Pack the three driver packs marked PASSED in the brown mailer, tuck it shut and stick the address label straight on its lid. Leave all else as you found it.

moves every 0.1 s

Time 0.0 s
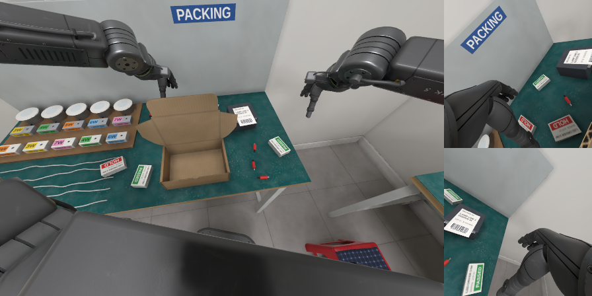C555 R567579340500600500517500599081t513490603i518589604m503590605r489590602l476588586e617531263 L457581355500600500483500401081t513510603i518411604m503411605r489410602l476412586e398514284

R500499499 L500499499
R499500498500500501500
R495501497499502505500
R488503493497505513500e502502498
R479504489494509524500e503504497
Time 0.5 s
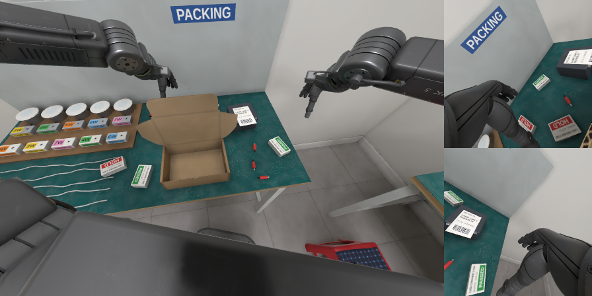C555 R565579340496600499518502598081t513490603i518589604m503590605r489590602l476588586e617532263 L457581355500600500483500401081t513510603i518411604m503411605r489410602l476412586e398514284

R470503484491514535500e505505494
R461500480487520546500e507505491
R454492478482526556500e508506489
R450482478476533566500e509508487
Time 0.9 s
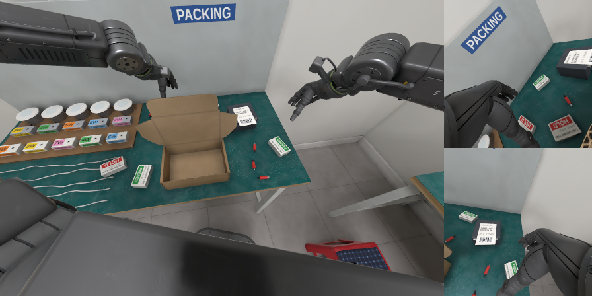C555 R553580334453588492530524592081t513490603i518589604m503590605r489590602l476588586e619533260 L457581355500600500483500401081t513510603i518411604m503411605r489410602l476412586e398514284

R450469481468540574500e510509485
R457456487459547581500e511511483
R470445495450552586500e511511481
R487439505442555590500e512514479
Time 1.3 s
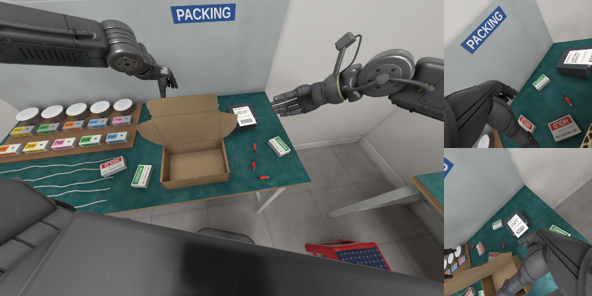C555 R536566330403523506523579557081t513490603i518589604m503590605r489590602l476588586e622536255 L457581355500600500483500401081t513510603i518411604m503411605r489410602l476412586e398514284

R508440516434556593500e512513477
R528448524428556595500
R546464529424554597500
R560483528422552598500
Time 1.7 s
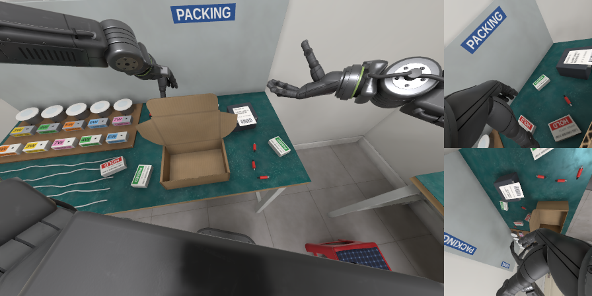C555 R542547339439463570446584497081t513490603i518589604m503590605r489590602l476588586e625539248 L457580355500600500483500401081t513510603i518411604m503411605r489410602l476412586e398514284

R567504523423550598500
R568522514426548595500
R563537504431546591500
R554546494436544585500
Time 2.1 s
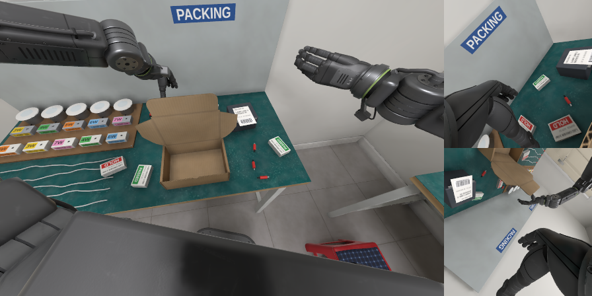C555 R565552346507512599401492508081t513490603i518589604m503590605r489590602l476588586e628543240 L457580355500600500483500401081t513510603i518411604m503411605r489410602l476412586e398514284

R544551485442542577500
R534550478448539568500
R525546475455535558500
R516539474462530548500
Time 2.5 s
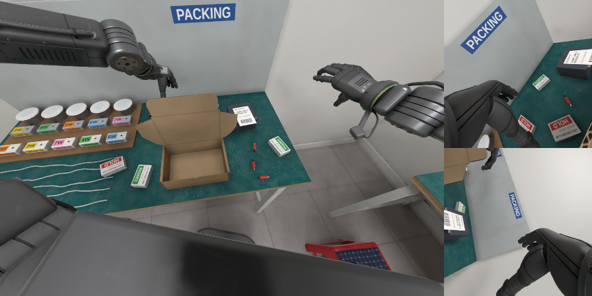C555 R577569340509574567444448565081t513490603i518589604m503590605r489590602l476588586e629547234 L457580355500600500483500401081t513510603i518411604m503411605r489410602l476412586e398514284

R510530477470524537500
R506522482478518526500
R502513488486511516500
hold
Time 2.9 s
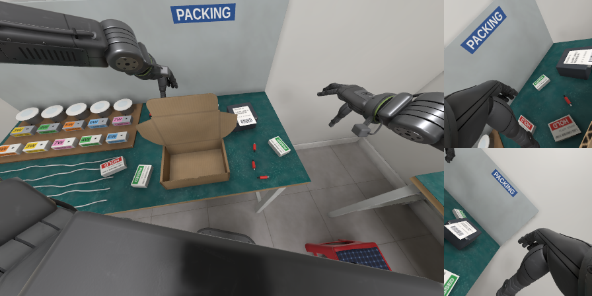C555 R580578334493590543479456587081t513490603i518589604m503590605r489590602l476588586e630548231 L457580355500600500483500401081t513510603i518411604m503411605r489410602l476412586e398514284

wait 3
R500499499
hold
R500499498
R500498498
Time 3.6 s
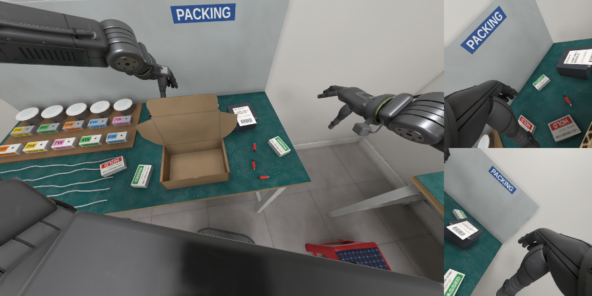C555 R580579333491591541481458589081t513490603i518589604m503590605r489590602l476588586e630548231 L457580355500600500483500401081t513510603i518411604m503411605r489410602l476412586e398514284

hold
hold
hold
R502500497497498498500 L500500500500504500500
R505501494493495496500 L500500500499509500500
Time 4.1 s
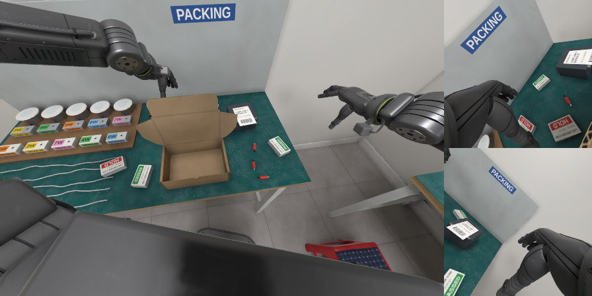C555 R580579333492591541481459589081t513490603i518589604m503590605r489590602l476588586e630548231 L457580355500600500483500402081t513510603i518411604m503411605r489410602l476412586e398514284

R509502491488492494500e499491500 L501501501499515499500
R512502490484489493500e499490503 L502501501499519499500
R514500489482486492500 L504502501499522499500
R516499489482484493500 L504503501500523500500
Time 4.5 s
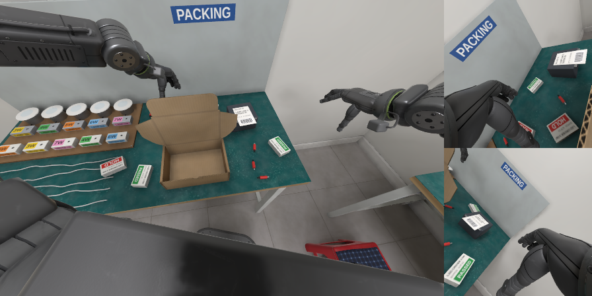C555 R583580330495596526470474592081t513490603i518589604m503590605r489590602l476588586e630546231 L458581355500600498465498406081t513510603i518411604m503411605r489410602l476412586e396517284

R518497490482483493500 L505504500500524500500
R519496490483482494500 L506504499500524500500
R518495491485483496500 L506504498500524500500
R515495493488486497500 L506504498501525500500
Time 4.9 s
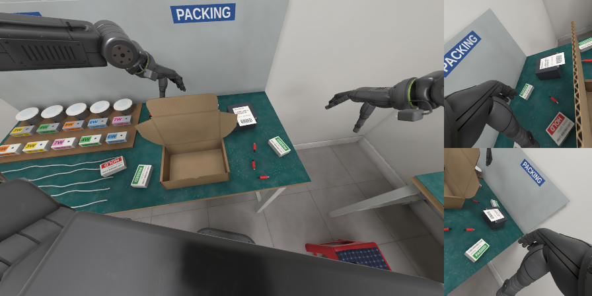C555 R590579326499600507452493587081t513490603i518589604m503590605r489590602l476588586e629544234 L459582356499600498442498418081t513510603i518411604m503411605r489410602l476412586e394521286

R510496495492491498500 L505504498501525500500
R505498497 L505505498501524500500
L504505498501524500500
R500500498499499500500 L504505498501524499500
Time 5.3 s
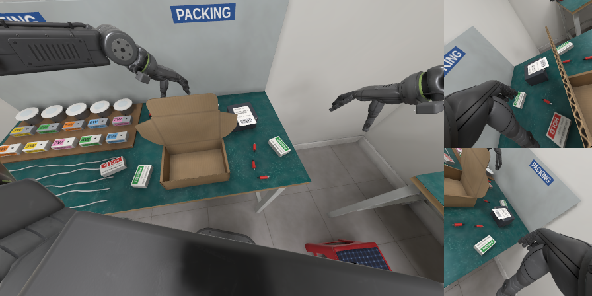C555 R592578325500600500445500584081t513490603i518589604m503590605r489590602l476588586e629543236 L461584355499600499423498436081t513510603i518411604m503411605r489410602l476412586e394525288

L504505498501525499500
L503505499501524499500
L502504500501521499500e507505511
L501503501500517499500e508500509
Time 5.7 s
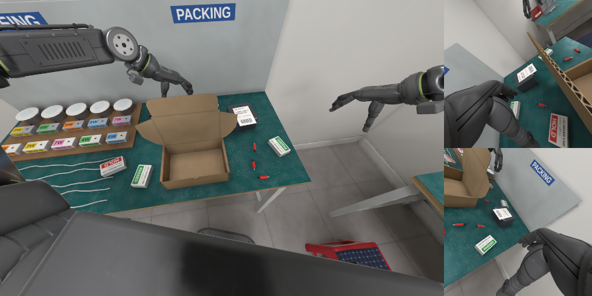C555 R592578325500600500445500583081t513490603i518589604m503590605r489590602l476588586e629543236 L462586355499600500409499458081t513510603i518411604m503411605r489410602l476412586e394530291

L501502500500511499500
R500499499 L500501500
hold
L499499499500501500500
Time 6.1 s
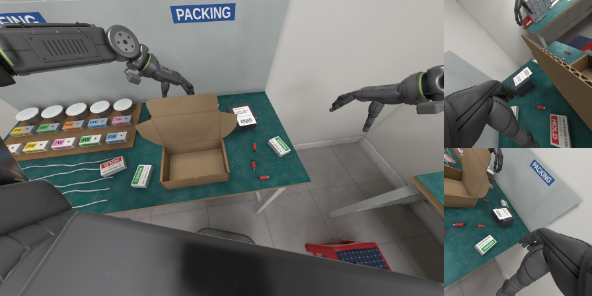C555 R592578325500600500445500583081t513490603i518589604m503590605r489590602l476588586e629543236 L462586356500600500406500467081t513510603i518411604m503411605r489410602l476412586e396529292

hold
L500499499
hold
B500499506
B499499517
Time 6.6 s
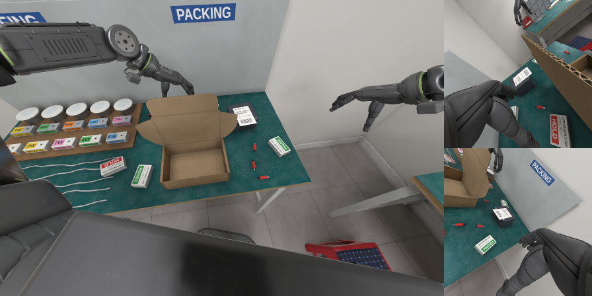C555 R592578325500600500445500583081t513490603i518589604m503590605r489590602l476588586e629543236 L463586356500600500405500467081t513510603i518411604m503411605r489410602l476412586e396529292

B499498530
B498496542
B498495552
B497495561
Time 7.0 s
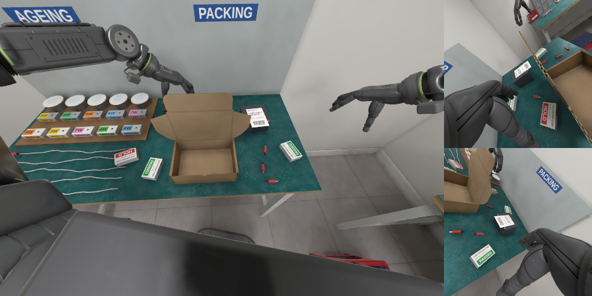C555 R592578325500600500445500583081t513490603i518589604m503590605r489590602l476588586e629543238 L463586356500600500405500467081t513510603i518411604m503411605r489410602l476412586e394529290

B497494568
B497493574
B497493578
B497493579
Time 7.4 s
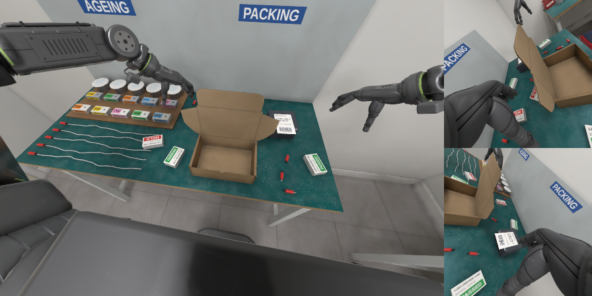C555 R592578325500600500445500583081t513490603i518589604m503590605r489590602l476588586e629543236 L463586356500600500405500467081t513510603i518411604m503411605r489410602l476412586e396529292

B497493578
B497493575
B497494571
B498495564
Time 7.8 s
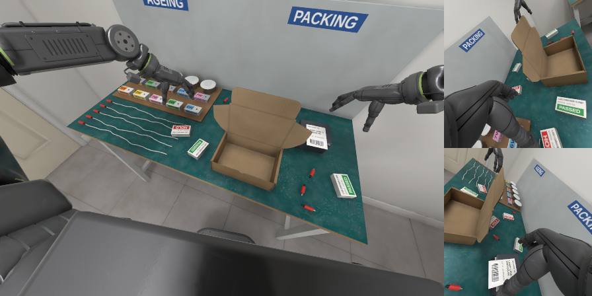C555 R592578325500600500445500583081t513490603i518589604m503590605r489590602l476588586e629542236 L463586356500600500405500467081t513510603i518411604m503411605r489410602l476412586e396529292

B498495555
B498496545
B498497534
B499498522
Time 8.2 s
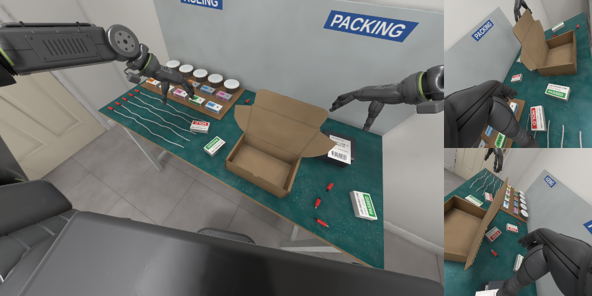C555 R592578325500600500445500583081t513490603i518589604m503590605r489590602l476588586e629542236 L463586356500600500405500467081t513510603i518411604m503411605r489410602l476412586e396529292

B500499510
hold
hold
hold
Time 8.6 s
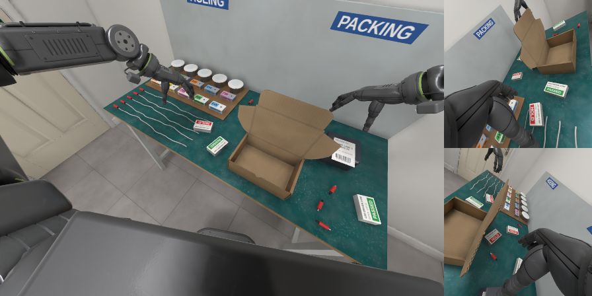C555 R592578325500600500445500583081t513490603i518589604m503590605r489590602l476588586e629542236 L463586356500600500405500467081t513510603i518411604m503411605r489410602l476412586e396529292

hold
hold
L497499499
L492498499500499501500
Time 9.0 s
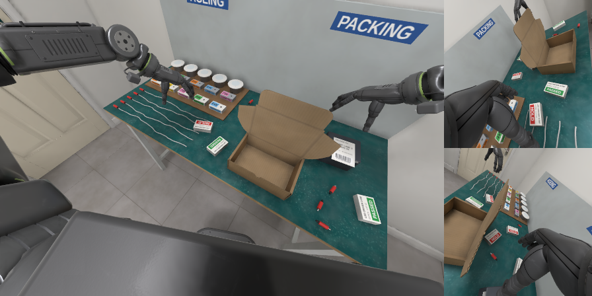C555 R592578325500600500445500583081t513490603i518589604m503590605r489590602l476588586e629543236 L462586356500600500405500467081t513510603i518411604m503411605r489410602l476412586e396529292

L482496499501498501500e494497492
L470494498502497502500e490495486
L458493496502495502500e485495479
L448493494502494503500e481496473
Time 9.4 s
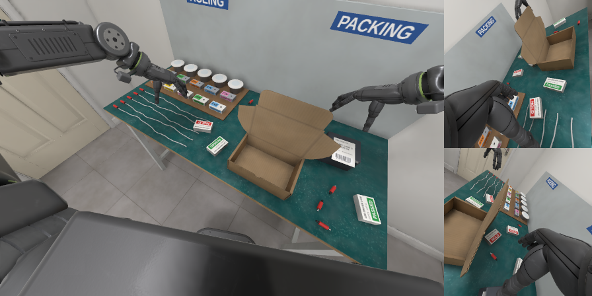C555 R592578325500600500445500583081t513490603i518589604m503590605r489590602l476588586e629543236 L455585356499600501406499465081t513510603i518411604m503411605r489410602l476412586e392528288

L441493490501493502500e478499468
L437495486501493501500e476503464
L436499480500494498500e474510460
L440505475499495496500e474517459
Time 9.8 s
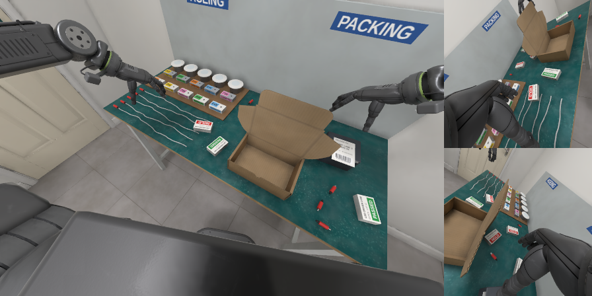C555 R592578325500600500445500583081t513490603i518589604m503590605r489590602l476588586e629543236 L436583352498600503409499458081t513510603i518411604m503410605r489410602l476412586e385529277

L448512471498497493500e475526460
L461519469497500490500e478534465
L477525468497503487500e482541471
L496530470497508484500e487548480
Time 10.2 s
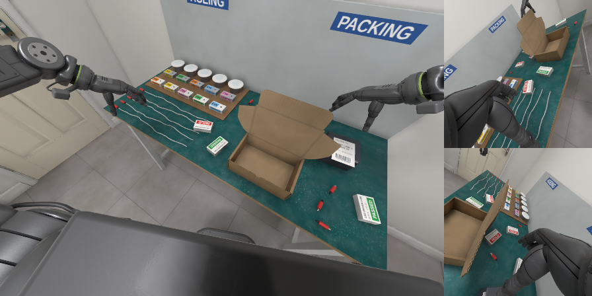C555 R592578325500600500445500583081t513490603i518589604m503590605r489590602l476588586e629543236 L422588344507600501410507456081t513510603i518411604m503410605r489410602l476412586e377539265

L515531472497513482500e492551490
L533530476498518482500e498555502
L548526479500522482500e504554511
L560520482501526483500e510551522
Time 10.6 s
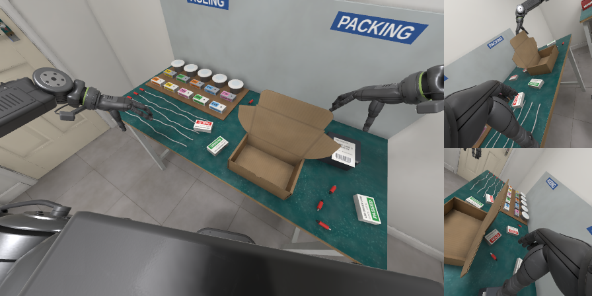C555 R592578325500600500445500583081t513490603i518589604m503590605r489590602l476588586e629542236 L429597336526596496408524470081t513510603i518411604m503410605r489410602l476412586e376555263

L568513484503529484500e516545532
L571506484504531486500e520536538
L570501484505531489500e522526540
L565497484505530491500e524517542
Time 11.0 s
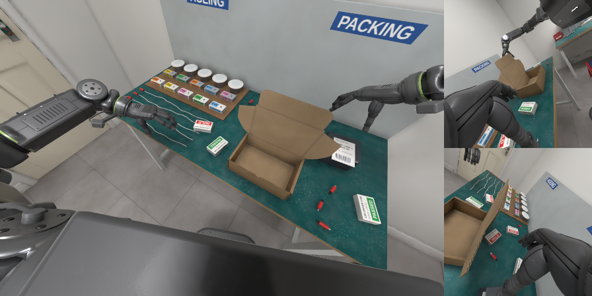C555 R592578325500600500445500583081t513490603i518589604m503590605r489590602l476588586e629542236 L451601331539591488408539501081t513510603i518411604m503410605r489410602l476412586e381567273

L557494484506528494500e524508541
L549493484506526496500e523504537
L540493485505522498500e520498532
L531494487504519499500e518497527
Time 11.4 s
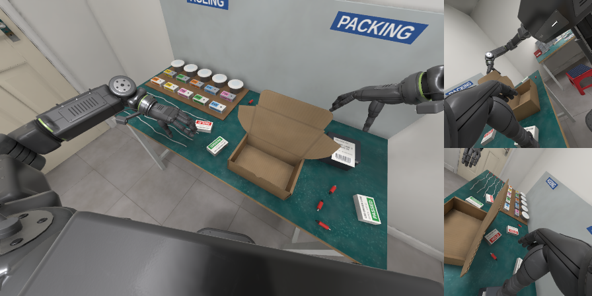C555 R592578325500600500445500583081t513490603i518589604m503590605r489590602l476588586e629543236 L468599326539590482415543529081t513510603i518411604m503410605r489410602l476412586e387569284

L523495490504514499500e514497520
L515496493503510499500e510498514
hold
hold
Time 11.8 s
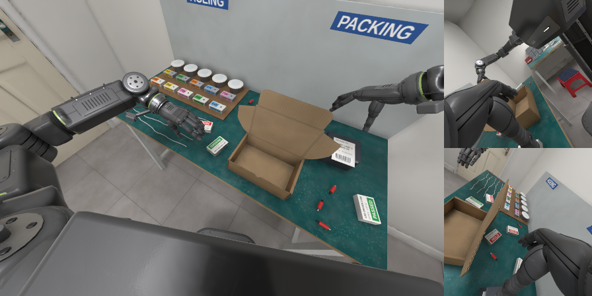C555 R592578325500600500445500583081t513490603i518589604m503590605r489590602l476588586e629543236 L473598323537591480420542542081t513510603i518411604m503410605r489410602l476412586e391568289

hold
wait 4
L499499498
hold
hold
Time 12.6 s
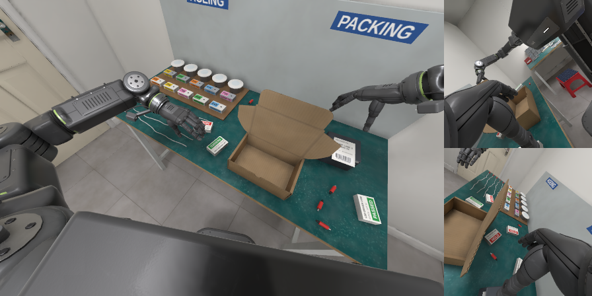C555 R592578325500600500445500583081t513490603i518589604m503590605r489590602l476588586e629542236 L474598323538591480420542542081t513510603i518411604m503410605r489410602l476412586e391568289

hold
R507508491500496500500 L509507502502500503500
R514517481500491500500 L519517507505501505500
R524529469500486500500 L531529514509504509500
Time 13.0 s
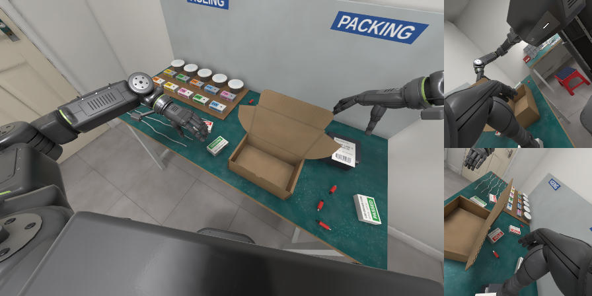C555 R595581322500600500441500581081t513490603i518589604m503590605r489590602l476588586e629544234 L477601325535592482419539544081t513510603i518411604m503410605r489410602l476412586e393569291

R531538460500482501500 L538537520512507513500
R535543454500480501500 L541542522514508516500
R535545451500479500500 L541543522515509517500e548505536
R533544449500479500500 L537539521514511517500e550497535
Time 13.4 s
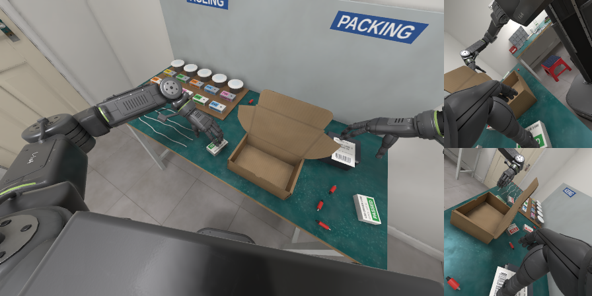C555 R605595308499600500425500566081t513490603i518589604m503590605r489590602l476588586e630551222 L488614332518598493419519555081t513510603i518411604m503410605r489410602l476412586e405573301

R531544447500479499500 L530533521512513517500e551488534
R529544446500479499500 L521522521508513515500e547481530
R527545445500478499500 L513512520505512512500e542481525
R527544445500478500500 L506504515502508508500e529485516
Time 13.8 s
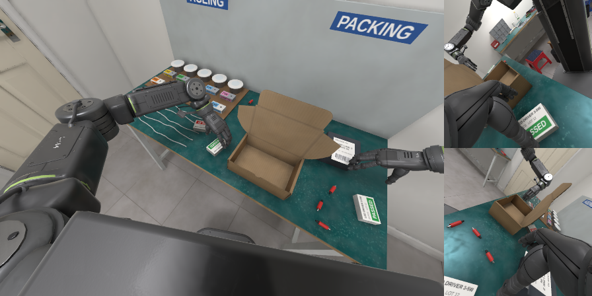C555 R615609292500600500412500548081t513490603i518589604m503590605r489590602l476588586e629555211 L495621339502600499426502567081t513510603i518411604m503410605r489410602l476412586e419569311

R526542445500479500500 Le517491509
R524535450500481500500
R520527457500484500500
R514516471500489500500e499498494
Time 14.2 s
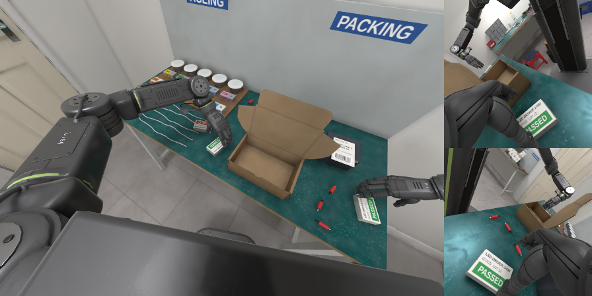C555 R622620277500600501404499529081t513490603i518589604m503590605r489590602l476588586e627557204 L495621340500600500427500568081t513510603i518411604m503410605r489410602l476412586e423566313

hold
R503503493
R500500497
hold
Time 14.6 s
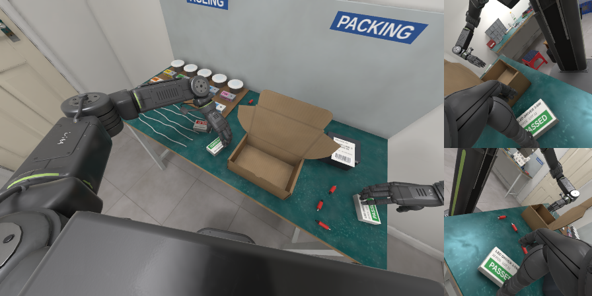C555 R624622274500600500403500526081t513490603i518589604m503590605r489590602l476588586e627556203 L495621340500600500427500568081t513510603i518411604m503410605r489410602l476412586e423566313

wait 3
R498499500
L498500500
hold
hold
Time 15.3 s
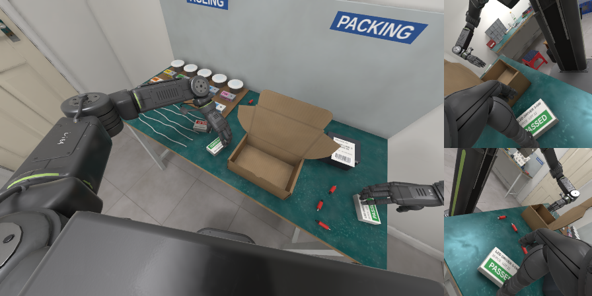C555 R624622274500600500403500526081t513490603i518589604m503590605r489590602l476588586e627556203 L495621340500600500427500568081t513510603i518411604m503410605r489410602l476412586e423566313

hold
L499500499
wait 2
R499507499t500505501i500495501m500495500r500495500l500497502 L499508499t500496501i500505501m500505500r500505500l500503502e502498501
R499516500 L499516499e505501502
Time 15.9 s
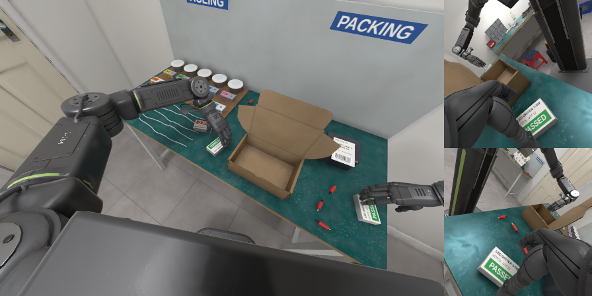C555 R624622274500600500403500526081t513492604i518586605m503587605r490587602l476586587e627556203 L495623340500600500427500568081t513508604i518414605m503413605r490413602l476414587e423566313

R500525500i500494501m500495500r500495500l500497502 L499525500i500506501m500505500r500505500l500503502e506504501
R500530500t500506500i500495500m500495500r500495500l500496502 L500530500t500494500i500505500m500505500r500505500l500504502
R500530499t500506500i500495500m500495500r500495500 L499531499t500494500i500505500m500505500r500505500
R499526499500501499500t500505500i500496500m500495500r500495500l500497502 L499527499t500495500i500504500m500505500r500505500l500503502
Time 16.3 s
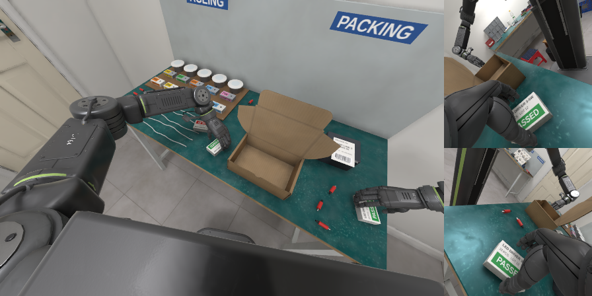C555 R624632275499600500403499526068t513499604i518579605m503581605r490581602l476582589e628556207 L495632340500600499427500568069t513501604i518421605m503419605r490419602l476418589e425569313

R499518498t500505500i500496500m500495500r500495500 L499518499t500495500i500504500m500505500r500505500
Rt500506500i500496500m500495500r500495500l501497501 Lt500494500i500504500m500505500r500505500l501503501
R499503499500500500500t500506500i500496500m500495500r500495500l500495502 Li500504500m500505500r500505500l501505502
Rt500505500i500496500m500495500r500495500l500494502 Lt500495500i500504500m500505500r500505500l500506501
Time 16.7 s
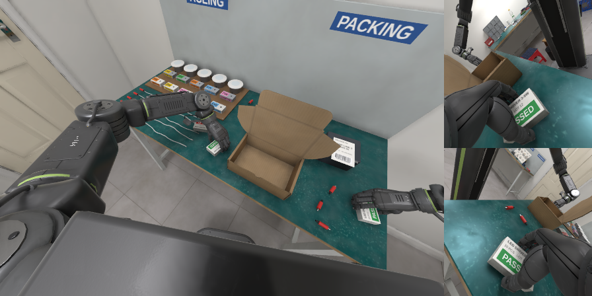C555 R624635274500600500404500527057t513506604i518574605m503575605r490575602l477576591e628556209 L495635340500600500427500568057t513496604i518426605m504425605r490425602l477424591e426571313

Rt500505500i500496500m500495500r500495500l500495501 Lt500495500i500504500m500505500r500505500l500505501
Rt500505500i500496500m500495500r500495500l500496500 Lt500495500i500504500m500505500r500505500l500505500
Rt500504500i500495500m500495500r500495500l500497500 Lt500495500i500505500m500505500r500505500l500505500
Rt500499500m499500500r499500500l500497500 Lt500501500m500505500r500505500
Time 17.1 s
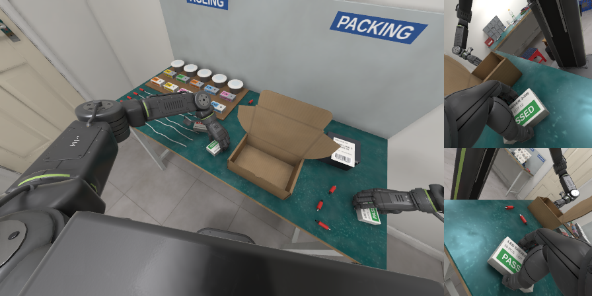C555 R624635274500600500404500526050t513508604i517570605m503570605r490570602l477570592e628556209 L495635340500600500427500568049t513492604i517430605m504430605r490431602l477431592e426571313

Rt500503500i500499500m500499500r500499500l500496500 Lt500499500i500500499m499500500r499500500l500503500
Rt500510500i500498500 Lt500492500i500501500m500500499r500501500
R499497500t500515499i500496500m500497500r500498500l500499500 Lt500485499i500503500m500501500
R497490500500501499500t500515498i500494499r500498500l500501500 Lt500485499i500506500m500503500r500502500
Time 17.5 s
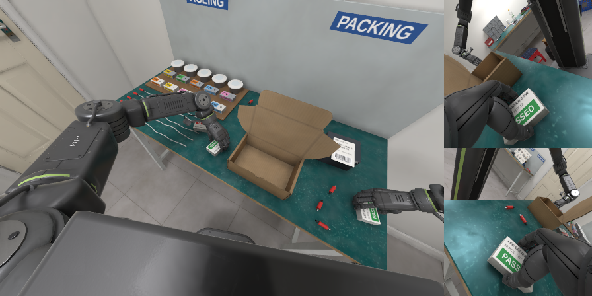C555 R624635274500600500404500527048t513510605i517570606m503570606r489570602l477568592e628556209 L495635340500600500427500568048t514491605i518430605m503430605r489431602l477433592e426571313

R492481501500503499500t500514498i500493499m500495499 Li500507500m500504500
R480471502498508497500i500492499 Lt499486498i500509499m500506499r500503500
R466465505496514496500
R455466507494520494500
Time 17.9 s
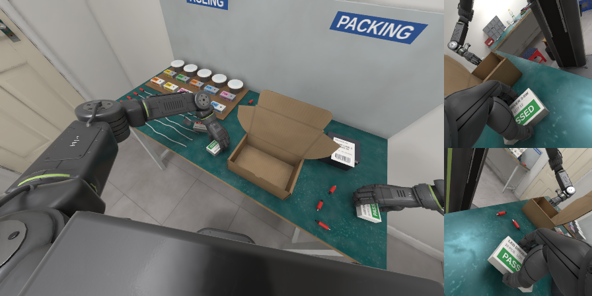C555 R619628275502600498406503533047t514510604i517570605m503570605r489570602l477569592e627556204 L495635340500600500427500568047t513491605i518431605m503431605r489432602l477433592e426571313

R448470509493523494500t499514498
R446475511493524494500e498501494
R444478512493525495500e501501504
R444479513492525496500
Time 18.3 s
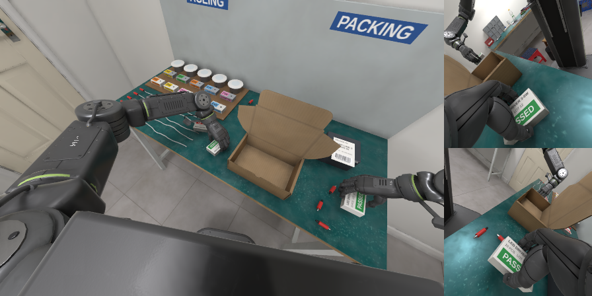C555 R601619279508599487419514557047t513510604i517570605m503570605r489570602l477569592e626556201 L495635341500600500427500568047t513491604i518431605m503431605r489432602l477433592e426571313

R444479514491526496500
R445478515491525497500
R445477517491526498500
R446477518492526499500
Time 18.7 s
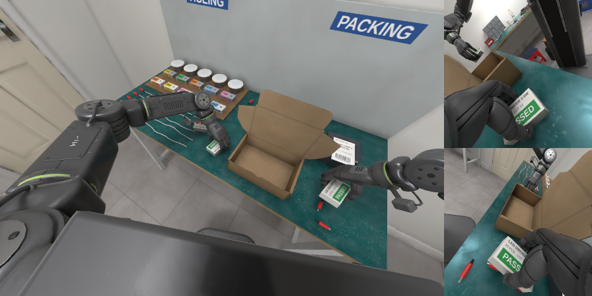C555 R584613284507597475438523575047t513510604i517570605m503570605r489570602l477569592e629554210 L495635340500600500427500568047t513491604i518431605m503431605r489432602l477433592e426571313

R446477520492526499500
R448479522494526500500
R449482523495527500500
R451487525498527501500
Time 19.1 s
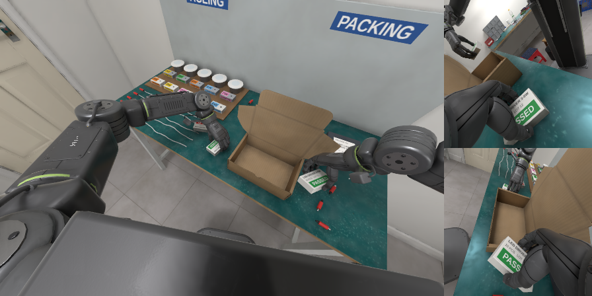C555 R568606290500594467461530587047t513510604i517570605m503570605r489570602l477569592e630552228 L495635340500600500427500568047t513491604i518431605m503431605r489432602l477433592e426571313

R453491525500528501500e490491562
R455496526503527501500e487490560
R458501526505527500500
R461507527507527499500
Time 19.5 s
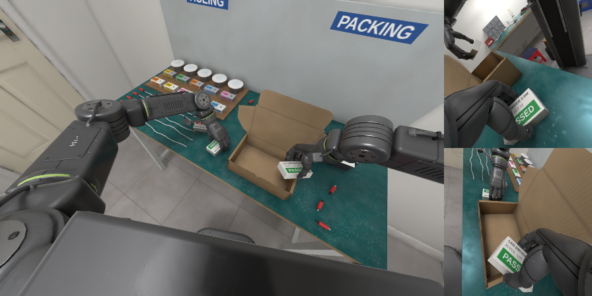C555 R554605299491595471487528595047t513510604i517570605m503570605r489570602l477569592e627549247 L495635340500600500427500568047t513491604i518431605m503431605r489432602l477433592e426571313

R463512527508526498500
R465516526509526496500e468499562
R467519526510525495500e461494563
R469523526510525494500e452488564
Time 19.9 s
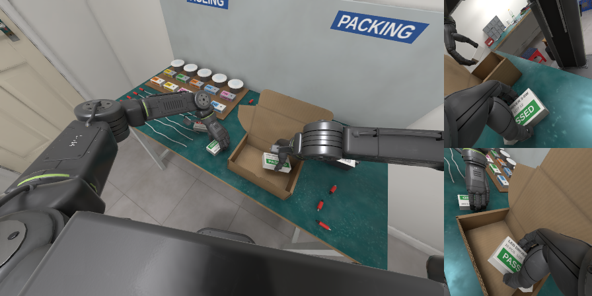C555 R544611307488598482515520597047t513510604i517570605m503570605r489570602l477569592e618548266 L495635340500600500427500568047t513491604i518432605m503431605r489432602l477433592e426571313

R470526526510525493500e445487563
R471531525510524492500e436489561
R473536524510524491500e426488558
R477538522509521491500e427492549
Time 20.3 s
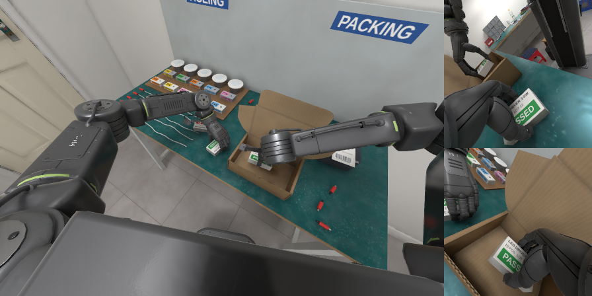C555 R535621316494600494541508591047t513510604i517570605m503570605r489570602l477569592e600545285 L495635340500600500427500568047t513491604i518432605m503431605r489432602l477433592e426571313

R481539518507517492500e431496539
R487535512505512494500e445500527
R492530507503508496500e458501518
R496520503502504498500e475501510
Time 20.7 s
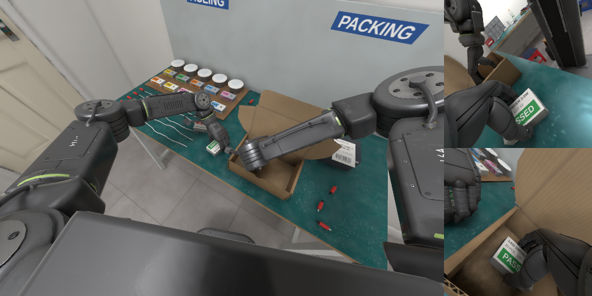C555 R531632320500600499553501585047t513510604i517570605m503570605r489570602l477569592e581544295 L495635340500600500427500568047t513491604i518432605m503431605r489432602l477433592e426571313

Re486500505
hold
hold
Lt498485499i500507500m501504500
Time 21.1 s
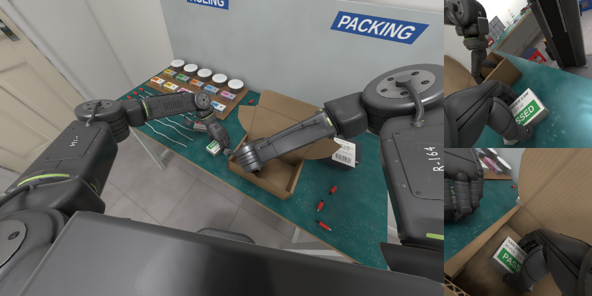C555 R531634320500600500553500585047t513510604i517570605m503570605r489570602l477569592e577544297 L495635340500600500427500568047t513491604i518432605m503431605r489432602l477433592e426571313

hold
hold
hold
R501500499
R502500499
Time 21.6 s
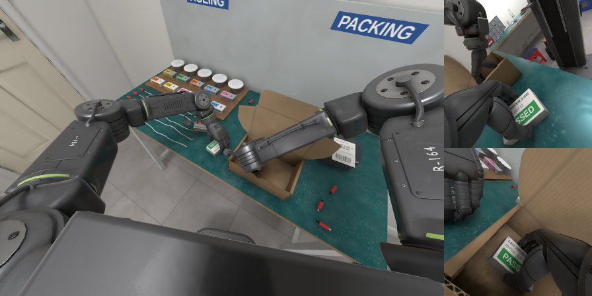C555 R531634320500600500553500585047t513510604i517570605m503570605r489570602l477569592e577544297 L495635340500600500427500568047t512491605i518432605m504431606r489431602l477433592e426571313

hold
Lt500485498m500504499
hold
hold
Rt499507500i500496500m500498500r500499500 L500490498
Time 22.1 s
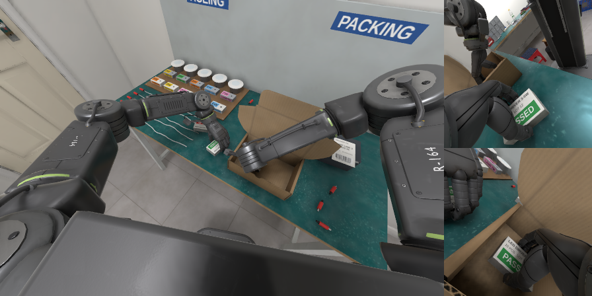C555 R531634320500600500553500585047t513510604i517570605m503570605r489570602l477569592e578544297 L495635340500600500427500568047t512491605i518431606m504431605r489431602l477433592e426571313

R500496499t501500500i500499500m500499500r500499500 L502479498501498500500
R501489497500500501500t500499500i500501500m500501500r500501500l500501500e499486498 L506461496501494500500e491480501
R503479495t500499500i500502500m500502500r500502500l500502500e500473496 L512448494502489501500e490473502
R509464490499500503500t500499500i500503500m500503500r500503500l500503500e511461488 L517444490502483501500e488470500
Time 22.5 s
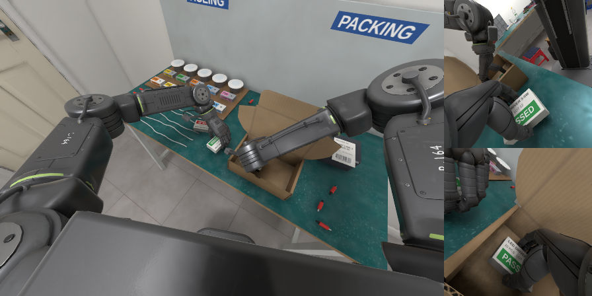C555 R531632320500600500553500585051t513508605i518571605m503571605r489571602l477570592e578541296 L497626339500600501424499565047t512491605i518431606m503431605r489431602l477433592e424566313

R516452485497499505500t500498500i500503500m500503500r500504500l500501500e527455478 L522447487502478501500e490471500
R525444478496499507500t500492500i500508500m500508500r500508500l500505499e544454466 L525455485502475501500e493473500
R531441474495499508500t500487500i500512500m500513500r500513500l500509497e555456455 L527463484502475501500t501485498
R536441471494499509500t500484499i500512500m500515500r500515500l500513495e562462443 L528470483502474501500
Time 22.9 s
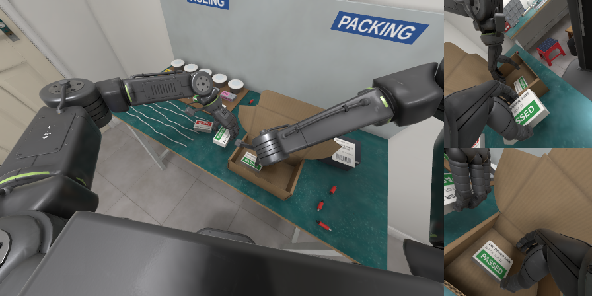C555 R538616315494600497553506585067t513500605i518580605m503580606r489580603l477576591e589527288 L504611336497600503410496544047t513491605i518431606m503431605r489431602l477433592e421557313

R538443469494499510500e565470433 L528475482502474501500
R541444469493499511500i500504499e569484422 L527481481501474502500
R543446469493500511500l500502499 L527485480500474502500
R546447471493500511500 L527490478500474502500
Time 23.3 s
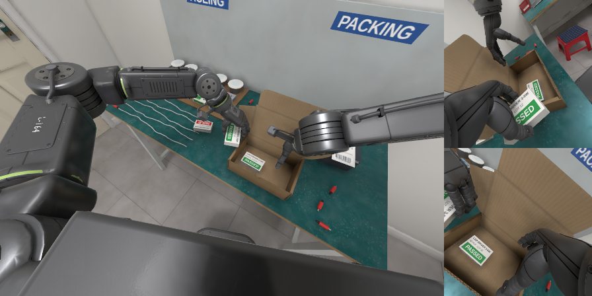C555 R550599306483598490551517584081t513490603i518588604m503590605r489590603l477585587e609519265 L512605331494600504402493518047t513491605i518431606m503431605r489432602l477433592e422550314

R548449474494501511500l500501500 L528494477499474501500
R551451480494501510500t499500500 L528498476499474500500
R553454489495502509500l500502499 L528503475499474500500
R555461505497503506500 L528508475499474499500
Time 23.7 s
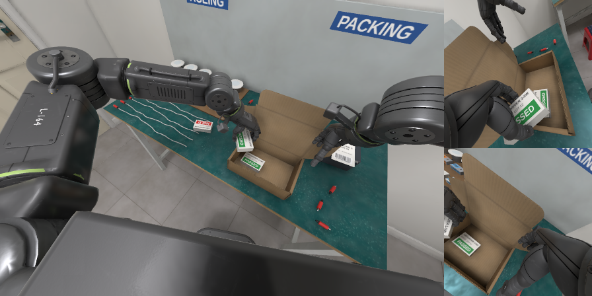C555 R565583300472595485550528582081t513489603i518589604m503590605r489590603l477587586e624527239 L521604324491600501401492490047t513491605i518431606m503431605r489432602l477433592e428544316

R555470522499505502500 L528512476499473499500
R550484538501507498500e500501499 L528515478499473498500
R544497551502508495500e494488517 L528518479499473498500
R536509558504508493500 L529520481500474497500
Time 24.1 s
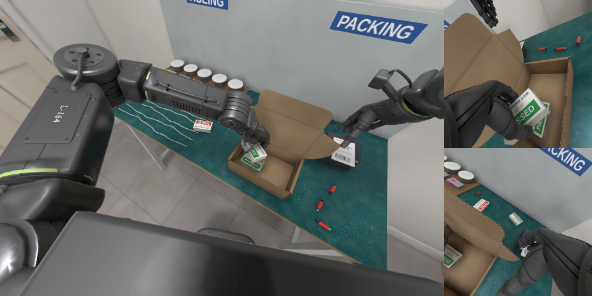C555 R579576307469594486553529579081t512489603i518589604m503590605r489590603l477588586e626530234 L528608318492600498406492466047t514491605i518431606m503431605r489432602l477433592e438545318

R530518562505508492500 L530521482500474496500
R525526563505508491500 L531522484501474496500
R521532562505507491500 L531524485502474496500
R518537561505507492500e484509552 L531528486503474497500e549527497
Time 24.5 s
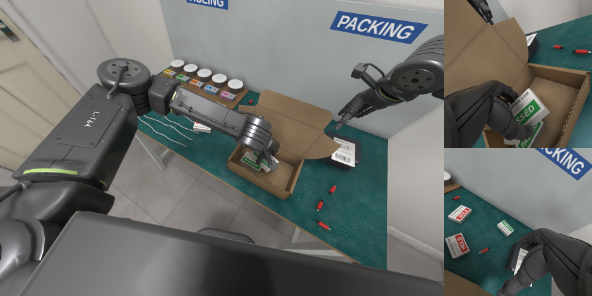C555 R589581326476597492562522576081t512490603i518589604m503590605r489590603l477588586e622526247 L538615312495600496419494441047t514491605i518431606m503431605r489432602l477433592e451552319

R516541559505507493500e485520551 L530531487503474497500e550529493
R515545557505507494500e484528550 L528534489503476497500e547530490
R514548555506507494500 L524536491503480498500e541532488
R514551553506506495500 L516535493502486498500t499486498m499504499r501503499l501501500
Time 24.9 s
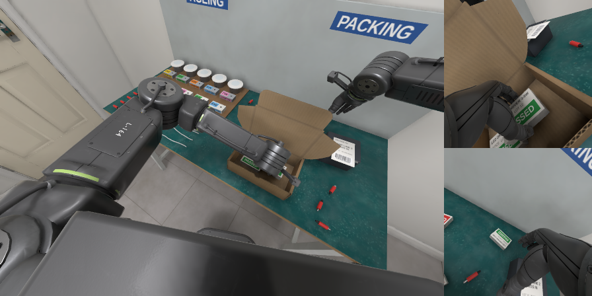C555 R595596347482598498569514571081t512490603i518589604m503590605r489590602l477588586e617532262 L549626309499600499440498420047t514491605i518431606m503431605r489432602l477433592e466562316

R514551552506506495500 L509530495501491499500e516528491
R516552550506506495500 L504520497e507522494
R517551548506507495500
R518545543507506495500
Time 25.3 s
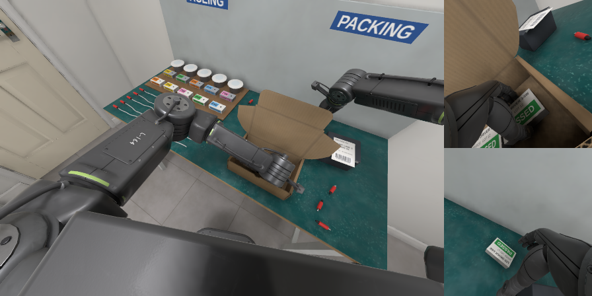C555 R599610361486599503573508568081t512490603i518589604m503590605r489590602l477588586e609541276 L551634308500600500447499415047t513491604i518431606m503431605r490432602l478433592e470569314

R518537535507505496500
R513524522
R507513511503502498500
hold
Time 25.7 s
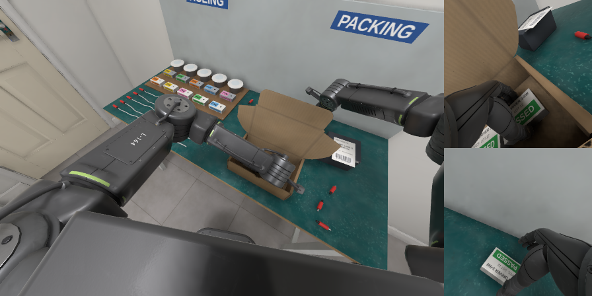C555 R605620372490599510577502564081t512490603i518589604m503590605r489590602l477588586e603549282 L552634307500600500447500415047t513491604i518431606m503431605r490432602l478433592e470569314

hold
hold
hold
hold
R499499499
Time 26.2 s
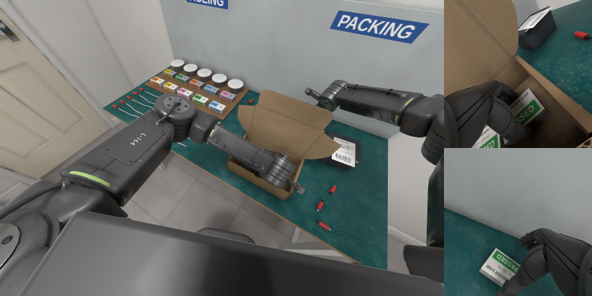C555 R605621373491599510577500564081t512490603i518589604m503590605r489590602l477588586e603549283 L552634307500600500447500415047t513491604i518431606m503431605r490432602l478433592e470569314

hold
hold
hold
Li500507499m501504500r500502500l499501500
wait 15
Lt498485498m500504499l501501500
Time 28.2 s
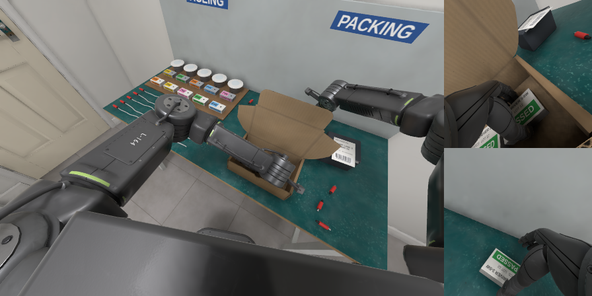C555 R605621373491599510577500564081t512490603i518589604m503590605r489590602l477588586e603549283 L552634307500600500447500415047t513491604i518431605m503431606r490432602l477433592e470569314

hold
hold
hold
R499507500t500506501i500495501m500498500r500498500l500499501 Lt499488499i500506499m500503499r500502500
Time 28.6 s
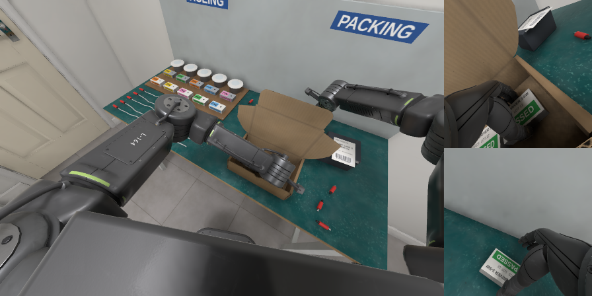C555 R605621373491599510577500564081t512490603i518589604m503590605r489590603l477588586e603549283 L552634307500600500447500415047t512491604i518431605m503431605r490431602l478433592e470569314

R499516501t500509501i500492501m500495500r500495500l500497502 L498497500t500496500i500502500m500501500r500501500l500501500
R499525501t500508501i500492501 L497490501t500501500i500499500m500499500r500499500l500499500e499487503
R499530501t500506500i500495500m500495500r500496500l500497502 L494481503500500499500t500501500l500498500e496474506
R498530500t500505500i500495500m500495500r500496500l500497502e492524505 L485468508498501498500t500501500i500498500m500498500r500498500l500497500e483467509
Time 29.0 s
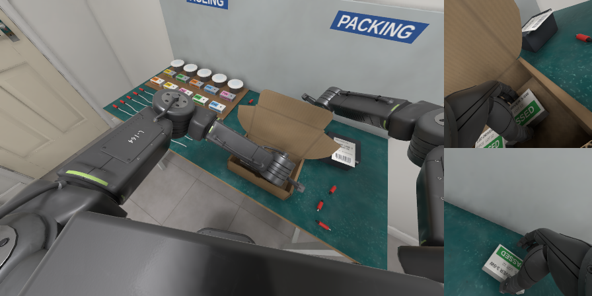C555 R605629374491599510577501564069t513500604i518579605m503584605r489584603l477584588e601554284 L551631308500600500447500415051t513493604i518430605m503430605r489430602l478432592e470566314

R498526499t500505500i500495500m500495500r500496500l500496502 L475458515496502497500t500502500i500497500m500497500r500497500l500497500e465466512
R499517499t500506500i500495500m500495500r500496500l500496502 L463454523494503495500t500505500i500495500m500495500r500494500l500494500e444466513
Rt500506500i500495500m500495500r500496500l500496502 L453454529493504495500t500509500i500490500m500490500r500490500l500490498
Rt500506500i500495500m500495500r500496500l500496502 L447458532493504494500i500492500m500492500
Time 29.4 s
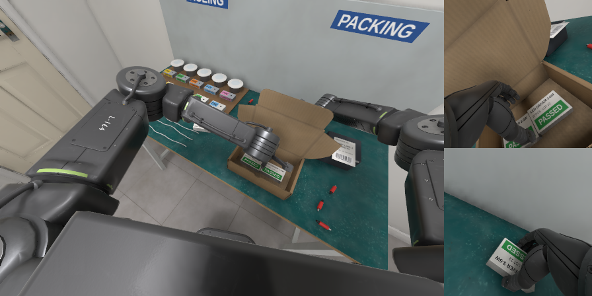C555 R605634374491599510577501564057t513506604i518573605m503577605r489579602l477579590e599558285 L540617315505600494444497417065t513500605i518422605m503422606r489422602l478423591e456555318

Rt500505500i500495500m500495500r500496500l500496502 L443462534492504494500t500504500
R499499498t500499500i500495500m500495500r500496500l500496501 L440467535492503494500l499498499
Ri501500500m500495500r500496500l500495501 L437472535493502494500
Rm500495500r500496500l500496500 L436477537493501494500
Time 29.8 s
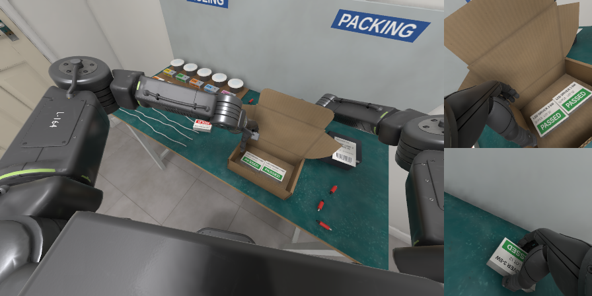C555 R605634373491599510577500564052t512506604i518570605m503571605r489574602l477571593e600558285 L522607326511598485441494419070t513502605i518419605m503419605r489419602l477420589e431549316

Ri500501500m500495500r500496500l500499499 L436481538494500494500
Rm500495500r500495500l499505499 L438484542494499494500
Rm500495500r500495500 L441484546495498494500
Rt500504500i500498500m500499500r500493500 L445483550495497495500e464496479
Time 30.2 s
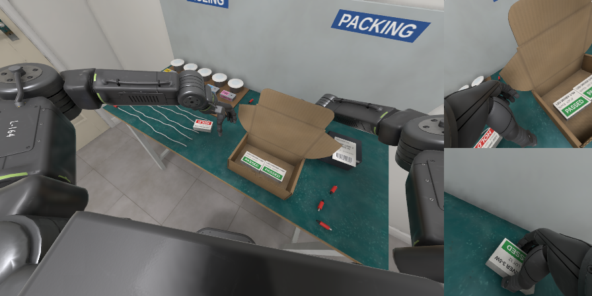C555 R605634373491599510577500564052t513505604i518571605m503567606r489568602l477574592e600558285 L503601339517596479441493419070t513502605i518419605m503419605r489419602l477420589e411548309

Rt500511500i500495500 L449482553495496495500
Rt501516499i500493499m500498499 L453481556495495495500
L456482557495495495500
Rt500515499i500493500m500494499 L462484552496496495500
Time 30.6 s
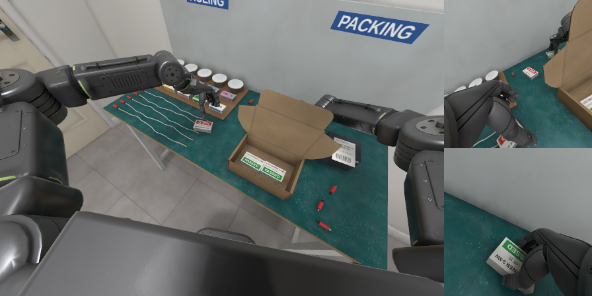C555 R605635373491599510577500564048t514508605i518568605m503568605r489567603l477575592e600559285 L489597357524594474445491417070t513502605i518419605m503419605r489419602l477420589e405549304

L470486544498497496500
Rr501497499 L480491528499498497500
Rm501495499
Rt499515498 L496497505
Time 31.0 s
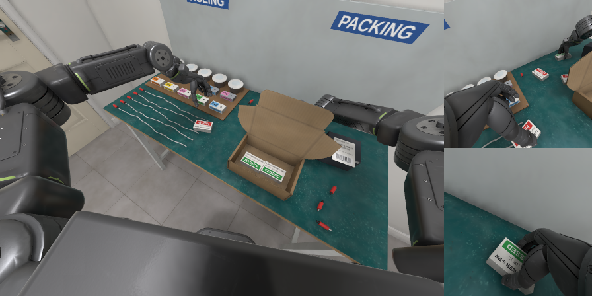C555 R605635373491599510577500564047t514508605i518568606m503567605r490566602l477575592e600559285 L483594366528592473446491416070t513502605i518419605m503419605r489419602l477420589e405550305

hold
hold
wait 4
L501499498
hold
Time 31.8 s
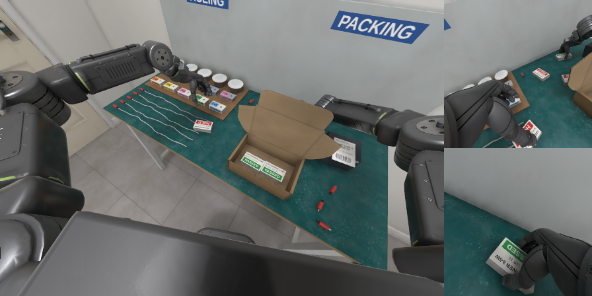C555 R605635373491599510577500564047t513508604i518568606m504567605r490567602l477575592e600559285 L483594367527592473447492416070t513502605i518419605m503419605r489419602l477420589e405550305

hold
hold
hold
R499489498500499500500
R499478498
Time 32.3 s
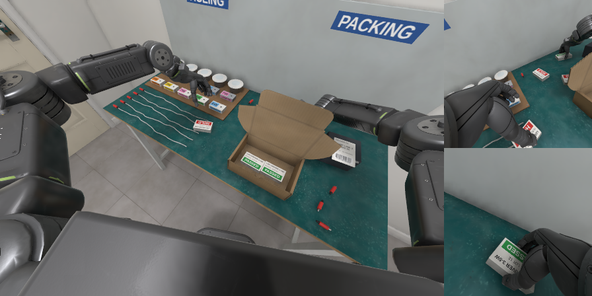C555 R605634373491599510577500564047t513508604i518568606m504567605r490567602l477575592e600559285 L483594366527592473447491416070t513502605i518419605m503419605r489419602l477420589e405550305

R497460495501498500500
R494446492502496500500
R490434488502494501500e521462480
R487429484503492502500e522459476
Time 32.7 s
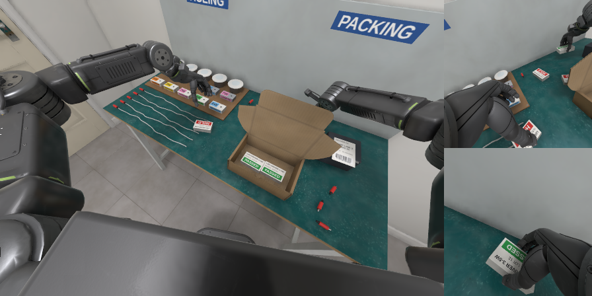C555 R603618371490599512574499567047t513508604i518568606m504567605r490567602l477575592e605551280 L483594366527592473447491416070t513502605i518419605m503419605r489419602l477420589e405550305

R483427480503491502500
R480428476503490502500
R477429474503490502500
R474431471502489502500
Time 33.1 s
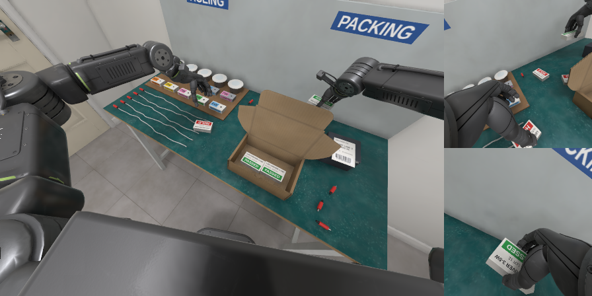C555 R597596365487598515567498574047t513508604i518568606m504567605r490567602l477575592e613539271 L483594366527592473447491416070t513502605i518419605m503419605r489419602l477420589e405550305

R471433468502489502500e514474471
R469435466502489502500e511475472
R466438463501490502500e509477474
R463442460501491502500e506479477
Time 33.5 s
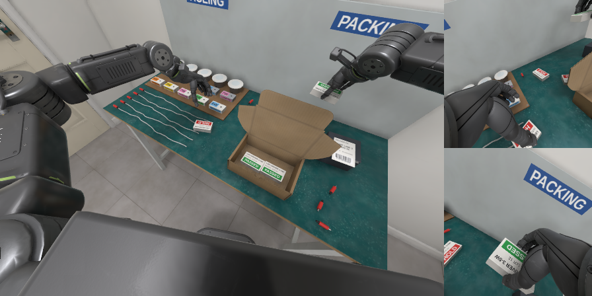C555 R587576355484597515558497581047t513508604i518568606m504567605r490567602l477575592e617531262 L483594366527592473447491416070t513502605i518419605m503419605r489419602l477420589e405550305

R460447458500493501500e504480480
R457452455499494501500e501478482
R453457453499495500500t498515499i499493499r500498500e495470484
R450463451498496500500e489460484
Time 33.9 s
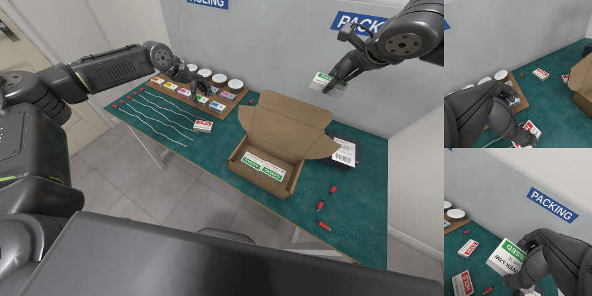C555 R574561341482597515553497585047t512508604i518567606m504567605r490567602l477575592e618524255 L483594367527592473447491416070t513502605i518419605m503419605r489419602l477420589e405550305

R448471448497497499500e482453484
R446480447496499498500e476450486
R446492446496500497500e472453490
R446505448496502497500e470460498
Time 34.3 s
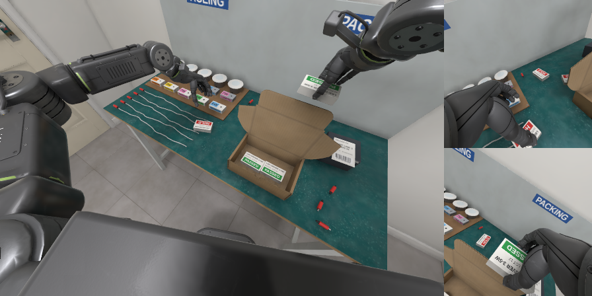C555 R557556326484598512552498586047t511508605i518567605m504567605r490567602l477575592e612510251 L483594367527592473447491416070t513502605i518419605m503419605r489419602l477420589e406550305

R450524453496502497500t501515498i500494499e470471510
R456541461496502498500e473485524
R466556472497501498500
R475566481497501499500
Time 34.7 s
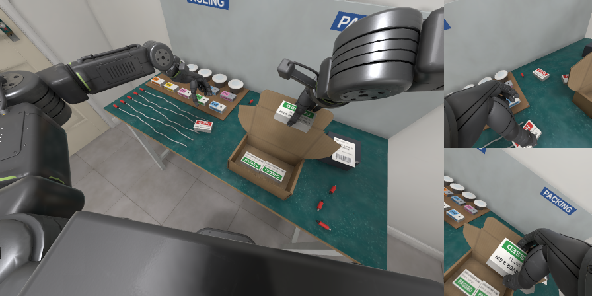C555 R544568314488599509553499585047t512508604i518567605m504567605r490567602l477575592e604503256 L483594367527592473447492416070t513502605i518419605m503419605r489419602l477420589e406550305

R484572489
R490575494499500500500
R494576498e482531548
R497576500e482537547
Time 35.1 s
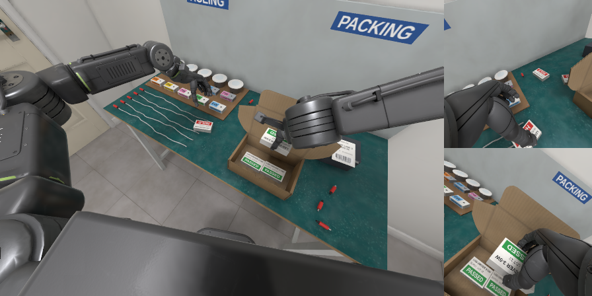C555 R541592313488599507554500584047t512508604i518567605m504567605r490567602l477575592e598509270 L483594367527592473447492416070t513502605i518419605m503419605r489419602l477420589e406550305

R499576501e482545545
R500576502e486550541
R501573502e487552536
R502567501e489550529
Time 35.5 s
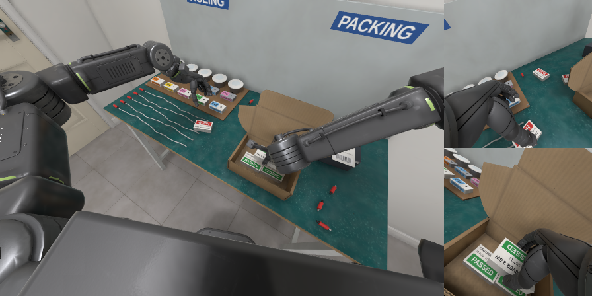C555 R541615314488599507554501584047t512508604i518567605m504567605r490567602l477575592e593523284 L483594367527592473447492416070t513502605i518419605m503419605r489419602l477420589e406550305

R502554500
R501540500
R501524499
hold
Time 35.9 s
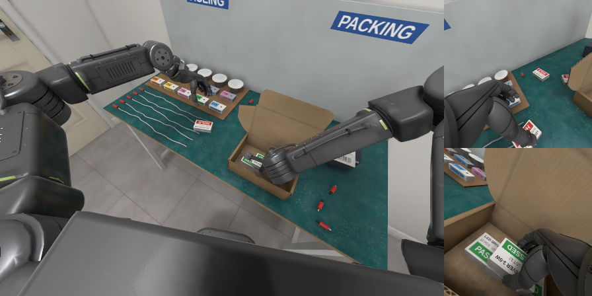C555 R541628314488599507553500585047t512508604i518567605m504567605r490567602l477575592e590535289 L483594366527592473447492416070t513502605i518419605m503419605r489419602l477420589e406550305

hold
Rt501515499m500495499
hold
hold
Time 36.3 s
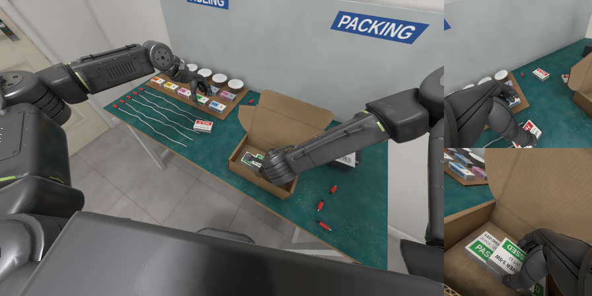C555 R541629314488599507553500584047t513508604i518568605m503567605r490567602l477575592e590536290 L483594367528592473447492416070t513502605i518419605m503419605r489419602l477420589e406550305

Rt500507500i500497500m500498500r500499500 L500492498499497500500
R500497500t499500500i500499500m501500500r500501500 L500483498498494499500
R500491500t500499500i500501500m500501500l500501500 L500471498497489498500
R500482500t500499500i500502500m500502500r500502500l500502499 L500464499496486498500e499482498
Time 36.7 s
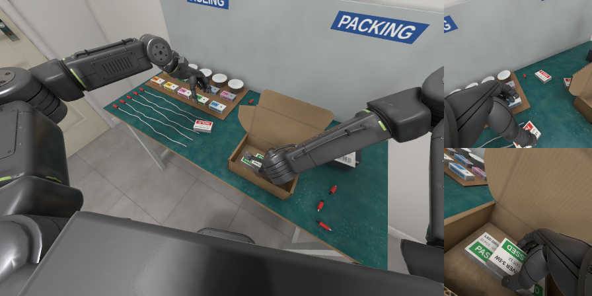C555 R541627314488599507554500584051t513506604i518569605m504568606r490568602l477575592e590535289 L483589366530591473453490412070t513502605i518419605m503419605r489419602l477420589e405548304

R499468502499500500500t500499500i500503500m500502500r500503500l500503499 L500463499496486498500e500480498
R498456504t500498500i500503500m500503500r500503500l500503499e503463485 L500468499496488498500
R497444504498500499500t500493500i500508500m500509500r500510500l500507497 L500478499498492499500
R497438502t500492500i500510500m500511500r500511500l500507497
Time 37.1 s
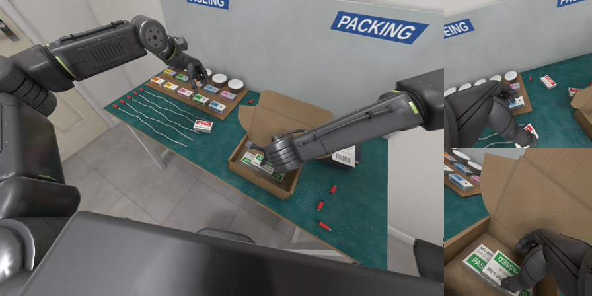C555 R540614316488599506554501584061t513501605i518575605m504575606r490575603l477581590e591526286 L483580367535590474464488408070t513502605i518419605m503419605r489419602l477420589e405543304

R500442497500500499500t500495500l500504498
R503452493501500500500t500498500e511468474
R504469493l500498501
R503483495
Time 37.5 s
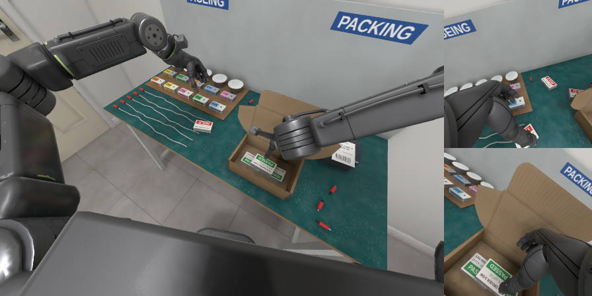C555 R541600314488599507554500584071t513498605i518581605m504581606r489581602l477583589e594515278 L483579367535590474464488407070t513502605i518419605m503419605r489419602l477420589e405542304

R501493497501500500500
hold
hold
hold
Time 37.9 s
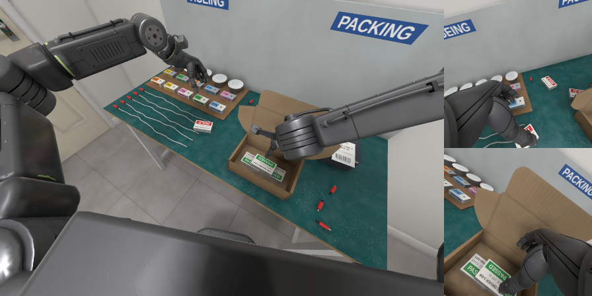C555 R541599314489599508554500584071t513498605i518581605m504581606r489581602l477582589e595514277 L483579367535590474464487407070t513502605i518419605m503419605r489419602l477420589e405542304

B499500499
B494504491
B485511477
B474519460
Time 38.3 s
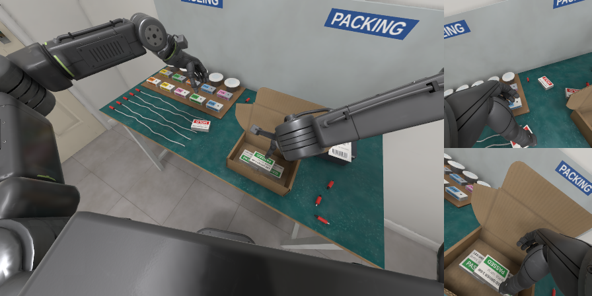C556 R541599313488599507554500584071t513498605i518581605m504581606r489581602l477581589e594514278 L483579366535590474464487407070t513502605i518419605m503419605r489419602l477420589e403542302

B465526446
B458531436
B455533432
B456533432
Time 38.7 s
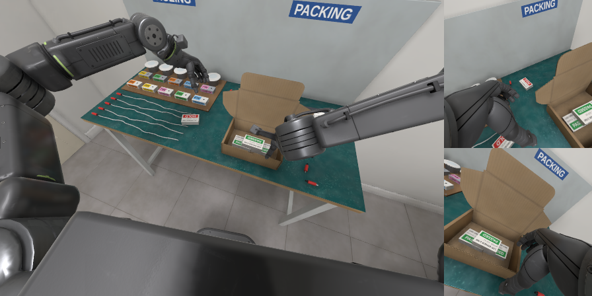C555 R541599314489599508554500584071t513498605i518581605m504581606r489581602l477581589e595514282 L483579367535590474464488407070t513502605i518419605m503419605r489419602l477420589e404542304

L500501501 B460531436
B465527445
B473520458
B483512474
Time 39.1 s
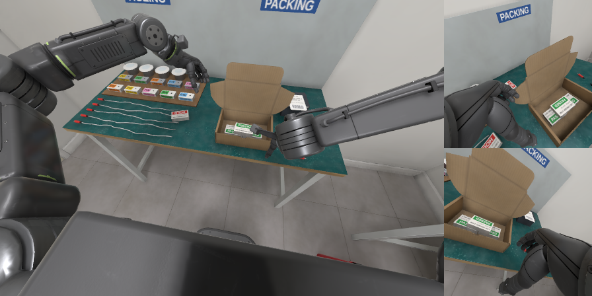C555 R541599315489599508554499584071t513498605i518581605m504581606r489581602l477581589e596514280 L483579367536590474464488407070t513502605i518419605m503419605r489419602l477420589e406543305

hold
hold
hold
hold
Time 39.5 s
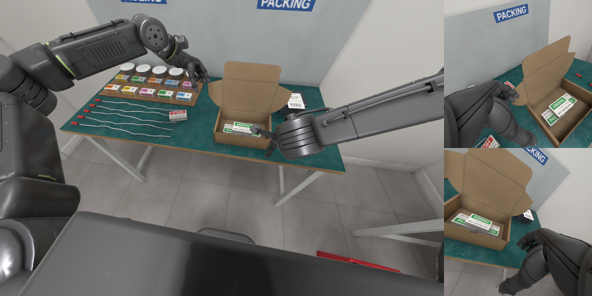C555 R541599314488599507554500584071t513498605i518581605m504581606r489581602l477581589e594514276 L483580367535590474464487407070t513502605i518419605m503419605r489419602l477420589e405542303

hold
hold
hold
hold
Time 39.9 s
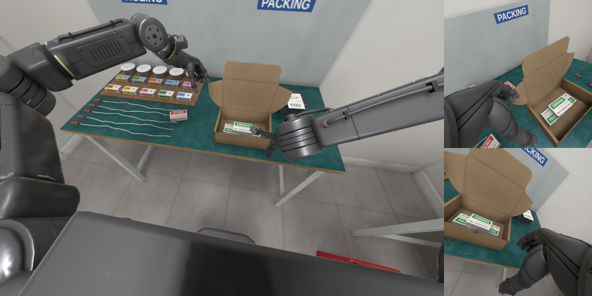C555 R541599314489599508554500584071t513498605i518581605m504581606r489581602l477581589e595514277 L483579367535590474464488407070t513502605i518419605m503419605r489419602l477420589e405542304

R505494512499499502500t500501500i500499500l500499500 L503495507500498500500t500499500i500502500m500501500r500501500l500504502
R508486525497497503500t500506500i500493500m500494500r500494500l500495502 L506489514499495499500t500494500i500507500m500506500r500507500l500514502
R514477541496494505500t500512500i500488500m500489500r500489500l500491502 L510484526499492499500t500488500i500512500m500512500r500512500l500517502
R519472552496492507500t500511500i500488500m500489500r500489500l500489502e526511484 L514484535499490499500t500489500i500512500m500512500r500512500
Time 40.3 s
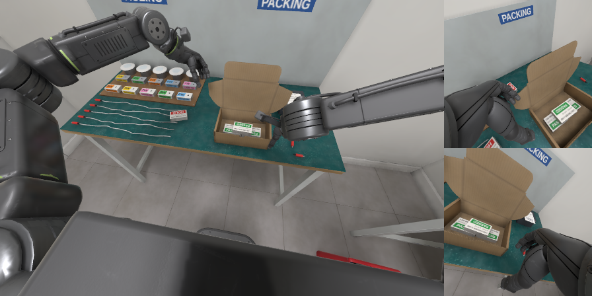C555 R543595322485599504551504586054t513506605i518572605m504573606r490573602l477574591e598514274 L485576372537589475469487406053t513494605i518429605m503428605r489428602l477435592e408542306

R525469560497491508500t500511500i500488500m500488500r500489500l500486501e526515486 L519494541498490499500t500489500i500512500m500512500r500512500
R528467563498490509500t500510500i500495500m500489500r500490500l500494500 L523506541497490498500t500490500i500505500m500505500r500505500l500501500
R530466563500490509500t500503500i500495500m500494500r500495500l500496500 L522516533497490498500t500497500i500505500m500505500r500505500
R531466562502489509500t500503500i500496500m500496500r500496500l500498500 L518520523497491498500t500497500i500503500m500504500r500503500
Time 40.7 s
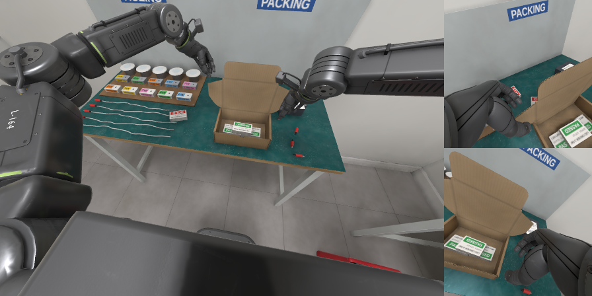C555 R551585341476597498540511591036t513515605i518563605m504562606r490563603l477565592e605518270 L491578384541588476479484404035t513485605i518437605m503437605r489437602l477437592e419542312

R532466562504489510500t500499500i500499500 L511516512498493498500i500501500m500501500
R532469562506490511500t500505499i500498499m500497499e502518509 Lt500493499i500503500m500502500
R530479563505490513500t500502500i500499500m500500499 Lt500499500i500501500
R527491563503490515500t500503500i500498500m500499500 Lt500495499i500504499m500503499
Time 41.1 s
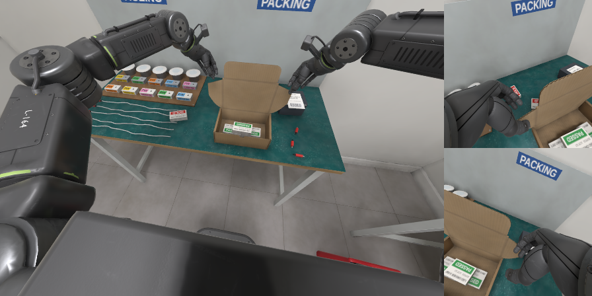C555 R559577359466594499530512595031t513517604i518561605m504560605r490561603l477563592e606524272 L493581386544587477483483403029t513481604i518440605m503439605r489439602l477437592e423544314

R519507553501490516500t500507499i500496500m500499500 Lt500501500i500499500m500501500
R511518540498492514500t500501500i499500500m500501500 Li500499500
R504519523498495510500t500499500i500501500m500501500 Lm500499500
hold
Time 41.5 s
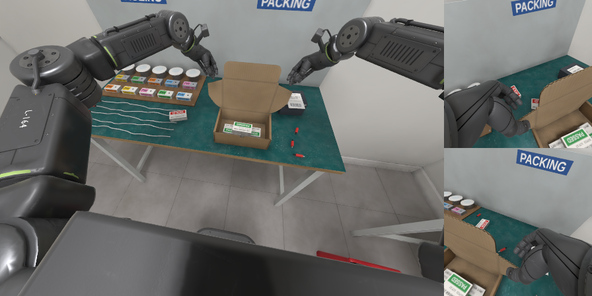C555 R563580373452588493518517597029t513519604i518560605m504561605r490561603l477563592e603535280 L493581386544587477483483403029t513482604i518440605m503440605r489439602l477437592e423543313

R499505502500499503500
hold
hold
hold
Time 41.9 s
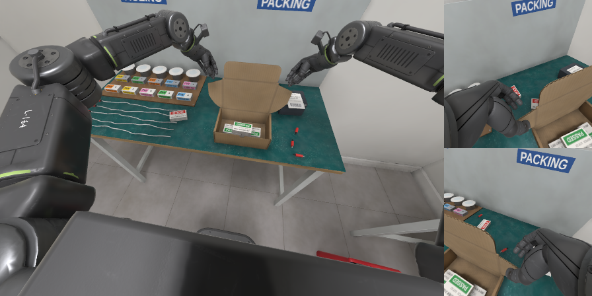C555 R563581374451587493517517597030t513519604i518560605m504561605r490561603l477563592e602536281 L493581386544587477483483403030t513482604i518439605m503439605r489439602l477437592e423543314

R500508499t500502500i500498500m500497500r500496500l500497500 L500507499t500498500i500502500m500502500r500503500l500503500
R499516499t500505500i500495500m500495500r500494500l500495500 L500515499t500495500i500504500m500505500r500505500l500505500
R499523498m500495500r500494500l500495500 L500523499i500504500r500505500l500505500
R500527498t500504500i500495500m500495500r500494500l500495500e499510504 L500527499t500496500i500504500m500505500r500505500l500505500e503510501
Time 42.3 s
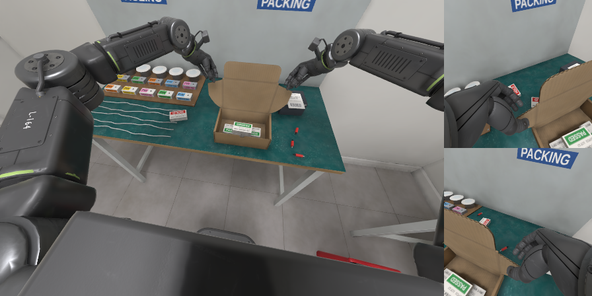C555 R563586374451587493517518597021t513523604i518556605m504556605r490555603l477558592e603538281 L493586386544587477483483403021t513477604i518443605m503444605r489444602l477442592e423545314

R500528498t500504500i500495500m500495500r500494500l500495500 L500527499t500496500i500504500m500505500r500505500l500505500
R500525498i500495500m500495500r500494500l500495500 L500526498i500504500m500505500r500505500l500505500
R500518498t500504500i500495500m500495500r500494500l500494500 L499518498t500497500i500504500m500505500r500505500l500505500
Rt500504500i500495500m500495500r500494499l500494500 Lt500496500i500504500m500505500r500505500l500505500
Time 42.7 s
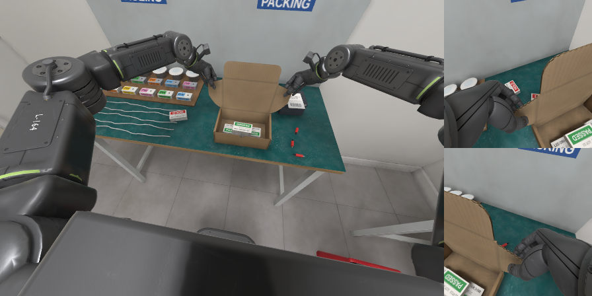C555 R563593374451587493517518597011t513527604i518550605m504550605r489548603l477551592e603541282 L493593386544587477483483403012t513474604i518448605m503450605r489450602l477448592e423548314

Rt500504500i500495500m500495500r500494499l500494500 Lt500496500i500505500m500505500r500506500l500505500
Rt500504500i500495500m500495500r500495500l500494500 L500501498t500496500i500505500m500505500r500506500l500505500
Rt500504500i500494500m500495500r500501500l500495500 Lt500496500i500505500m500505500r500506500l500505500
R499500498500501500500t500501500i500497500m500500499r500499500l500495500 Lt500496500i500505500m500505500r500502500
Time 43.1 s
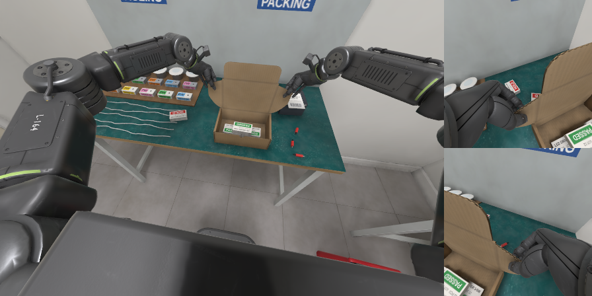C555 R563594374451587493517517597002t513530605i518544606m504544606r489545602l476544592e603541282 L493594386544587477483483403003t513470605i518454605m503456606r489456603l476455592e423548314

R499500497500505500500t501509497i499496498m500499499r500498499 L500499497500495500500t500501500i500505500r500500499
R498500495500510500500t502518492i499492495m500496497 L500500495500490500500t501491497i500503498m500502498r501503499l500503500
R498499493500517500500t503523489i499491494m500495497r501496498 L500499493500483500500t502482493i499507496m501503497r501503499
R497499491500522500500 L500499491500478500500t503475489i499509495m501505497r501503499
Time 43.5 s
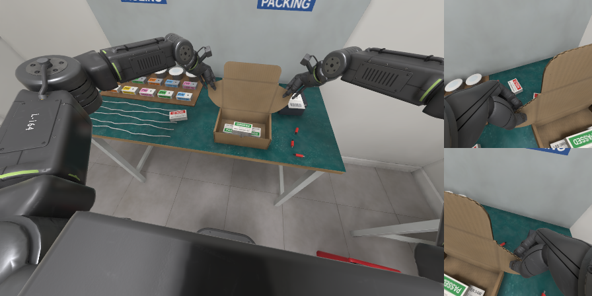C555 R563594373450587499528518594000t513533604i517543605m503544604r489544602l476542592e603539281 L493594385546587482494483402000t513468604i517457604m503456605r490456603l476458592e422547313

R497499490500525500500t502522491i499489495m500494498l501498500 L500499489500475500500t503478490m501506497r500504498
R496499489500526500500t502521491e497482497 L500499488500474500500m500507497l500501500
R496499489500527500500m501493497e495485500 L501499488500473500500
R495499490500527500500 L502499489500473500500r501505498
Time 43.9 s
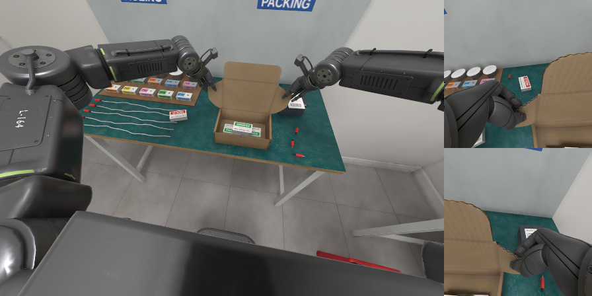C555 R562594370452587512553518583000t512533604i517543605m503544605r490545602l477540592e603533279 L493594383549587495521483404000t513468604i518457604m503456605r489455603l476459592e420543312

R494499491500528500500 L503499489500473500500
R493499491500528500500e492498506 L503499489500473500500
R493499491500528500500 L504499489500473500500e514492504
R492499491501526500500 L504499489500474500500e515492504
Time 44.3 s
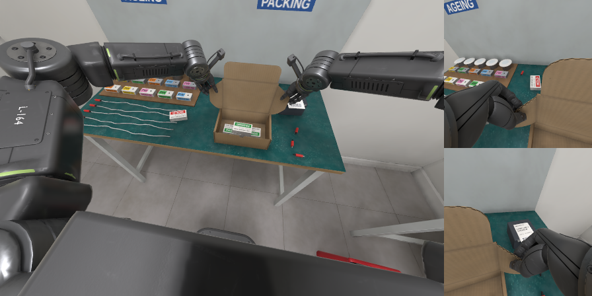C555 R560594368458587525575517564000t512533604i517543605m504544605r490545602l477540592e601530280 L494594380548587509548483414000t513467604i518457604m503456605r489456603l476459592e422540312

R490499491501522500500 L506499488500478500500e517493505
R487499491501517500500 L509499487500483500500
R484500491500511500500 L512500486500489500500
R480500492 L516500485
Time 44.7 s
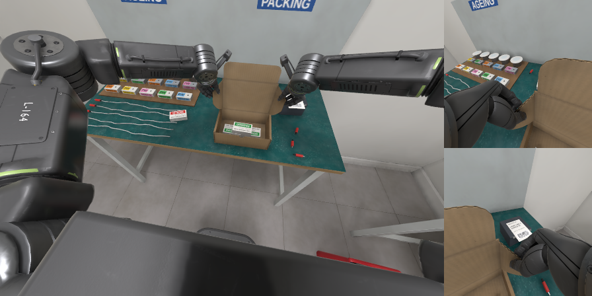C555 R557594366464587533585517550000t513534604i517545605m504544605r490543602l477540592e598529282 L496594377546587518563483424000t514467604i518455605m503456605r490458602l476459592e426538313

R478500494 L519500486t502480491i499512494m501507496
R477500497i499485493m500493496r500499500 L521500489t501481492
R482500498t501519492i499485494m500493497 L518500492t499482492i499514494
Lt497484493
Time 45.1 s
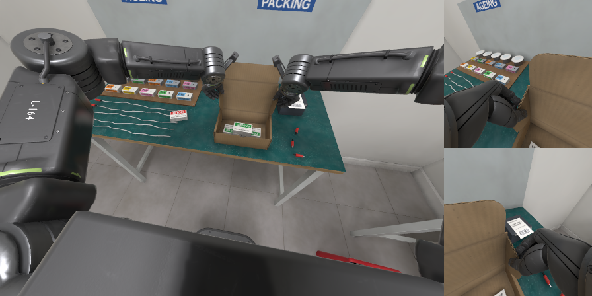C555 R553594366465587534586516548000t517535603i515550607m503545605r490541601l477540592e595528284 L500594375544587520565484426000t517464603i517449606m503455606r490460601l476459592e429538315

Rt497517492r500499500 Lt499482491m501507496
hold
Rt495515493i503480493m501491496
hold
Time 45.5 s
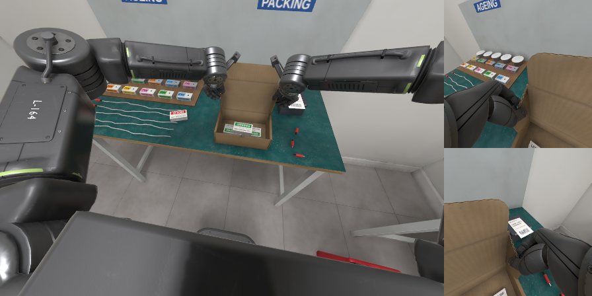C555 R552594365466588534587515547000t519536603i519552608m503544605r490540601l477540592e594528285 L501594375544588520565485426000t518463602i517447607m503454606r490460601l476459592e430538315

Rt495512495i500482494m501493497 L507501497t498487494i500516495m501507497
R497499501500497503500t495504498i496491497m500499499 L503501499t498495498i500507498m500503499
R501498501t497499500i495499499m499503500r500501500 L498500501t499501500i500501500m500499500
R508497501t497499500i498501499m499503500r500502500l500502500 L493498504t499502500i501500500r500498500l500498500
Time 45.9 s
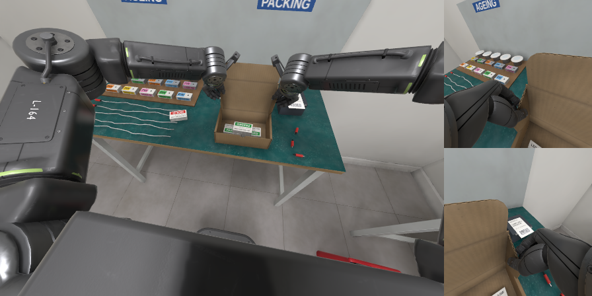C555 R553594366465587533586516548002t519534603i516553607m503545605r490541601l477540592e595528285 L500594375544587520565484425002t518464603i516446607m503454606r490460601l476459592e430538315

R514495501t498498500i499501499m500503500r500503500l500503500 L489495506t499502500i501498500m500498500r500497500l500497500
R514484501501497501500t499497500i499502500m500503500r500503500l500503500 L488484506500504499500t499503500i500498499m500497500r500496500l500497500e490494496
R512471501502495500500t499494500i499505499m500506500r500506500l500506500 L489471505502505500500t499506501i500496499m500494500r500493500l500494500e489487494
R510460501504491498500t498488501i500508499m500511500r500515501l499514501 L491460504504509500500t497513501i500493499m500489499r499487501l500484500e488483492
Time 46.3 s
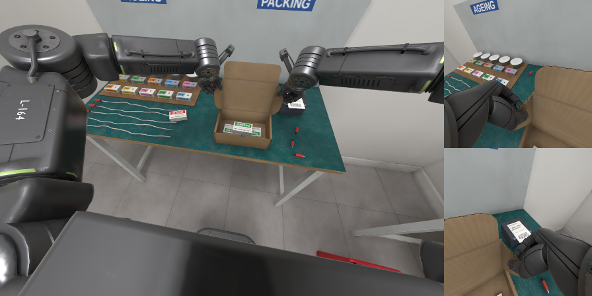C555 R556589366463587533584516551011t517530603i515556606m503551605r490547601l477545592e597528282 L497589377546587518561484423010t517469603i517443606m503449606r490453601l477453592e426536313

R508455501505487496500t497488501i501506499m500511500r499515501l500518500 L493455504506513501500t496512501i501495499m501489499r500487501l500485500
R508457504507483495500t497492501i502503499r500511500l500513500e510487485 L495457506508517502500t497509501m501493500r500487501
R507462507508480494500t497496501m500502500r500505500l500507499 L496462509510520503500t498505501i501500500r500493500l500495500
R506467509509478493500t498498500 L497467510512522503500i500501500r500497500
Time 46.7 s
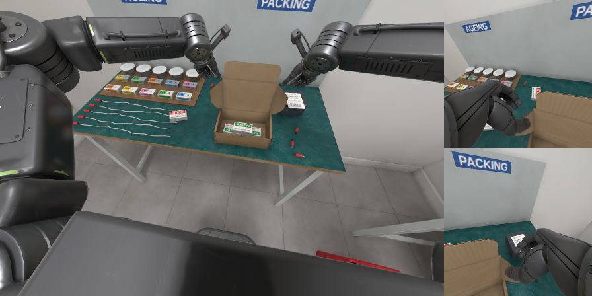C555 R559576368462587532574508567028t513520605i517560605m503560605r490560602l477561592e601523277 L496576379547587517547492412028t514480604i518439605m504440606r490439602l477439592e422532311

R506470509510477493500i501499500 L497470510512523503500t499501500m500501500
R504472509511476493500 L499471509512524503500
R502473508511476493500 L501473509512524503500
R496475509511476493500 L507474507513524503500
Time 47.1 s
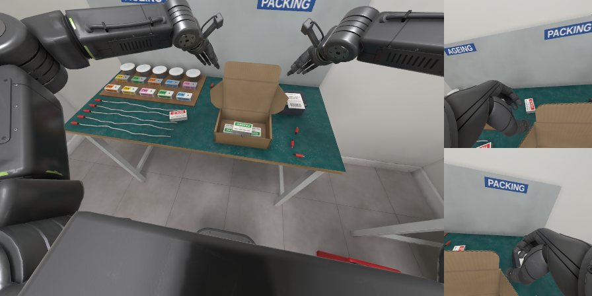C555 R560568371460586532557496582028t513519604i518559605m503559605r490560602l477562592e605523273 L495568382548586516526503403028t513481604i518440605m504440606r490439602l477439592e418531309

R489477510511476493500 L514477506513524503500
R476482511510476493500e494500507 L526482502512524503500e509500503
R465486511510477494500e487500513 L537486499512523503500e517499507
R459490511509479494500e484500516 L542491496511521502500e521499508
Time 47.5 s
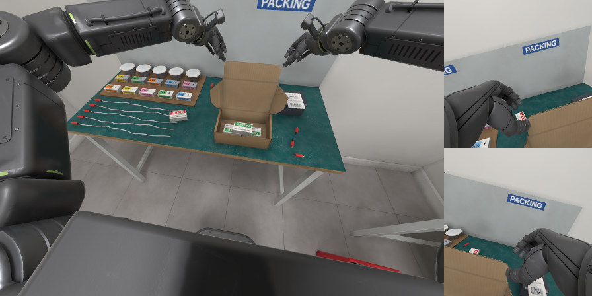C555 R552562375459586530531482593028t513519604i518559605m503559605r490560602l477562592e604523274 L504562384549586514497518402028t513481604i518440605m504440606r490439602l477439592e419531309

R461493509508482495500e484502516 L540493495509518502500
R472496506506488497500e488502512 L529496495506512501500
R483498502 L516497496504507500500
hold
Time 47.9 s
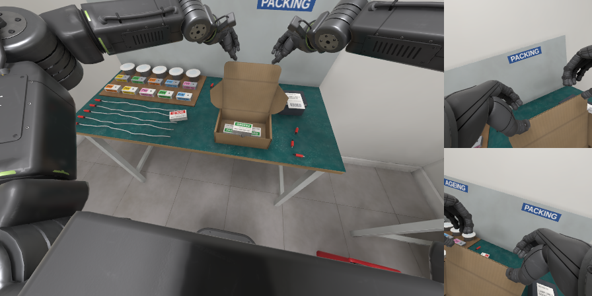C555 R544561377458586530518475595028t513519604i518559605m503559605r490560602l477562592e600523278 L513561382550586514483525405028t513481604i518440605m504440606r490439602l477439592e424531311

R497499499501499500500
hold
L500500499
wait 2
R500508498t500504500i500496500m501495500r500495500l500495500 L500508498t500495500i500505500m500506500r500504500l500505500
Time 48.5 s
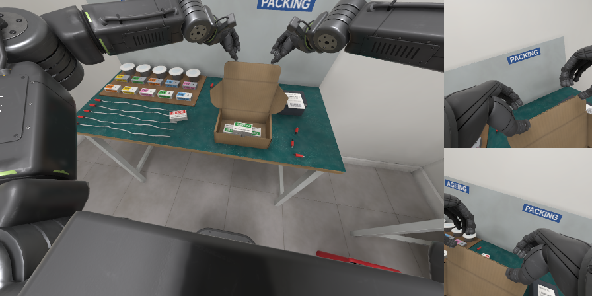C555 R543561377458585530517475595028t513519604i518559605m503559605r490560602l477562592e600524278 L513561383550585514483525405028t513481604i518440605m504440606r490439602l477439592e424531311

R500517498500499500500 L500517498
R500525499t500504500i500496500m500495500r500495500l500495500 L500525498500499500500i500505500m500506500r500505500l500505500
R500529500t500504500i500496500m500495500r500495500l500495500 L500529499t499496500i500505500m500506500r500504500l500506500
R500530500501499500500i500496500m500495500r500495500l500495500 L500530499i500505500m500506500r500504500l500506500
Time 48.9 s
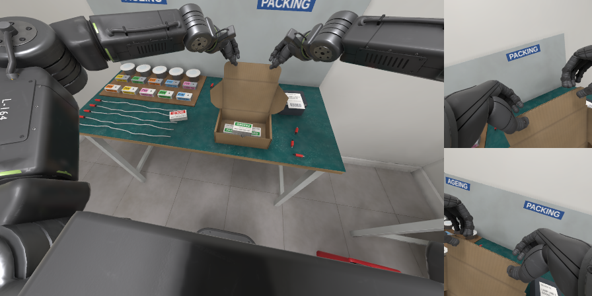C555 R544567377457585530516475595018t513524604i518555605m503553605r490554602l477556592e601527279 L513567382550585514484525405016t513475604i518446605m504448606r490445602l476445592e424534312

R500528499t500503500i500496500m500495500r500495500l500495500 L499528498501499500500t500496500i500505500m500506500r500504500l500507500
R499520498t500504500i500496500m500495500r500495500l500495500 L500520498t500496500i500505500m500506499r500504500l501507500
R499511498500499500500i500496500m500495500r500495500l500494500 Lt500496500i500505500m500506500r500504500l501507500
Rt500504500i500495500m500495500r500495500l500494500 L500503498t500496500i500506500m500505500r500505500
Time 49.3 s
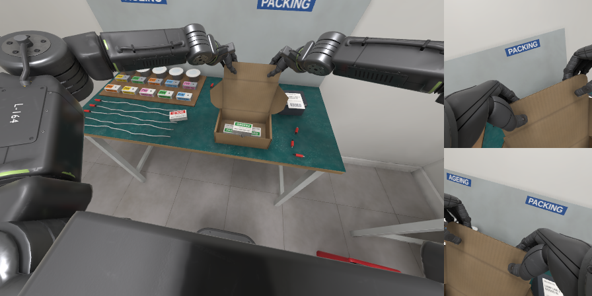C555 R544574377457585530516474595009t513527604i518550605m503548605r490549602l477550592e601531280 L513574382550585515484526405006t513471604i518452606m504454605r490449602l477453592e423538313

R500501498501500500500t500504500i500495500m500495500r500495500l500495500 Lt500496500i500506500r500505500
R500500496505500499500t499504500i500495500r500496500 L499501496504500499500m500501499r500505500
R499501493510500498500t499504500i500495500r500497500 L498502493510500499500t501492497i500504498m500503498r500509500l500504499
R498502490516500497500t500504499i500498499m500498499r500495500l500496500 L498503489516500498500t502484493i499508496m500505497
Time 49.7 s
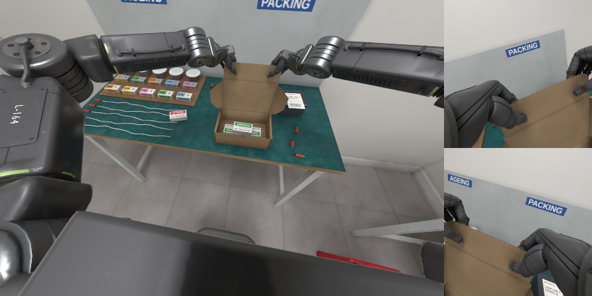C555 R544575377458584533515470594001t513531605i518545606m503543606r490543602l477544592e603533280 L513575382551584518485529406000t513469605i518456606m503457605r489457602l477457592e422539312

R498503487521500497500t501512495i499494497m500496498 L498504486521500497500t502478490i499511494m500507497e484527497
R498504485524500497500t502520491i499489494m500494497 L498504485524500496500r501504498l500501500e483533496
R497505484526500497500t502522490i499489494r501496498 L498505485525500495500i499511495r501504498l501501500e484538496
R498505485527500496500t502523490i499488494m501493497l501498499e512537492 L498505485526500495500e486542494
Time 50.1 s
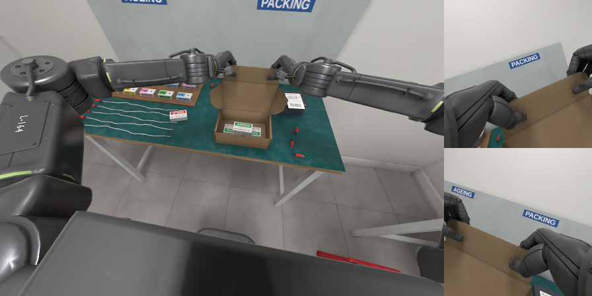C555 R543575374461576551513449585000t514533604i519544605m503542605r489540603l476541592e609544277 L512575379553576537486551415000t514467604i518456605m502458605r489460603l477458592e417548312

R497505485527500496500t501521491r501496498e511547490 L498506485526500495500l501502499e488544493
R497506485527500496500i497487494e508548490 L498508485527500495500t500481491e490545492
R497508485527500497500 L498509485527500495500
R497509486527500497500 L498510486527500495500
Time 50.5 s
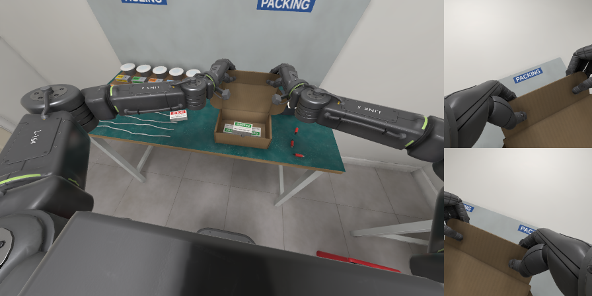C555 R543576370464561571510427568000t515533604i521544605m504541606r490540602l477541592e612558274 L511576375556561556488573433000t514467603i518456605m502458605r489460603l477459592e413561310

R497510487527500497500 L498511487526500495500
R497511487527500496500 L498512488526500495500e502539491
R497512487527500496500 L498513488526499495500t499481492i498513494m502507496r501504498e503536491
R497514487526500496500t499521491i496486494l502498499e493532495 L498515488526499495500e506533492
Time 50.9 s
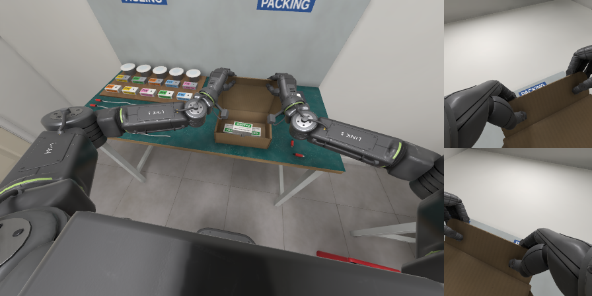C555 R542578367466540585507411544000t515533604i520544605m504541606r490540603l477541592e612571271 L511578371559540570492589456000t514467603i518456605m503458605r489460603l477459592e412573307

R497516487526500496500e491529497 L498516488526500495500e508531493
R497518487525500496500e490526499 L498519488525500495500e509528493
R497520487523500497500 L498521487523500496500
R497523487517499498500t498520491i495485493r501494497l501498499 L499523487517500497500
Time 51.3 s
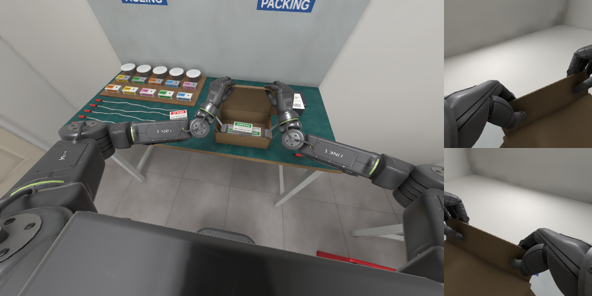C555 R542582363468517593503402519000t515533604i521544606m504542606r489541603l477542592e610579270 L510581368560517579497598482000t514467604i516456605m505457606r489459603l477458592e414581305

R497524487511499499500 L499524488511500498500
R497520491i496488494 L499519491t499481492i501511496r502507496l502502499
R498513495502500500500 Li501509496m499507496
Rt501523490i497491496r502491495 L500508499t500479490i500507497
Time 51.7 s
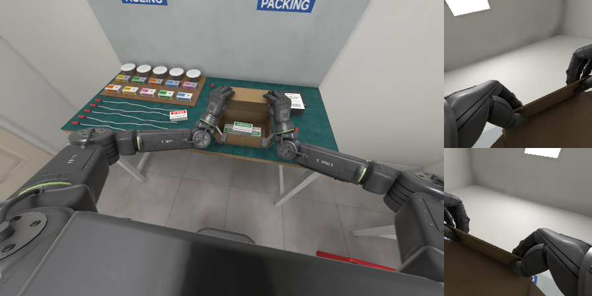C555 R541586360468507594501400508000t512531605i520541604m504543606r489543604l477542592e608583270 L510586364560507580498600492000t512469605i518459604m504457606r489457603l478458592e416585304

R500506501
Li499506497r501507496l501502499
hold
R500505501t501518493i498493497m500493497r502493497l501498499 L500505501t501484494i500505498m501506497r501506497l500501499
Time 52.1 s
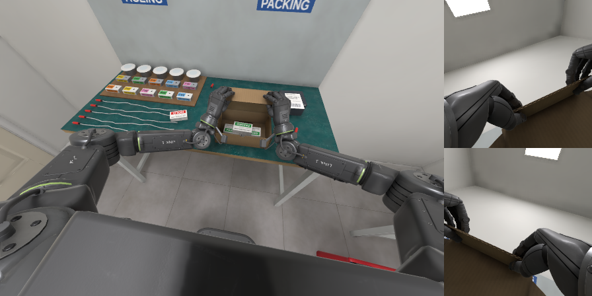C555 R541586360468507594500400507000t512531605i519541605m504543606r488544603l477542592e608583270 L510587364560507580498600493000t512469604i517458604m503456606r489456603l477457592e416586304

R498507495t500506498i499498499m500498499r501498499l500499500 L500507495t500495498i500502499m500502499r500502499l500501500
R497510489t500499500i500501500m500501500r500501500l500501500 L499509489t500501500i500499500m499500500r500500501l501500500
R496513487t500499500i501501500r500501500l500501500 L499512487t500501500m500499500r500499500l501499500
R496515487t500499500i501502500m500501500r500501499l499502500 L499515487t500502500i500498500m500499500r501499500l500498500
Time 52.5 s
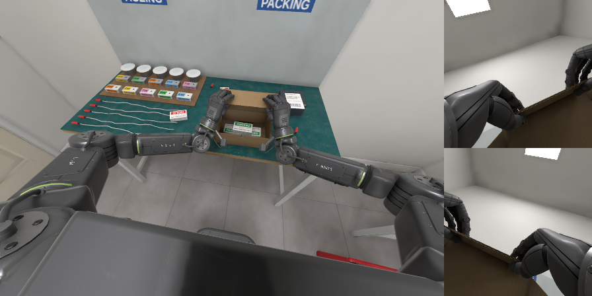C555 R540589356468507594501400508004t512528605i519543605m504546607r488547604l476545593e608584268 L509589361560507580498600492003t511471604i517456605m502454606r489453604l477455592e415587302

R497517489t501498499i501502499m500501499r500501499l500502500 L500517489t500502500i500498500m500499500r501499499l500498500
R497520491t501495500i500507500m501506499r500503498l501505499 L500519491t501505500i500493500m500494499r500495500l501495499
R498522493t501490499i500514500m501511499r501512499l502516499 L500521493t501511500i500486500m500487499r500491498l502488499
R498523494t501484499i499517500m500514497r502514497l503517498 L500523494t502518499i500483500m500481498r500482498l502480498
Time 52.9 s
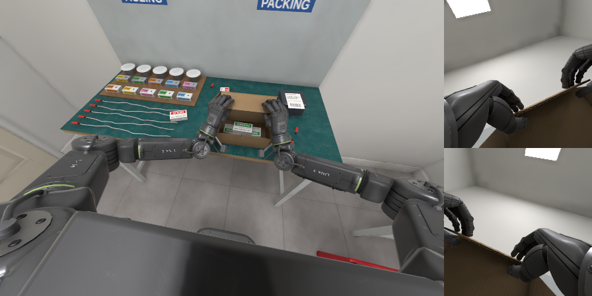C555 R539594353468507594501400508022t513521604i520553605m504558607r488560604l476558593e608587267 L509594358560507580498600492022t512479604i517446605m502442606r489440604l478444592e415589301

R499522496t500484499i499518500m500517496r502513497l504522497 L500522496t501518500i501482501m501480497r501482496l502476497
R499520497t500484500i499517500m499520495r503514497l502518498e494506502 L500520496t500517500i501483501m502480496r502481495l502475495
R500519499i499513501m499519496r503515496l499511499 L500518498t500509501i501486500r502486496l500488499
R501515498t500495501i499509500m499513498r503511497l498503500 L499514498t500503500i500491499m501497501l498498501
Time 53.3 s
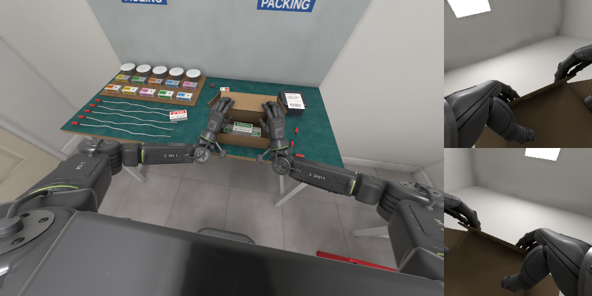C555 R539600352467508594501400508063t513504604i518576605m503582602r491581599l478579590e607589266 L509600357560508580499600491064t513497605i518423605m504419602r491418599l479418589e416592299

R506504491t500499500i499504500m500499502r501505499 L491503493i500496499m500504502r499502502e493497498
R513490481m500493503r499497502l498499501 L482489487499500500500m499506503r499507503l499502501
R525479475495500501500i499499500m500492503r499493503l498498501 L468478484495500501500i500502501m499507502r499507503l499504502
R536472473490500502500i500498500m500495502r498493503l499497501 L457473486490501502500i500504501m499507501r499506502
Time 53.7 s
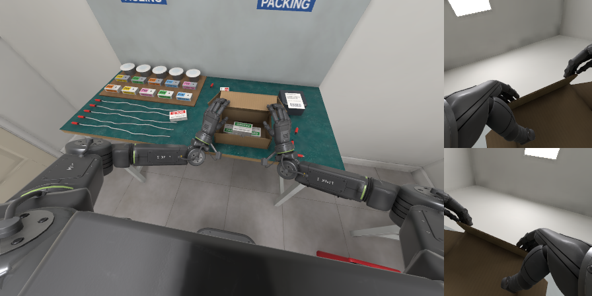C555 R542599348468509594501401510062t513504604i518578605m504578604r491580600l476579590e610587262 L505599354560509580498599490062t513496604i518421605m503422606r490421601l477422590e411590297

R543474480483499503500m500496501l500498501 L451474494483501503500r499505501l500502501
R544479488479498503500i500498500m500498500r499498501 L452479502479502504500i500502500m500505500
R540486498476496502500 L460485510476503505500m500502500r500501500l500499500
R534492504475495501500 L470492514476505506500m500498500r500499500e470463485
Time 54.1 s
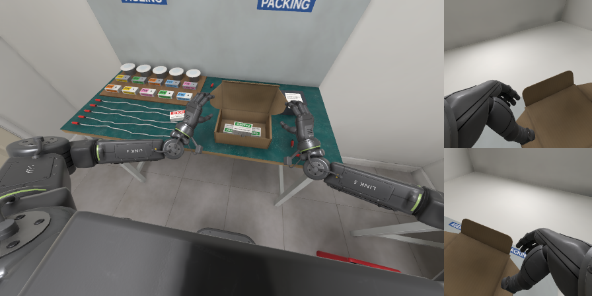C555 R557592344465530589503406533059t513504604i517575605m504574605r490576602l476576591e622576250 L489592355561530573493594467057t513496604i518425606m503428606r489426602l477423591e396579291

R527496509474494501500m500501500 L478495518476507507500m500497499
R522499513474493500500 L483498519476508507500
R517500515475492500500e506477497 L487500520476508508500
R515501517475491500500e503478504 L490502520476509508500
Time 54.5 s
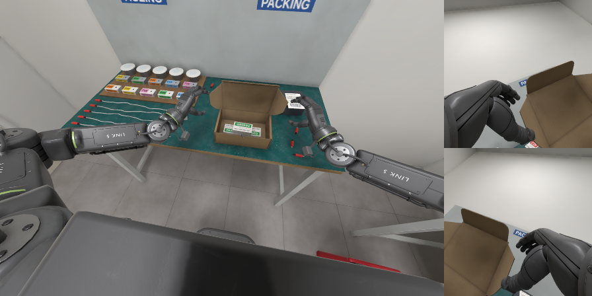C555 R563593347459550576501417555059t513504604i517575605m504575605r490576602l476577591e626568245 L485593360563550560483583448059t513496604i518425606m503425605r489425602l477423591e390569288

R514502518475490500500e502478507 L492502521476509508500
R513503518475490500500 L493503521476510508500
R512503519475490499500 L495503521477510508500
R510503519476489499500 L497503521477511509500
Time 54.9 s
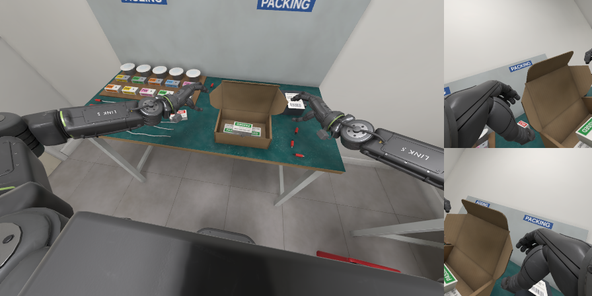C555 R567595352452568555493435575059t513504604i517575605m504575605r490576602l476577591e626561248 L483595366562569538470565430059t513496604i518425606m503425605r489425602l477423591e390561290

R508504520476488498500 L499503522478512509500
R507505521477487497500 L500503523479513509500
R505505523478486496500 L502504523480514510500
R502506523479485496500 L504505523481515511500
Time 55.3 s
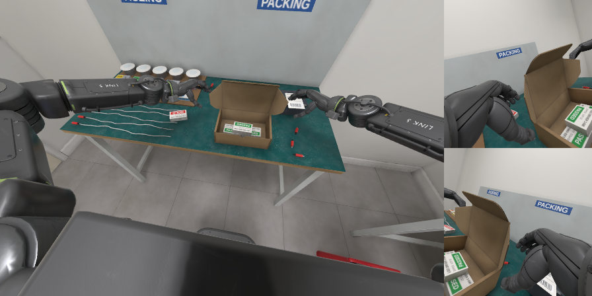C555 R569597359448581526479458588059t513504604i517575605m504575605r490576602l476577591e622553258 L483598373558581508452542423059t513496604i518425606m503425605r489425602l477423591e398549299

R499507524480484495500 L507506523482516511500
R495508524480483495500 L510506522483517511500
R492508525482482495500 L514507522485518511500
R490508525483481495500 L517508520486519511500
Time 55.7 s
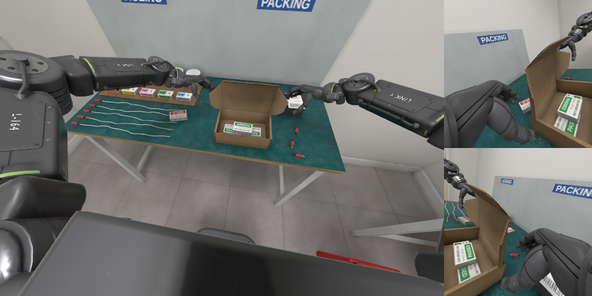C555 R568600366450587498460479589059t513504604i517575605m504575605r490576602l476577591e613552273 L486600379547586482434521428059t513496604i518425606m503425605r489425602l477423591e412543309

R489507522486482495500 L517508518488518510500
R490506517488485496500 L515506513490515508500
R493503510493490497500 L510503508494510505500
hold
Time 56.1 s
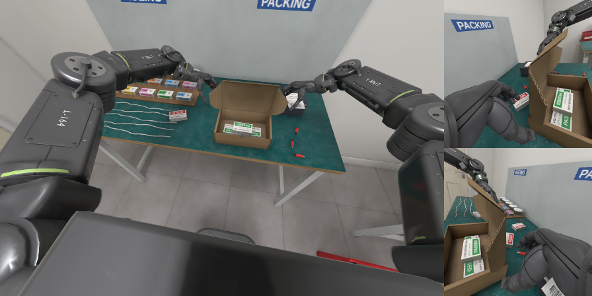C555 R566602371455587480446491584059t513504604i517575605m504575605r490576602l476577591e596555287 L490602383536587467422508438059t513496604i518425606m503425605r489425602l477423591e431548316

hold
hold
hold
hold
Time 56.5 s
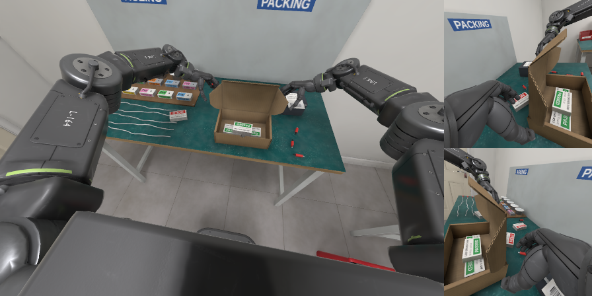C555 R566602371456587479445492583059t513504604i517575605m504575605r490576602l476577591e594555289 L490602383535587466422508438059t513496604i518425606m503425605r489425602l477423591e433549317

R493500499500496499500 L506500497501504500500
R486499500501492499500 L513499496501508500500
R480499499 L518499494502508500500
R479499498501497500500 L520499493502504500500
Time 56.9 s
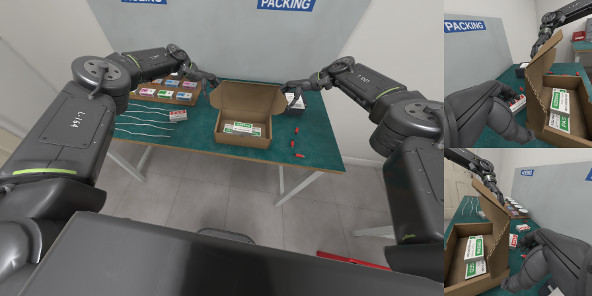C555 R562602372458588477440492580059t513504604i517575605m504575605r490576602l476577591e590556291 L494602383533588465418508444059t513496604i518425606m503425605r489425602l477423591e437550317

R482500496501505500500 L517500491501495500500
R486499494501513501500 L513499489500487499500
R487499492501520502500 L509499488500481498500
R487499490501523503500 L508499488500478497500
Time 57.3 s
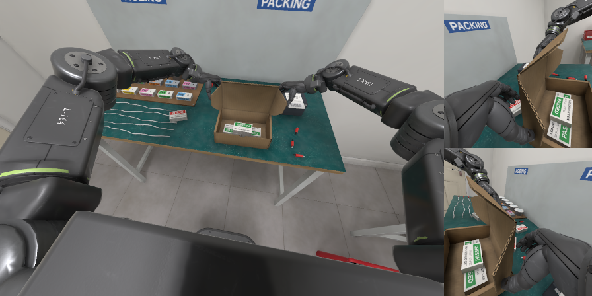C555 R557603371455588483451491587060t512503604i517575605m504575605r490576602l476577591e597553287 L498603380538588470426509434059t512496604i518425606m503425605r489425602l477423591e432546316

R485500491501521504500 L510500488500479497500
R483500492501516503500 L513500488500483497500t501500500
R482500493503510502500 L515501488502489497500
R483501493505504501500 L514501488504495497500
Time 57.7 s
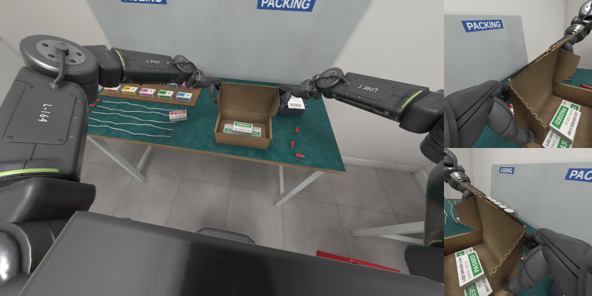C555 R552603369450587493467488594060t511503604i517575605m504575605r490576602l476577591e603549282 L502603378545586478439512422060t511497604i518425606m503425605r489425602l477423591e427541314

R486503490510498500500t502501501 L511503486509501497500
R489505487515494500500t503501501 L506505484514506496500t503499501
R493508483520493500500 L502508482519507494500
R495510481523494501500t504502500 L499510480521506492500t504499501
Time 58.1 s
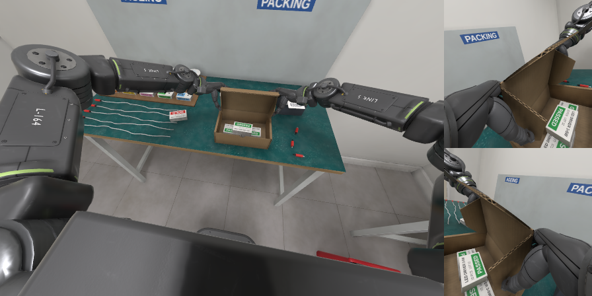C555 R549604367450587502463476590060t511503605i517575605m504575605r490576602l476577591e607551279 L504605374547587486436523427060t511497605i518425606m503425605r489425602l477423591e422543313

R497512481524496502500 L497511481523505491500t504499500
R499512482524496502500 L495512482523504490500
R500512484522497502500 L495512485521503491500t502495500i500503500m500502500r500504500l500504501
R501510487519498502500 L494511488517502492500t501487500i500508500m500504500r500505500l500505501
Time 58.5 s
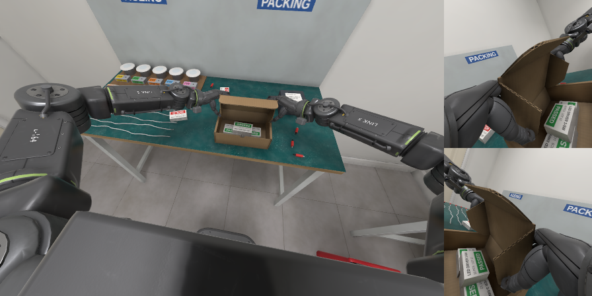C555 R548608362448582523459452578060t513504604i517576605m504575605r490576602l476577591e613563271 L504608369556582506436548439058t513496605i517424605m503426605r489427602l477427592e411558308

R501507491513499501500 L495507492511501494500t500485500i500510500m500505500l500503500
Lt500492500i500507500m500502500
R500502497i501498500 Li501509500m500504500r500506500l499502499
Lt500499500r500506500l499503499
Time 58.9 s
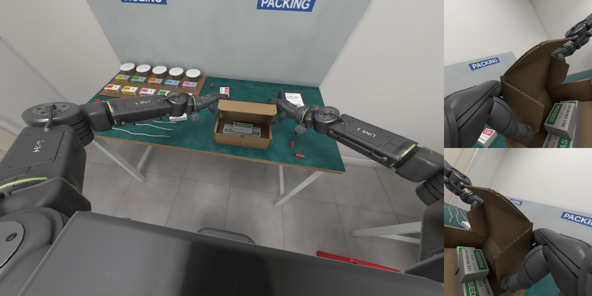C555 R549610361448580530459445573060t513504604i518576605m504575605r490576602l476577591e614571267 L503610368560579511438555443049t512489605i518426605m503431605r489432602l478432593e408567305

Lt500500499i500507500
Lt500501500i500506500
Ri500497500 Li500505500
Ri500497501 Lt501500500
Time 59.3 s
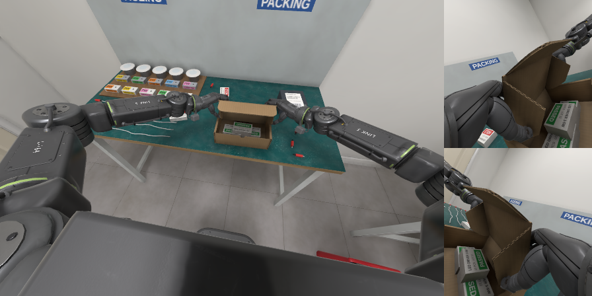C555 R549610361447580530459445573060t513504604i518576605m504575605r490576602l476577591e614571267 L503610368560579511438555443050t511492605i518426605m503432605r489435602l477434592e408567305

Lt501500500m500499500
R499499498i499497501 Li500504500
Rt501500501
hold
R499499499i500497500 Lt502500500
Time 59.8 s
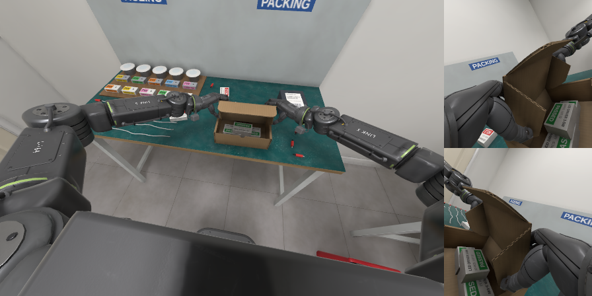C555 R548610360447579530459445573060t513503605i517575606m504575605r490576602l476577591e615571267 L503610368560579511438555444052t511493604i518427605m503431605r489435602l477434592e408567305

Rt501505500i500499500m500499500r500495500l500496501
Rt501514499i500496500m500496500
Rt501514499
Rt501509500m500498500
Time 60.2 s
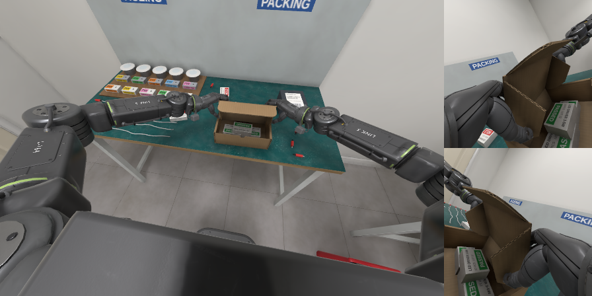C555 R548610361447579530459445573050t512511605i517575606m504572605r490571602l477573592e614571267 L503610368560579511438555444052t511493604i518427605m503431605r489435602l477434592e408567305

Rt501507500i500492500m500495500r500496500l500496499
Rt501506499r500495500l500495499
R506496498t501503500i500494500 L497500499502501501500
R517491496t501501500i500495500r500497500l500498500 L493502500504503503500
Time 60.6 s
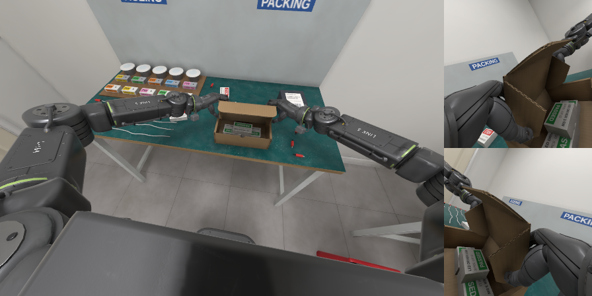C555 R549609360447580530459445573045t512513605i517573606m504568605r490567602l477568591e615571266 L503610368560580512438555444052t511493604i518427605m503431605r489435602l477434592e408567304

R526479490501501499500t501499500i500496500 L489503500507505504500
R529464482502503497500t501501500i500497500m500499500r500497500l500498500 L486505500508506505500
R522454476504506495500t500495500i500501500m500503500r500505500l500506500 L486506499507505504500
R510449473505507494500t499491500i500506500m500508500r500511500l500510500 L488507498505504503500
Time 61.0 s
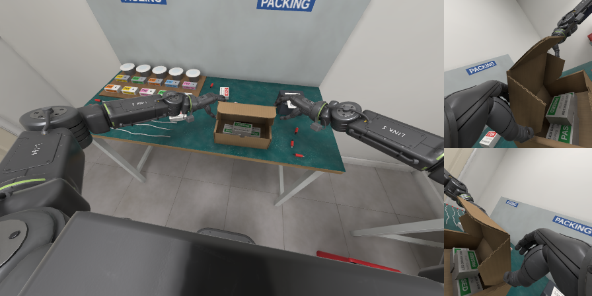C555 R557599356451580534460445573046t513511605i517570606m504569605r490567602l477570592e620563261 L499611369557581514432556452054t513493604i518423605m503430605r489435602l477434592e406568303

R499453474505507495500r500510500 L490507496t500503500i500502500m500494500r500489500l500491499
R496468482 L493505497m500493500
R497482490l500501500 Lt500503500i500504501m500494500
Li500508501m500498500
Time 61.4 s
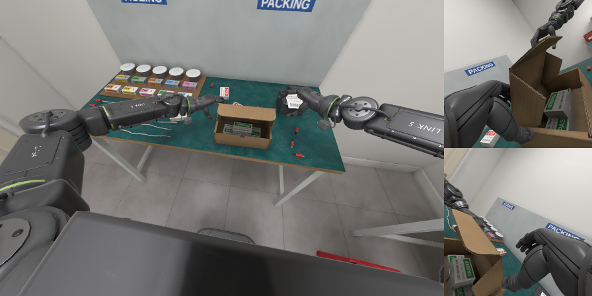C555 R557590351456581540462443573059t512504605i517575606m504575605r490575602l477577591e623548256 L497613368556581515431556454063t513496604i518418604m503423605r489425602l477425591e405570303

Li500510502m500501500
Li499512502
Li499513501
L499499499500500500500i499514501
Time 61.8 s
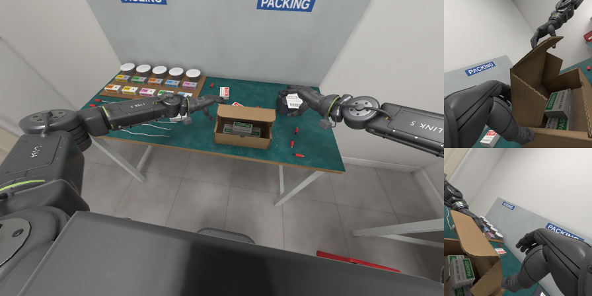C555 R557589351456581539462444573059t512504605i517575606m504575605r490575602l477577591e623547256 L497613368556581515431556454061t513496604i517420605m503425605r489424602l477425591e405570302

Li500515501
Li500514501
Li500514500
Li500513500
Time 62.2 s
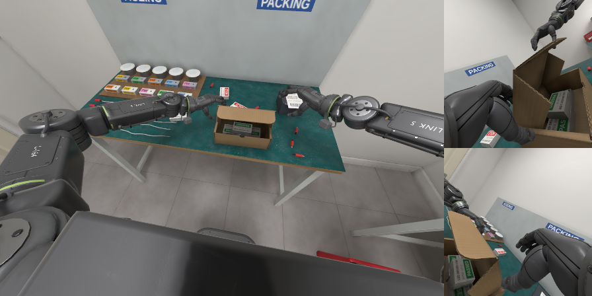C555 R557589351456581539462444573059t512504605i517575606m504575605r490575602l477577591e623547256 L497612368556581515431556454059t513496604i517425605m503425605r489424602l477425591e405569302

R498497498
R492490494501502499500 L497502498
R485481489503504497500 L496503497501500501500
R470477485503505496500e484445511 L495504497i501510500
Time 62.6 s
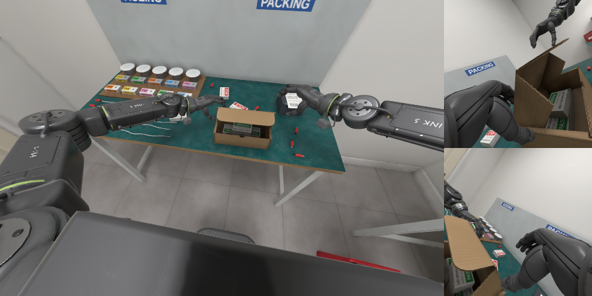C555 R554586349458581542463443573059t512504605i517575606m504575605r490575602l477577591e622542256 L497613368556581515431556454059t513496604i517426606m503425605r489424602l477425591e405570302

R457478485503505496500e476445519
R446487489e472459528
R439496493501503497500e470477536
R435502496e467489542
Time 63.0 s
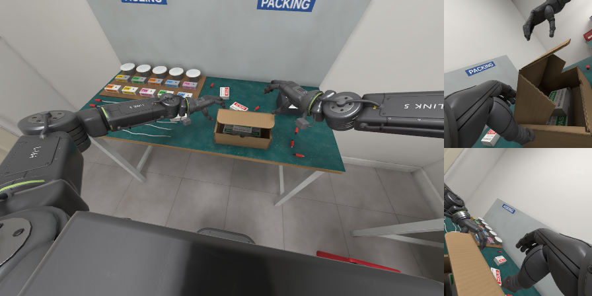C555 R538582347462581545464442573059t512504605i517575606m504575605r490575602l477577591e615528263 L496613368556582516431556454059t513496604i518426606m503425605r489424602l477425591e405570302

R433504497500501499500e463494544
R435508497e459497544 L499500499i499509499
R439512498e458501542
R454520498e467510535
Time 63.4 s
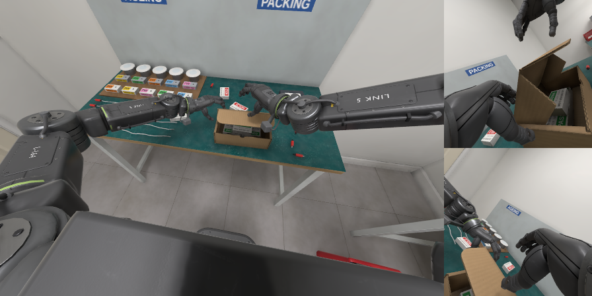C555 R519585346463581545464443573059t512504605i517575606m504575605r490575602l477577591e603526277 L496613368556582516431556454058t513496604i518427605m503425605r489424602l477425591e405570302

R470525498e478518526
R485528500e489523518 Li500507500
R495526503e496525512 L500501498
R499523507e498522509 L500501497i500506501
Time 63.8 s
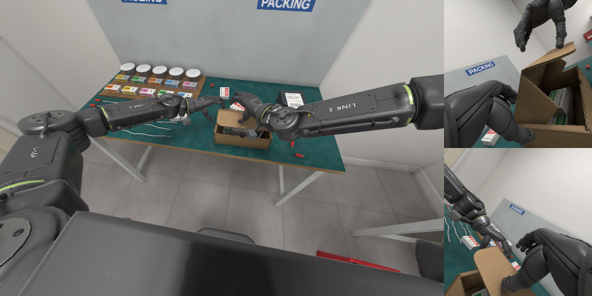C555 R513593347463581545464443573059t513504605i517575606m504575605r490575602l477577591e597532284 L496613368556582516431556454057t513496604i518428605m503425605r489424602l477425591e405570302

R502521511e497520508 L500501497
R502518513 L500502497i500504501
R502516512t499501500 L500503497i500504500
R502514510 L500504496i500503500
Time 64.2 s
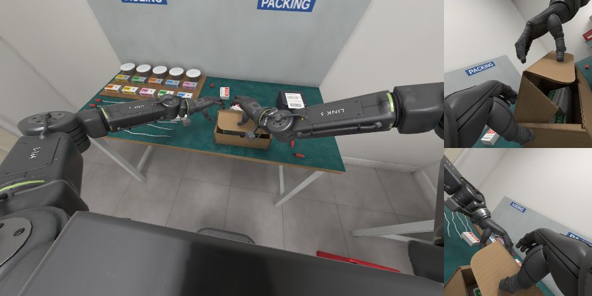C555 R514599351463581545464443574063t515500604i517575606m504575605r490575602l477577591e597537286 L496614367556582516431556454058t513496604i517427606m503425605r489424602l477425591e405570302

R502513508 L500505495
R502512506t497505500 L500506494i500503500
R501511504t496506500 L499508494
R501511502t495507500 L500509494i501504500
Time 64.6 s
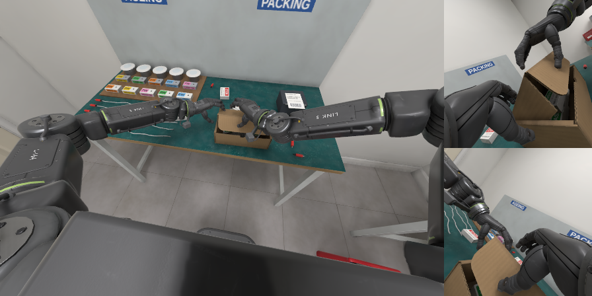C555 R514603352463581545464443574064t516499604i517575606m504575605r490575602l477577591e597541287 L496615366556581516431556454059t513496604i517424605m503425605r489424602l477425591e404571301

R500511500t494508500 L500510494
R500510499t494509500 L500510494
R500509498t493510500 L500509494i502507501
R500508497 L501510494i502508501
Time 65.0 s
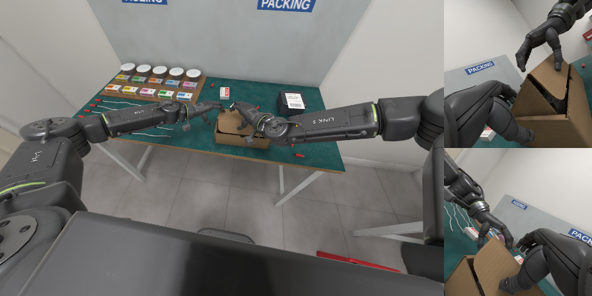C555 R514606352463581545464443574063t514500604i517575606m504575605r490575602l477577591e597544288 L496618365556581516431557454061t513496604i517421605m503423605r489424602l477425591e404573300

R500508496t493510500 L501511495i502509501
R500509496t494511500 L501511495i502511501m501502500
R501509495t494511500e499506501 L502511495
R501507497t495512500 L502510496i502512501m501504501
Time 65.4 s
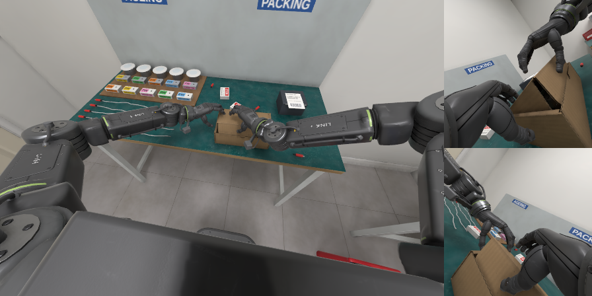C555 R514609350463581545464443574061t512502604i517575606m504575605r490575602l477577591e597547288 L495619364556581516432557454062t513496604i518422605m503422605r489424602l477425591e403575299

R501503498 Li502513501
Lm500505500
Rt496511500 L502505497i501513500m500505500
Lm500505500
Rt496511500 Li501513500m500506500
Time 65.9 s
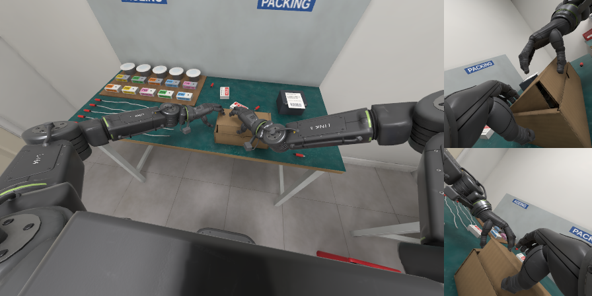C555 R514610349462581545464443574060t512503604i517575606m504575605r490575602l477577591e597547288 L495619364557581517432557454060t513496604i518423605m503423605r489424602l477425591e403575299

R502498500
R510500495e511505493 Li500513500
R518503490e522511485
R525506485500499500500e527515480 Li500513500m500506500
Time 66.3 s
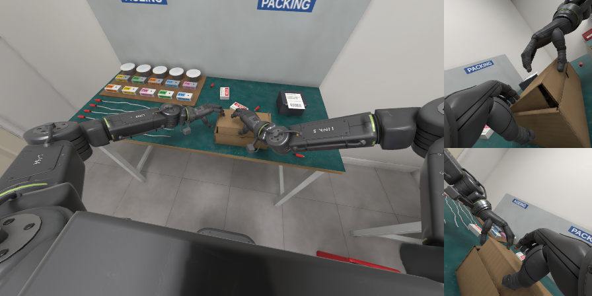C555 R516611348463581545464443574055t512508605i517575606m504575605r490575602l477577591e599548286 L496621364556581516432557454059t513496604i518426605m503425605r489424602l477425591e404576299

R526510483 L501502497
R522514484t496503499 L498491498
R516519486t498500500 L493478498
R510522489t502493500 L485462499i501507500
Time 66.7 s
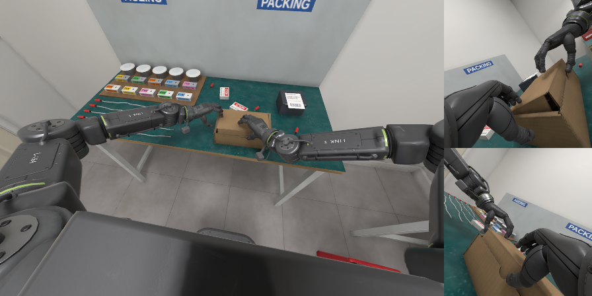C555 R523616343462581544464443573051t508512604i517575606m504575605r490575602l477577591e606554280 L494618363556582516431556454052t513496604i518436605m503429605r489424602l477425591e402574299

R506523491t504492500 L477452498i500497500m500497500
R505523492t504493500e501519497 L467449495i500491500m500496500
R505522493e500516498 L459454491i499490500
R503517494i500498500 L458463490m500498500
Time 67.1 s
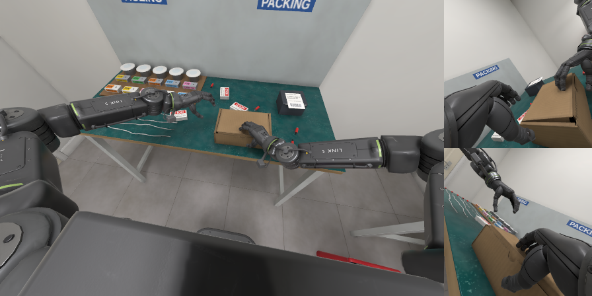C555 R524623341462581545463443573061t513504604i517576606m504578605r490576602l477577591e607559279 L484603362556582516431556454057t513496604i518427605m503426605r489424602l477425591e395562295

R502510496m499497500 L463472491
R501505498500500500500m499496500 L475482493
Rm500495500
Rm500494500
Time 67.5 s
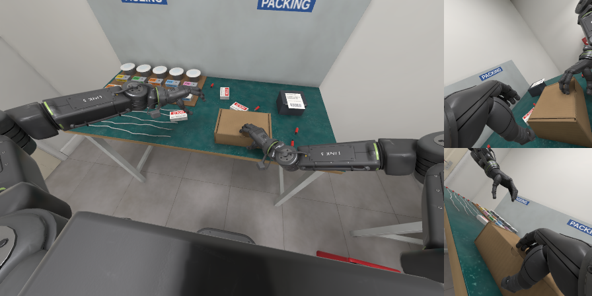C555 R525624341462581545463442573061t513504604i517575605m503578605r490576602l477577591e608561279 L476597360556582516431556454058t513496604i517426605m503425605r489424602l477425591e389558289

R501500499i500498499
Ri500499500m500493500
hold
R501498499t500503500i500496500m500498500r500498500l500497501
R501487499t500508500i500490500m499500500r500492500l500492501
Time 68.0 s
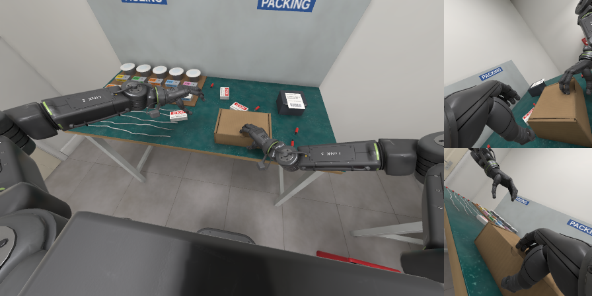C555 R525624341462581545463442573057t513505604i517572605m504577605r490575602l477575592e608561278 L476597360556582515431556454058t513496604i517426605m503425605r489424602l477425591e389558289

R503473499t500512500i500488500m500501500r500489500l500488500
R509455500501501501500t500511500i500502500m500501500r500488500l500490500e510470492
R517445500503503502500t500501500i500499500m500497500r500497500l500499499e517464483
R532448502505505504500t500506499i500495499m500493500r500499500l500501500e523474473
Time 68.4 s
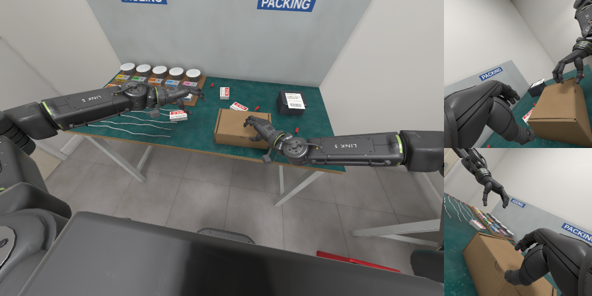C555 R528611341462580547465441573045t513515605i517567605m503576605r490564602l477565592e611554276 L476597360556582515431556454058t513496604i517426605m503425605r489424602l477425591e389558289

R547459505508508505500t500502500i500495500m500496500r500496500l500497500e530490462
R558477512509511506500t500503500i500495500m500493500e528507462
R562493520511513506500t500502500i500497500m500489500e521518467
R561505529511515504500t500499500i500499500m500491500r500501500l500501500
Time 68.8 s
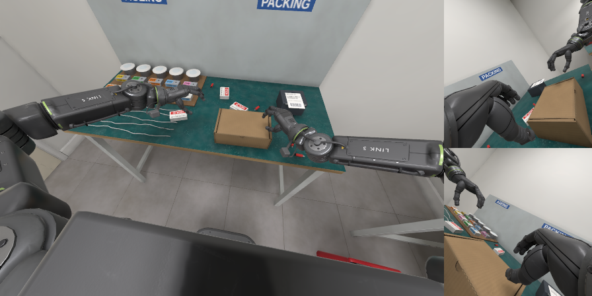C555 R545604346463573558477432570032t513518604i517560605m503565605r490560602l477562592e619552265 L476597360556582515431556454058t513496604i517426605m503425605r489424602l477425591e389558289

R557512537510517503500t500509498i500495499m500500499r500500499l500499500
R554516542510517501500t500501500i500499500m500498500l500499500
R551519545510517501500t500502500i500499500m500498500r500499500l500499500e491522511
R551521544510516501500t501508498i500496499m500494499e487522516
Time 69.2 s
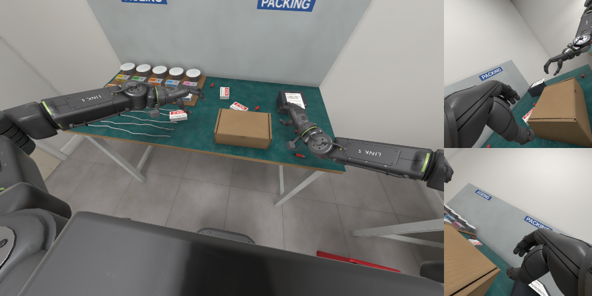C555 R560608358472566569489426566027t513521604i517559605m503563605r490560602l477561592e619560263 L476597360556582515431556454058t513496604i517426605m503425605r489424602l477425591e389558289

R552522542511516501500t500498501i500501501m500497500e485524517
R554524538512515501500i500502501e484528515
R555524534513513500500e482529516
R550523528512511500500i500501500e481527516
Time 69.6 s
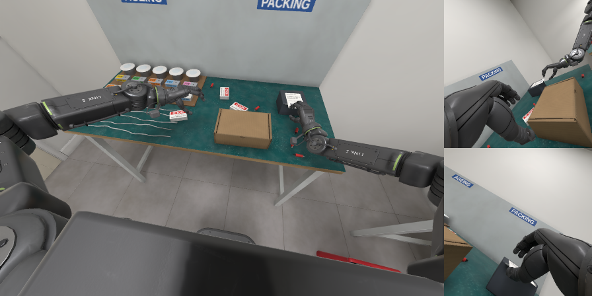C555 R580616372484556582501418557028t513520605i517559606m503560605r490560602l477561592e615567268 L476597360556582516431556454058t513496604i517426605m503425605r489424602l477425591e389558289

R541519522510509500500
R526512514507506500500
R514506507
hold
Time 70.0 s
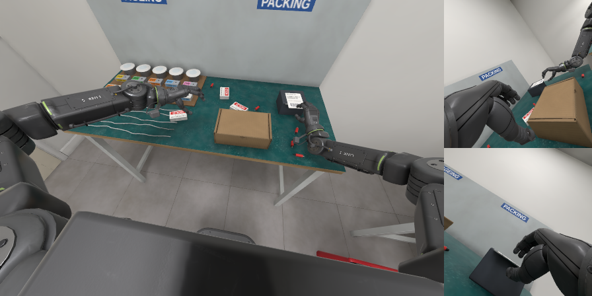C555 R588620377489550586504414550028t513520605i517560606m503560605r490560602l477561592e611573271 L476597360556582515431556454058t513496604i517426605m503425605r489424602l477425591e389558289

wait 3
L500499499
hold
R500499500
hold
hold
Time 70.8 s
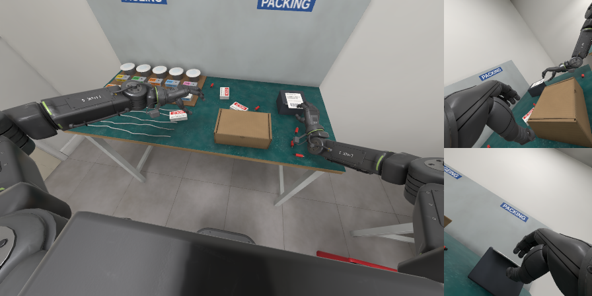C555 R589620377490549586504413550028t513520605i517560606m503560605r490560602l477561592e610573272 L476597360556582515431556454058t513496604i517426605m503425605r489424602l477425591e389558289

hold
hold
R501499508t500506500i500494500m500495500r500495500l500496500
R502499517
R502499524t500506500i500494500m500495500r500495500l500495500
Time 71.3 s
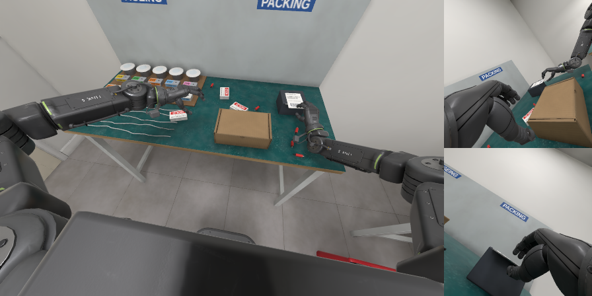C555 R589620380490549586504413550020t513523605i517555606m503556605r490556602l477559592e609574273 L476597360556582516431556454058t513496604i517426605m503425605r489424602l477425591e389558289

R502500525500501500500t500506500i500494500m500495500r500495500l500495500
R501499518t500506500i500494500m500495500r500495500l500495500
Rt500506500i500494500m500495500r500495500l500495500
Rt500506500i500493500m500495500r500495500l500494500
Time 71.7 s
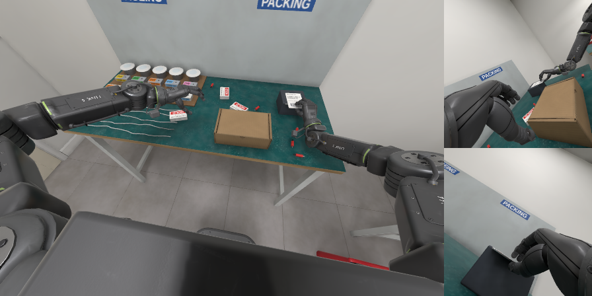C555 R589620386490549586505414550007t513530605i517549606m503551605r490550602l477553592e604576277 L476597360556582515431556454058t513496604i517426605m503425605r489424602l477425591e389558289

Rt500506500i500493500m500495500r500495500l500495500
Rt500505499m500495500r500495500l500494500
Rt500501499i500497499m500494500r500495500l500495500
Rt500509497i500494498m500498499r500498499l500493500
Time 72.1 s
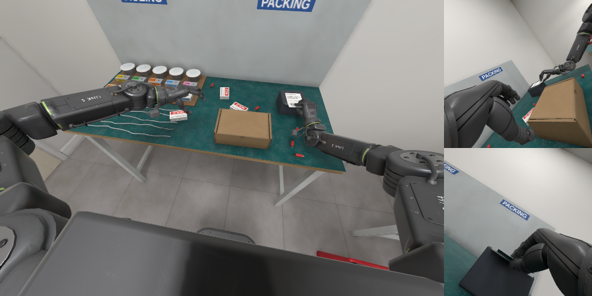C555 R589619387490549587505413550000t513532605i518544606m503546606r490545603l477546592e604576277 L476597360556582516431556454058t513496604i517426605m503425605r489424602l477425591e389558289

R500499499t501517494i499491497m500498498r500497499
R500493498t502523491i499490496m500497497
R500485497i499489495r500497499
R501471501i499488495m501496498r501496498l501498499
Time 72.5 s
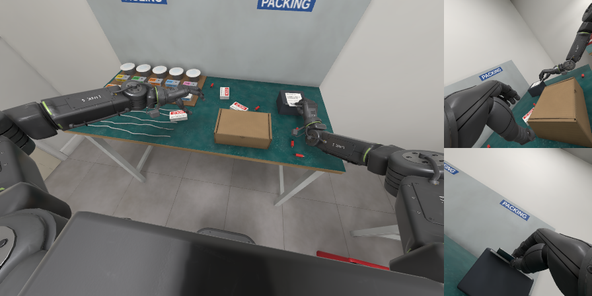C555 R589618386491549587504413550000t513536604i518544606m503546605r489545603l477542592e605575277 L476597360556582515431556454058t513496604i517426605m503425605r489424602l477425591e389558289

R501458505t502518492i498487495e510477499
R501447510m501495498e509471499 L500499498500500500500
R497445511e507472501
R483452503e507477500
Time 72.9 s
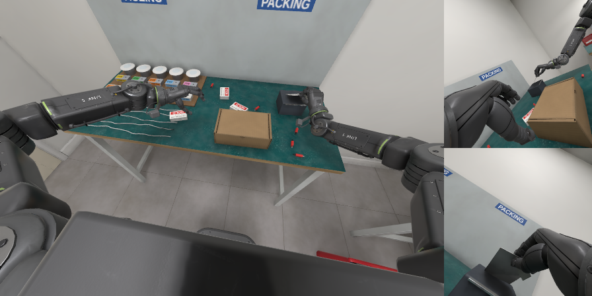C555 R590604389491549586505413550000t512537604i516544606m504546605r490542601l478540591e608567276 L476597360556582515431556454058t513496604i517426605m503425605r489424602l477425591e389558289

R466463492501500500500e507481496
R451477479501501500500e505488497
R442488471e502495499
R437496467501502500500e497498504
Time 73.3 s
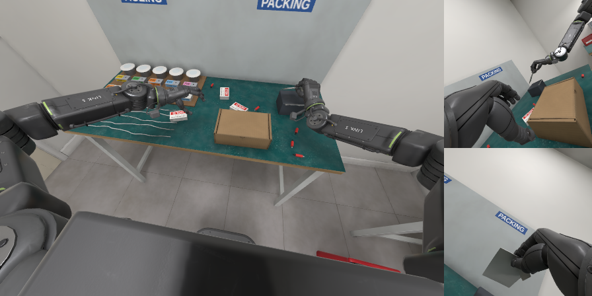C555 R579596386491549587505413549000t512537604i516544606m504546605r490542601l478540591e610562275 L476597360556582515431556454058t513496604i517426605m503425605r489424602l477425591e389558289

R435500466
R435502465501502500500t504517493m500494497r500501500 L500499499
R435502465
R435502464501502499500e482509516
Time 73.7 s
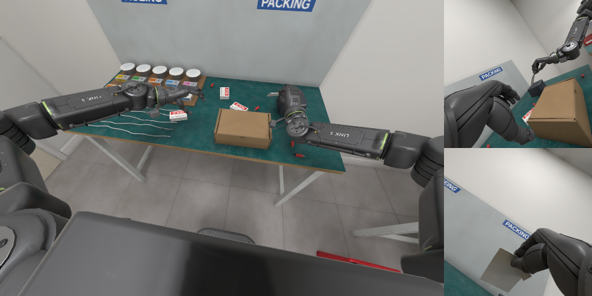C555 R557595375493548588506413548000t512537604i516544606m504546605r490542601l478540591e608563277 L476597360556582515431556454058t513496604i517426605m503425605r489424602l477425591e389558289

R435501464e478515517
R435502465501501499500e475529514
R437502466501501500500e474541509
R444502469e474547504
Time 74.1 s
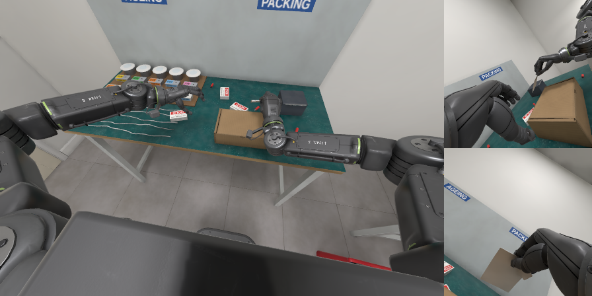C555 R537596364495547588506412547000t512537604i516544606m504546605r490542601l478540591e601571282 L476597360556582515431556454058t513496604i517426605m503425605r489424602l477425591e389558289

R454501474501501501500e476544501
R470500482e482532499
hold
hold
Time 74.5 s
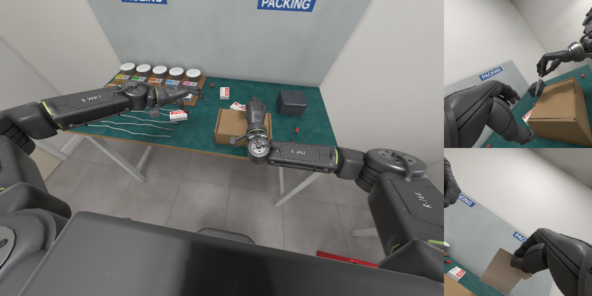C555 R525596358496547588507412547000t512537604i516544606m504546605r490543601l478540591e595582282 L476597360556582515431556454058t513496604i517426605m503425605r489424602l477425591e389558289

R499499498501500500500
hold
hold
R500507499501502504500e493514497 L512500503
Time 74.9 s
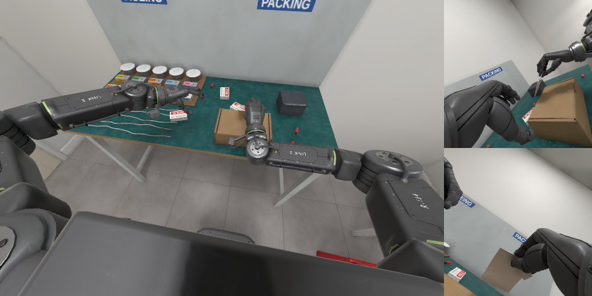C555 R524596358496546589507412546000t512537604i516544606m504546605r490543601l478540591e595582282 L476597360556582515431556454058t513496604i517426605m503425605r489424602l477425591e389558289

R499515498501505508500e489527492 L524502509
R499525494500506510500e485539485 L540504516
R499531490498505509500e485544479 L551505521
R499533487495503507500e489540476 L560506523
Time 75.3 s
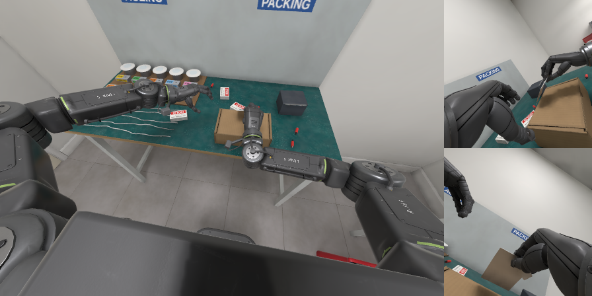C555 R524602357496546589517413546000t512537604i516544606m504546605r490543601l478540591e592592278 L486598365556582515431556454058t513496604i517426605m503425605r489424602l477425591e396559296

R499531486493501505500e493534476 L563506523
R499528486490500504500e495527478 L565506524
R500525488489499503500e497523480 L565507524
R500521491488499503500e497519482 L566507521
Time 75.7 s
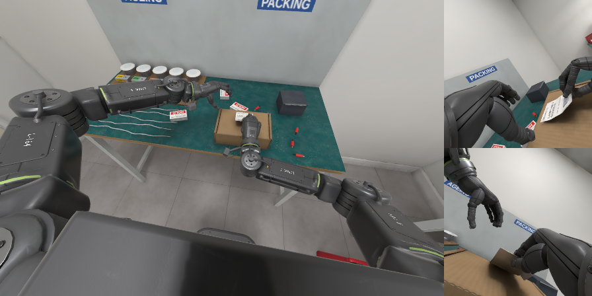C555 R523611353495553585521417552000t512537604i516544606m504546605r490543601l478540591e590602271 L503600371556582515430556454058t513496604i517426605m503425605r489424602l477425591e411560308

R500516493488499502500t505517493e497516484 L566509517
R500510495491499502500e497511489 L564512509
L559516502
L543521498
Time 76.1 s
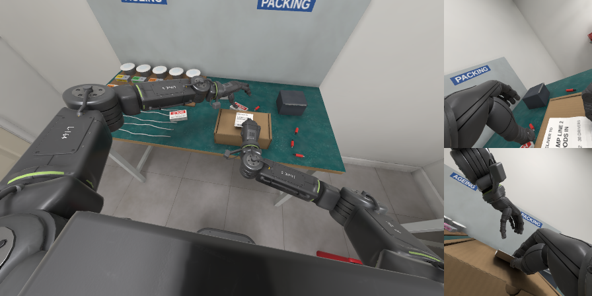C555 R523616351492562578522425562000t512536605i516543606m504546605r490545602l477540592e589606267 L525604377556582515430555454058t513496604i517426605m503425605r489424602l477425591e428563315

L527525497
L513526497
L505525497
L501517498
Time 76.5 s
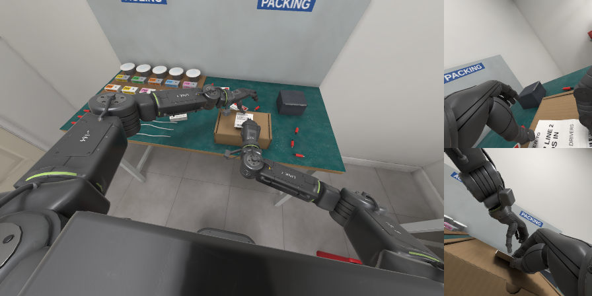C555 R523617351492563577522425563000t512536605i516543606m504546605r490545602l477540592e589606266 L531611376556582515431556454058t513496604i517426605m503425605r489424602l477425591e435569315

L500510496
L498505489
L498505480
L497505472t501504500
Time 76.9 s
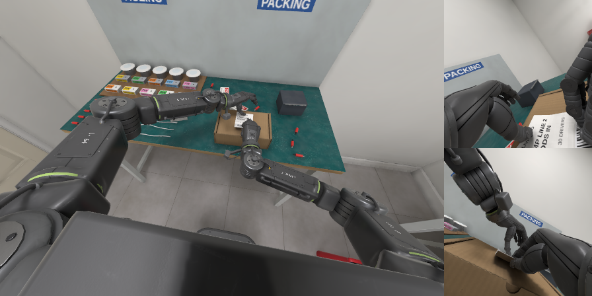C555 R523617351492563577522425563000t512535605i516543606m504546605r490545602l477540592e589606267 L531614374555582515431556454053t511491604i517426605m503425605r489424602l477425591e434570315

L496504469t502507500
L497503475t502510500
Ri501490496m500496498r500497498 Lt502512500
Lt503514500
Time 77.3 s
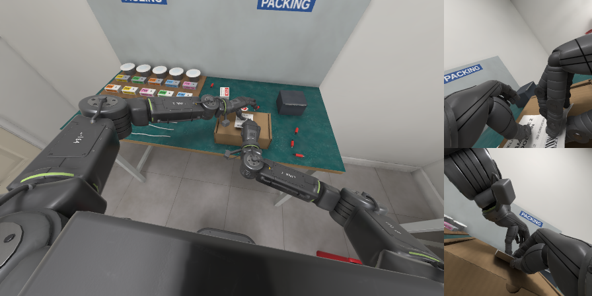C555 R523617351492563577522425563000t512535605i517542605m504545605r490544601l477541592e589606267 L530615367556582516431556454050t511488604i517426605m503425605r489424602l477425591e429569314

Lt504516499
Ri498494498r500498499 Lt504517499
Lt505518499
R500499500t503515494i499496498m500498499r500499500 Lt505519498
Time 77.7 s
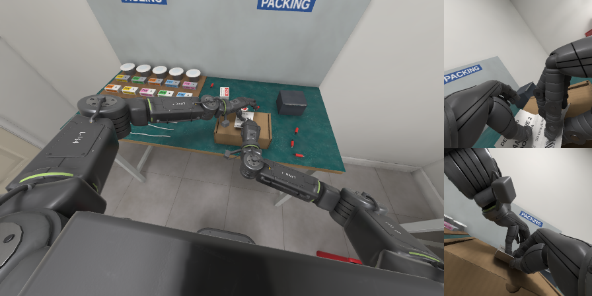C555 R523617351492563577522425563000t513535605i518542605m504545604r490544601l477541592e589606267 L530614367556582516431556454052t512490605i517426605m503425605r489424602l477425591e429569314

R500497500t501505499i501498500m500499500 Lt504520498
R500495500t500499500i501500500m500501500r500500499l500499500e498504497 Lt504520497
R500494500t500499500i501501500m500502500r500501500l500501500e497506495 L499504497
R500493499t500499500i500502501m500503500r500503500l500500499e496507494 Lt503520497
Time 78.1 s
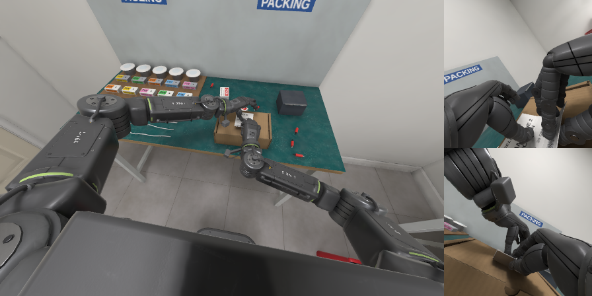C555 R523616351492563577522426563000t512531606i519542605m504545604r489544601l477542592e588607266 L530614367556582516431556454055t513493604i517426605m503425605r489424602l477425591e429568314

Rt501499499i500503501m500503500r500503500l500502500 Lt503519497
Rt501497499i500507501m500506500r500506500l499507500
Rt501493498i499511500m500511501r500509501l500513500
Rt501493498i499513500r500510501l500510500 Lt503518497
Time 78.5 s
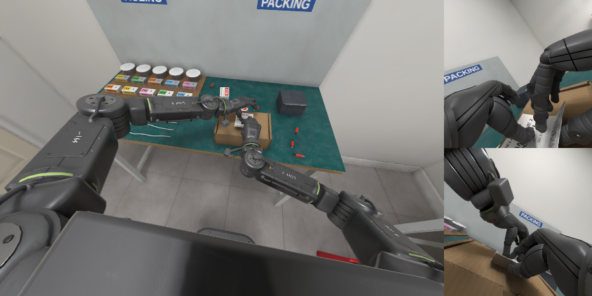C555 R523615351492563577523425563013t512525605i519548606m504552605r489551601l477549592e588608265 L530614366555582515431556454056t514494604i517426605m503425605r489424602l477425591e428568314

Rt501494497i499508499m500505500r500506501 Lt503517497
Ri499503499m500499500r500502501l500504500 Lt503516497
Rt501500498m500498500 Lt503514497
Rt501501499 Lt502514497
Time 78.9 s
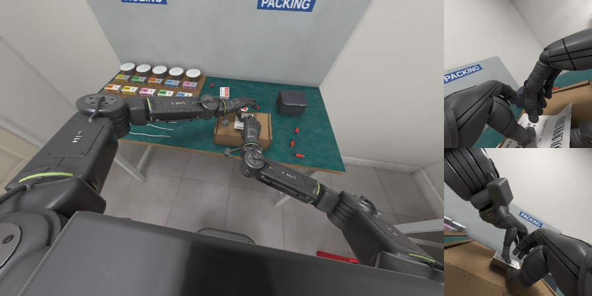C555 R523615351492563578523425563025t512519603i518556605m504556605r489557602l477557592e588608265 L530614366555582515431556454057t516495603i517426605m503425605r489424602l477425591e428568314

R499498497t502497500i500505500m500505500r500505500l500507500
R499496493t502490500i500511500m500511500r500510500l500511500 Lt500514498
R498495489t502483500i500515500m500516500r500511500l500516500e499506493 Lt500512498
R497493481t502480499i500514500m500515500r500514500l500512499e497511486 Lt499513498
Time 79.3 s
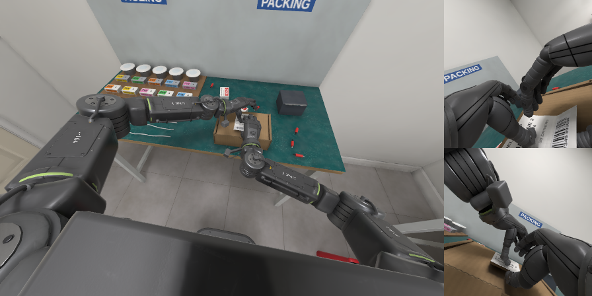C555 R523614350492563578522425563043t513511603i518566605m503566605r489565603l477569592e588608264 L530614366555582515431555454059t518497602i517426605m503425605r489424602l477425591e428568314

R496491476500499500500t502483499e496515480 L500504497t496510499
R497489474500496498500t501487499m500504500l500503499e501513478 L500503492t494511499
R500486476500492497500t500493500e511504481 L498504485t493510499
R512479478499488496500t499503501e530490484 L496504478t493510499
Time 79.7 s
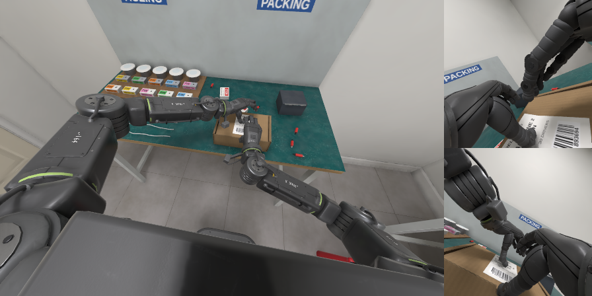C555 R522611343490563577519425563069t514494603i518575605m503575605r489575603l477575592e588612258 L530615365555582515431556454058t515496602i517426605m503425605r489424602l477425591e428568314

R525473480498485497500t498508502e548474485 L495503472t495512498
R542472486496485499500t498508501e560460483 L495503470t498512499
R554473493495487501500t499505501e565450478 L496503469t500513499
R562474499494488502500t500503500 L496503470t502511499
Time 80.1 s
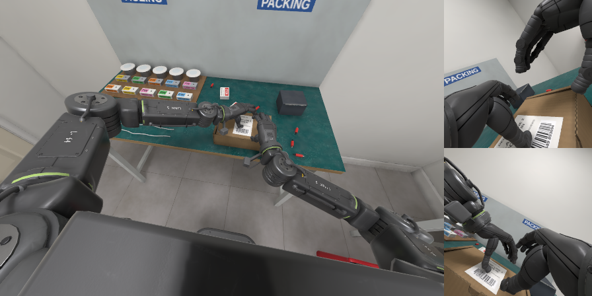C555 R532603338480566573508427568061t513502604i518575605m503575605r489575603l477577591e604602253 L529615357555582516431556454058t508496602i517426605m503425605r489424602l477425591e424566313

R566475503493489503500 L496503472t503511499
R567475504493490503500 L497503479t504512499
R566475504493490503500 L498501487t505511499
R558478503495492503500 L499492493t505512499
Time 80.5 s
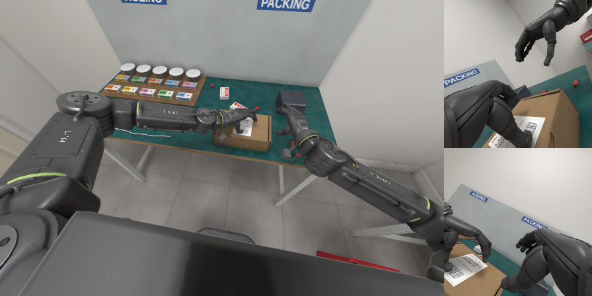C555 R552596339470570565501433574059t513504604i518575605m503575605r489575603l477577591e621583243 L528615350555582516430556454059t509497602i517426605m503425605r489424602l477425591e421565312

R548481502496493503500 L498480497t506511499
R532487501 L490467500
L478458503t500497502
L463462507t498492503
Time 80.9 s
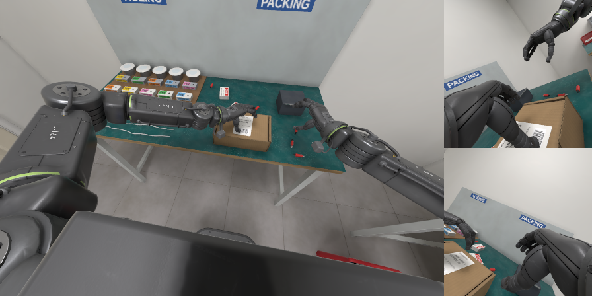C555 R564592340465572560498435576059t513504604i518575605m503575605r489575603l477577591e626573236 L526609350555582515431556454069t515507601i517426605m503425605r489424602l477425591e418558312

R501498499 L450471510t498490503
L442479513
L439484513
L438485514
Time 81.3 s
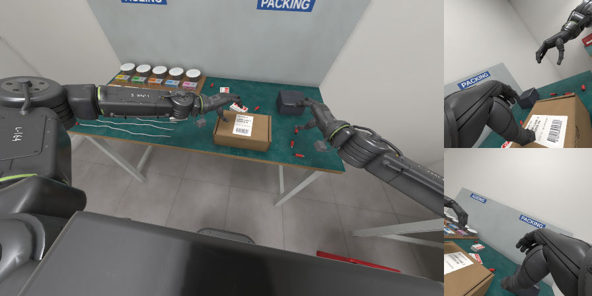C555 R565591340464572560498435576059t513504604i518575605m503575605r489575603l477577591e627572236 L509599354556582515431556454059t513497604i517426605m503425605r489424602l477425591e406553305

L439486513
Re500500501 L446488511e471502474
L456490509e478504479
L471494506
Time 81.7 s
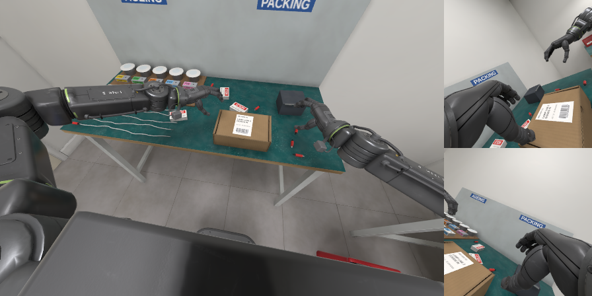C555 R565591340464572560498435576059t513504604i518575605m503575605r489575603l477577591e627572236 L492595358556581515431556454059t513497604i517426605m503425605r489424602l477425591e396553297

hold
hold
hold
hold
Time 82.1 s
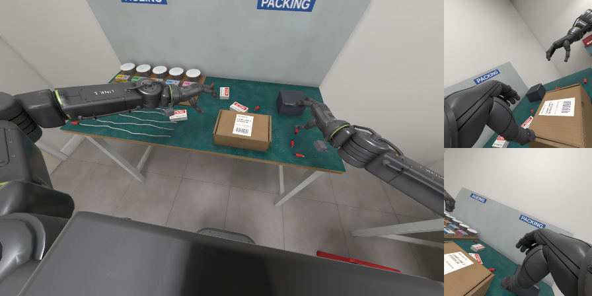C555 R565591340465572560498435576059t513504604i518575605m503575605r489575603l477577591e627572236 L488594359556582515431556454059t513497604i517426605m503425605r489424602l477425591e394553295

hold
hold
hold
hold
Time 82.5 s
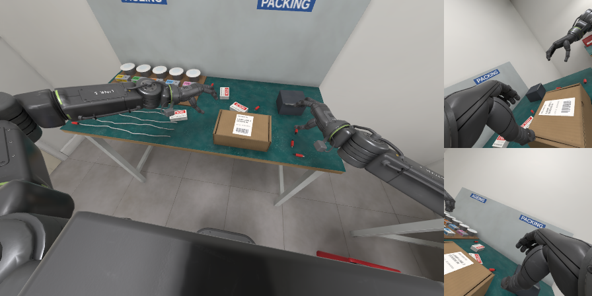C555 R565591340465572560498435576059t513504604i518575605m503575605r489575603l477577591e627572236 L488594359556582515431556454059t513497604i517426605m503425605r489424602l477425591e394553295

hold
hold
hold
hold
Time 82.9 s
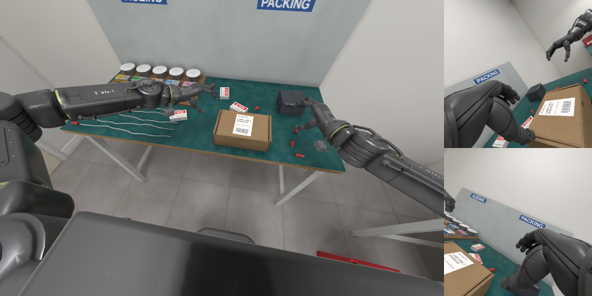C555 R565591340465572560498435576059t513504604i518575605m503575605r489575603l477577591e627572236 L488594359556582515431556454059t513497604i517426605m503425605r489424602l477425591e394553295

done
